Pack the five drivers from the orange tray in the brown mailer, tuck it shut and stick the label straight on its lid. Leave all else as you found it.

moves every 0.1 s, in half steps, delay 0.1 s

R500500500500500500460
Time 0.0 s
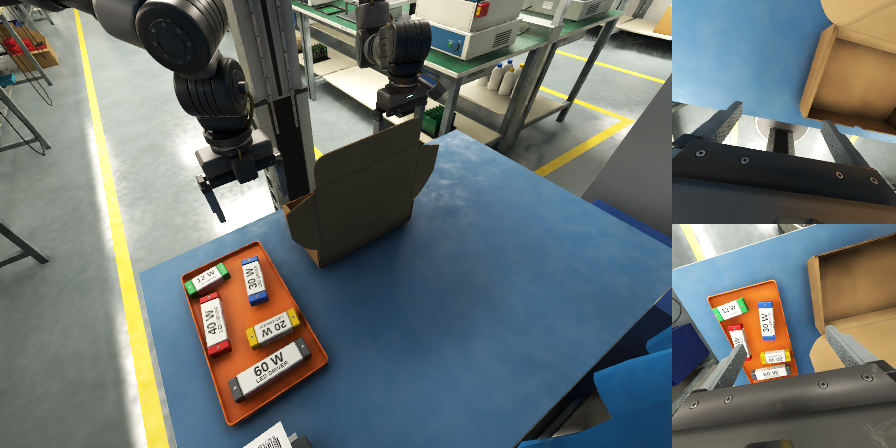C548 R460601353500600500585500552110e405506359 L537611419500600500415500448110e527581492

R490500480490502495460
R471498448474506485460
R456494428462508479500
R450492421459508475464
R454492428461506477500
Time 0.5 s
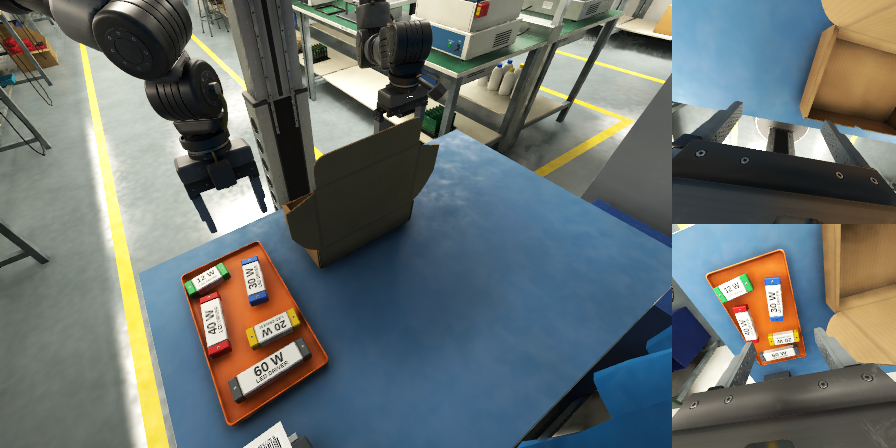C548 R453600341510597480588501548074e394506361 L537611419500600500415500448110e527581492

R464494438467506481500
R478494457475504487500
R488496475485502492500e466498511
R494498489492502496500
R496498495
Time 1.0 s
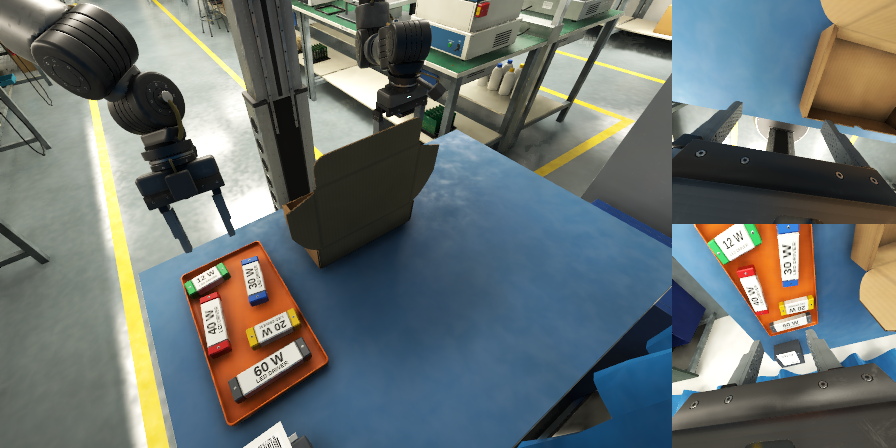C548 R446599329520589459589500545060e377507366 L537611419500600500415500448110e527581492

hold
hold
hold
R499500503
R497500503 L503500501 B501500503
R492500502 L504500505 B501500506
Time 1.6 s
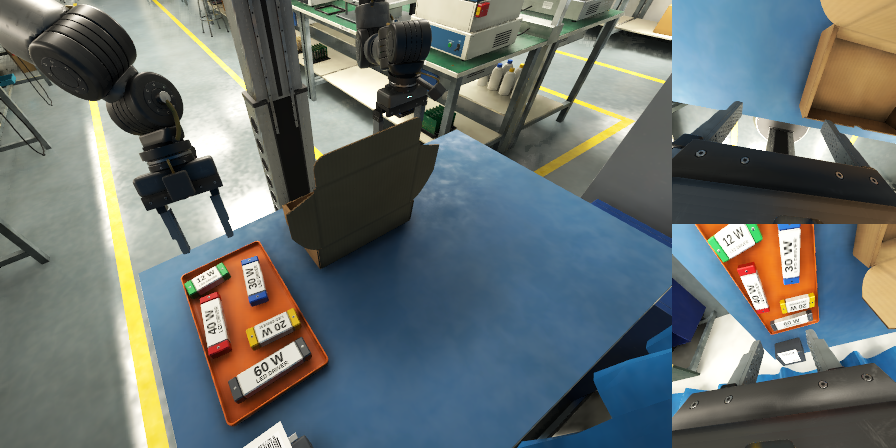C548 R445599329520588458590500544060e376507366 L537611419500600500415500448110e527581492

R490500503500502500500 L506500506500498500500 B502500508
R487500506 L506500506 B502500510
R481500506500502500500 L506500506500498500500 B503500513
R473500507500504500500 L506502506500496500500 B503500516
R467498508500506500500 L507502508 B504500518
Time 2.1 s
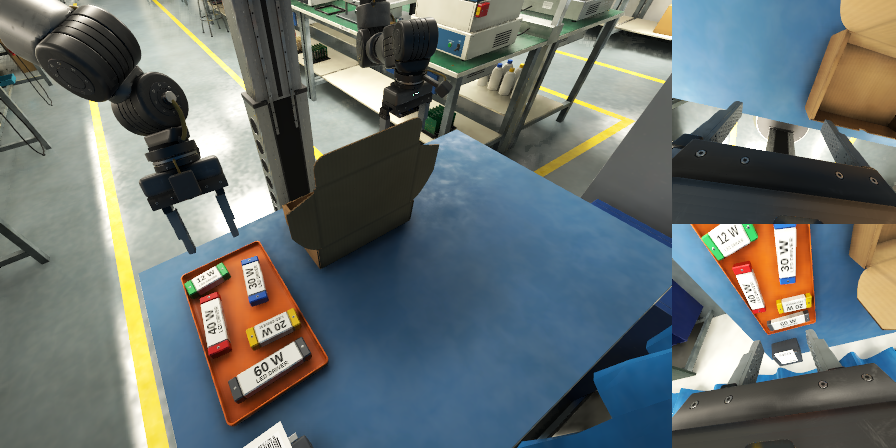C548 R448599329521588458589500546060e378507364 L541611422500600500417500444110e528582494

R463498510500506500500 L507502508e509502510 B504500519
R455500510500506500500 L505502509500498500500e512502511 B504500520
R451500509500508500500 L504502505e509502508 B505500521
R447500511500508500500 L502502506e506502506 B505500522
R445500511500508500500 L502500506e504500507 B505500524
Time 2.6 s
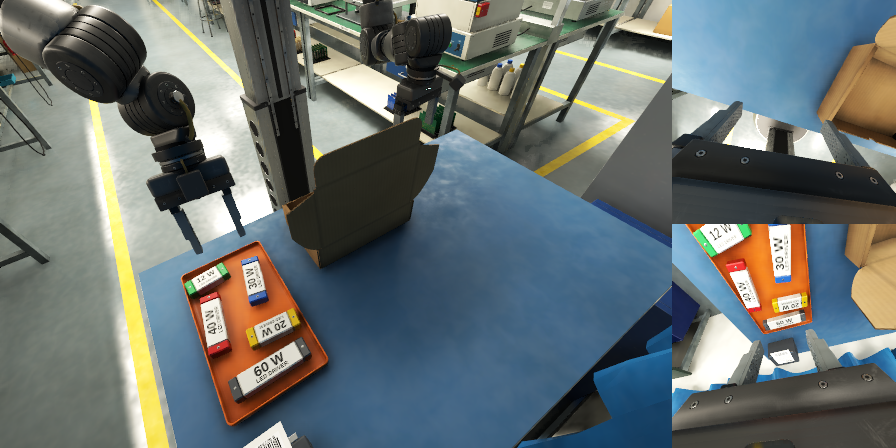C548 R451599329522588458588500547060e380506360 L549611428500600500423500437110e532582500

R443502512500508500500 L502500506500498500500e504500505 B505500524
R441500512500508500500 L501500504 B505500524
R438500511500510500500 B505500523
R438498511500510500500 B505500523
R438500509500510500500 L499500498 B505500522
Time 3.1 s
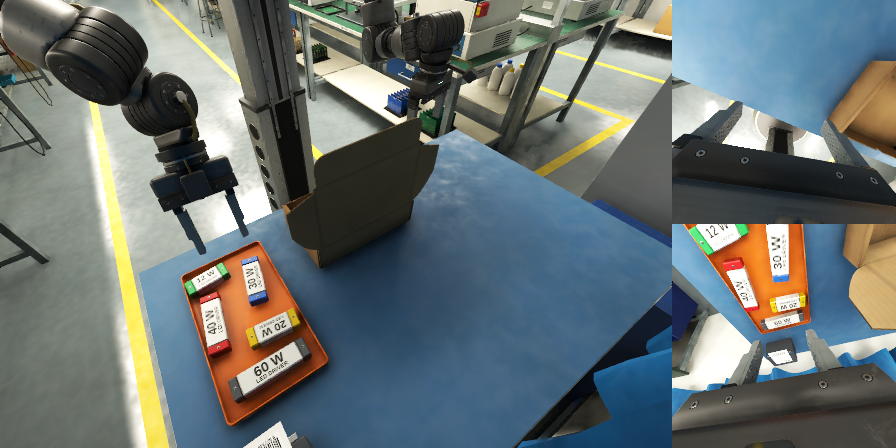C548 R452599329522588459588500548060e381504357 L557611435500600500429500429110e534582505

R442500510500508500500 B505500521
R444500509500508500500 L499500496500502500500 B505500520
R447500511500508500500 L498498494 B504500518
R450500507500508500500 L498498494 B503500516
R452500509500508500500 L498496492500502500500e491500490 B503500514
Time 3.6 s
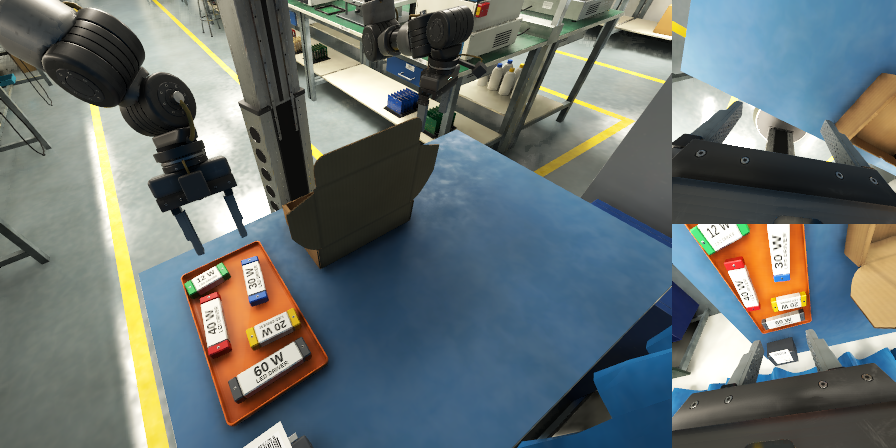C548 R451599329522588458588500548060e382501355 L563611440500600500434500425110e535582508

R456498508500506500500 L498496492e486498488 B503500512
R464500505500506500500 L497498490500502500500e483498486 B502500509
R470500505 L495498491500502500500e488498489 B501500507
R476500503500504500500 L496498493500502500500 B501500504
R482500504 L496498493500502500500
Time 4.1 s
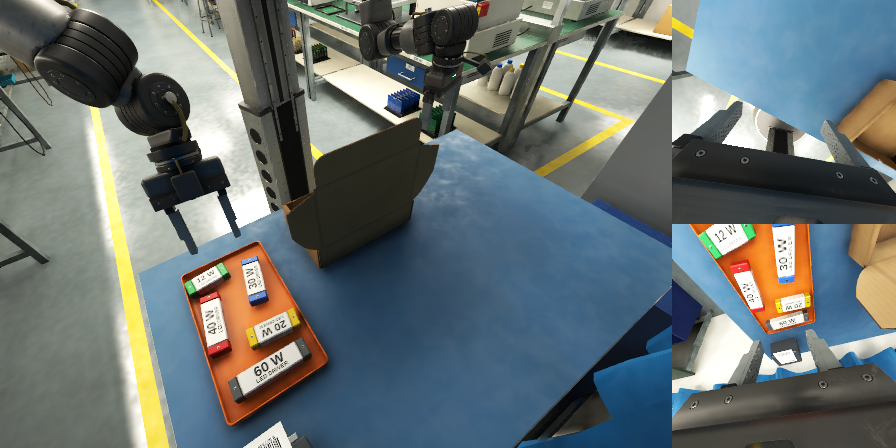C548 R448599329521588458589500546060e381498356 L565611441500600500436500423110e532582507

R486500502500504500500 L496500493500502500500
R490500501 L496500495500502500500
R494500500 L499500496
hold
hold
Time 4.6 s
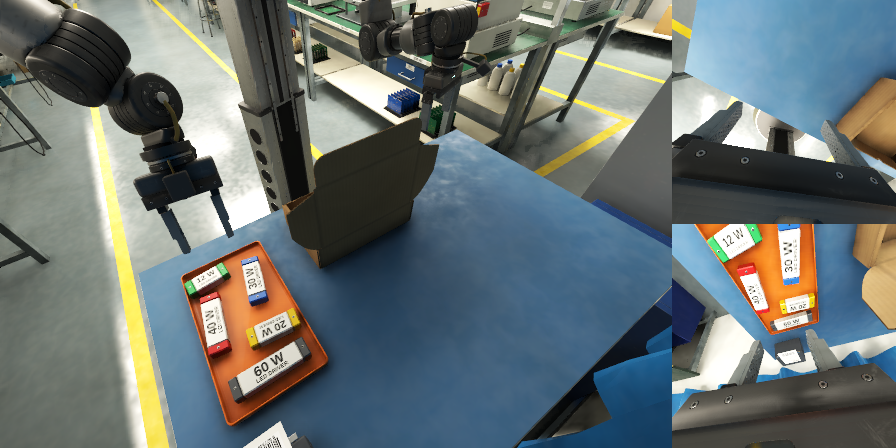C548 R445599329521588458590500544060e380497357 L565611440500600500435500424110e532581506

hold
R500506500 L500506500
R500520500e500518500 L500520500e500518500
R501536502e500536500 L501536502e500536500
R501546502e500546500 L501546502e501546502
R502548499e502544499 L500548500e501544502
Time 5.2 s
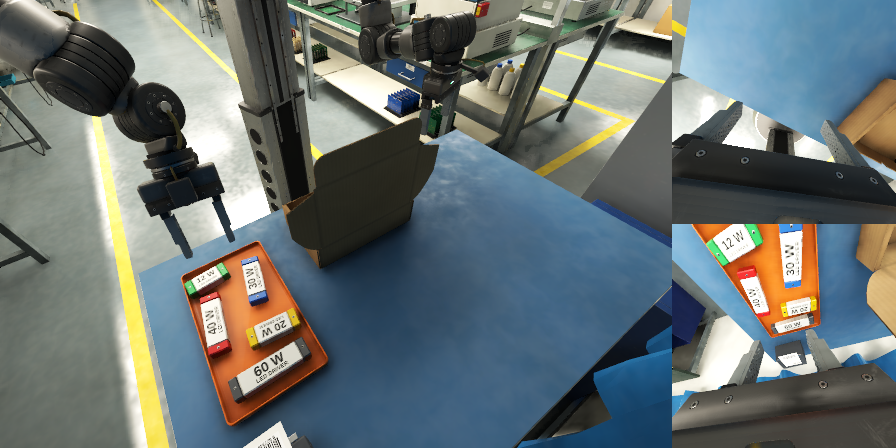C548 R445603329520588458590500544060e380501357 L565615440500600500435500424110e532585506

R500544500e502544499 L500546500e500542500
R500532500e497538503 L500532500e501542496
Re495522504 L500514500
hold
hold
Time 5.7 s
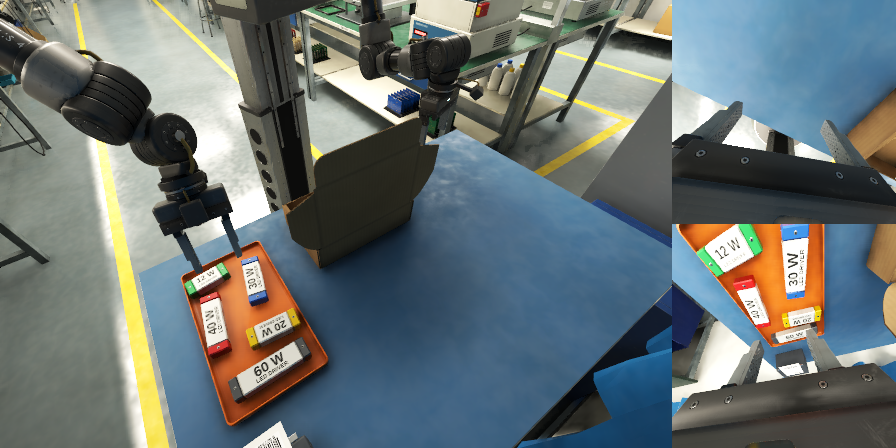C548 R445613329521588458590500544060e379511357 L565625440500600500435500424110e532596506

hold
hold
R502508506495466516493
R506514511491432532500
R506518513489416539500
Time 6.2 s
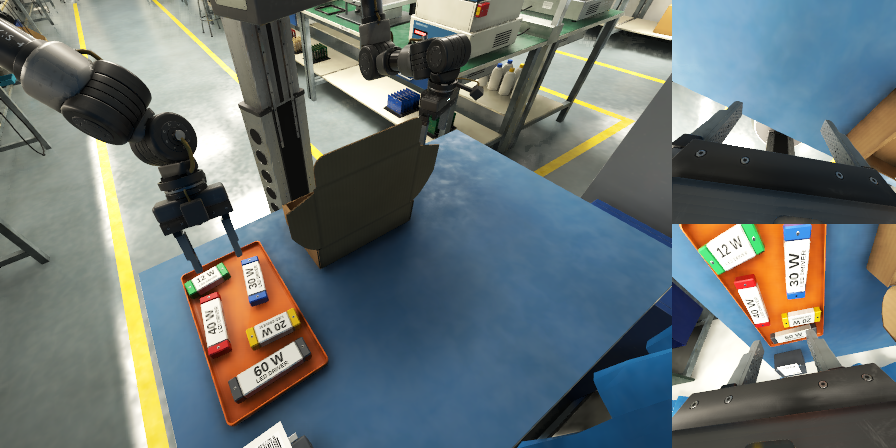C548 R445613330520589458585505552060e380511357 L565625440500600500435500424110e532595506

R506518511490414541500
R504518511489414539500
R506516513489416537500
R504518513491416537500
R503518516492414536500
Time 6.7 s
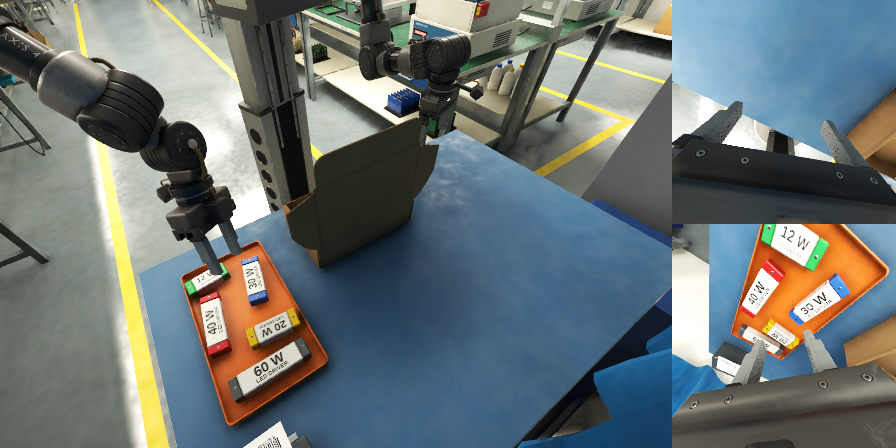C548 R447618333518592465518532593053e384514354 L565625440500600500435500424110e532595506

R505518515494412533500
R504518513494414533500
R503518516495412531500
R503518516497412530500
R501518516496412528500
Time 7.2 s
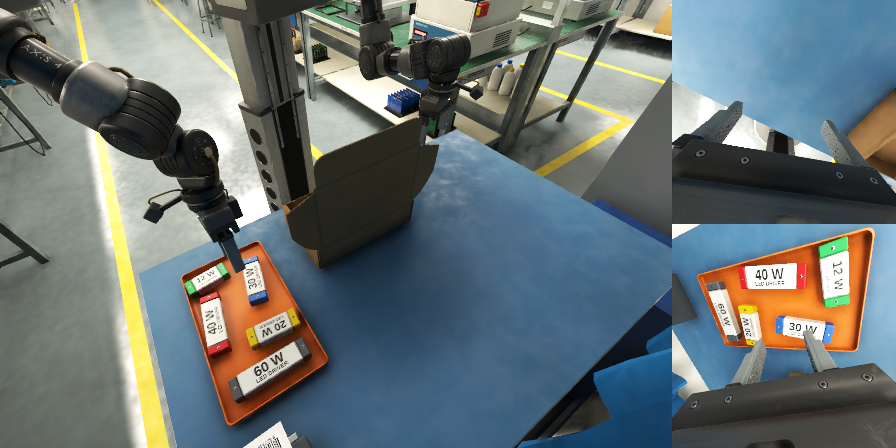C548 R448623336513595472437530572053e389516351 L565625440500600500435500424110e532595506

R502520518498410528500e524506488
R500520519500412525500e524502488
R503518516501414523500
R501516516502422520500
R500512513501438516500
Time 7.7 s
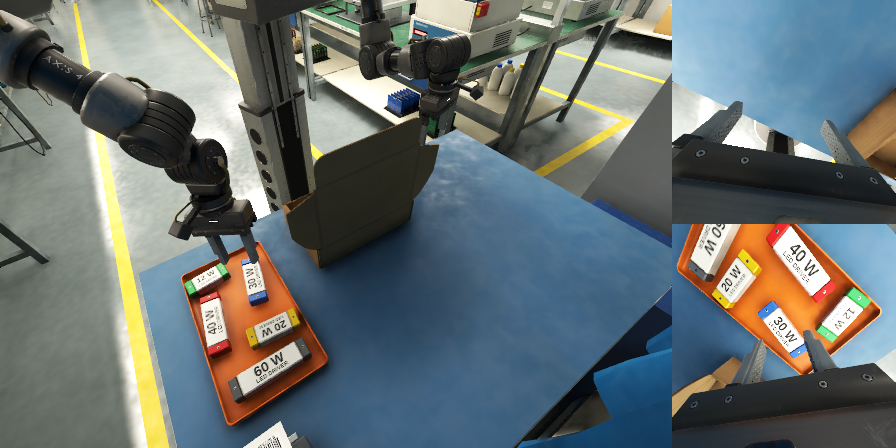C548 R448628341509598481400509501053e395518349 L565625440500600500435500424110e532595506

R499508509501458510500
R500504506500478506500
hold
R500500500500498500500
R500500500
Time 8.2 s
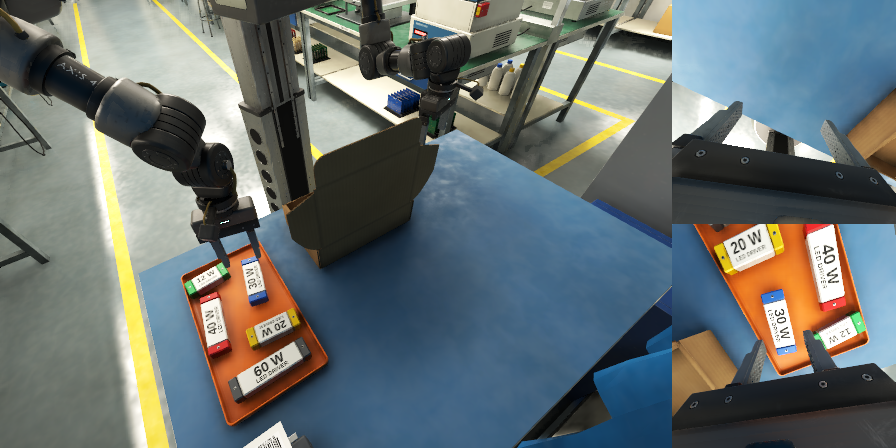C548 R448630343505599484405500467053e398519347 L565625440500600500435500424110e532595506

hold
hold
hold
R509526495500498500500
R516552491
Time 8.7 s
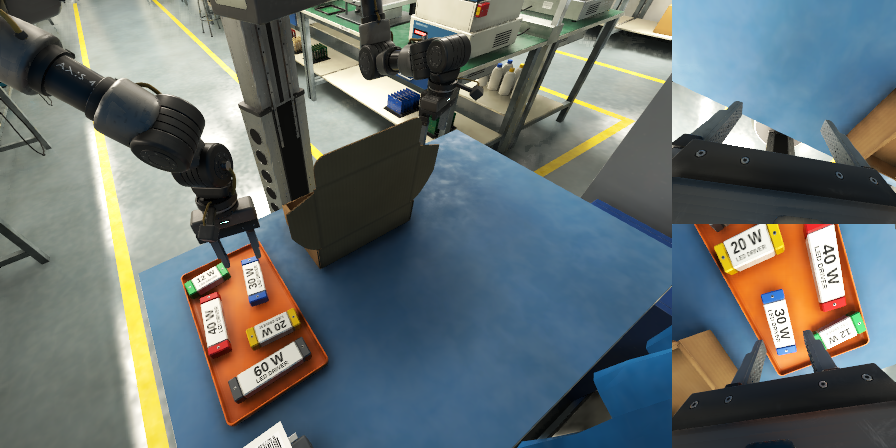C548 R448630343506599484406500467053e398519348 L565625440500600500435500424110e532595506

R513560489500498500500
R507552489
R502544493
R501536496500500500473e524518497
R501520497
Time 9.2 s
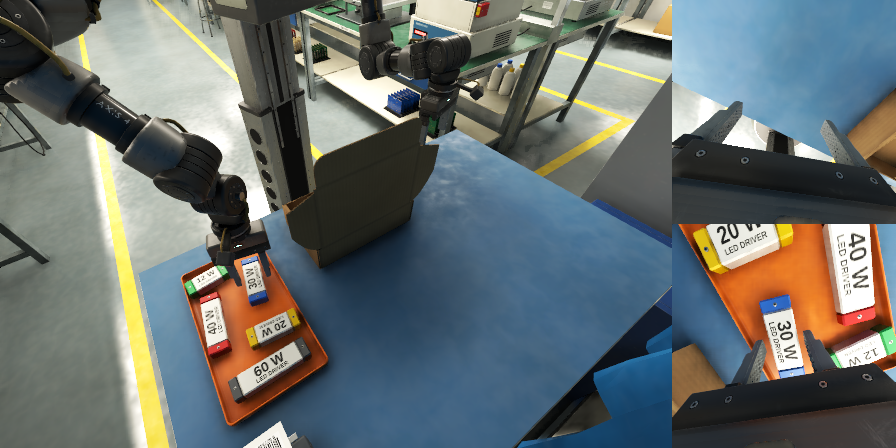C548 R451645340506599485406500466053e405527346 L565625440500600500435500424110e532595506

R504506499
hold
R500494500
R499458504
R500422515500498500500
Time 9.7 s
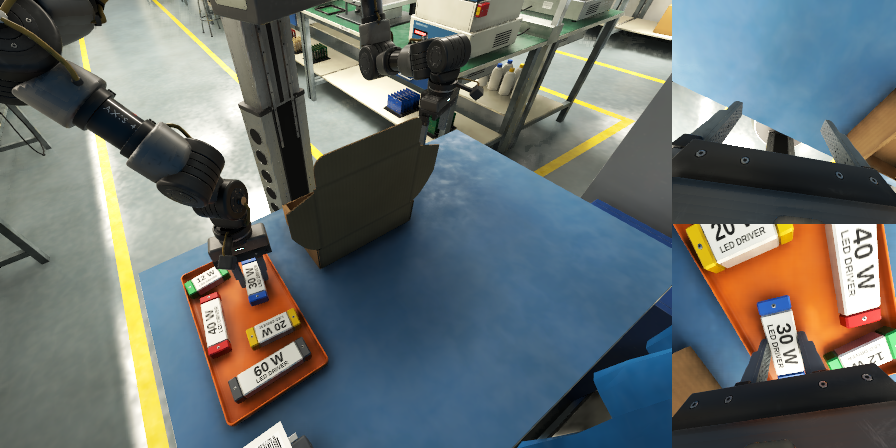C548 R451645340506599485406500466037e407528346 L565625440500600500435500424110e532595506

R506412544500492500500
R511422574500488500500
R532442588500486500500
R555462588501488502500
R580480580501490502500e611520473
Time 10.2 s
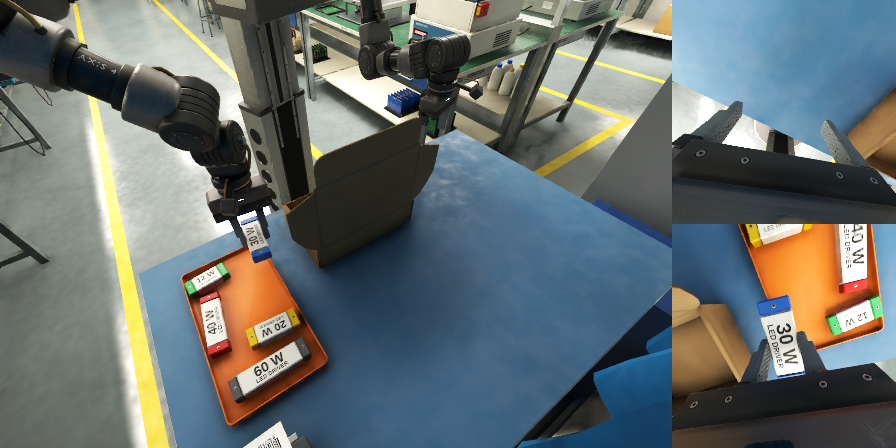C548 R455626356508599485409501458037e401520346 L564624440500600500435500424110e532595506

R597490574501492502500e643524474
R605496572501494502500e661526485
R608498571500494500500
R610500570498494501500
R612500568500494500500
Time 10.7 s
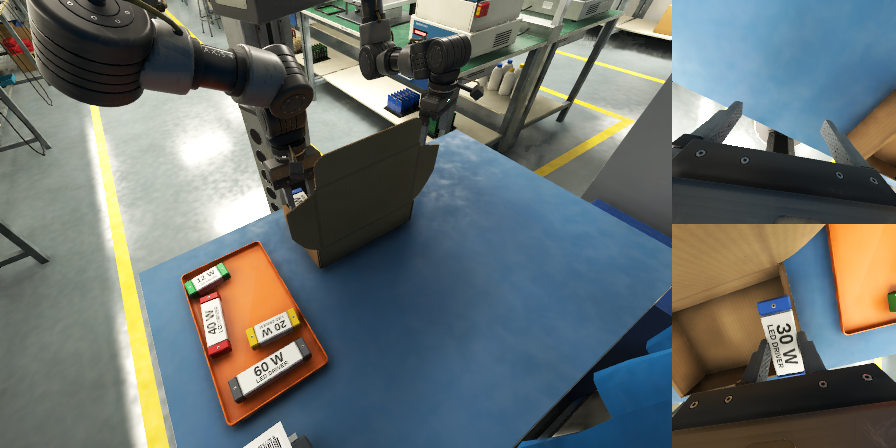C548 R482624375508599486412500452037e437527341 L565625440500600500435500424110e532595506

R612500568500496500500
R607500567500496500500e645498548
R594500558500496500500e629482549
R576498547500496500500e595484543
R548498531
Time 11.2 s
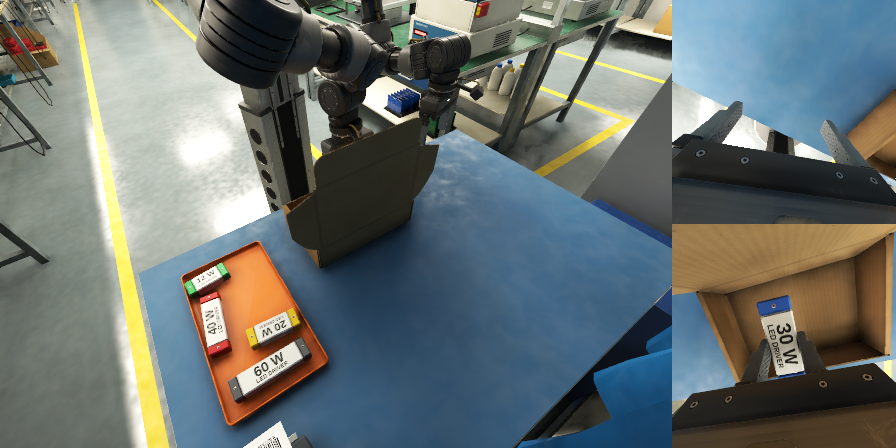C548 R509625391508599486414500449037e476529352 L565625440500600500435500424110e532595506

R524500516
R508500506
hold
hold
hold
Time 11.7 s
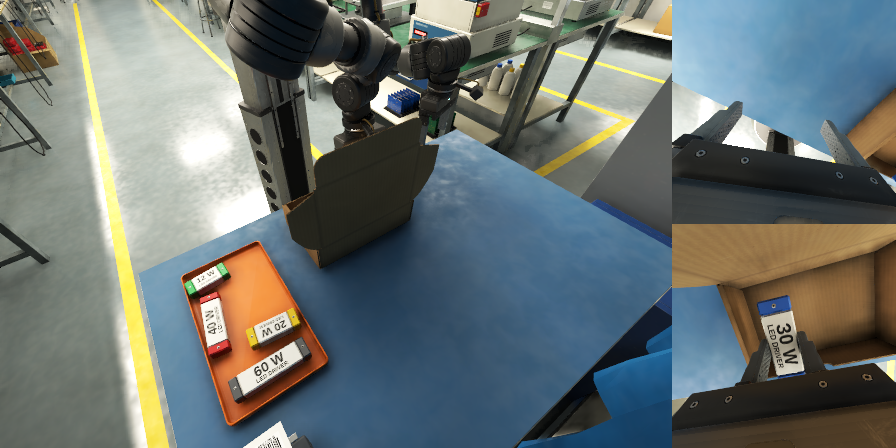C548 R514624394509599486414500448037e484528356 L564625440500600500435500424110e532595506

R505530494
R507562489
R505580490
R501580496
R500566500
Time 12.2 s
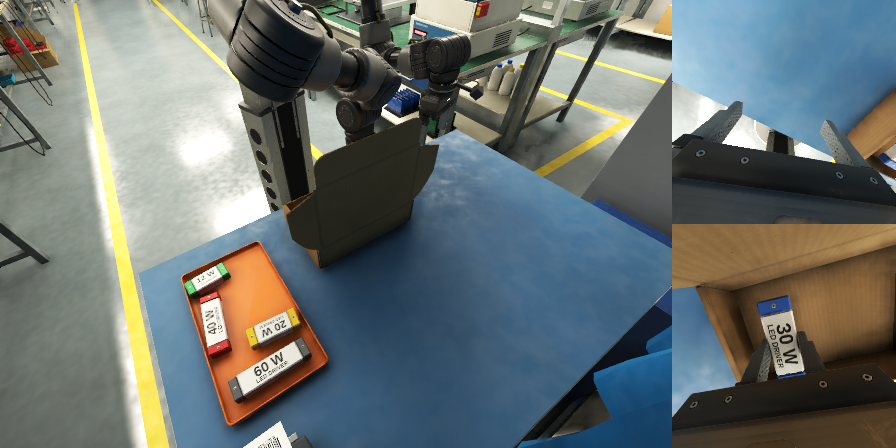C548 R516637393508599486414500448037e482536357 L565625440500600500435500424110e532595506

R501548502499500498510
R500526500
hold
R500500500
R499494503
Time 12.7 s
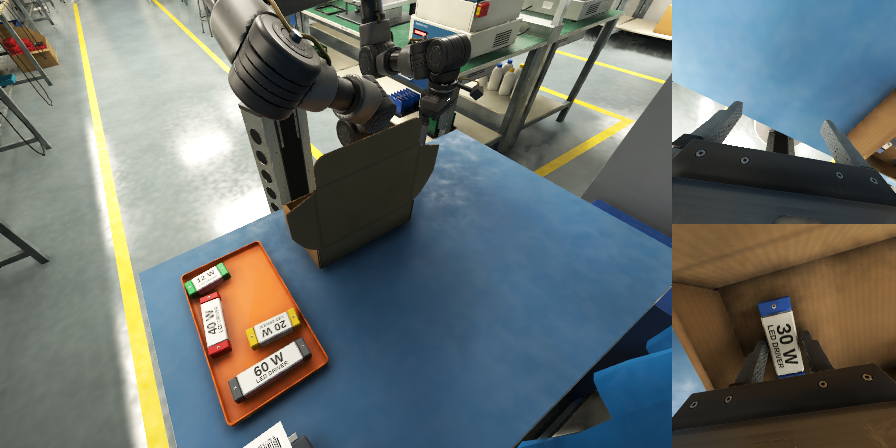C548 R516646393509599486414500448047e480543359 L565625440500600500435500424110e532595506

R496456508e510470493
R492416509500500500506e517444486
R487402506500498500500e512432479
R474412498500496500500
R446444475501492502500
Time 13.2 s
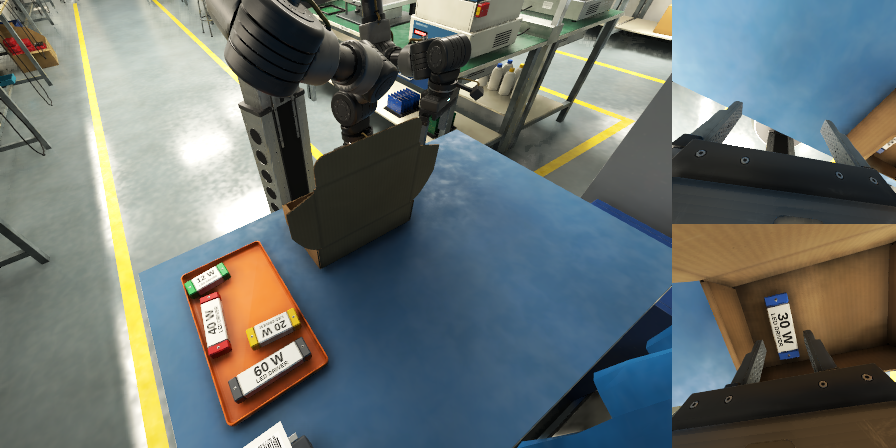C548 R514630394510599486415501447053e482534356 L565625440500600500435500424110e532595506

R418476453501488502500
R401494439500486500500
R399498438500484500500
R396498436500484500500
R399498440500484500500
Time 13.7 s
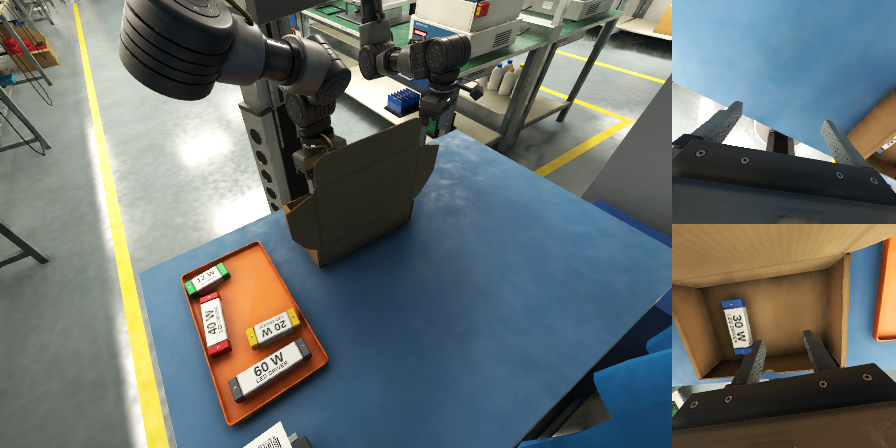C548 R491625381511599487422500438053e458527344 L564625440500600500435500424110e532595506

R399496440500484500500e336476485
R402498436500484500500e336470497
R411498432499480498500e345468513
R422500426499474498500
R441502420499468498500
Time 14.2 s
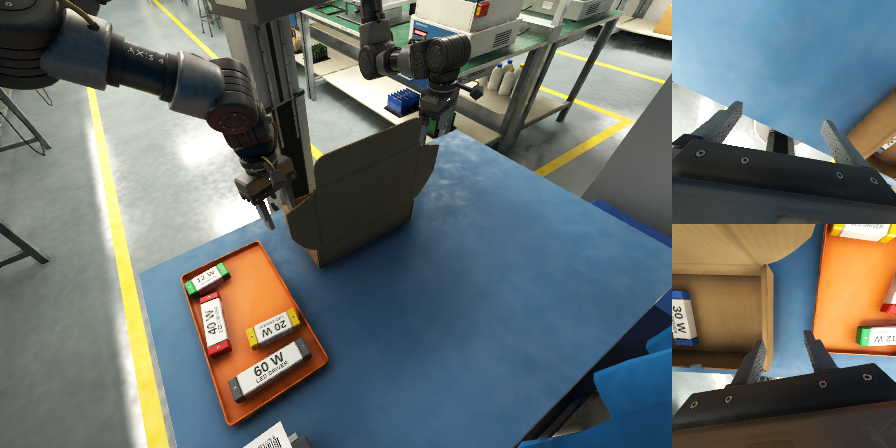C548 R465624364513599489433500426053e416521342 L564625440500600500435500424110e532595506

R460504412499462498500
R479506402499454498500
R493508393499446498500
R506510387499440498500
R512510385499438498500
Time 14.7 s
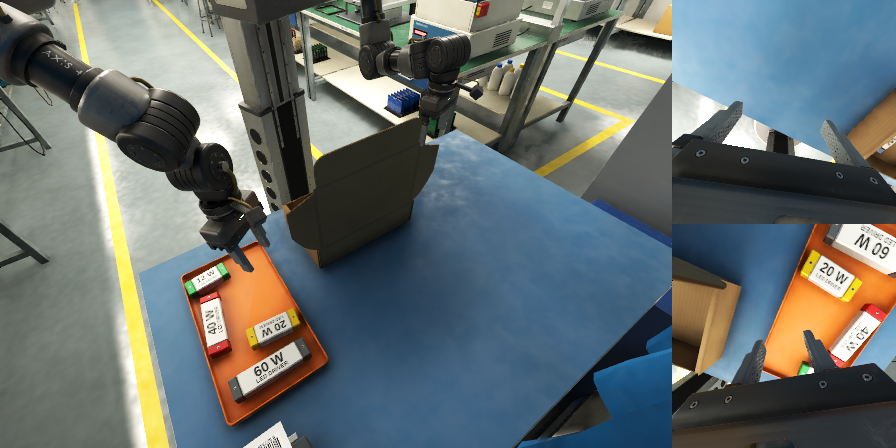C548 R457626338518598495468501405053e398516347 L565625440500600500435500424110e532595506

R516510384497438499500e562500478
R516510386497438499500
R516510384497438499500
R511512389500440500500
R510510400499448498500
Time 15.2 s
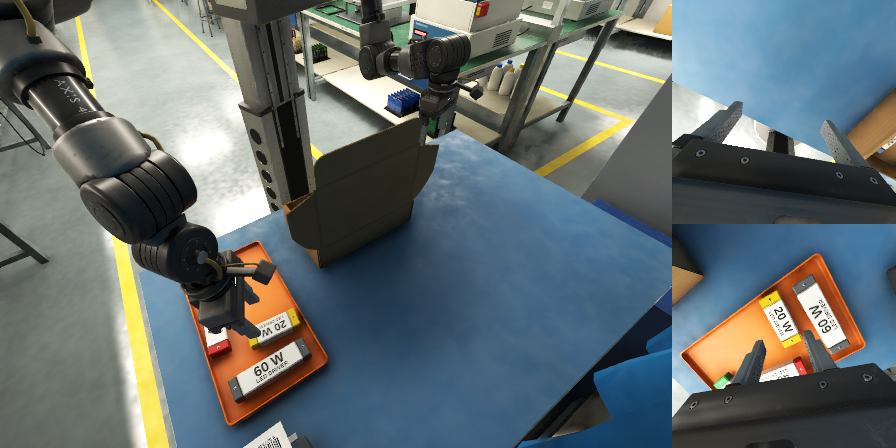C548 R461629308519598506525501403053e415518342 L565625440500600500435500424110e532595506

R510506417497458499500
R506504446498472501500
R504502472498484501500
R499500490
hold
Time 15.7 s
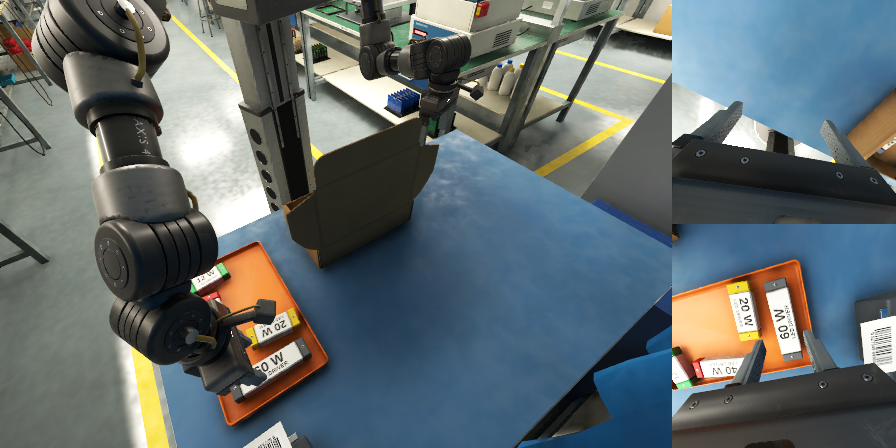C548 R462630292517598511551501414053e439527341 L565625440500600500435500424110e532595506

hold
hold
R502500499
hold
R503514503
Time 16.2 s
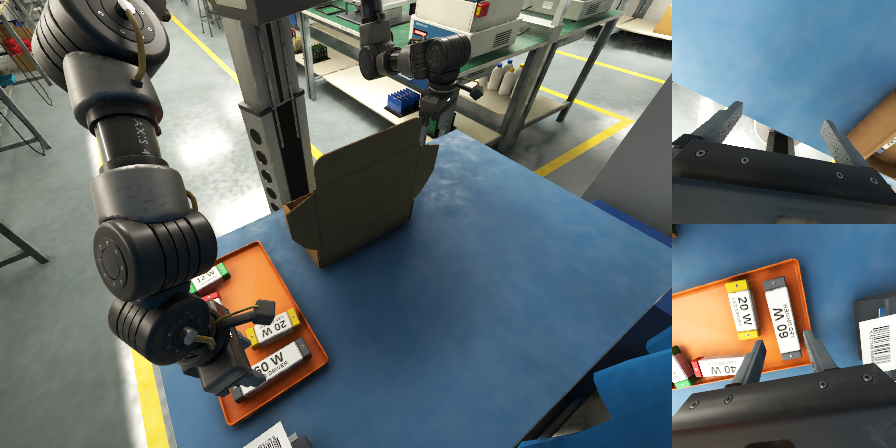C548 R462630292517598511551500414053e439528342 L565625440500600500435500424110e532595506

R508540506
R511556507500498500500
R512556505
R510548505
R508542506
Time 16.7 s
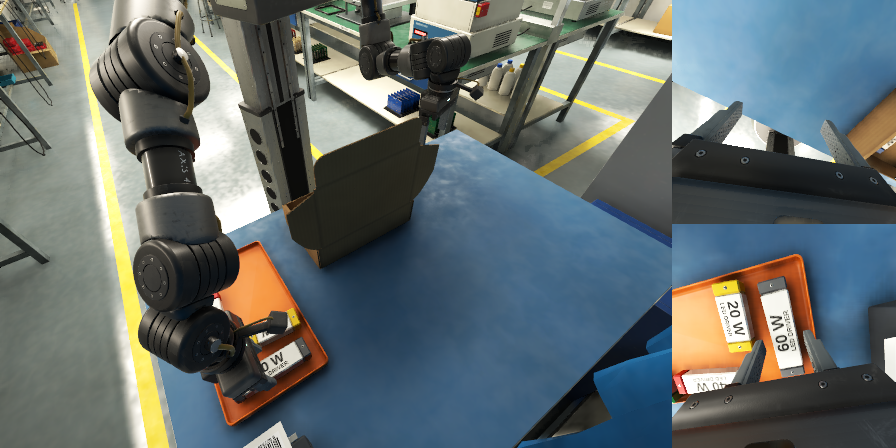C548 R465641293517598511552501415053e445539346 L565625440500600500435500424110e532595506

R504530505498500501473
R503514501
hold
hold
R500500500
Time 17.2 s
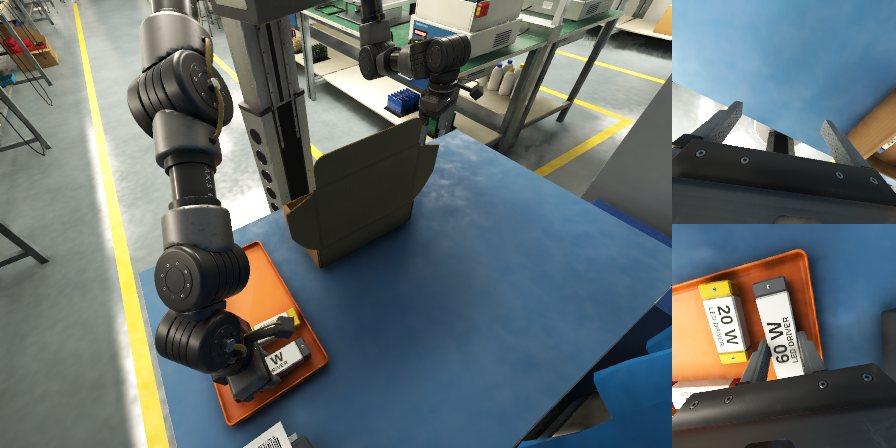C548 R466646294517598511552500415037e449548350 L565625440500600500435500424110e532595506

hold
R498482501499502498500
R499450503
R495430518500510500500
R490442547503524501500e393416467
R488458567502536499500e374450485
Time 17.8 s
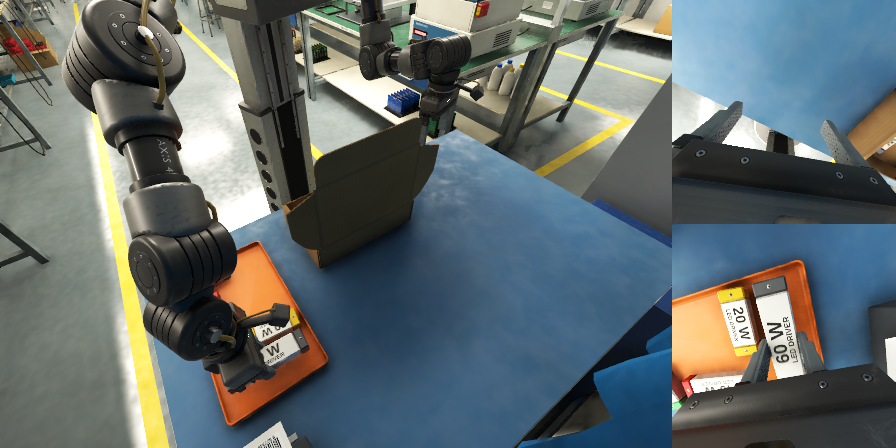C548 R465637296518598509546499411037e441534343 L565625440500600500435500424110e532595506

R484468583502546499500e366470502
R481474598500556500500
R478476610500564500500
R477478614501568497500
R477480619501568497500
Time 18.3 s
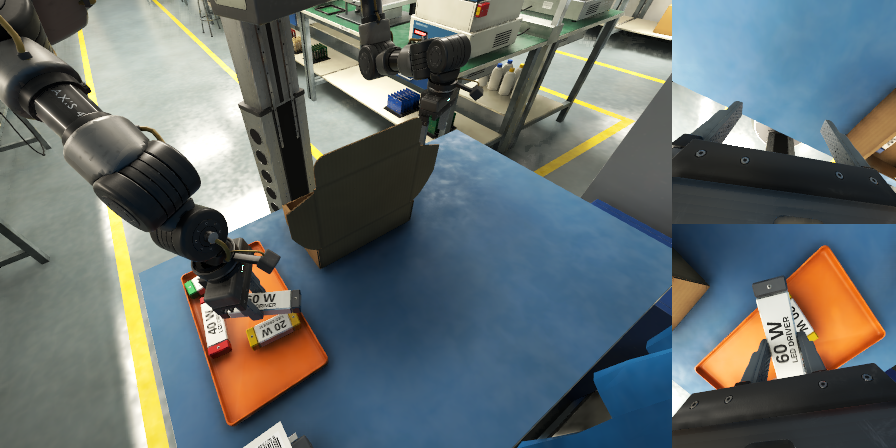C548 R460630321520598499499499400037e407524345 L564625440500600500435500424110e532595506

R478482616502566499500
R484482614502566499500
R494484609502560499500
R512488603502554499500
R533490592502544499500
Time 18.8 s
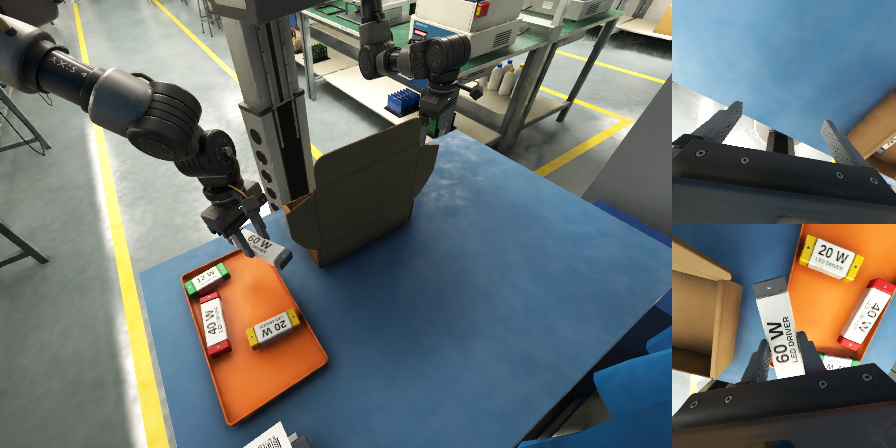C548 R457625350517598488444500417037e393521350 L564625440500600500435500424110e532595506

R555494581503536501500e585538475
R575498573501528502500e621548472
R592500565501522502500e648548476
R601500562501518502500e669538484
R607500561500516500500e682524497
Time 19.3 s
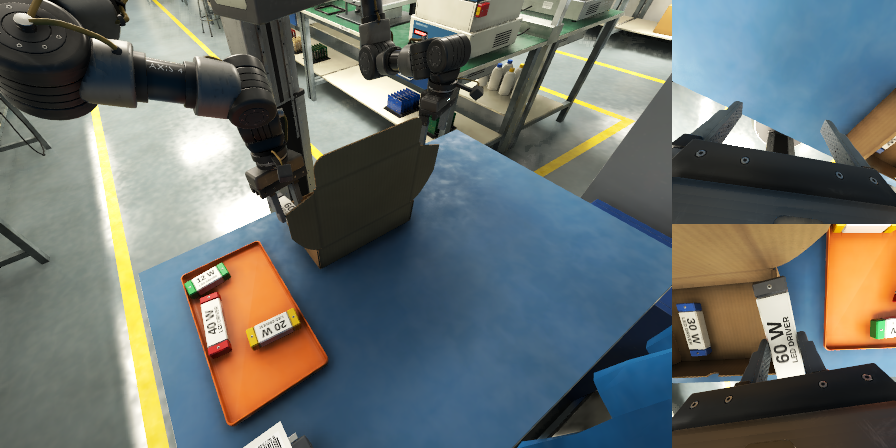C548 R475624370513598485423501436037e417532344 L565625440500600500435500424110e532595506

R608500562500516500500e693498508
R598500557501516502500e684476519
R581500544499512503500e648474529
R556500533500508500500e599480529
R531498519500506500500e558486517
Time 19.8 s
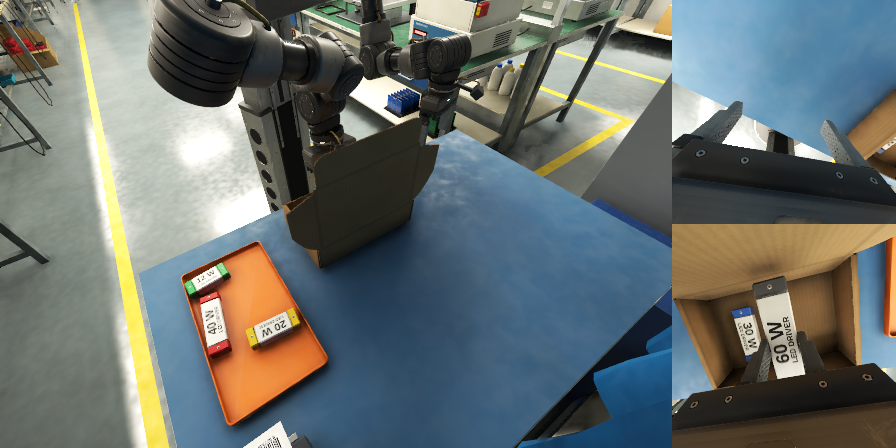C548 R500625384511598483416500446037e462531347 L565625440500600500435500424110e532595506

R511498509e528490508
hold
hold
hold
R502504499
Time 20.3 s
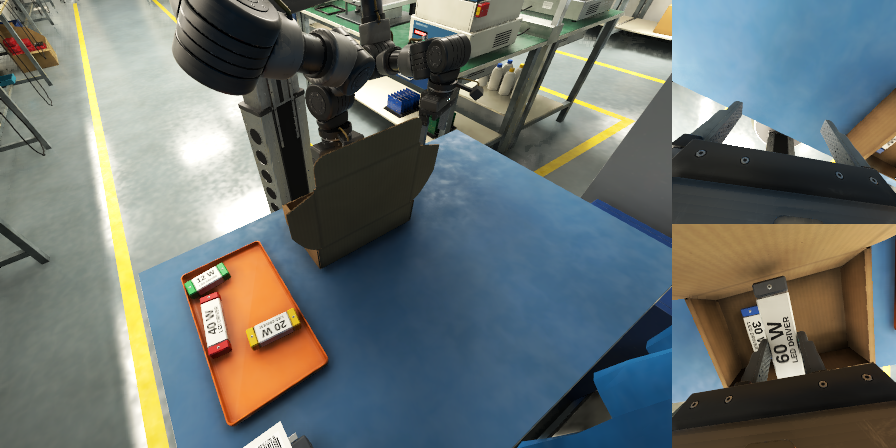C548 R503625386510598483415500448037e470529349 L565625440500600500435500424110e532595506

R504530492
R507558487
R505576490
R503580495
R500568500
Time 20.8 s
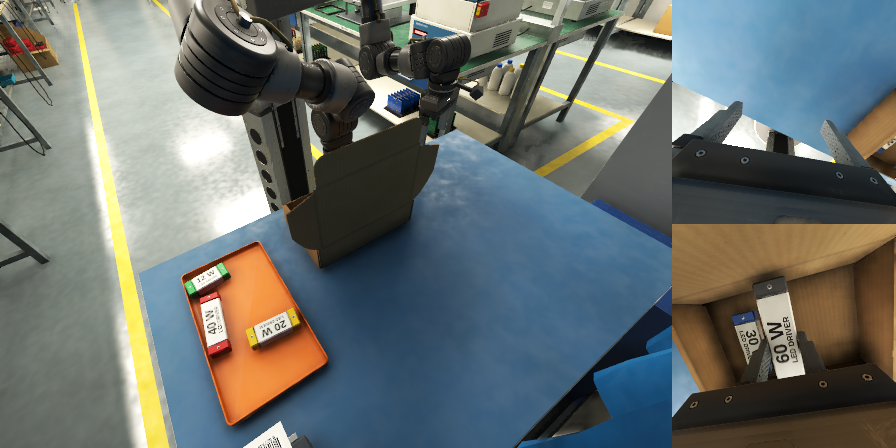C548 R504637384510598483414500448037e468536350 L565625440500600500435500424110e532595506

R499548503499500498510
R501526502
hold
hold
R499492503e505490496
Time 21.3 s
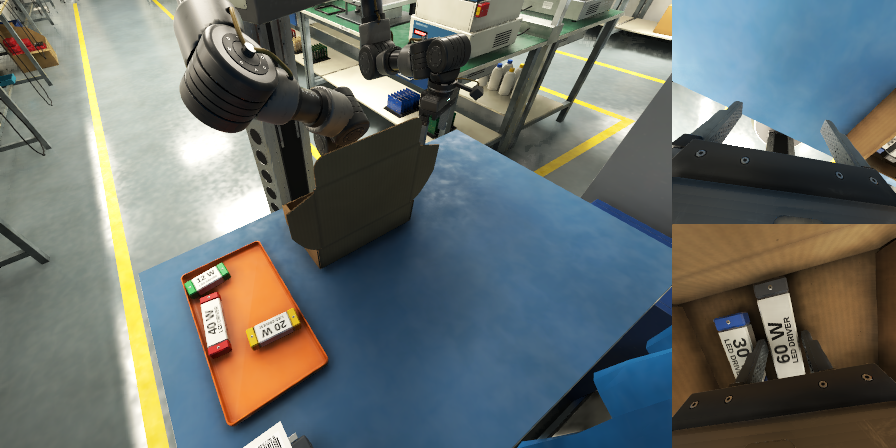C548 R504646384510598483414500448047e466544353 L565625440500600500435500424110e532595506

R495452506e511466488
R490410509
R480400504
R464414492
R431448467501504502500
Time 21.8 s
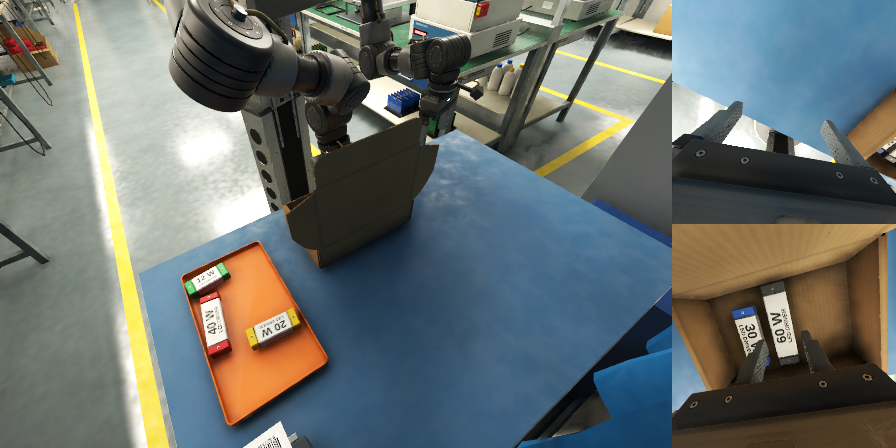C548 R501629385511598483415501448047e467534349 L565625440500600500435500424110e532595506

R403480445501506502500
R387494433501506502500
R384498432500506500500e335476477
R392498429502506499500e330468493
R399498427502504499500e335464508
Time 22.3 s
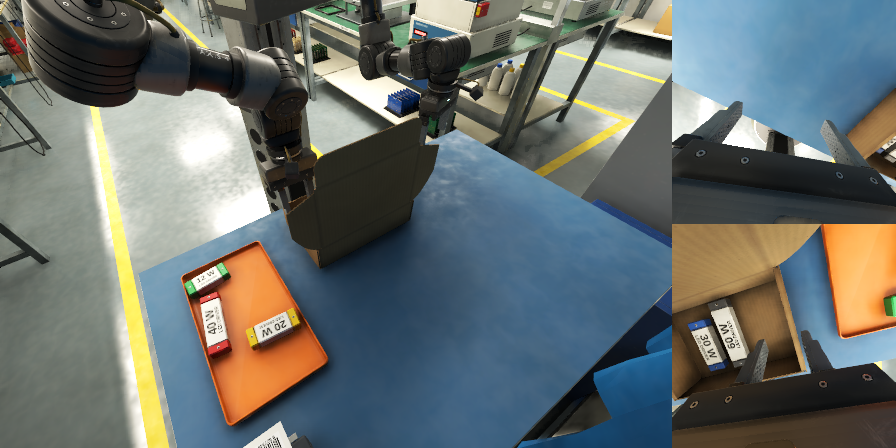C548 R474625370509598483412500452047e436527341 L564625439500600500435500424110e532595506

R407502418500504500500
R412504408500506500500
R420506399500506500500
R426508393500506500500
R433510393500506500500
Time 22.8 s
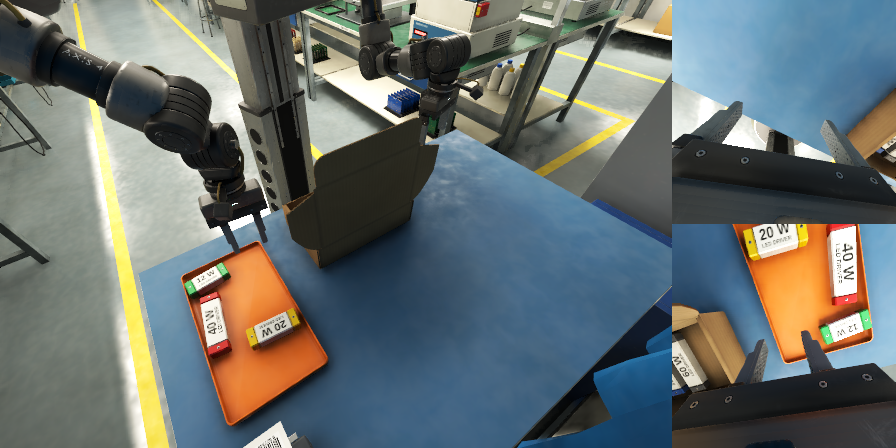C548 R451626346508598483410500457047e399518347 L564625440500600500435500424110e532595506

R433510393
R443506407500504500500
R453504423500504500500
R470504451
R483502474
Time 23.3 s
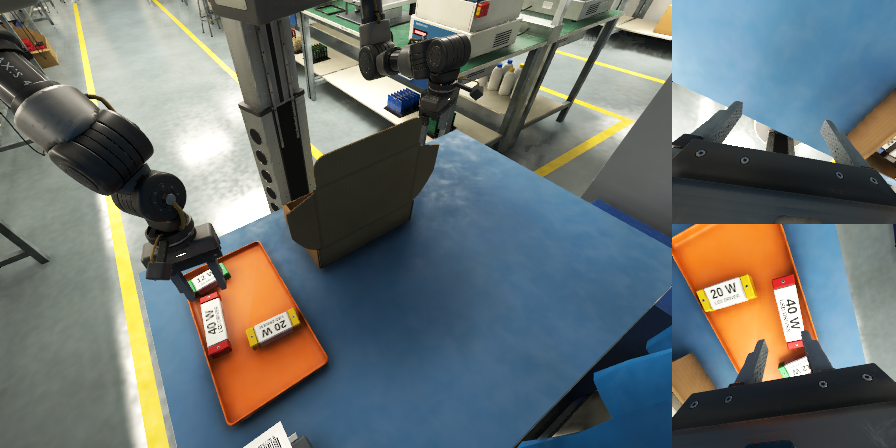C548 R435628322508598484408500460047e389515351 L564625440500600500435500424110e532595506

R494500489
hold
R503500501500502500500
R501500502
hold
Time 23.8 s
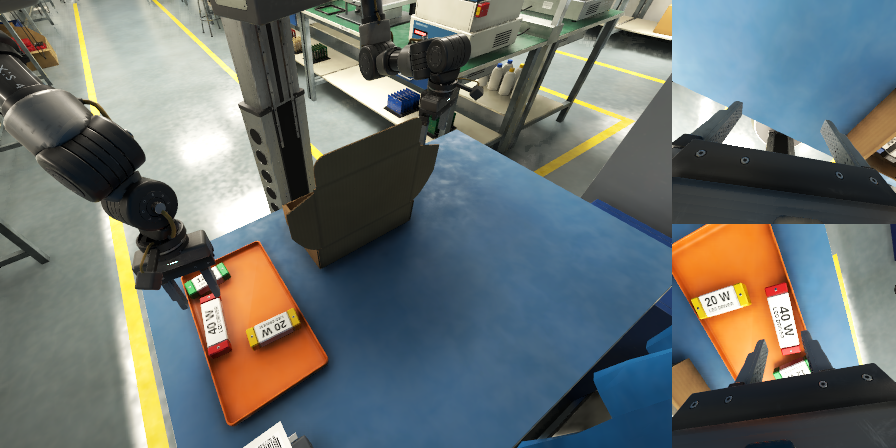C548 R434628320508598483408500461047e389515351 L565625440500600500435500424110e532595506

hold
R503528495500498500500e525506488
R505556490e541522483
R509562489500498500500
R504552492500498500500
R502540493
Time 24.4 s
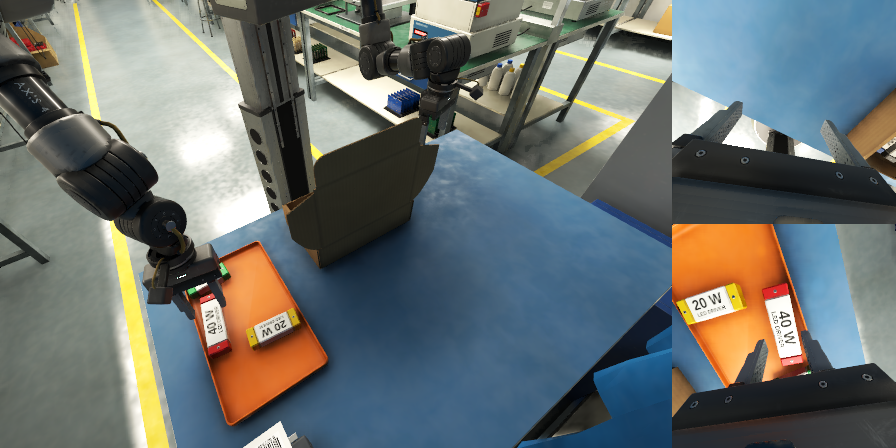C548 R435637318507598484408500460047e396519348 L565625440500600500435500424110e532595506

R501532496
R504518501
R507506502
R509500503
R508500504
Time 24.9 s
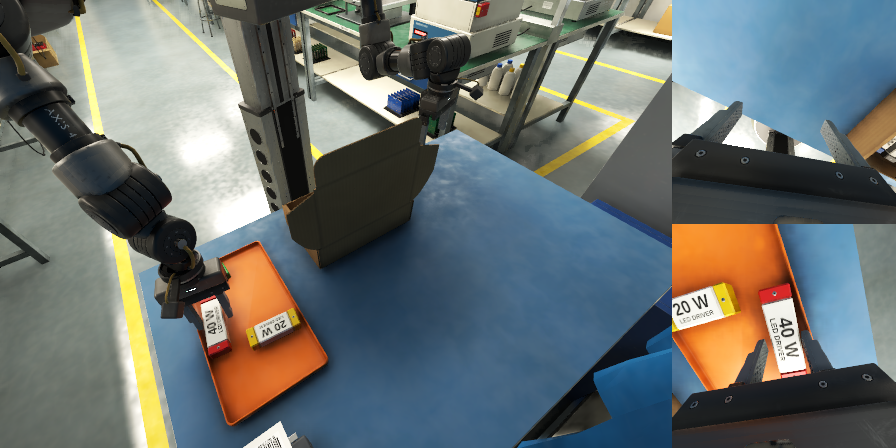C548 R436644317508598484409501459047e400524347 L565625440500600500435500424110e532595506

R503508501
R498516501500500500479
R497512499
R497504499
hold
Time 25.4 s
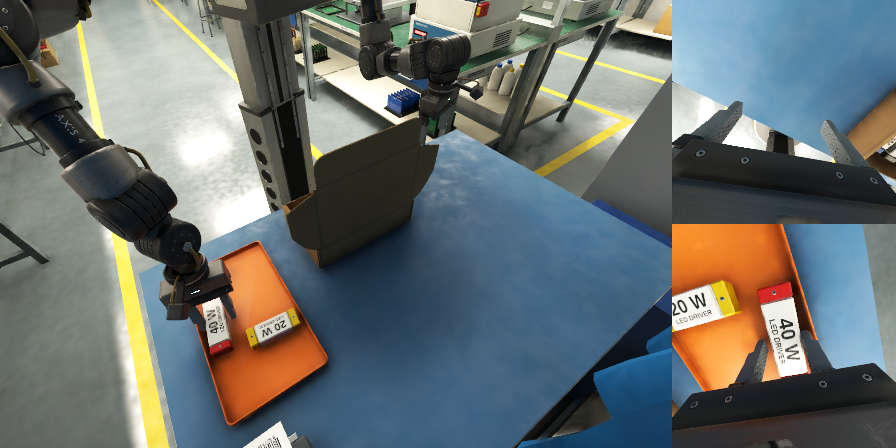C548 R436646318508598484409501459047e402525347 L565625440500600500435500424110e532595506

hold
hold
hold
hold
R500494500
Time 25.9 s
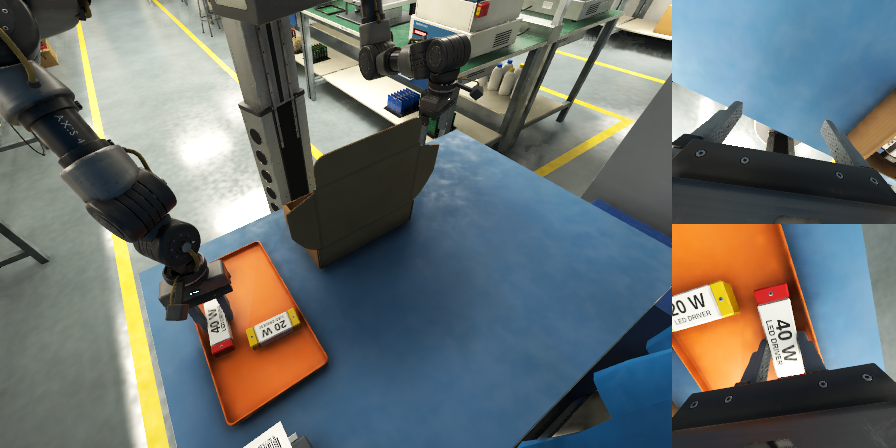C548 R436646318508598484409501459038e402525347 L565625440500600500435500424110e532595506

R501462504
R506428513
R521426540500498500500
R535446571500496500500
R546464592500494500500
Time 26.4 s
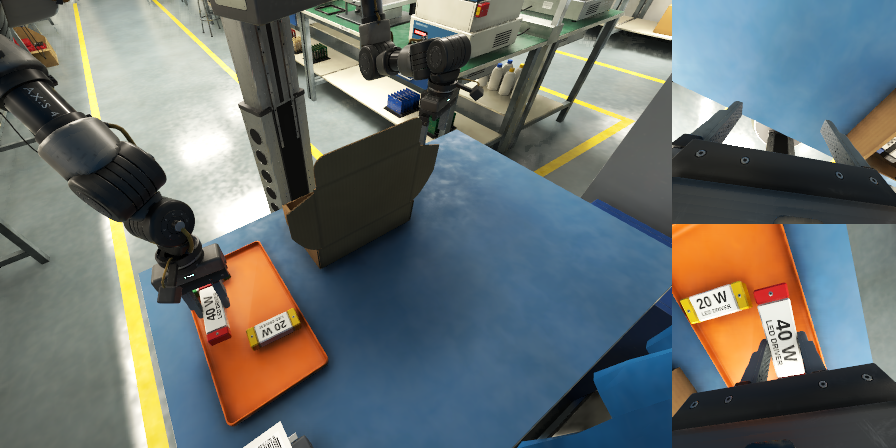C548 R438635321508598484409501459037e395519348 L564625440500600500435500424110e532595506

R553470603500492500500
R554474605501492502500e525500488
R556476604500494500500e543504482
R561478600500494500500
R567484594503494501500
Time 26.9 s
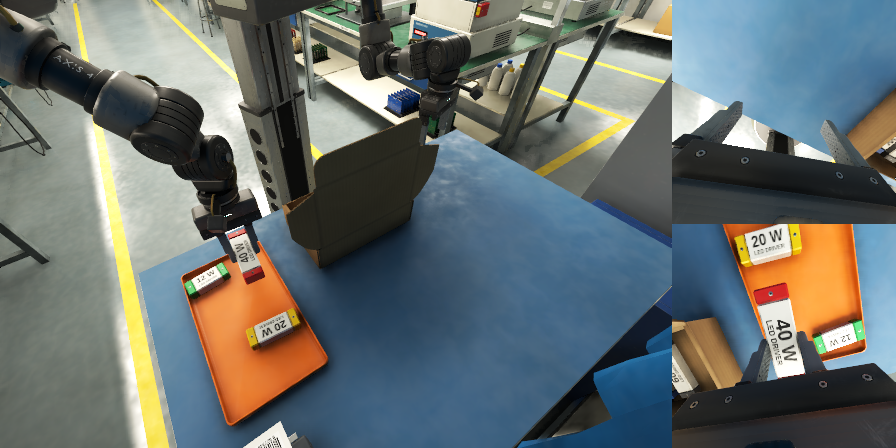C548 R452627347509598483411500454037e399518347 L565625440500600500435500424110e532595506

R579488584503496501500
R587492577500496500500
R595496569500496500500e649524487
R600500563500496500500e656520497
R590500553
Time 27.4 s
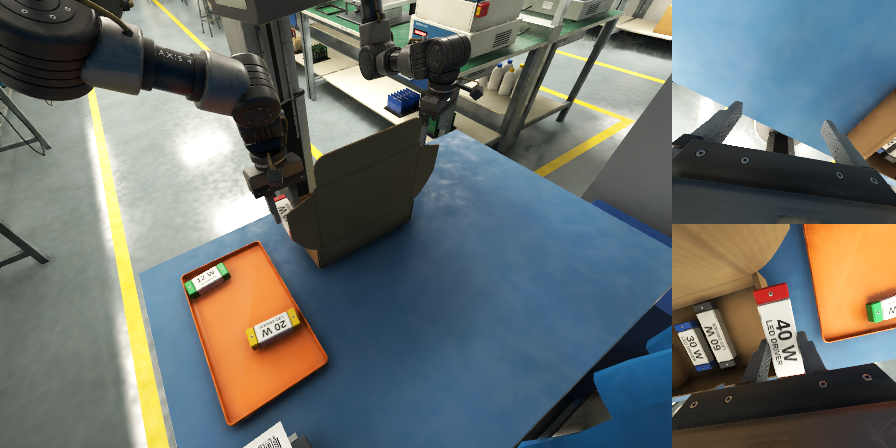C548 R473624369510598484413500450037e428525341 L565625440500600500435500424110e532595506

R573500544500498500500
R546500527500498500500
R524500516
R508500506
hold
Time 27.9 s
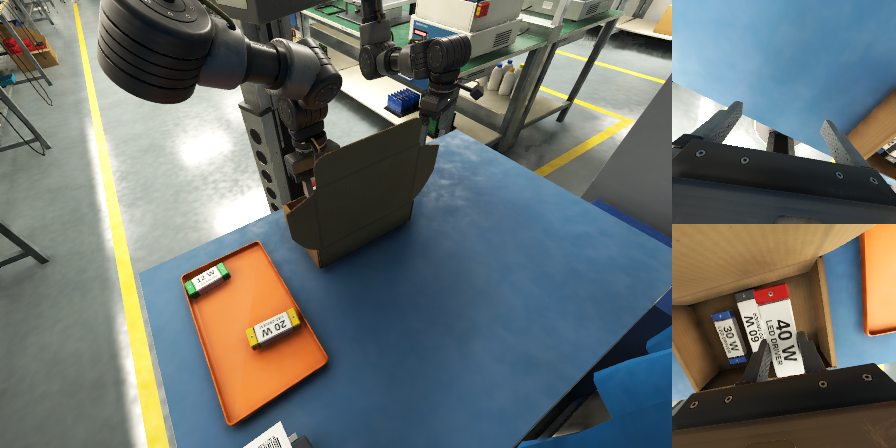C548 R490625379510598484414500448037e453528343 L565625440500600500435500424110e532595506

hold
R500498500
R499504498
R504530492
R507558489
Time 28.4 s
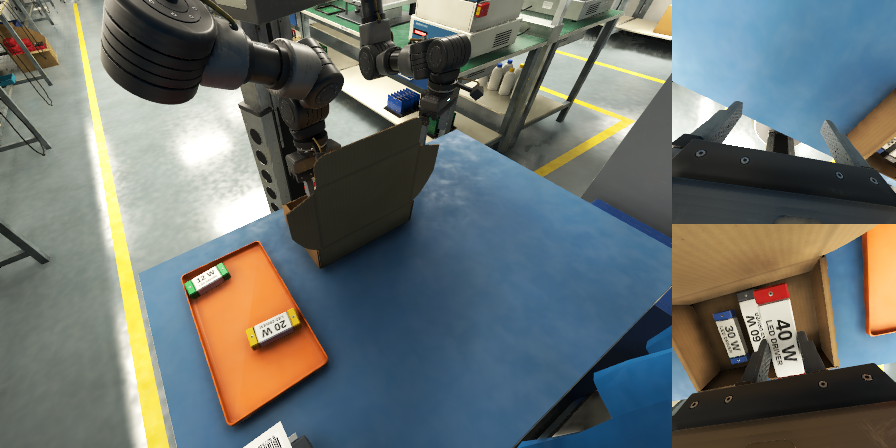C548 R490625379510598484414500448037e453528343 L565625440500600500435500424110e532595506

R506576492
R503580497e492548515
R500568500e496538514
R499548503499498498510
R499526503
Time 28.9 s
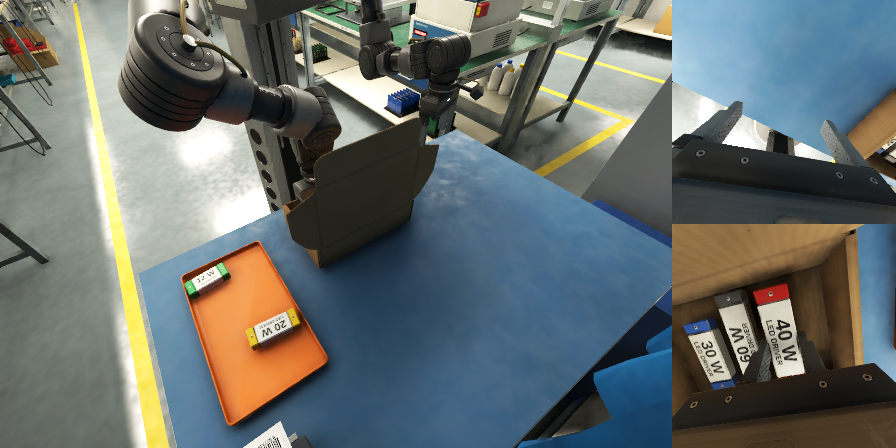C548 R491643377509598484414500448037e451539347 L565625440500600500435500424110e532595506

R498508501500500500500
R500500500
R501492502
R498456507
R492416509500500500507
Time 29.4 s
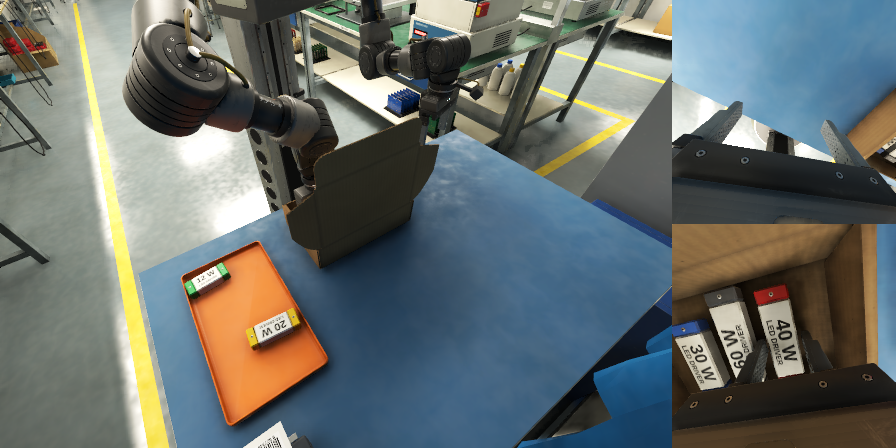C548 R491646377510598484415500448047e451541347 L565625440500600500435500424110e532595506

R483402505500498500500
R472412496500496500500
R443444474501490502500
R415476451501484502500e379462482
R399494438501480502500
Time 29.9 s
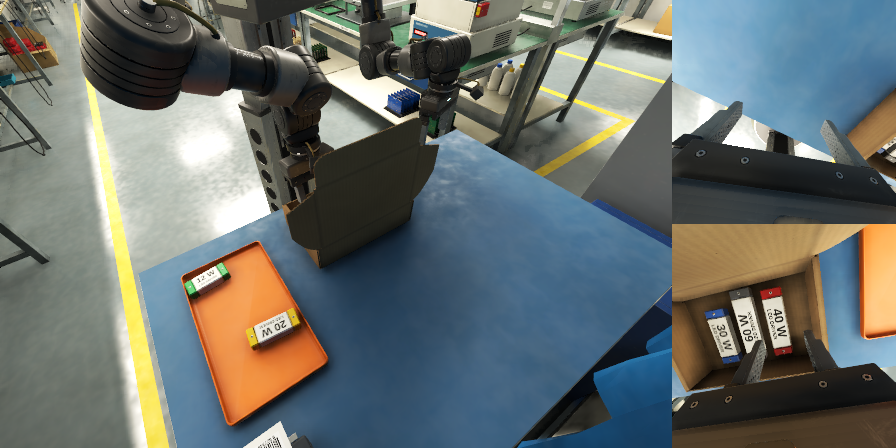C548 R485625376510598485417500445054e444529342 L565625440500600500435500424110e532595506

R402496435500478500500
R416498428500470500500
R437500421500460500500
R458504413501448502500
R476508405501436502500
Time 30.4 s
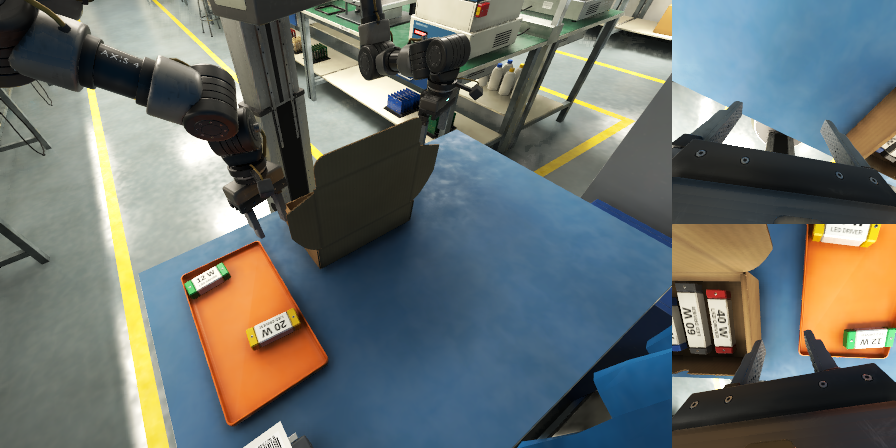C548 R461625358513598488433500426054e405520345 L564624440500600500435500424110e532595506

R498512396501426502500e496484499
R511514388501418502500e528492489
R520514385499414503500e555496481
R521514388499414503500e569504480
R521510401501424502500
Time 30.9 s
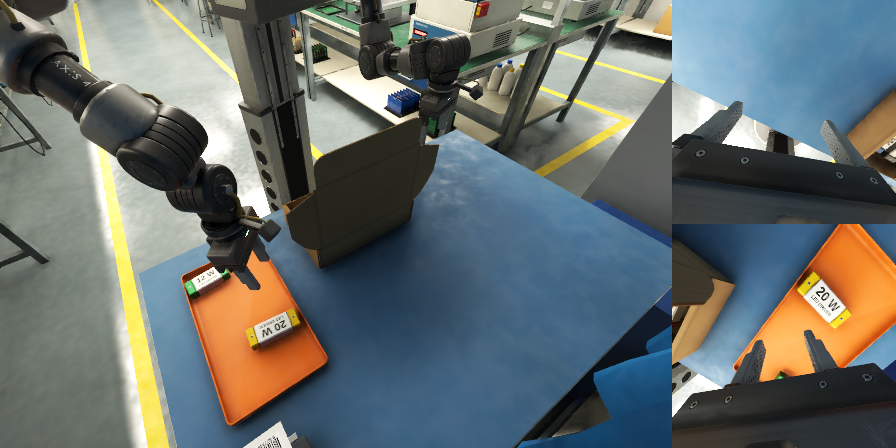C548 R460628330515599499495500400054e406517344 L564625440500600500435500424110e532595506

R515508422501440502500
R508506447498460501500
R504502472498478501500
R501500489498490501500
hold
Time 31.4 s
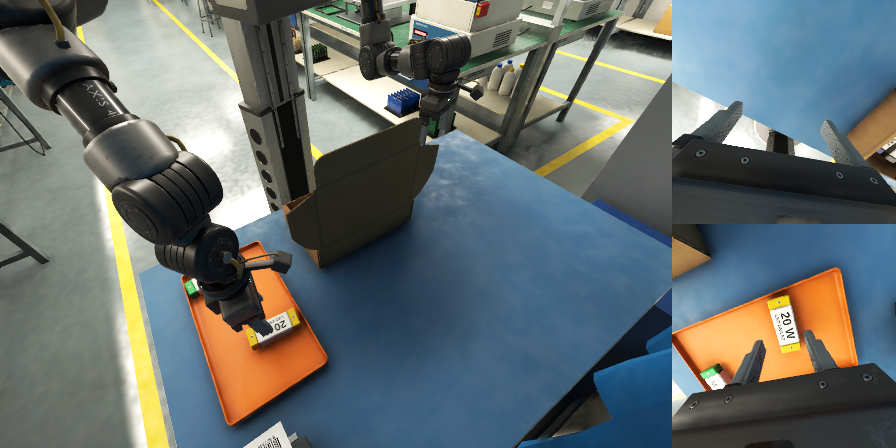C548 R463630312513599507542501409054e421519341 L565625440500600500435500424110e532595506

hold
hold
R503528503
R506552506
R506560506
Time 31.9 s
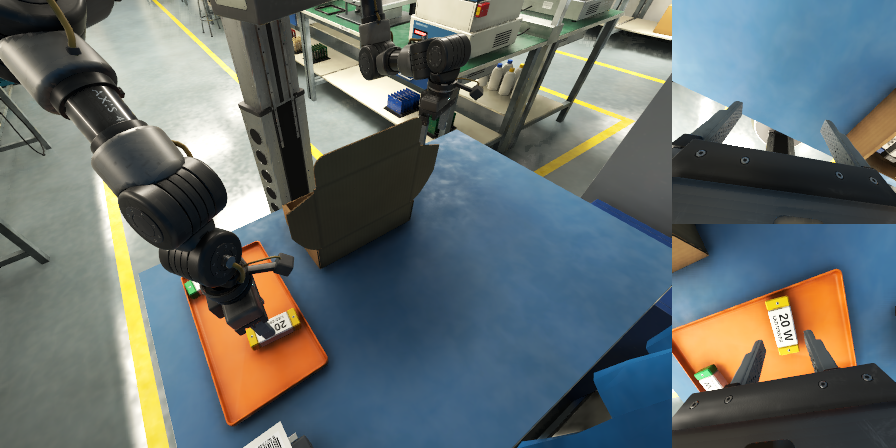C548 R464634312513599506543500410054e423520341 L564625440500600500435500424110e532595506

R508552504
R508546504
R505538503500502500472
R503522501
hold
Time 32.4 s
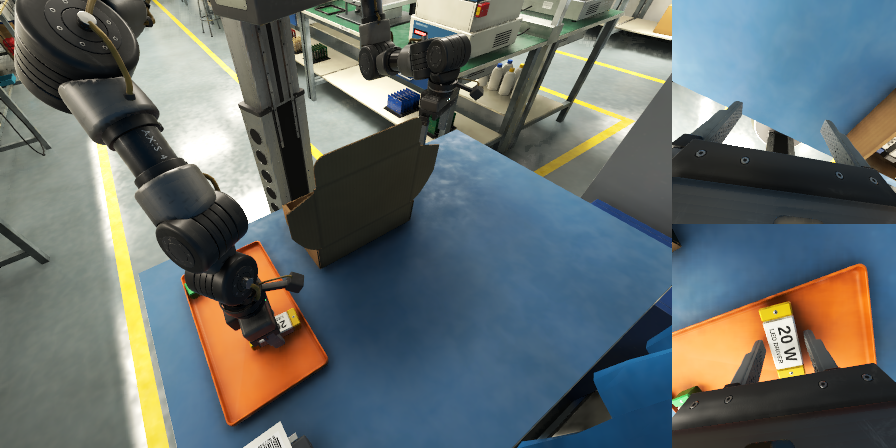C548 R465646313512599506543501410054e430530342 L565625440500600500435500424110e532595506

hold
hold
hold
R499492503
R497458505500502500500
R497424516500510500500
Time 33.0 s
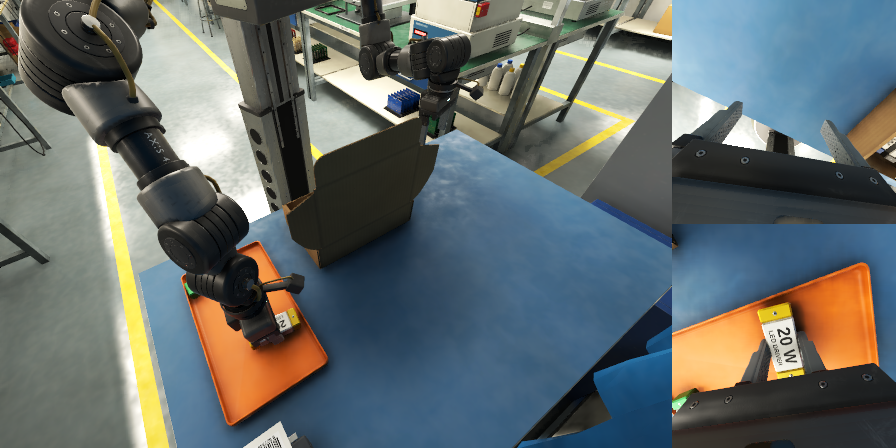C548 R465646313513599506543500410037e430531342 L565625440500600500435500424110e532595506

R486426548500534500500
R476446583500558500500
R469460606500574500500
R467468615502582499500e418480520
R472474616502580499500e442484516
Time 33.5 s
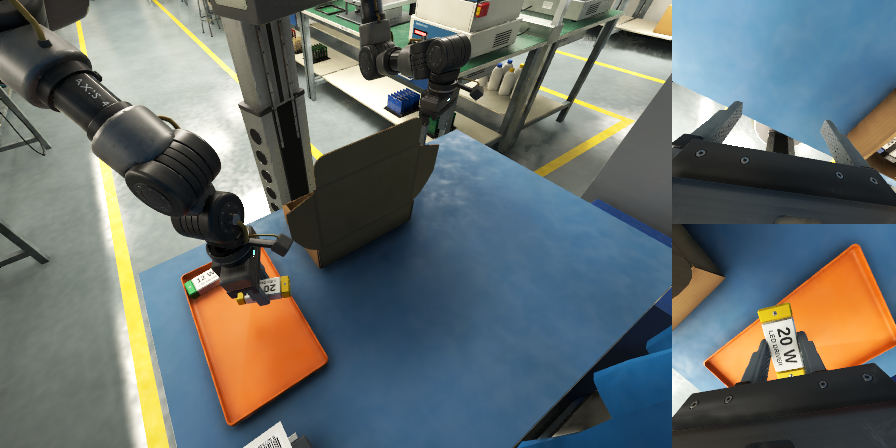C548 R461631328514599500506499400037e409520343 L565625440500600500435500424110e532595506

R482476617502578499500
R503480608502568499500
R525484599502560499500
R552490591503548501500
R573494584501538502500
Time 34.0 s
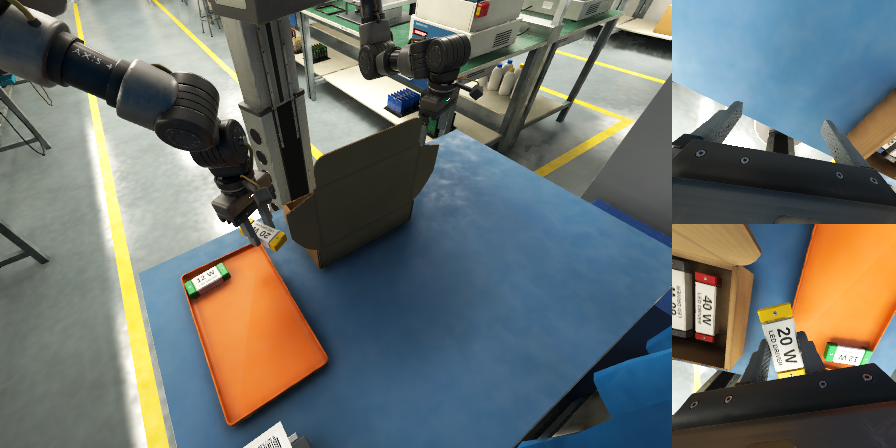C548 R459625357512599492443500418037e403519345 L564624440500600500435500424110e532595506

R593498575501530502500
R605500572501526502500e675528491
R609500573500526500500e685524509
R606500569500524500500e671520524
R593500561500520500500e645516534
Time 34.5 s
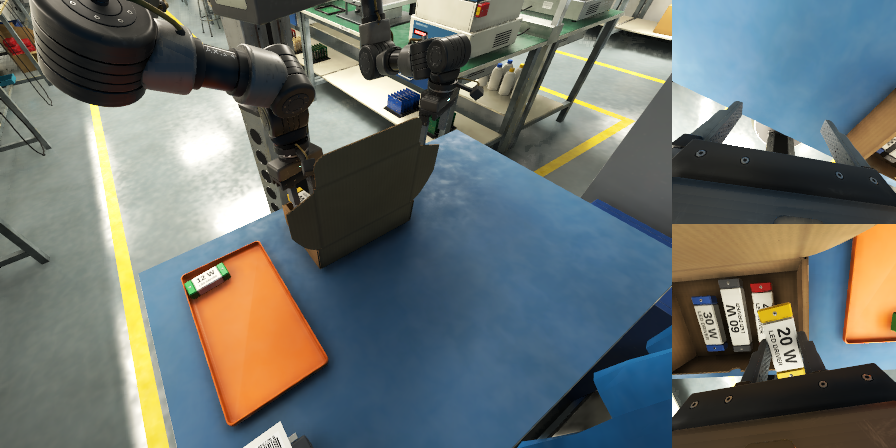C548 R484624377509599489422500437037e443527342 L565625440500600500435500424110e532595506

R574500550500516500500
R548500533500512500500
R524500516
R508500506
hold
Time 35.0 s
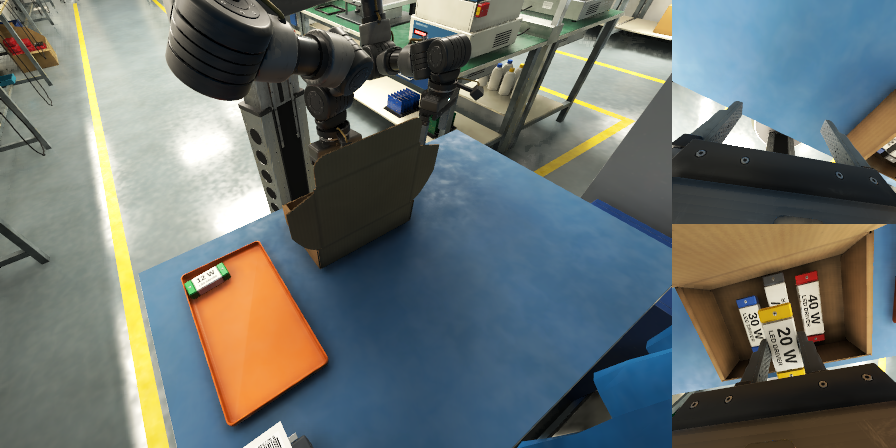C548 R501625388507599488415500447037e468530348 L565625440500600500435500424110e532595506

hold
hold
R503540497500502500500
R506580492
R503584491
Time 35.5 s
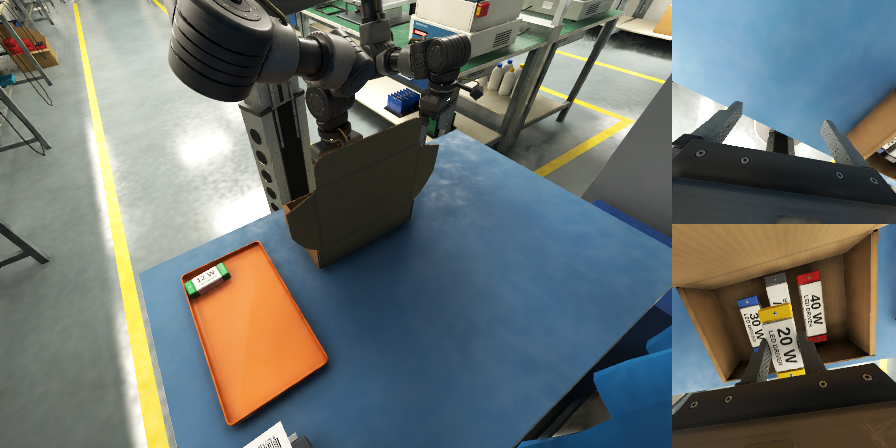C548 R501628388507599488415500448037e468532349 L565625440500600500435500424110e532595506

R502562493499500498510
R501532497
R501510502
hold
R499492503
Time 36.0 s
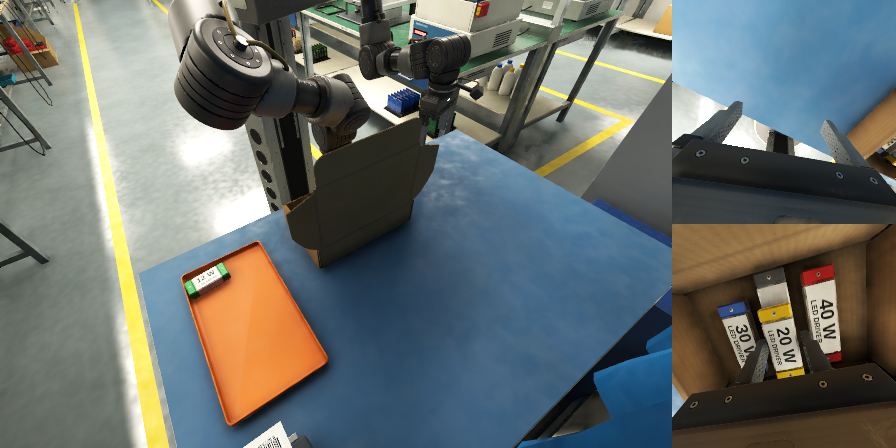C548 R502641387508599488414500448047e465542351 L565625440500600500435500424110e532595506

R494454506e512468490
R486418509500502500503e516444484
R465420494501516502500
R440444471501532502500
R414470446500548500500
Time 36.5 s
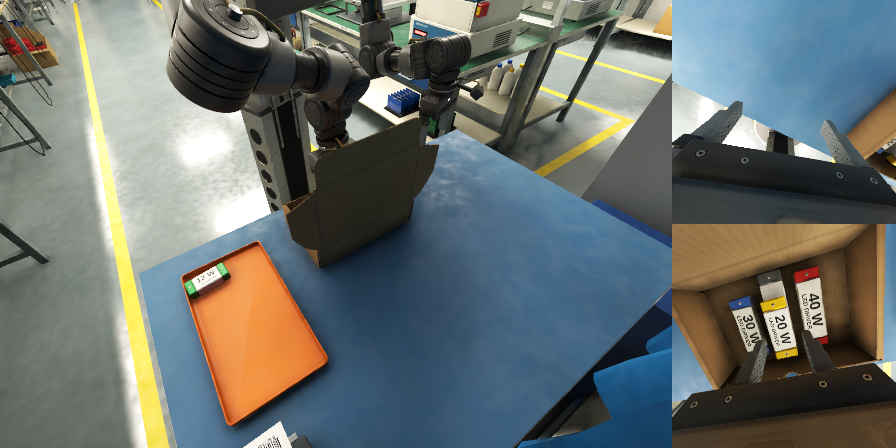C548 R499628387507599488412500452050e465533348 L565625440500600500435500424110e532595506

R398490429500558500500
R393500427501562502500
R394498429501562502500
R394500431500560500500e365470492
R395504433500560500500
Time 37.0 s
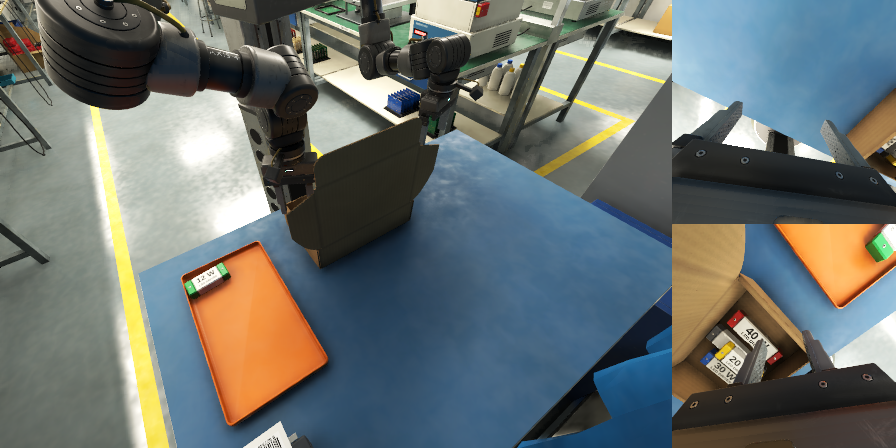C548 R473625370500599486400500501050e435527341 L564625439500600500435500424110e532595506

R392508431500562500500
R390512432500562500500
R391516434500562500500
R394518437500560500500
R407516445500552500500
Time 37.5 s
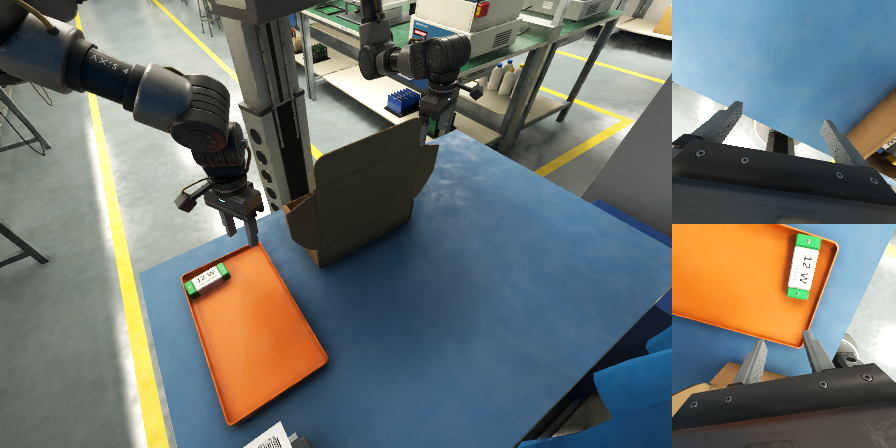C548 R444627353493599489416500555050e403520346 L564625440500600500435500424110e532595506

R427512456500542500500
R453506471500528500500
R474504485500514500500
R492502494
R497500499499502503500
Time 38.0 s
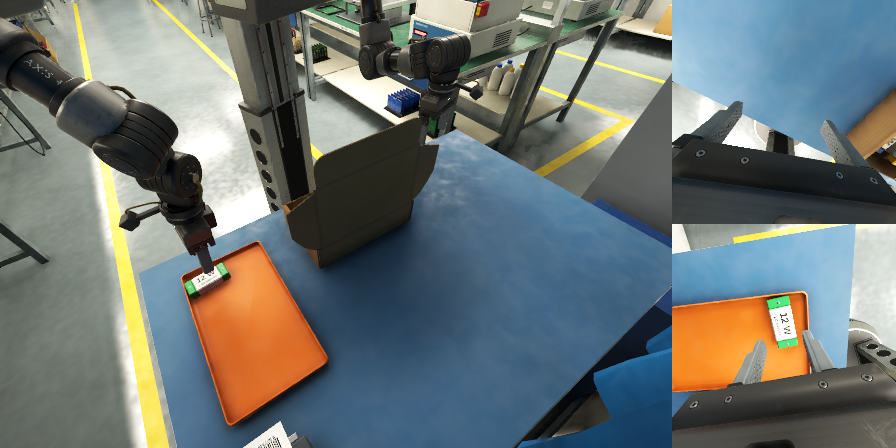C548 R427630343490599492439500579050e390517351 L564625440500600500435500424110e532595506

hold
R501500502500500500500
R500500500
hold
R500504500
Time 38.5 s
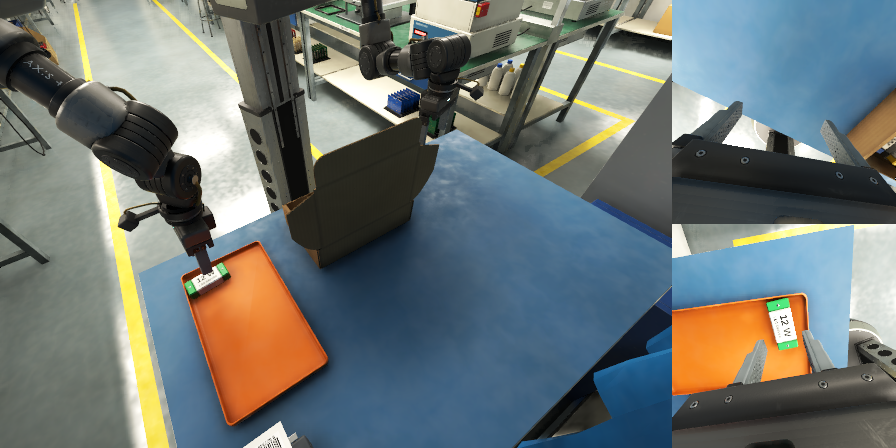C548 R426630343489599492440500580050e391517351 L565625440500600500435500424110e532595506

R499526498
R496548495e526516490
R496556493e529524491
R495552491e523528495
R494546495e520524496
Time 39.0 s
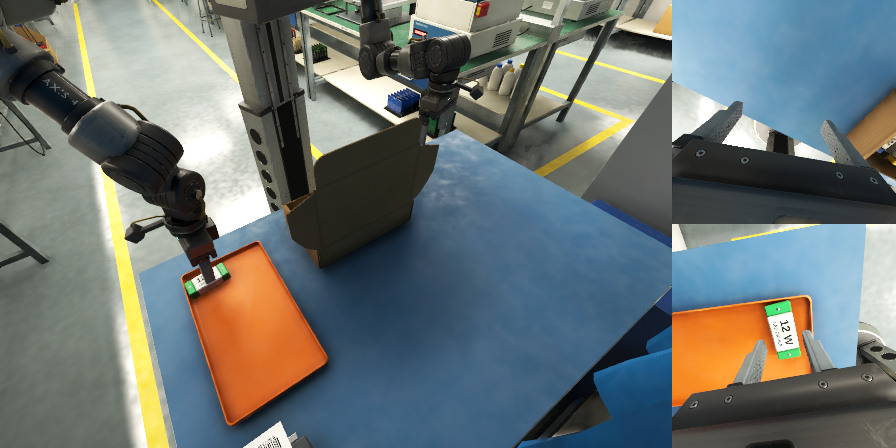C548 R426639342489599492440500580050e395521349 L565625440500600500435500424110e532595506

R495536497500500500476
R498520501
hold
hold
R500494500
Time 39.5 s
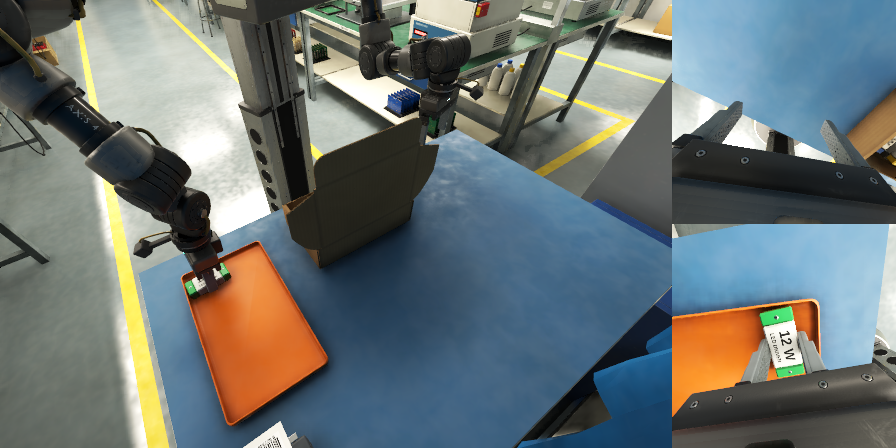C548 R425647341489599492440500580037e399525348 L565625440500600500435500424110e532595506

R503460501499498498500
R513426507499490498500
R539424525500466500500
R569442545500440500500
R591458557501422502500
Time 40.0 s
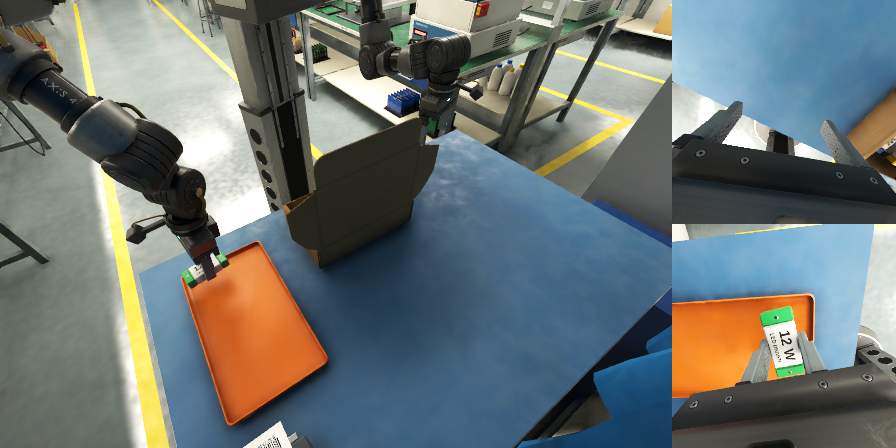C548 R428635343491599490431501573037e394519349 L564625440500600500435500424110e532595506

R603466562500414500500
R604472564500416500500e580512475
R603476568500422500500e597514474
R604480570500428500500e612518477
R605488572500434500500e623522484
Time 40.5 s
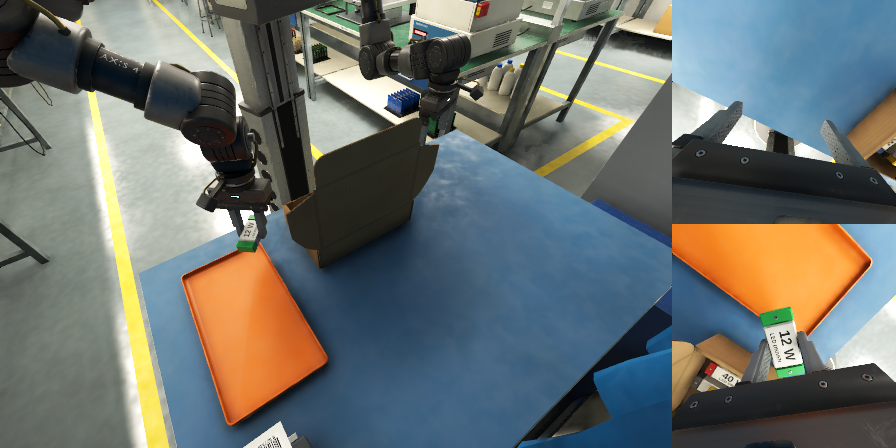C548 R455626359499599486400500508037e410521343 L565625440500600500435500424110e532595506

R604494570500442500500e630524493
R603498568500450500500e635522501
R589500562500458500500
R571500551500468500500
R546500534500480500500
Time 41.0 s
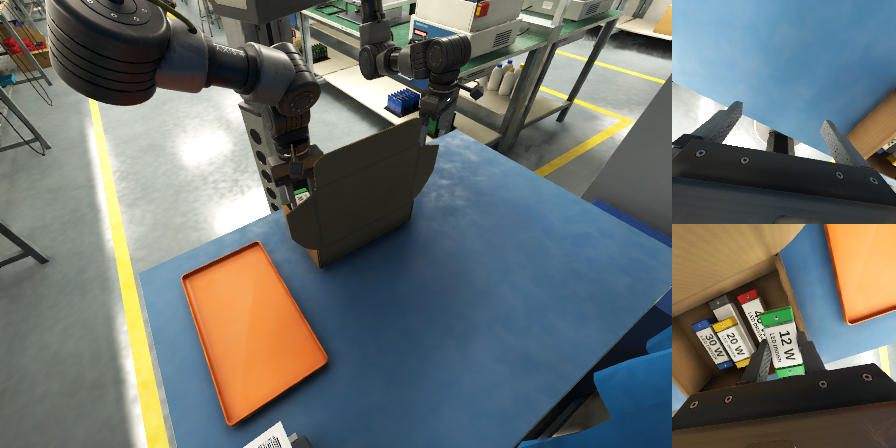C548 R482625377506599488410500457037e444527342 L565625440500600500435500424110e532595506

R525500519500488500500
hold
hold
hold
hold
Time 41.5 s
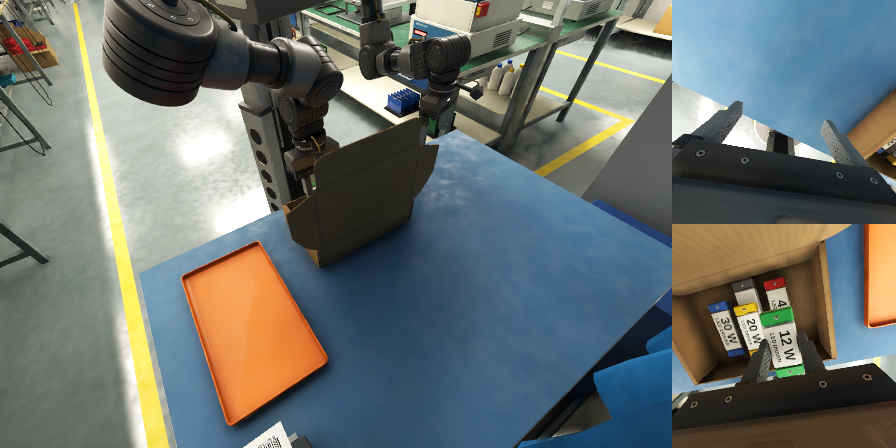C548 R488625381507599488415500448037e453529344 L565625440500600500435500424110e532595506

R505542494
R507580489
R503582491
R503560495499498498510
R501534497
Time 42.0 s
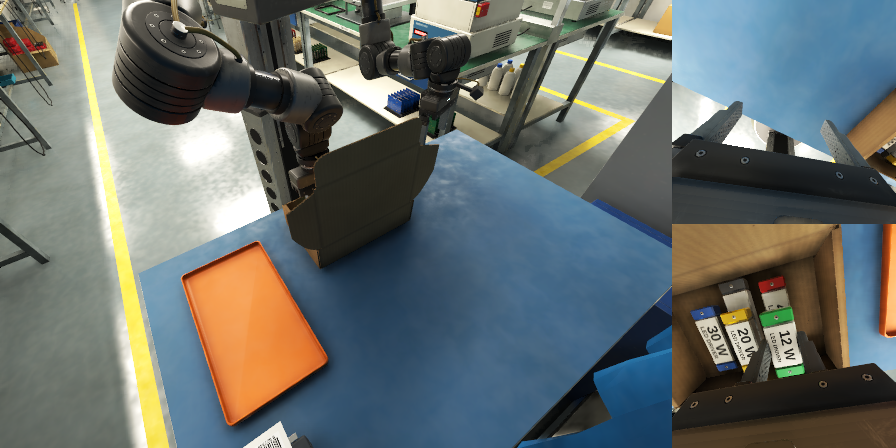C548 R489637380506599488415499448037e451537346 L565625440500600500435500424110e532595506

hold
hold
R499492503 L501498497497500499460
R494454508e507470489 L510494486483504486460
R491416511501504497519e505448482 L519488473466510473461
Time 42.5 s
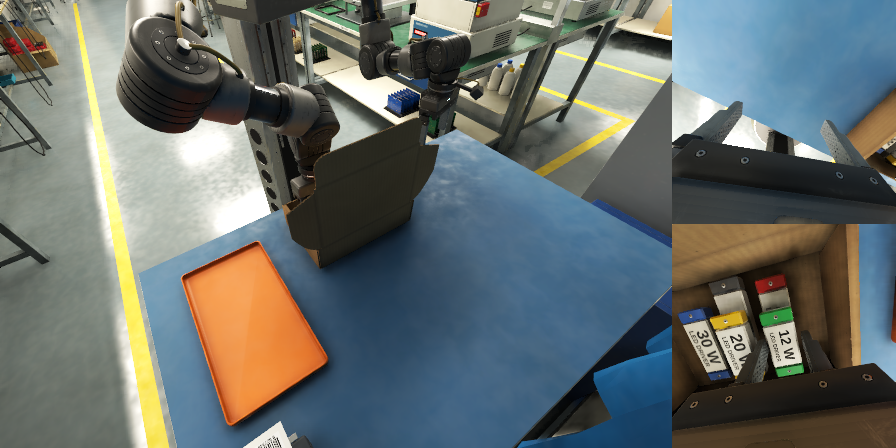C548 R489641380507599488415500447047e450539347 L565624440500600499435500424104e532595506

R487414506510520493500e467442475 L523480467460514466500
R482432497520536485500 L523472466458516467500
R480452483529552478500 L521460462462522466500
R479466473534562475500 L518452457463528463500
R480472469538566473500 L513450460464530465500
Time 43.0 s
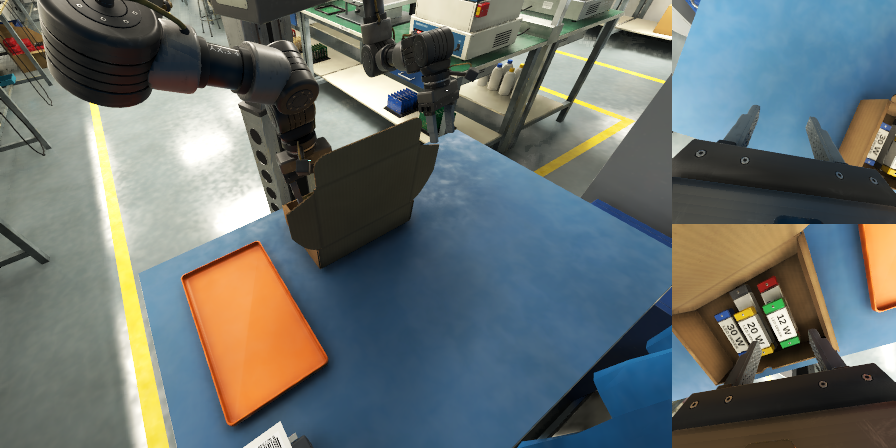C548 R486623380516599498406515470066e434527341 L570618431524591465425495435065e536597519

R482470468537568471500 L504454472461530470500
R482468468537568471500 L496458482456530474500
R482466468537568471500 L488464489455528478500e523492581
R481466466537568470500 L484468490459526482500e521490573
R482468462537570470500 L482468489464528484500
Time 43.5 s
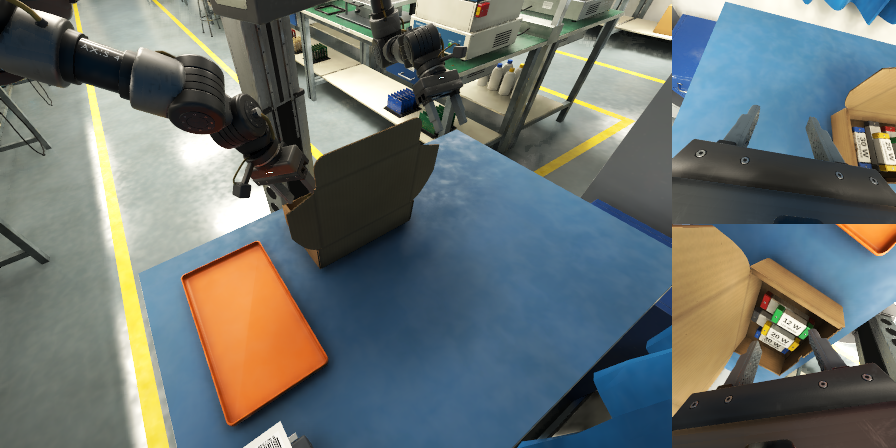C548 R480615372543589511415537537066e398521347 L571607424531564429409498458065e546596536

R481470460537568471500 L479468481476534491500
R480468458537568471500 L480468477490538495500
R480468458537568470500 L483472474504538499500
R479468459537570470500 L486478477515534500500
R476468457537568471500 L493486483515524502500
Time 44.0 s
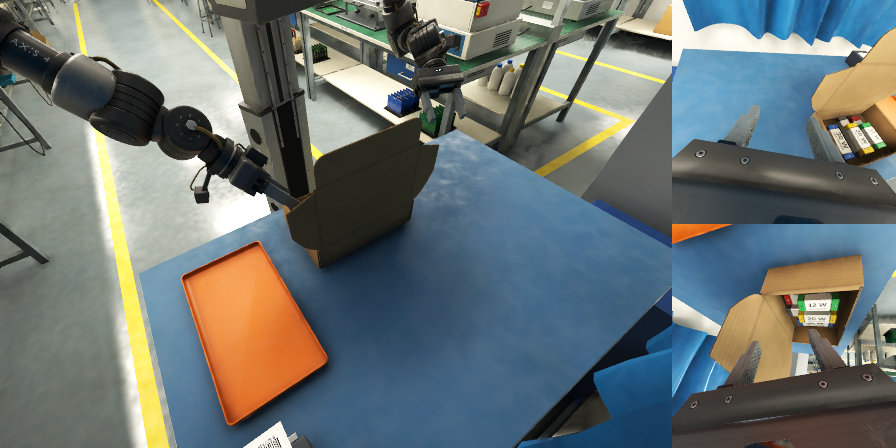C548 R475606361570571501466532588066e380514357 L565598419511548413401500487065e561590541

R476468457535566472500 L498494492509514501500
R478472463530558474500 L499498498504506501500
R483478472525546480500
R490486480517530486500
R494492489508518493500
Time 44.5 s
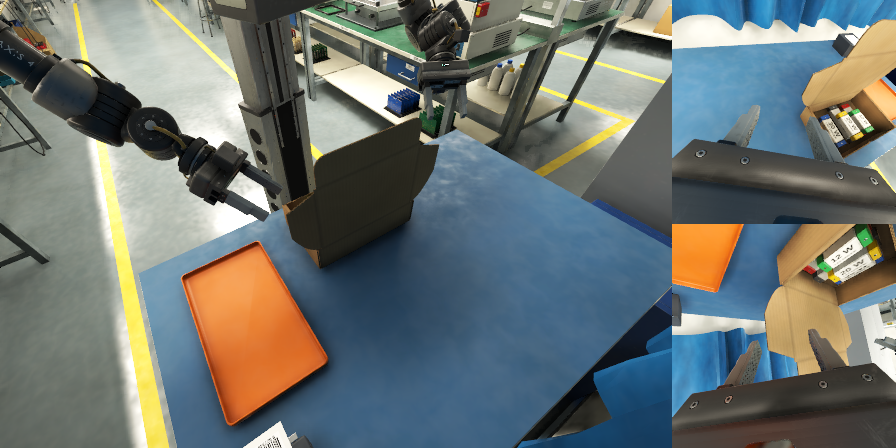C548 R469599351580556478524505597066e375511360 L564596417501554416400500499065e572584534

R499498496503508497500
R499500498
hold
hold
hold
R506500500500498500500 B500500498
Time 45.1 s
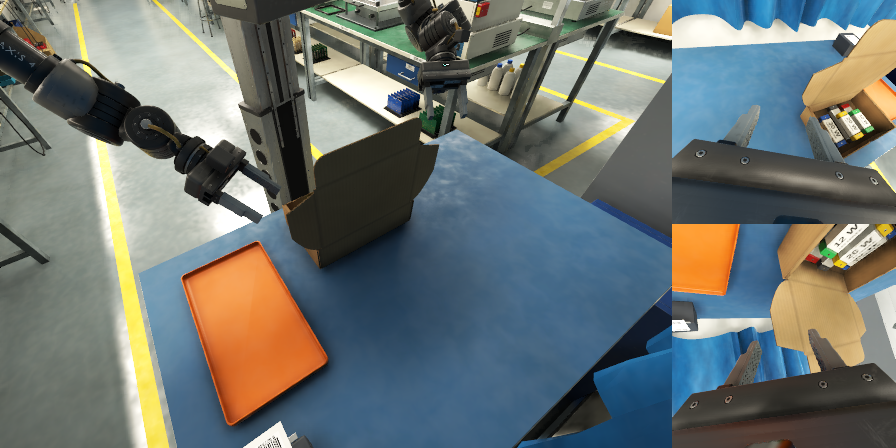C548 R468598350580554474532500595066e375511361 L564596416501555416400500499065e572584534

R511500501 L496500495500502500500 B500500494
R511500501500498500500 L493500490 B500500489
R511500501500498500500 L489500487500504500500 B500500484
R515500502500496500500 L489500487500504500500 B500500481
R523500501500494500500 L490500488500504500500 B500500480
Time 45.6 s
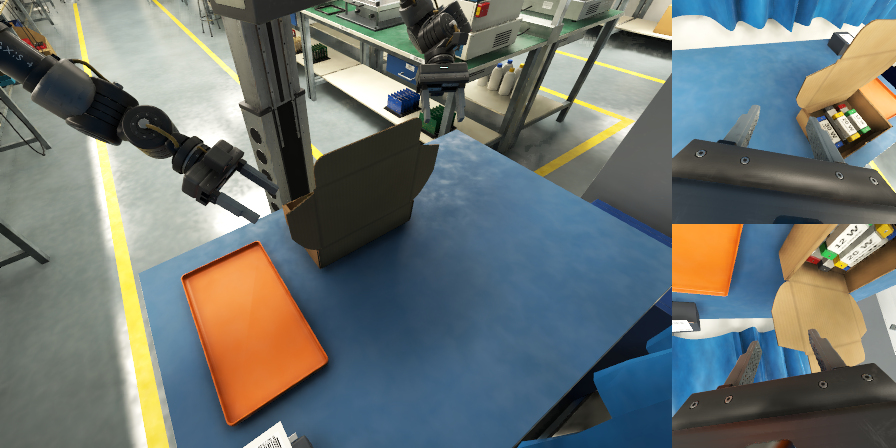C548 R466598349579554473533500594066e372512363 L561596412497554416400500504065e573584529

R530500501500494500500 L494500494 B500500480
R534498502500494500500 B500500480
R534498502500494500500 B500500482
R534498502500494500500 L501498504 B500500485
R530500501500494500500 L504498507500498500500 B500500490
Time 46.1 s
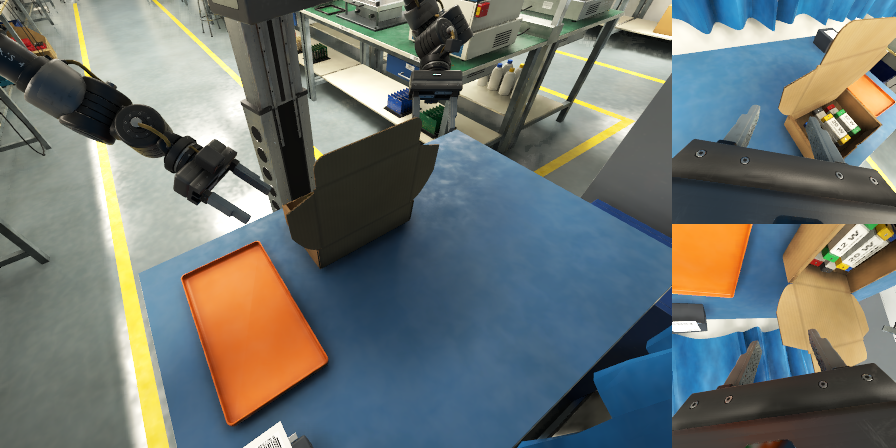C548 R463598349579554471535500594066e365514367 L553596404489555417401500513065e575584519

R525500500500494500500 L509500510 B500500494
R523500501500494500500 L512502513500496500500
R520500502 L512500513500496500500
R515500502500498500500 L509500510
R509500501 L506500505500498500500
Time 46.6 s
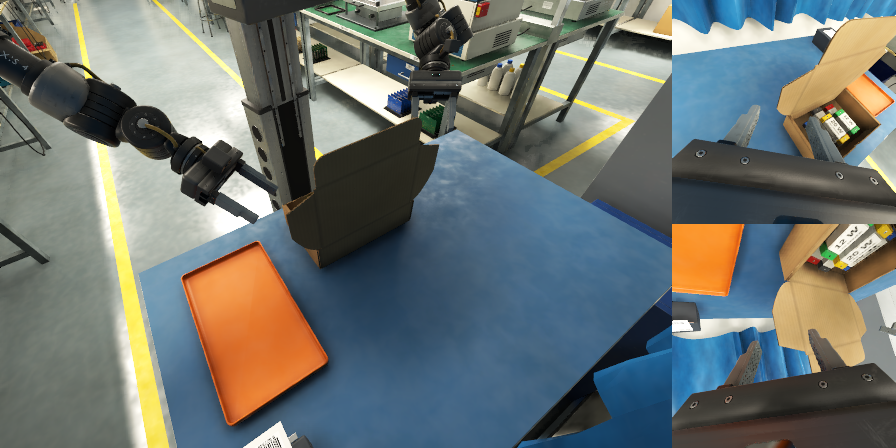C548 R467598349580554473532500595066e366517367 L553596404490555417401500512065e576584520

L503500501
hold
hold
R516508497 L485514471500502500500
R533516492498498501500 L471528442500504500500
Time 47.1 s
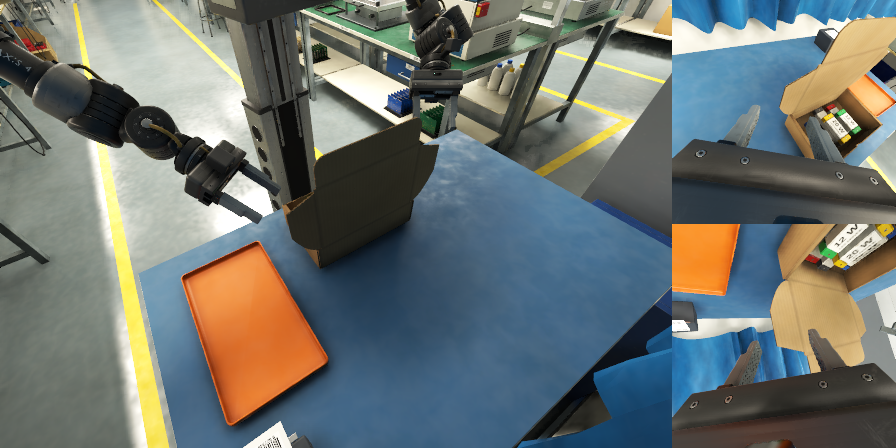C548 R468598350580554474532499595066e366517366 L554596405490555417401500511065e576584520

R545526484 L474534431500504500500
R550534480 L486536435
R553538483 L492536442
R551534488 L493534450
R532520494 L495520470e500494475
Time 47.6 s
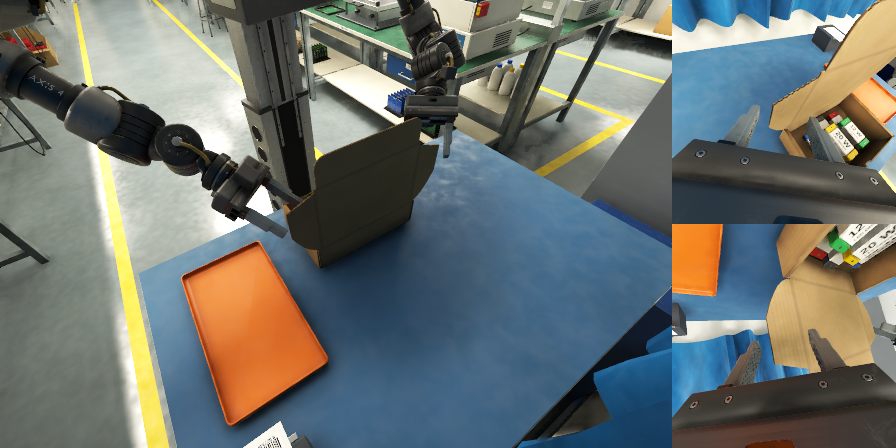C548 R480605346580554474531500595066e376526361 L549605389488555417401500514065e568587508

R512506498 L498508488e524484490
R500498500501500502491 L502500499499500498491e535480497
R501498510500502500500 L491500505500498500500e509496501
R507498521500506500500 L478498505500496500500e482512504
R510500531500506500491 L468500504500494500491
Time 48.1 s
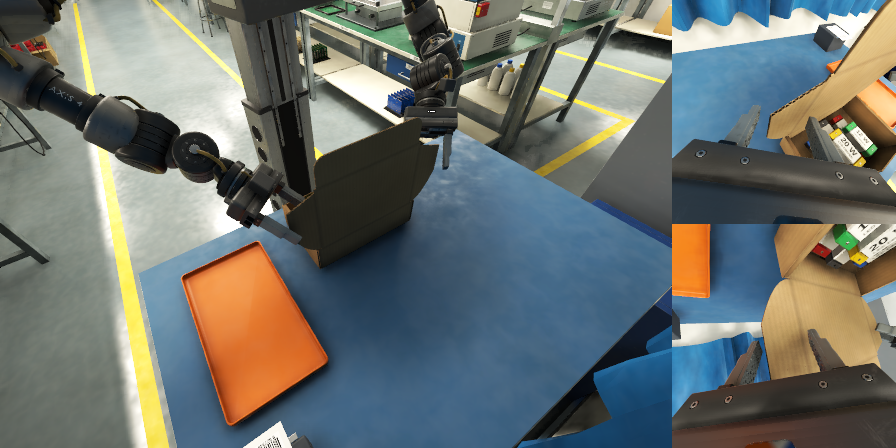C548 R484608345580554474531500595058e380529359 L548608385489555417401500513057e571584505

R508500531500508500500 L466500505500492500500
R511500528500516500491 L469500501498482501491
R510498518499530498500 L481498500498470501500
R509498514501536497491 L485498500500464500491
R504498511502538499500 L490498501500462500500
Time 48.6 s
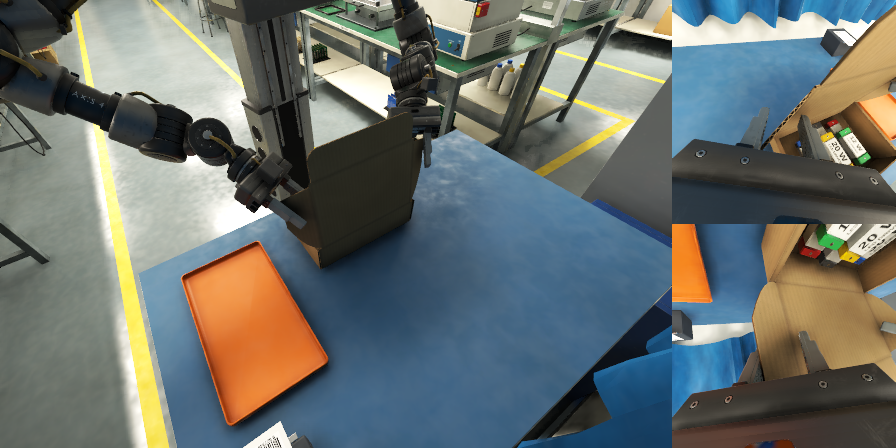C548 R486607351575554462545501589042e382535360 L541607386501554416400500499041e561590506

R502498508500536500491e536558508 L492498502500464500491
R502498506500532500500 L493500504500466500500
R504498505500530500491 L494500502500470500491
R504500505498528501500 L494500502499472498500
R504500507497526499492 L494498502499472498492
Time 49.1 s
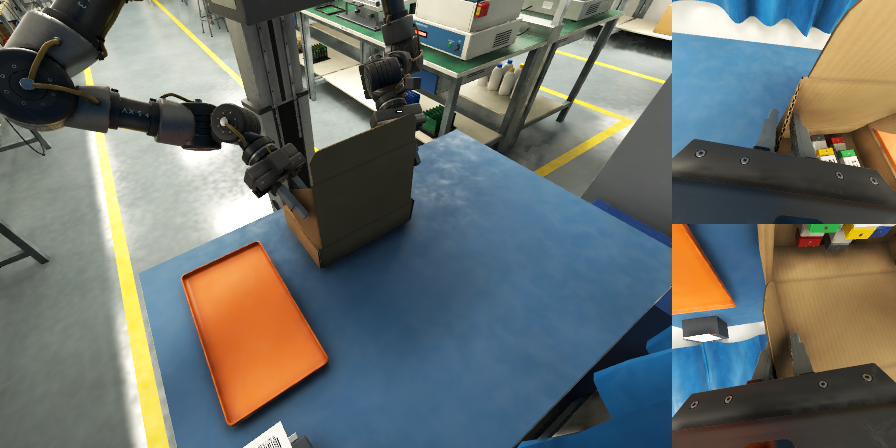C548 R486607353560555442569500572017e390549363 L539607387525554420405499469016e550592499

R502498506499526498500e540592554 L496498501502474499500e460490448
R501498504500524500500e535596571 L496500501502476499500
R504500507500522500500e524606597 L494498502500478500500
R501500504498520501497e513598609 L494498502500482500497e447496473
R494502502 L496498501501488497500
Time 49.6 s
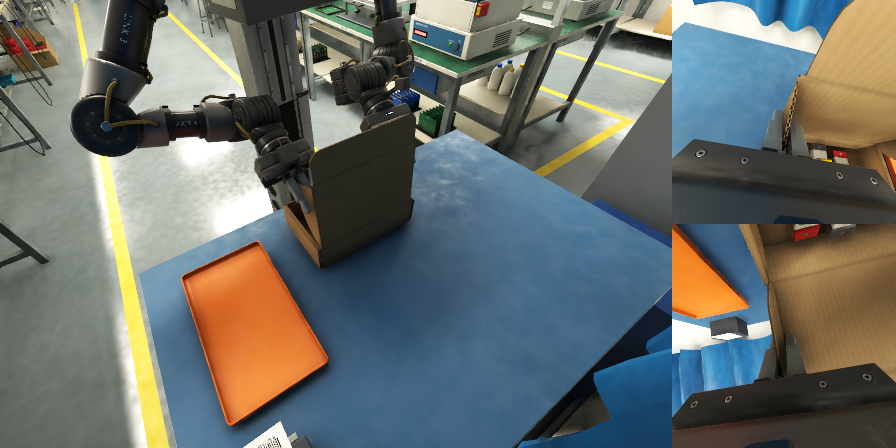C548 R487607355547555431583499556008e398572378 L538607387542555427414499450007e540591488

R497502503500504500497 L496498499
L497500499500500500497
R497502505495500497500e495512518 L496500501496502499500
R492506513485500492500e479520540 L491504511487500492500e485518532
R488510521476500484500e464524560 L485506519476500484500e469526556
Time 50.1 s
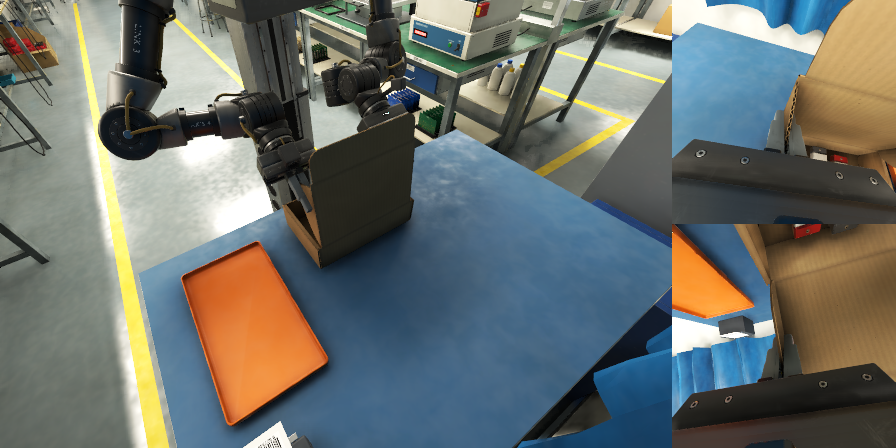C548 R486607355544553428586500552002e399580387 L538607387546553429416500445002e535591487

R483514526469500481500e458524574 L481510525471500480500e463528568
R481516527468502479500e463524581 L479514528468500479500e474520558
R483520526468502479500e470524585 L481518525468500479500e485514545
R483522526469500481500e478522584 L483520524468502479500e482510535
R483524526469500481500e489522585 L484522522468502479500e467508534
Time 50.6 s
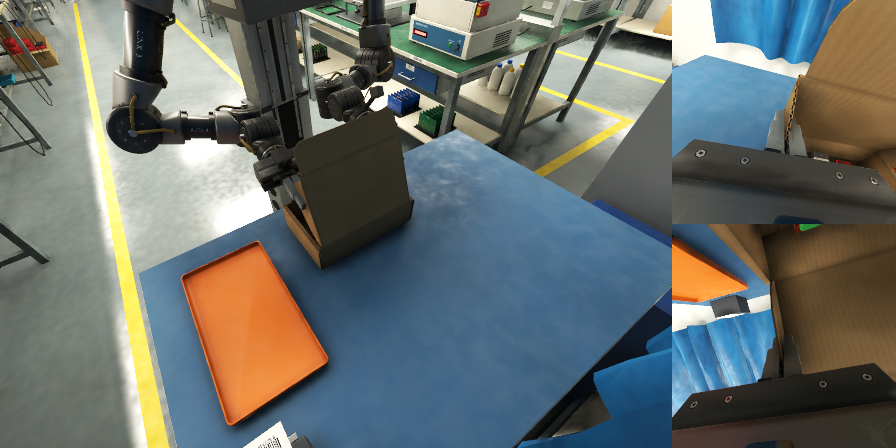C548 R483610361550523417586499552002e390586406 L534610394553523419416499445002e529596501

R484524524471500482500e503522581 L484522522471500482500e459506523
R486524523474502485500e510522572 L485520519474500485500e454502513
R489520518479502488500e514518558 L488518514481500487500e458500507
R493514513487500493500e511512541 L490512509489500493500
R497508509495500497500e504506526 L494506506495500497500
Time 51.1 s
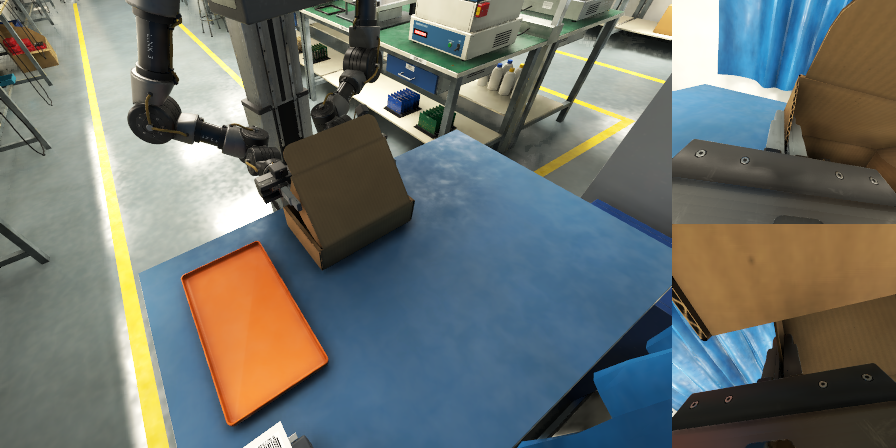C548 R479615366552491415585499552002e391591424 L531615398554491416416499446002e519598506

hold
hold
R499504504501500502510
R499504504501500502506
hold
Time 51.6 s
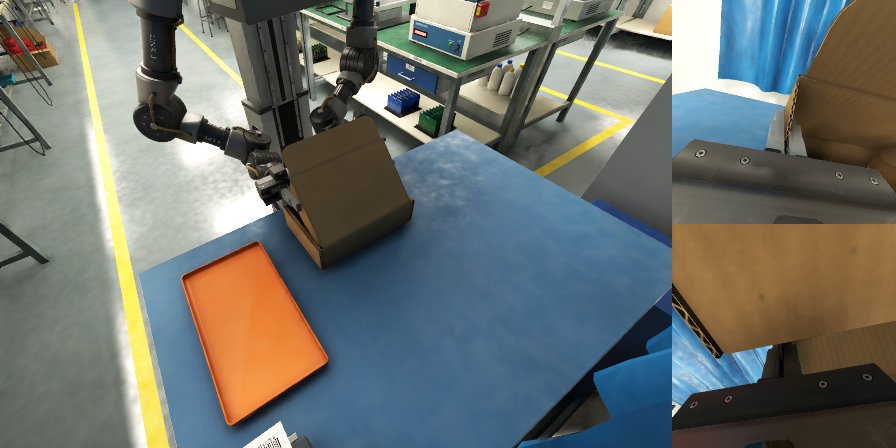C548 R479616366552488415585499552002e391592427 L531616399554488417416499445002e517597506

R499500503
hold
L497500499503502503500
R501500502 L499496496508502506500
R503500501500498500500 L501494496511500507500
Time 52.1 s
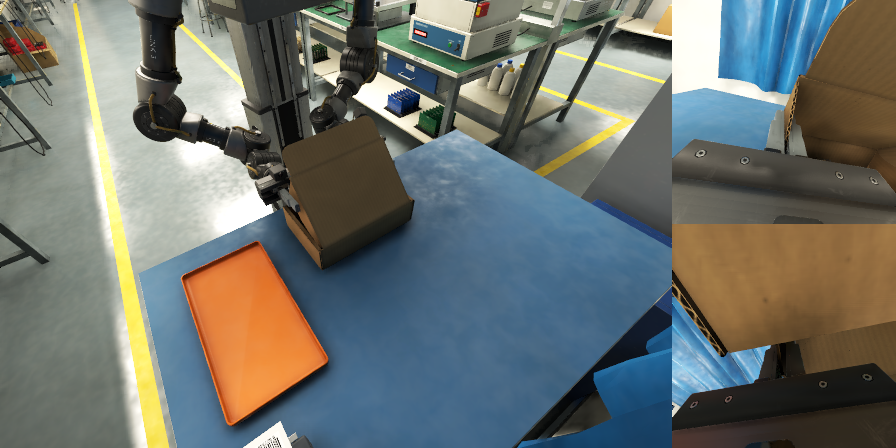C548 R479616367552489415585499552007e391592427 L531616399554489417416499445002e518598506

R503502501 L501494496511502507500
L499496496508502506500
hold
hold
R498500501500500500497
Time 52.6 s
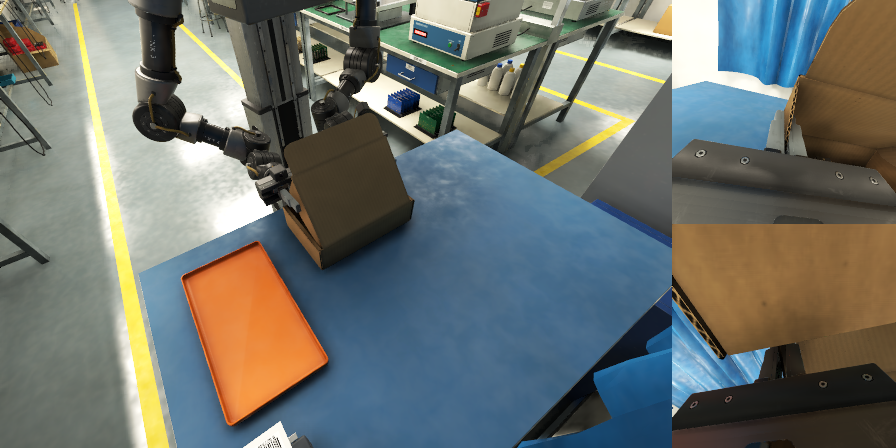C548 R479616367553489416585499553007e391592427 L531614398555497416416499445002e520598507

hold
hold
R501498502500500500497
hold
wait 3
L498502501500502500528
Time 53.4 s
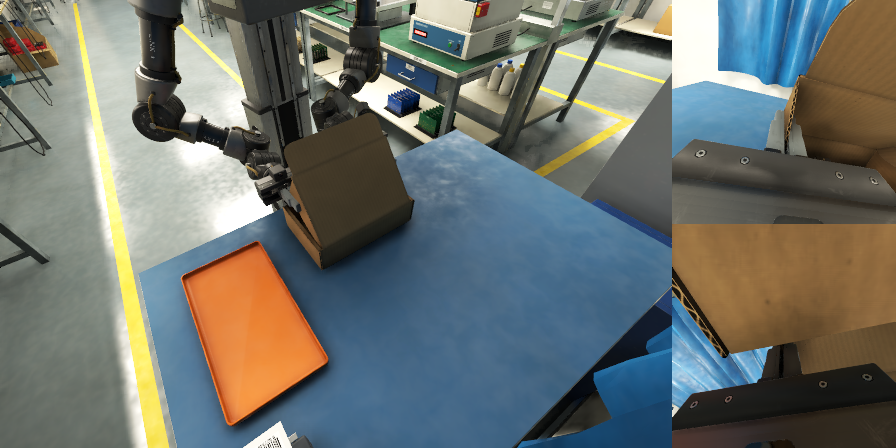C548 R479616367552489415585499553002e391592427 L531614398555497416416499445002e520598507

hold
hold
hold
hold
hold
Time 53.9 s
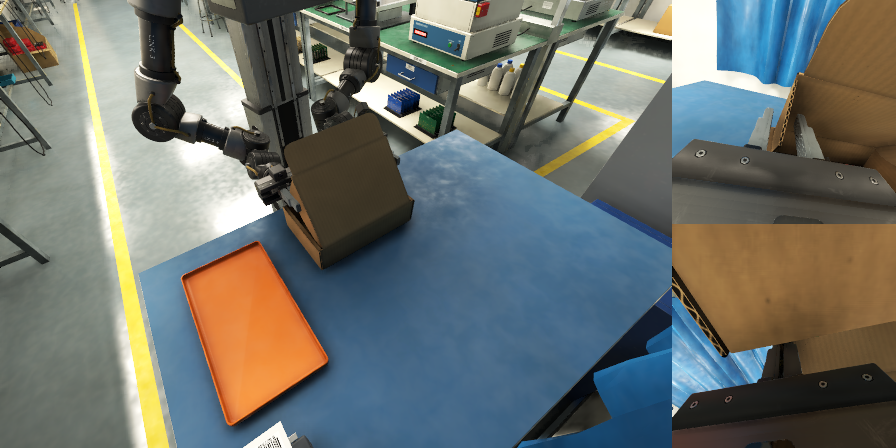C548 R479616367552489415585499553002e391592427 L531615398554497416416499446030e521598507

L493498513
L475494541501502497500
L469480567510506491515
L479452574526518475500
L496432562537530463500e615498573
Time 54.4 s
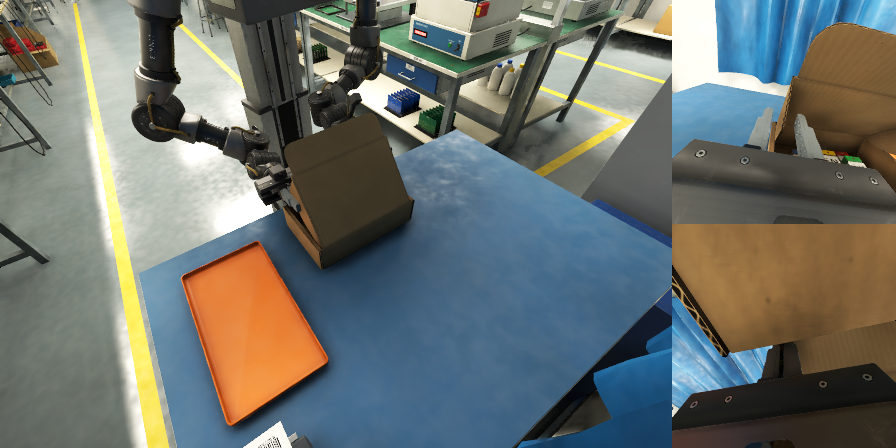C548 R479616367552489416585499553002e391592427 L526611407551499414414507449039e522599515

L507430542540540460500e636486551
L512438517537546463500
L512446498533550466500
L513452488532552469500
L513460481531554471500
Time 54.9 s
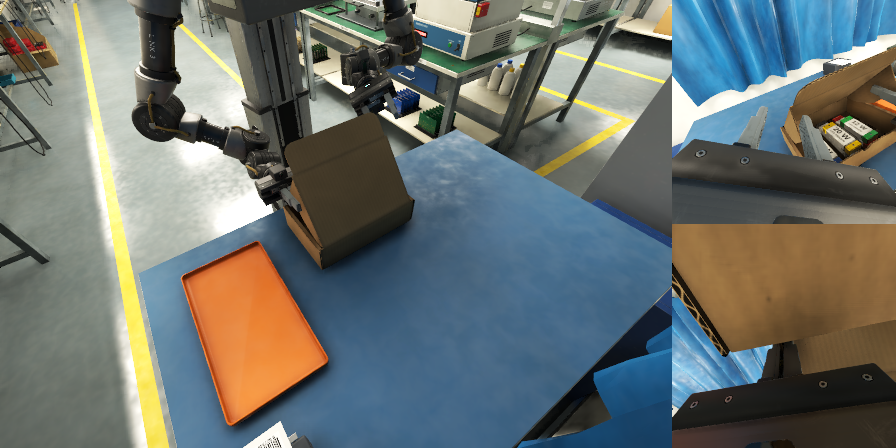C548 R479616367553489416585499553002e391591427 L528595414517519403412547494045e555595526

L514464479531554473500e681386441
L516470478530548476500e678354425
L516474478529544478500
L512478477527544479500
L509478476528544481500
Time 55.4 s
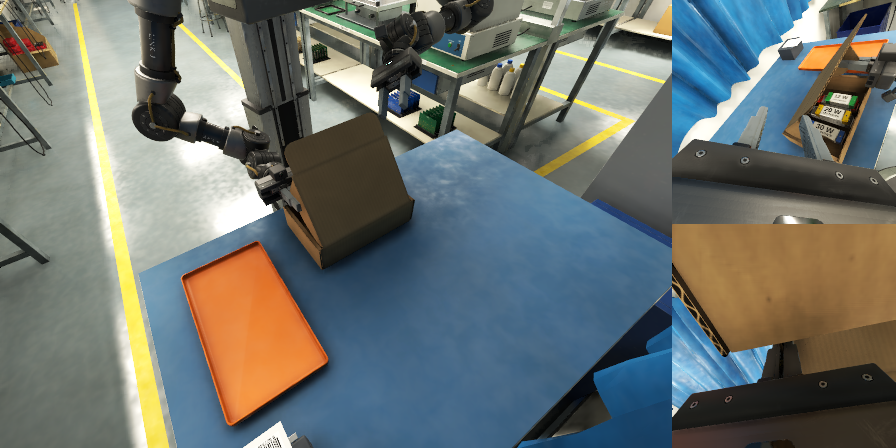C548 R479616367552489416585499553002e391591427 L531586409482543411432560542045e596565511

L497482471528538481500
L481486466524530484500
L453492458516520491500e481428393
L430496451507510496500e459470398
L417502449e444496402
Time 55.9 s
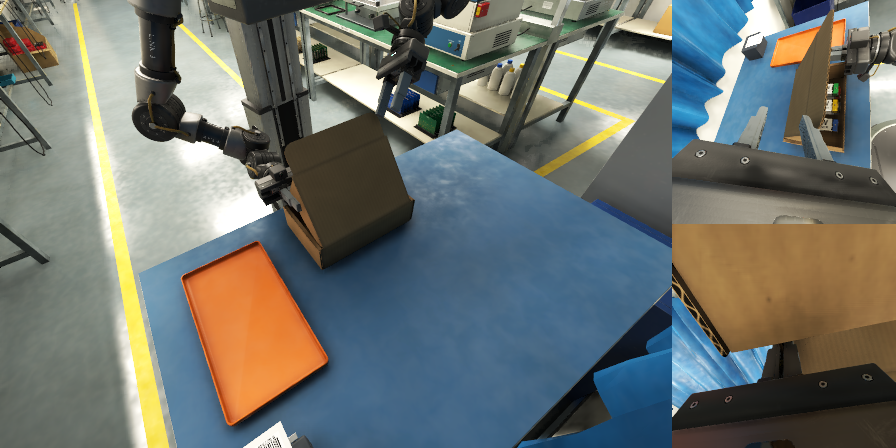C548 R479616367552489416585499553002e391591427 L524583400467560427455558568045e605532484

L415502449e436506409
L425510469
L442522497
L465532515
L478536524
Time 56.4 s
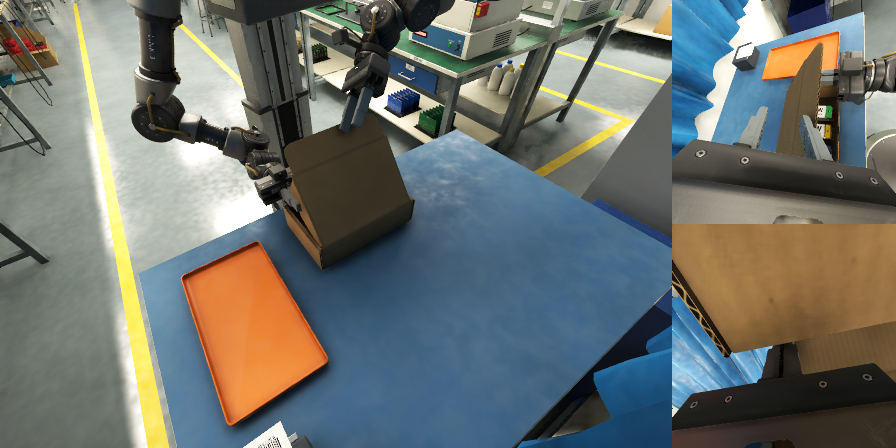C548 R479616367553489416585499553002e391592427 L505586392467561428456558569045e591535465

L488538521
L490544514
L495544506
L499542498e493526513
L504540492
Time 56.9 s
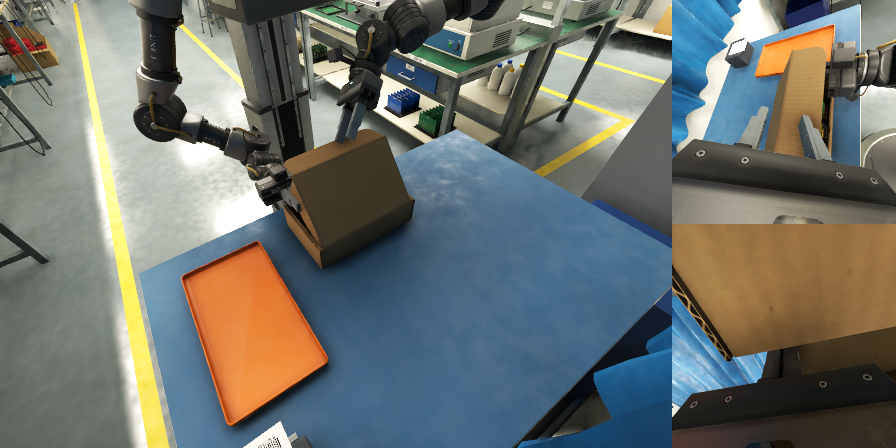C548 R479617367553488416585499553002e391592427 L503596395467561427456558568044e589545468

L507540489
L512540484
L515536481
L514528485
hold
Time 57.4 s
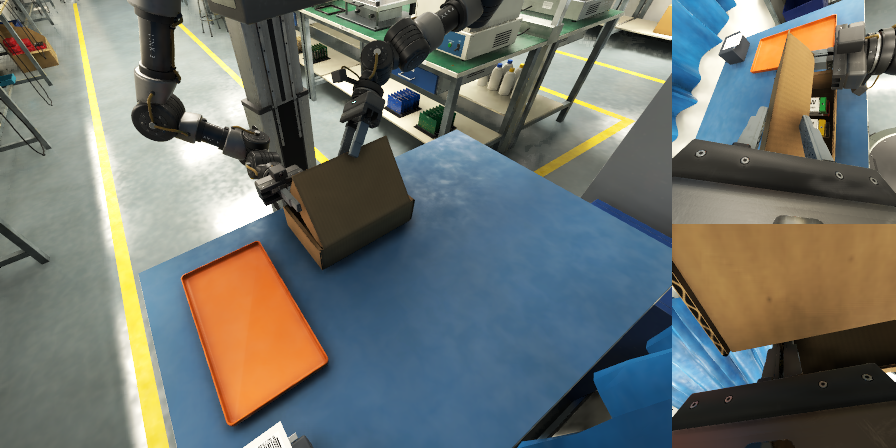C548 R479616367553490416585499553002e391591427 L504604392466561428456557569046e587550470

hold
hold
R501500502497500499512
hold
hold
hold
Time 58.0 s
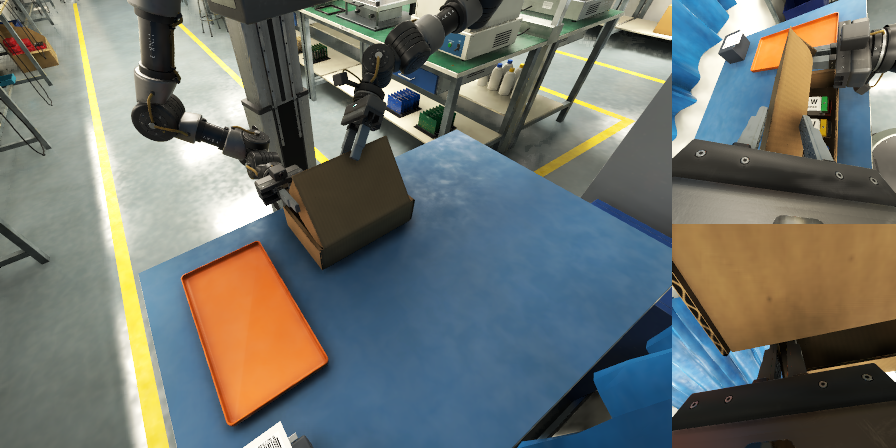C548 R479616367553489416585499553014e391591427 L505605391466561428456557569046e587550470

R493502511
R475506539
R456508560
R445506557e459484555
R438504528499502503520 L501506504
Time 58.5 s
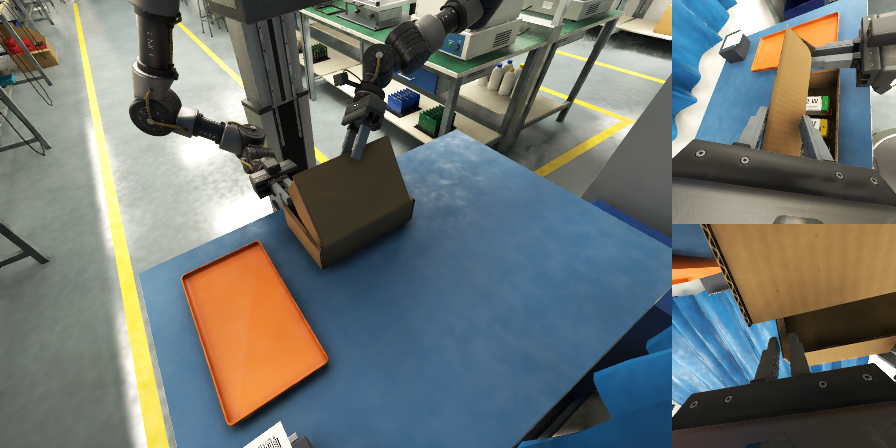C548 R473617376553489416585499553014e387590432 L505605391466561428456557569046e587550471

R430498478497506511500 L495522512
R437494434496510527500 L491536519
R459498410492518549500 L491544519e490528514
R478500402489524564500 L492546515
R486500402489528573500 L494548514502500499497
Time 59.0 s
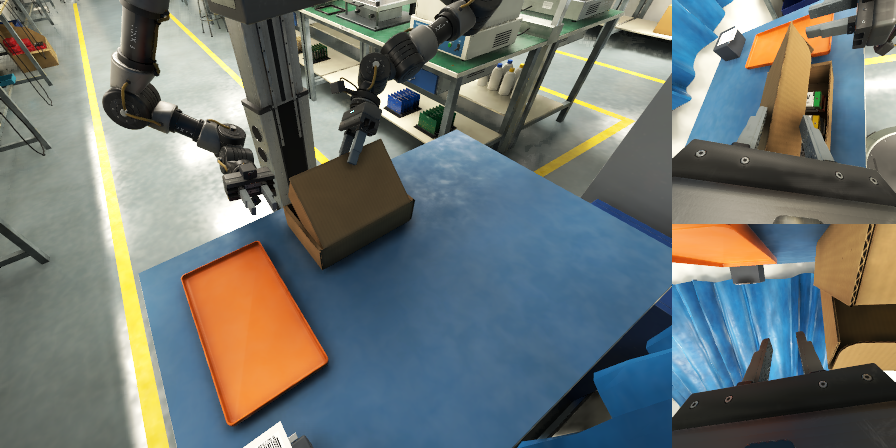C548 R458617364546498411587524544034e376584430 L503611395467561428456558569047e585555473

R486498402488530575500 L495548512
R486498402488528575500 L497546509
R486498404489526573500e549522476 L499540504
R490498401490522568500e552522473 L501536502
R493498399491516564500e549514457 L502530499
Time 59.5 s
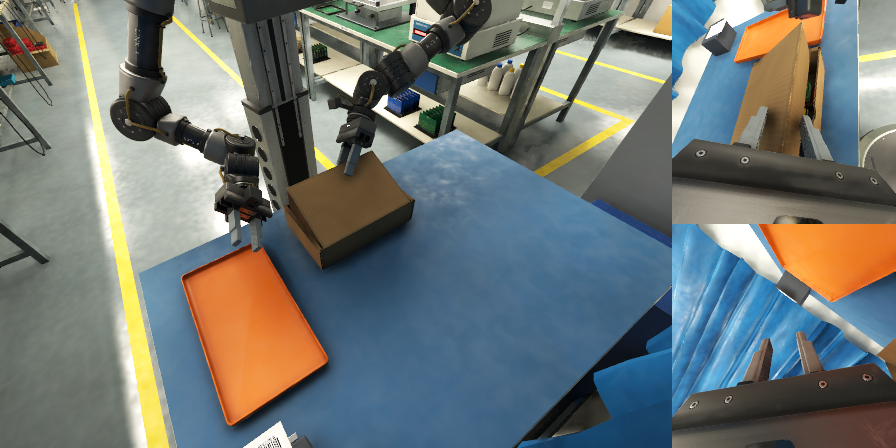C548 R454617339519510402559578520034e385587420 L501622398467561428456558569045e582562476

R499500398493508559500e540500439 L504518499500498500500
R504500394495500552500e526488429
R511502389497488543500 L505504496
R519506389502478533500
R528508384507468527500
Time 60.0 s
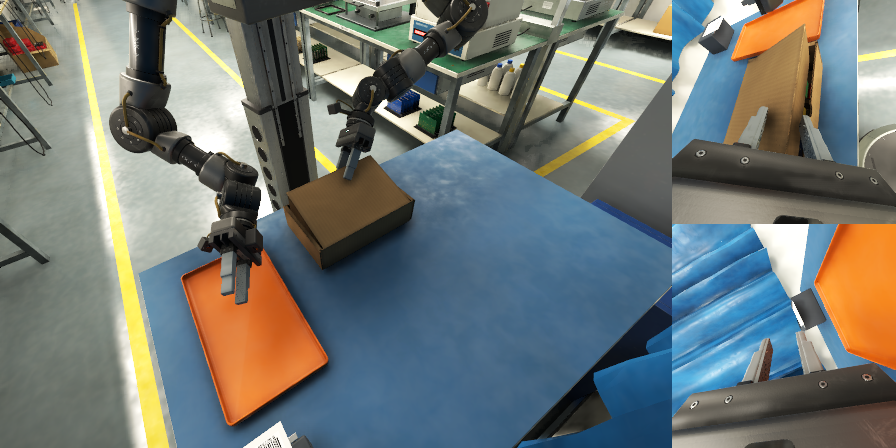C548 R455617310515512402516598514034e393587404 L501625399467561428456558569045e581564477

R533510385511460522500
R533512385512456519500
R531514394514458519500
R526514410514464517500
R521510433512474511500
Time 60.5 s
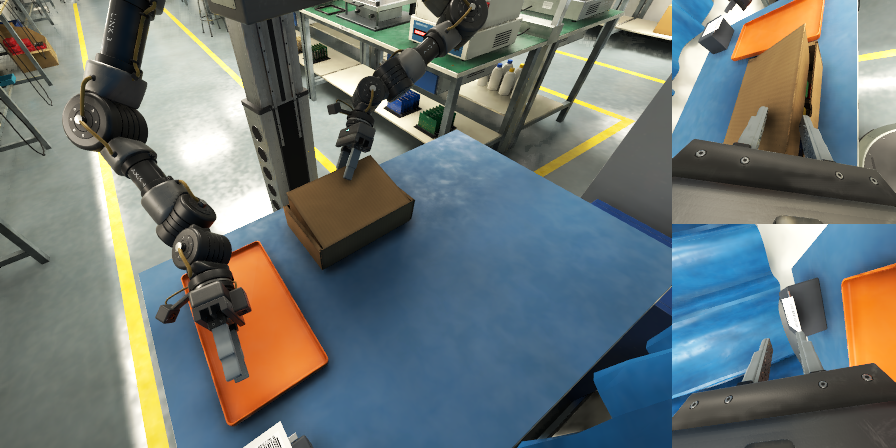C548 R462619280543525413490597523034e393572381 L501625398467561428456558569045e581564477

R513506460508482506500
R507504481505490503500
hold
hold
hold
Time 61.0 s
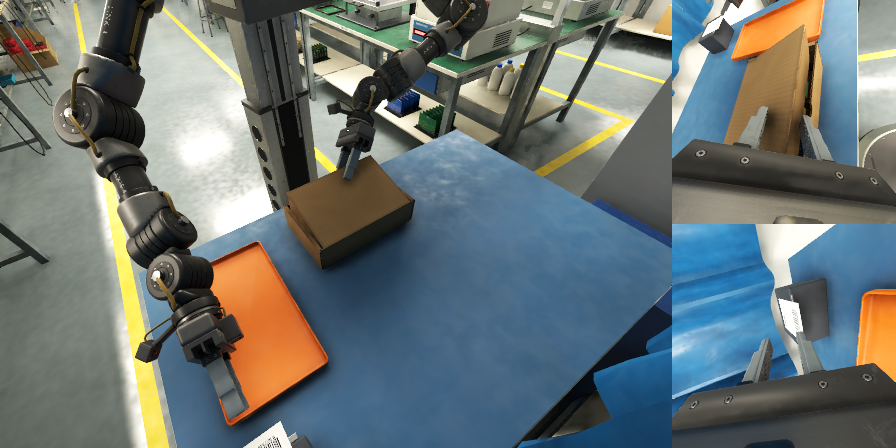C548 R464620272551530419484595526034e397567373 L501625398467561428456558569045e581564477

hold
hold
hold
R501502497
R503502497
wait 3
R508526491 L497500509500500500507
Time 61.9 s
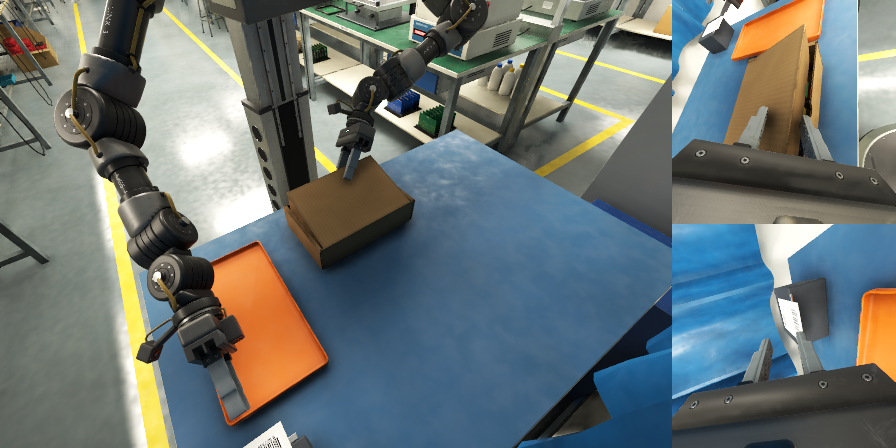C548 R464620272551531419484595526034e398567373 L501625398467561428456558569045e581564477

R513548481 L488498523
R517548476 L483504526
R516532472 L486512521e491512505
R518518471 L489524518
R516508472501502502466 L491530511
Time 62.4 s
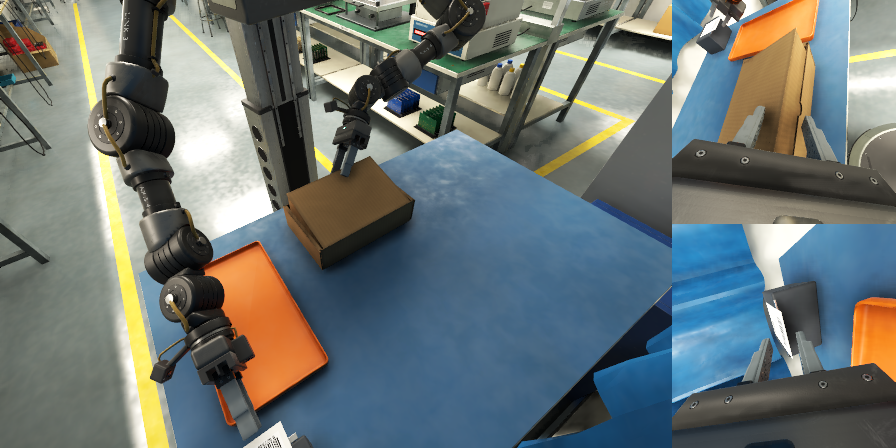C548 R468629267551530420484595526034e413571371 L498626403467561428456558569053e580566479

R511502482 L494532508
R505498494 L495528506
R500496500500500500500 L499526504
L499522503
R498506501
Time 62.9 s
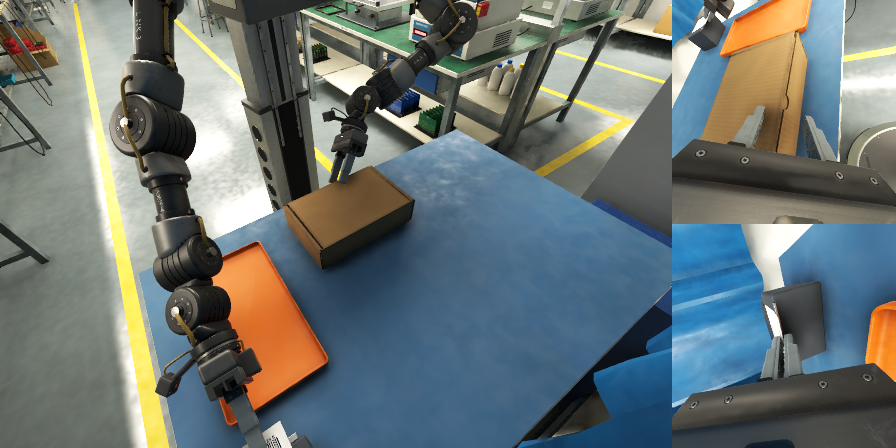C548 R470629263551530419484595525001e421569368 L497633405467560428456558569053e577570481

L500500500
R498506501 L496470508
R498502501 L497442511e523474493
R497488503 L522432504e542458493
R495470506 L553438494503500501460e554446500
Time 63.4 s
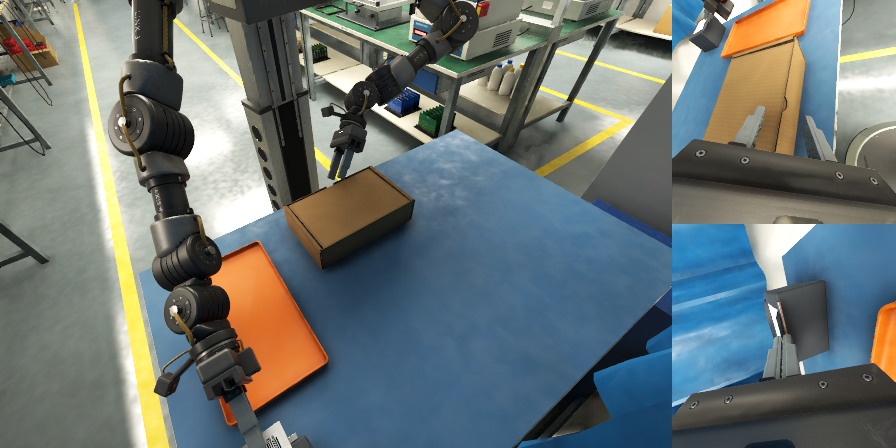C548 R470629263551530419484595525000e421569368 L497628406467561428456558569052e579568481

R491454511 L577448484505500503460e562436504
R490446516 L585460475508500506460e560426498
R487442525 L584482459520500510500
R487440533 L581500445533498517462
R496454554 L569510445535498518500
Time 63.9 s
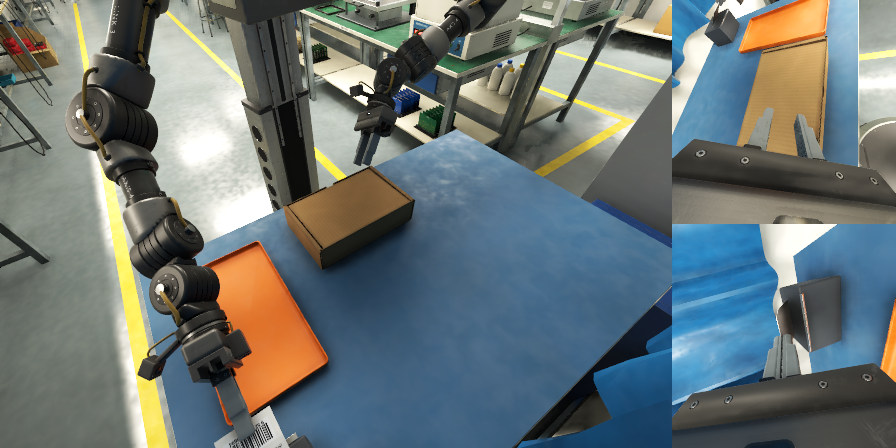C548 R468617267550531419483595526000e403566369 L515616401464564432453551573024e593552480

R509474575 L555510455532498515500
R521490592 L536506474522500510500
R529498604e465508528 L521502487513500507500
R531502610 L507502496
R530504608
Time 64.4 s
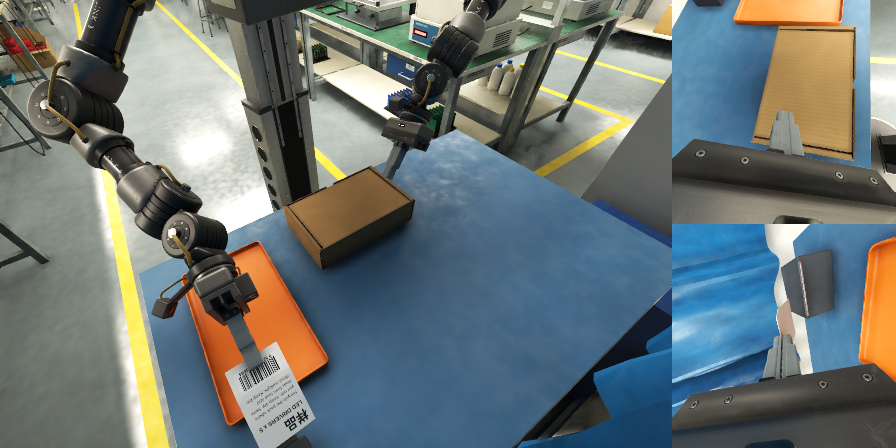C548 R471611287550531419483595526000e387564375 L527619391456574449448526581000e593542472

R532506607
R531506605
R532506607
R532504607 L501500502
R532504607
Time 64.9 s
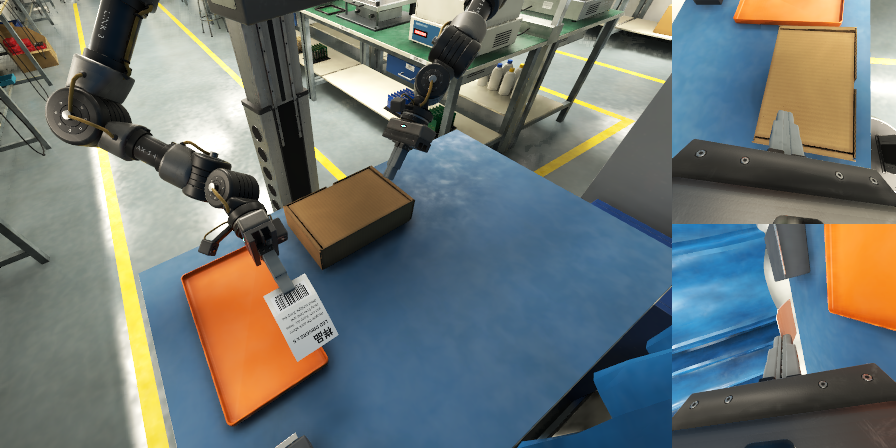C548 R479612315550531420483595526000e385572385 L528619390456574449448526581000e593542472

R532504607
R532504607
R532504607
R529504606
R530504608e533542578
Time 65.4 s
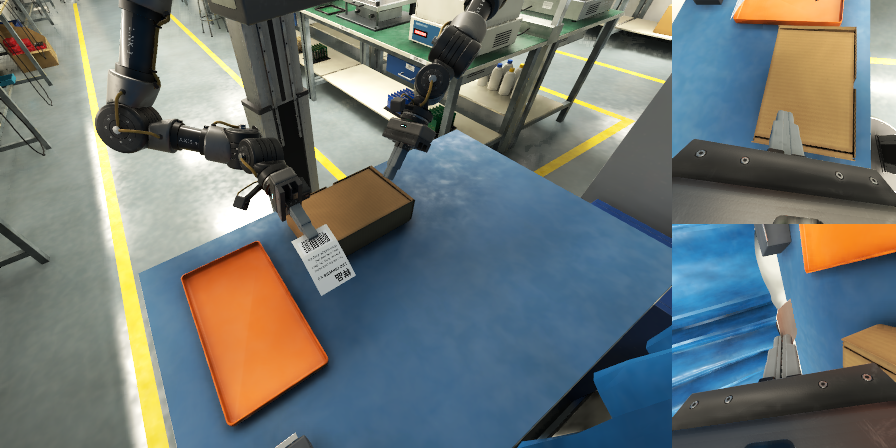C548 R488613344551531420483595526000e390585402 L528619390456574449448526581000e593542472

R532504607e535538579
R531506605e536534587
R531504605e536530594
R531504605e533524592
R527504592500498500500e529516579
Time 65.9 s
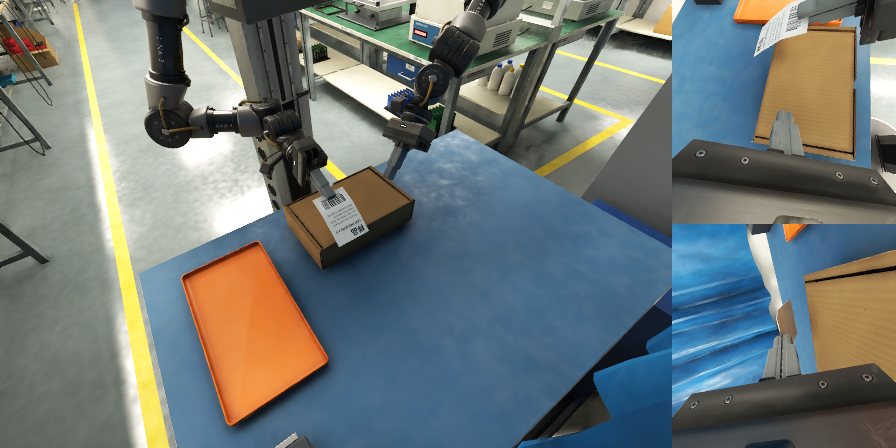C548 R496614372551531420483595526000e400594425 L528619390456574449448526581000e593542472

R522502575e522510562
R513502546
R508502525
hold
hold
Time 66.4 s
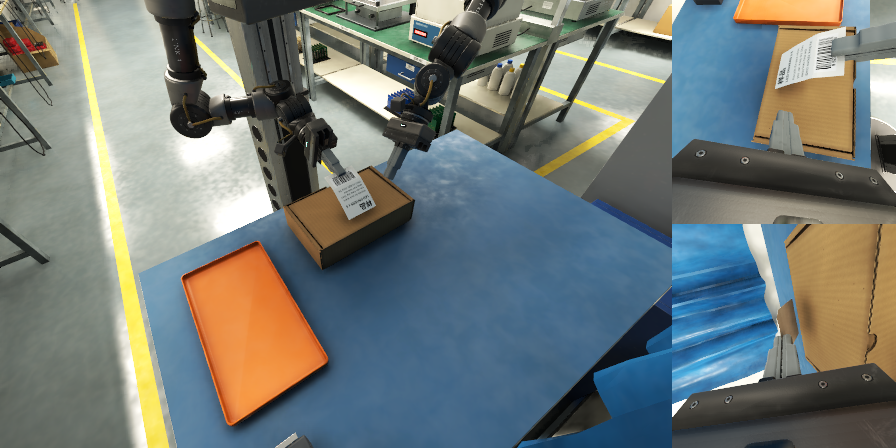C548 R501614389551531420483595526000e405597439 L528619391456574449448526581000e593542472

R500500500
hold
hold
hold
R498500501
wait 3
R498510501
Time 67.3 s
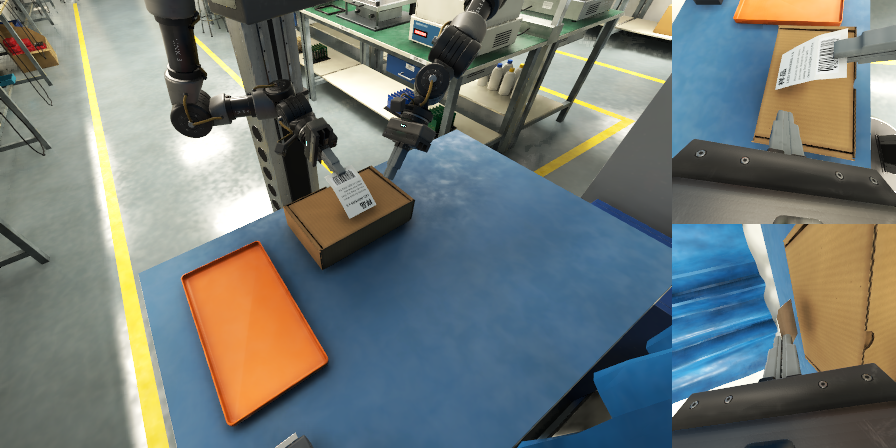C548 R501614389551531420483595526000e405597440 L528619390456574449448526581000e593542472

R496520499500498500500
R496524501
R495524504500498500500
R495524506
R496524508500498500500
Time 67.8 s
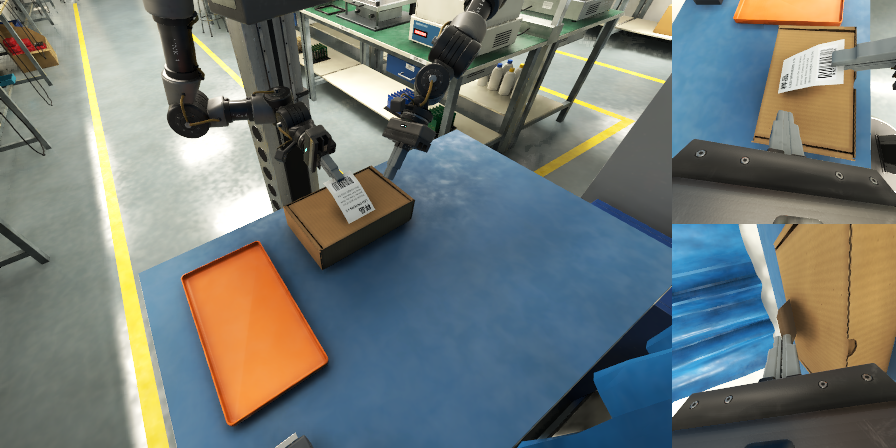C548 R500620390552531421483595526000e404597439 L528619390456574449448526581000e593542472

R496522508
R496520508
R495520506
R495520506
R495518506
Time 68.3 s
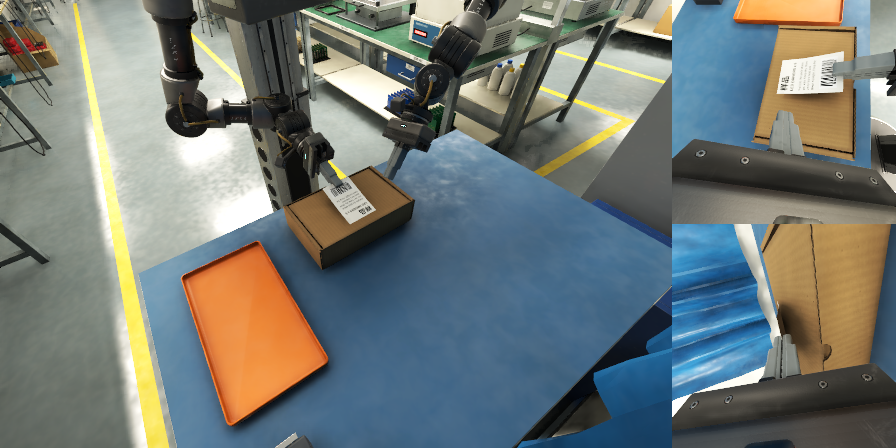C548 R499625392553531421483595526000e403596439 L528619390456574449448526581000e593542472

R497514505500500500510
R499508503500500500508
hold
hold
R499498503 L497502497
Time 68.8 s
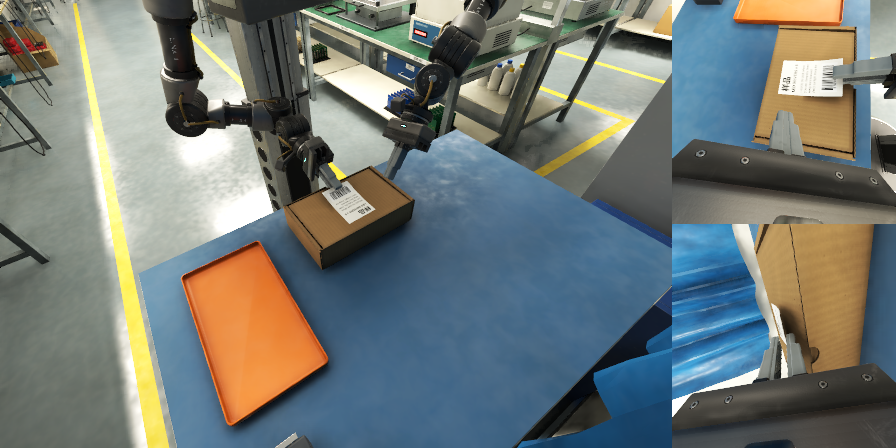C548 R498628392553531421483595526006e402596440 L528619390456574449448526581000e593542472

R492496513 L480510477e478504476
R483496526 L463520455e456512455
R477494528 L453524444e444518449
R475494520502498499500 L453524444e441518452
R468494498506492500500 L460520452e445514459
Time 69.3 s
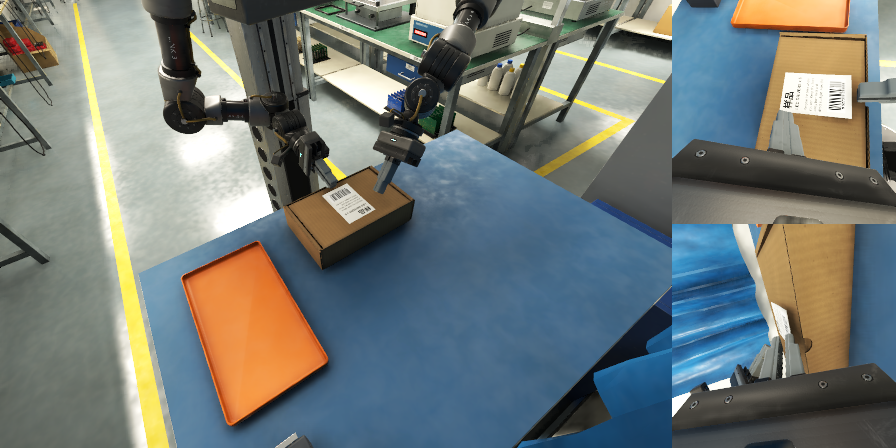C548 R495627397553531421483595526006e400595443 L520623381456574449448526582000e585544464

R462496472508488499500 L470516463
R461498462508486499500 L480512475
R466500467508488499500 L487506485
R479498479506492500500
R491498492 L500500500
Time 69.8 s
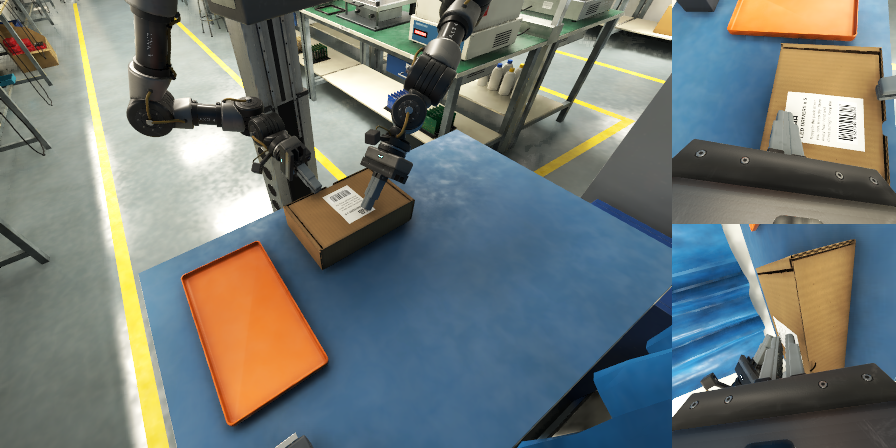C548 R486626391561537429480593531006e386589431 L513626374456574449448526582000e575547457

R497500499500498500500
hold
hold
hold
hold
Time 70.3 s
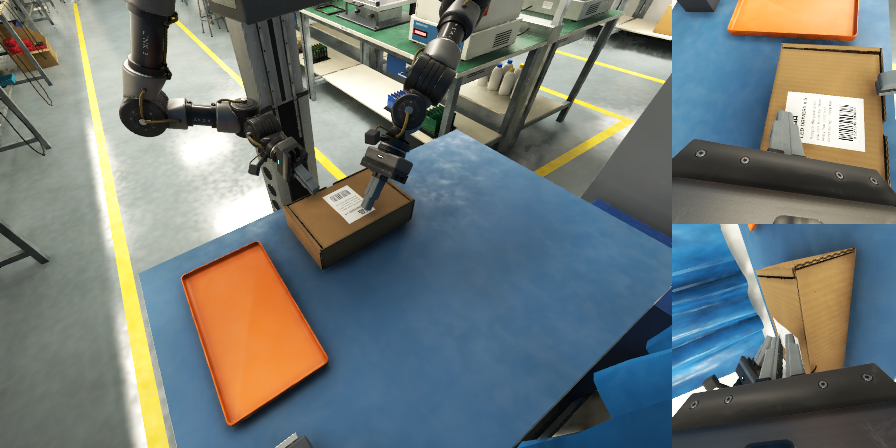C548 R485626390562537430480593531006e383588428 L513626374456574449448526581000e574547457

R501510502500500500494 L500506500
R501520502500502500500e508504498 L500514500
R501526502 L497518499
R500526500 L496516501
R500516500 L486510517
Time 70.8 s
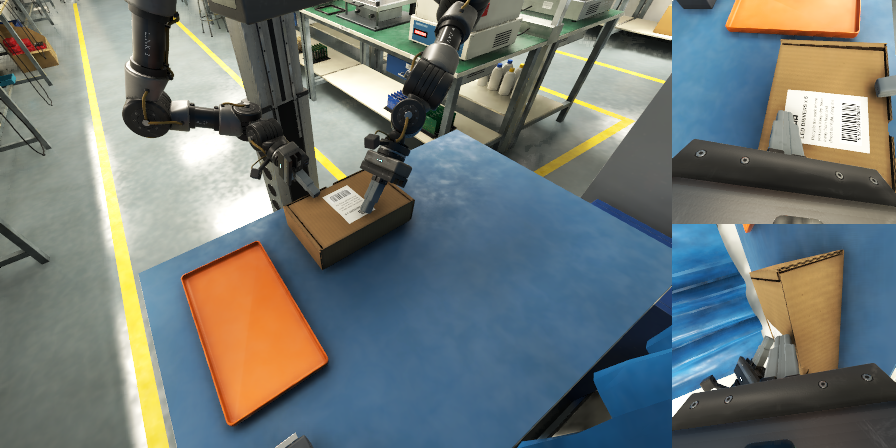C548 R485630390561537430480593531000e385589428 L513629373456574449448526581000e573549457

R500512500 L474508538500502500500
L467510548
L466510551
L464510551e511510513
L464510551
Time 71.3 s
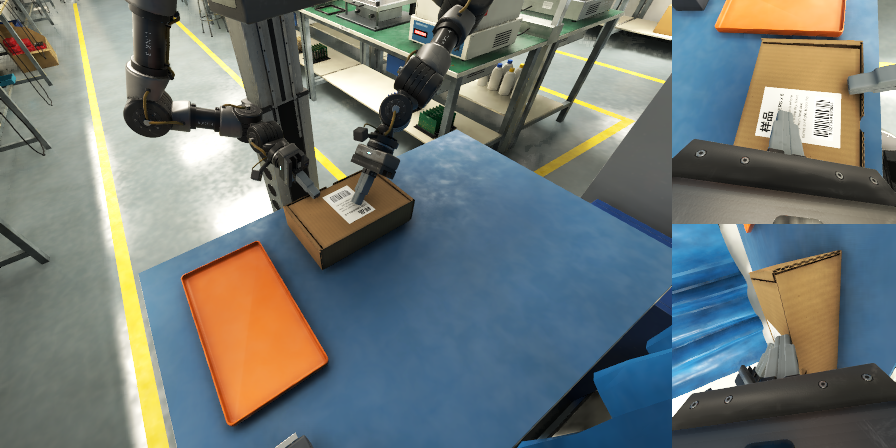C548 R485631390561535429481593530000e385589428 L508629382457573447448527581000e576552461

L465510549
L464510547
L463508529
L458508505
L456508487
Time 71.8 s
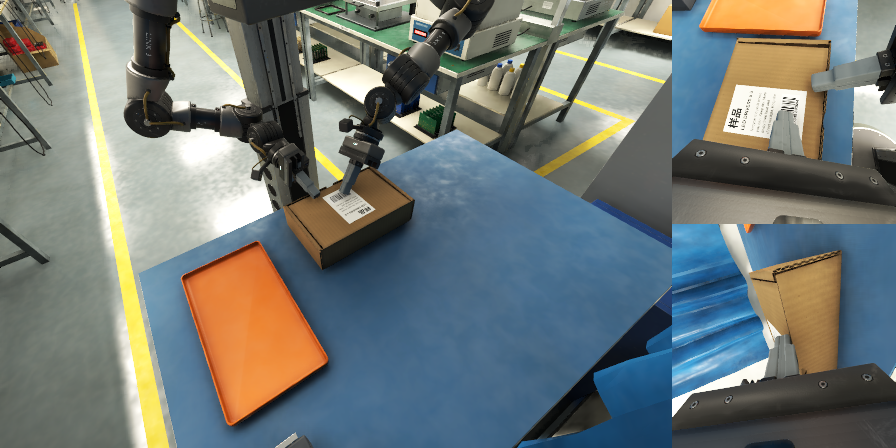C548 R485631390561535429481593530000e385589428 L500629391457574448448527581000e577554464

L462508472
L481506460
R500510500505500503500 L506506452
L525506446e485486480
L533506444
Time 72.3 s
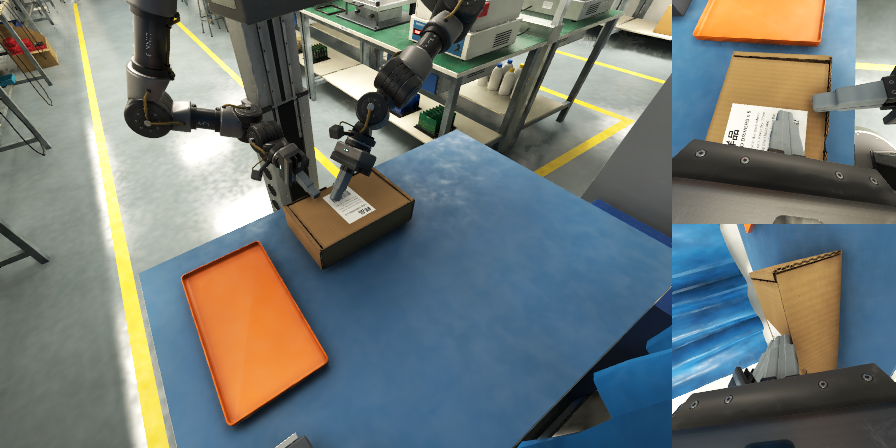C548 R485630390561535429481593530000e385589428 L496629385455574450449525582000e571554459

L537506444
L537506444
L537506444
L536500449
L533474466
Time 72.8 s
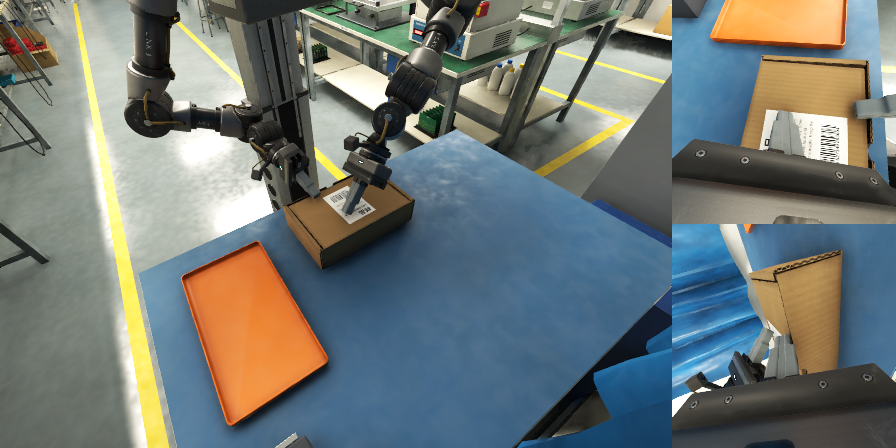C548 R485630390561535429481593530000e385589428 L504629373455574450449525582000e567551454

R498506501 L525444498499498496540
R498478501 L536436541502498493540e570452522
R494448500503498503540 L550446572504496492540e583452537
R470432499507496502540 L562454590505496490540
R441438498511492503540 L564458597507498489540
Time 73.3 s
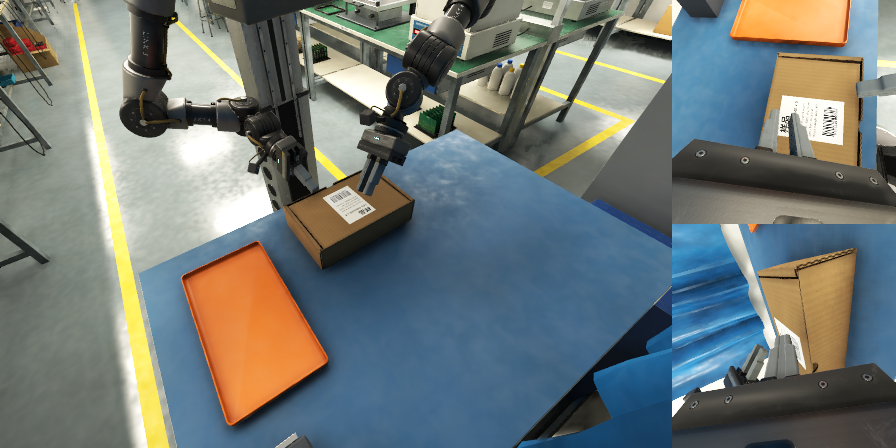C548 R484623390561538431480592532000e383588428 L514616380460577450448526581022e579542457

R415448495516490503540 L564458597508498491540
R402454495518488503540 L561460594508498491540e568452556
R410462495516488503540 L554464584508498491540
R427470496513490502540 L544472568506498492528
R455480497509494501540 L531482545
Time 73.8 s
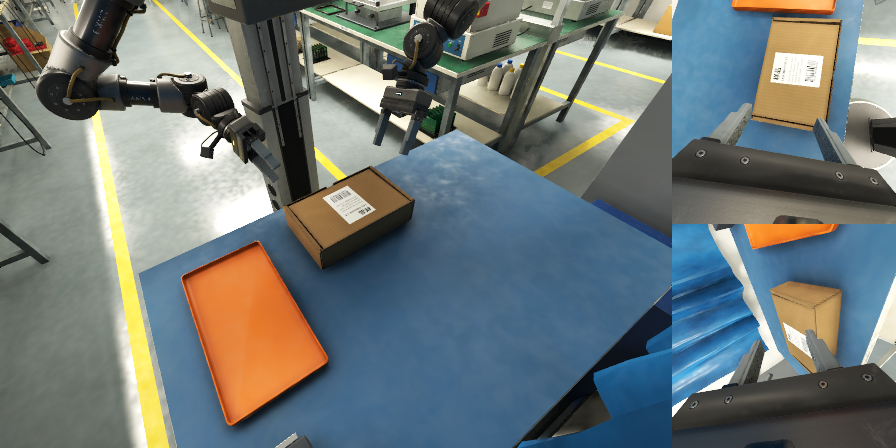C548 R462611389566549443473586543065e361567412 L530606403468582453448526582094e598530472

R477490499504498501528 L519492526504500499500
L509496510502500499500
R497500499
L498500501
hold
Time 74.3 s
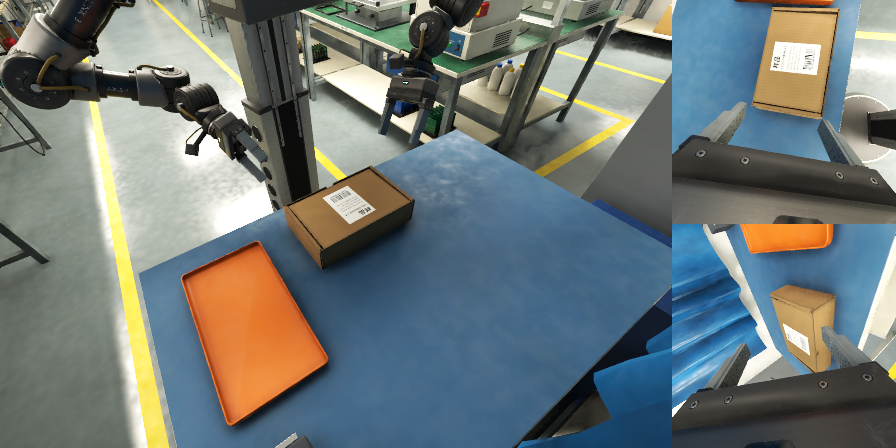C548 R457609389567551446472585545100e355557406 L534604408470583454448526582100e602527477

hold
hold
hold
hold
hold
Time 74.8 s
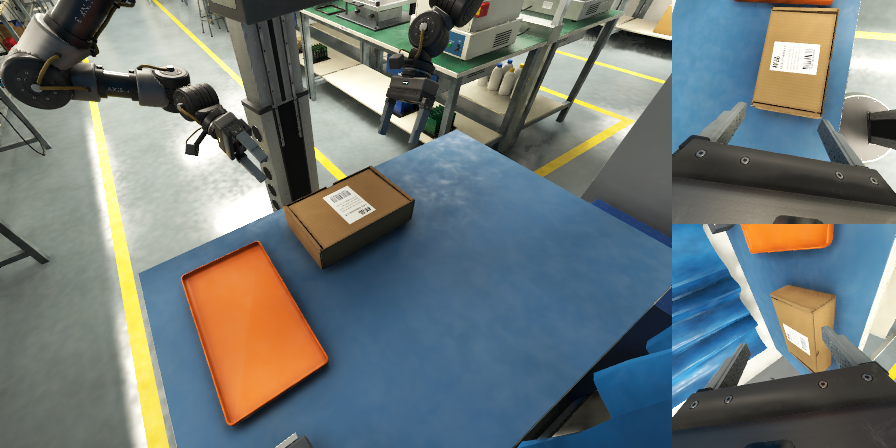C548 R457609389567551446472585545100e355557406 L534604408470584454448526582100e602527476

hold
hold
hold
hold
hold
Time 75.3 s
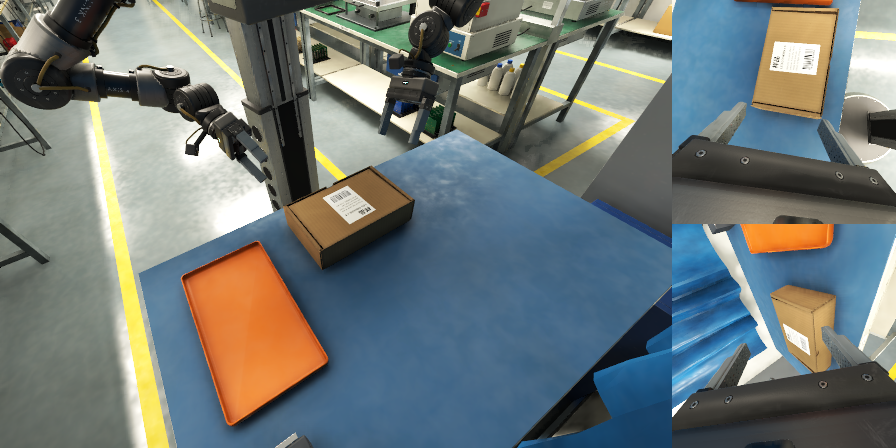C548 R457609389567551446472585545100e355557406 L534604408470584454448526582100e602527476

done
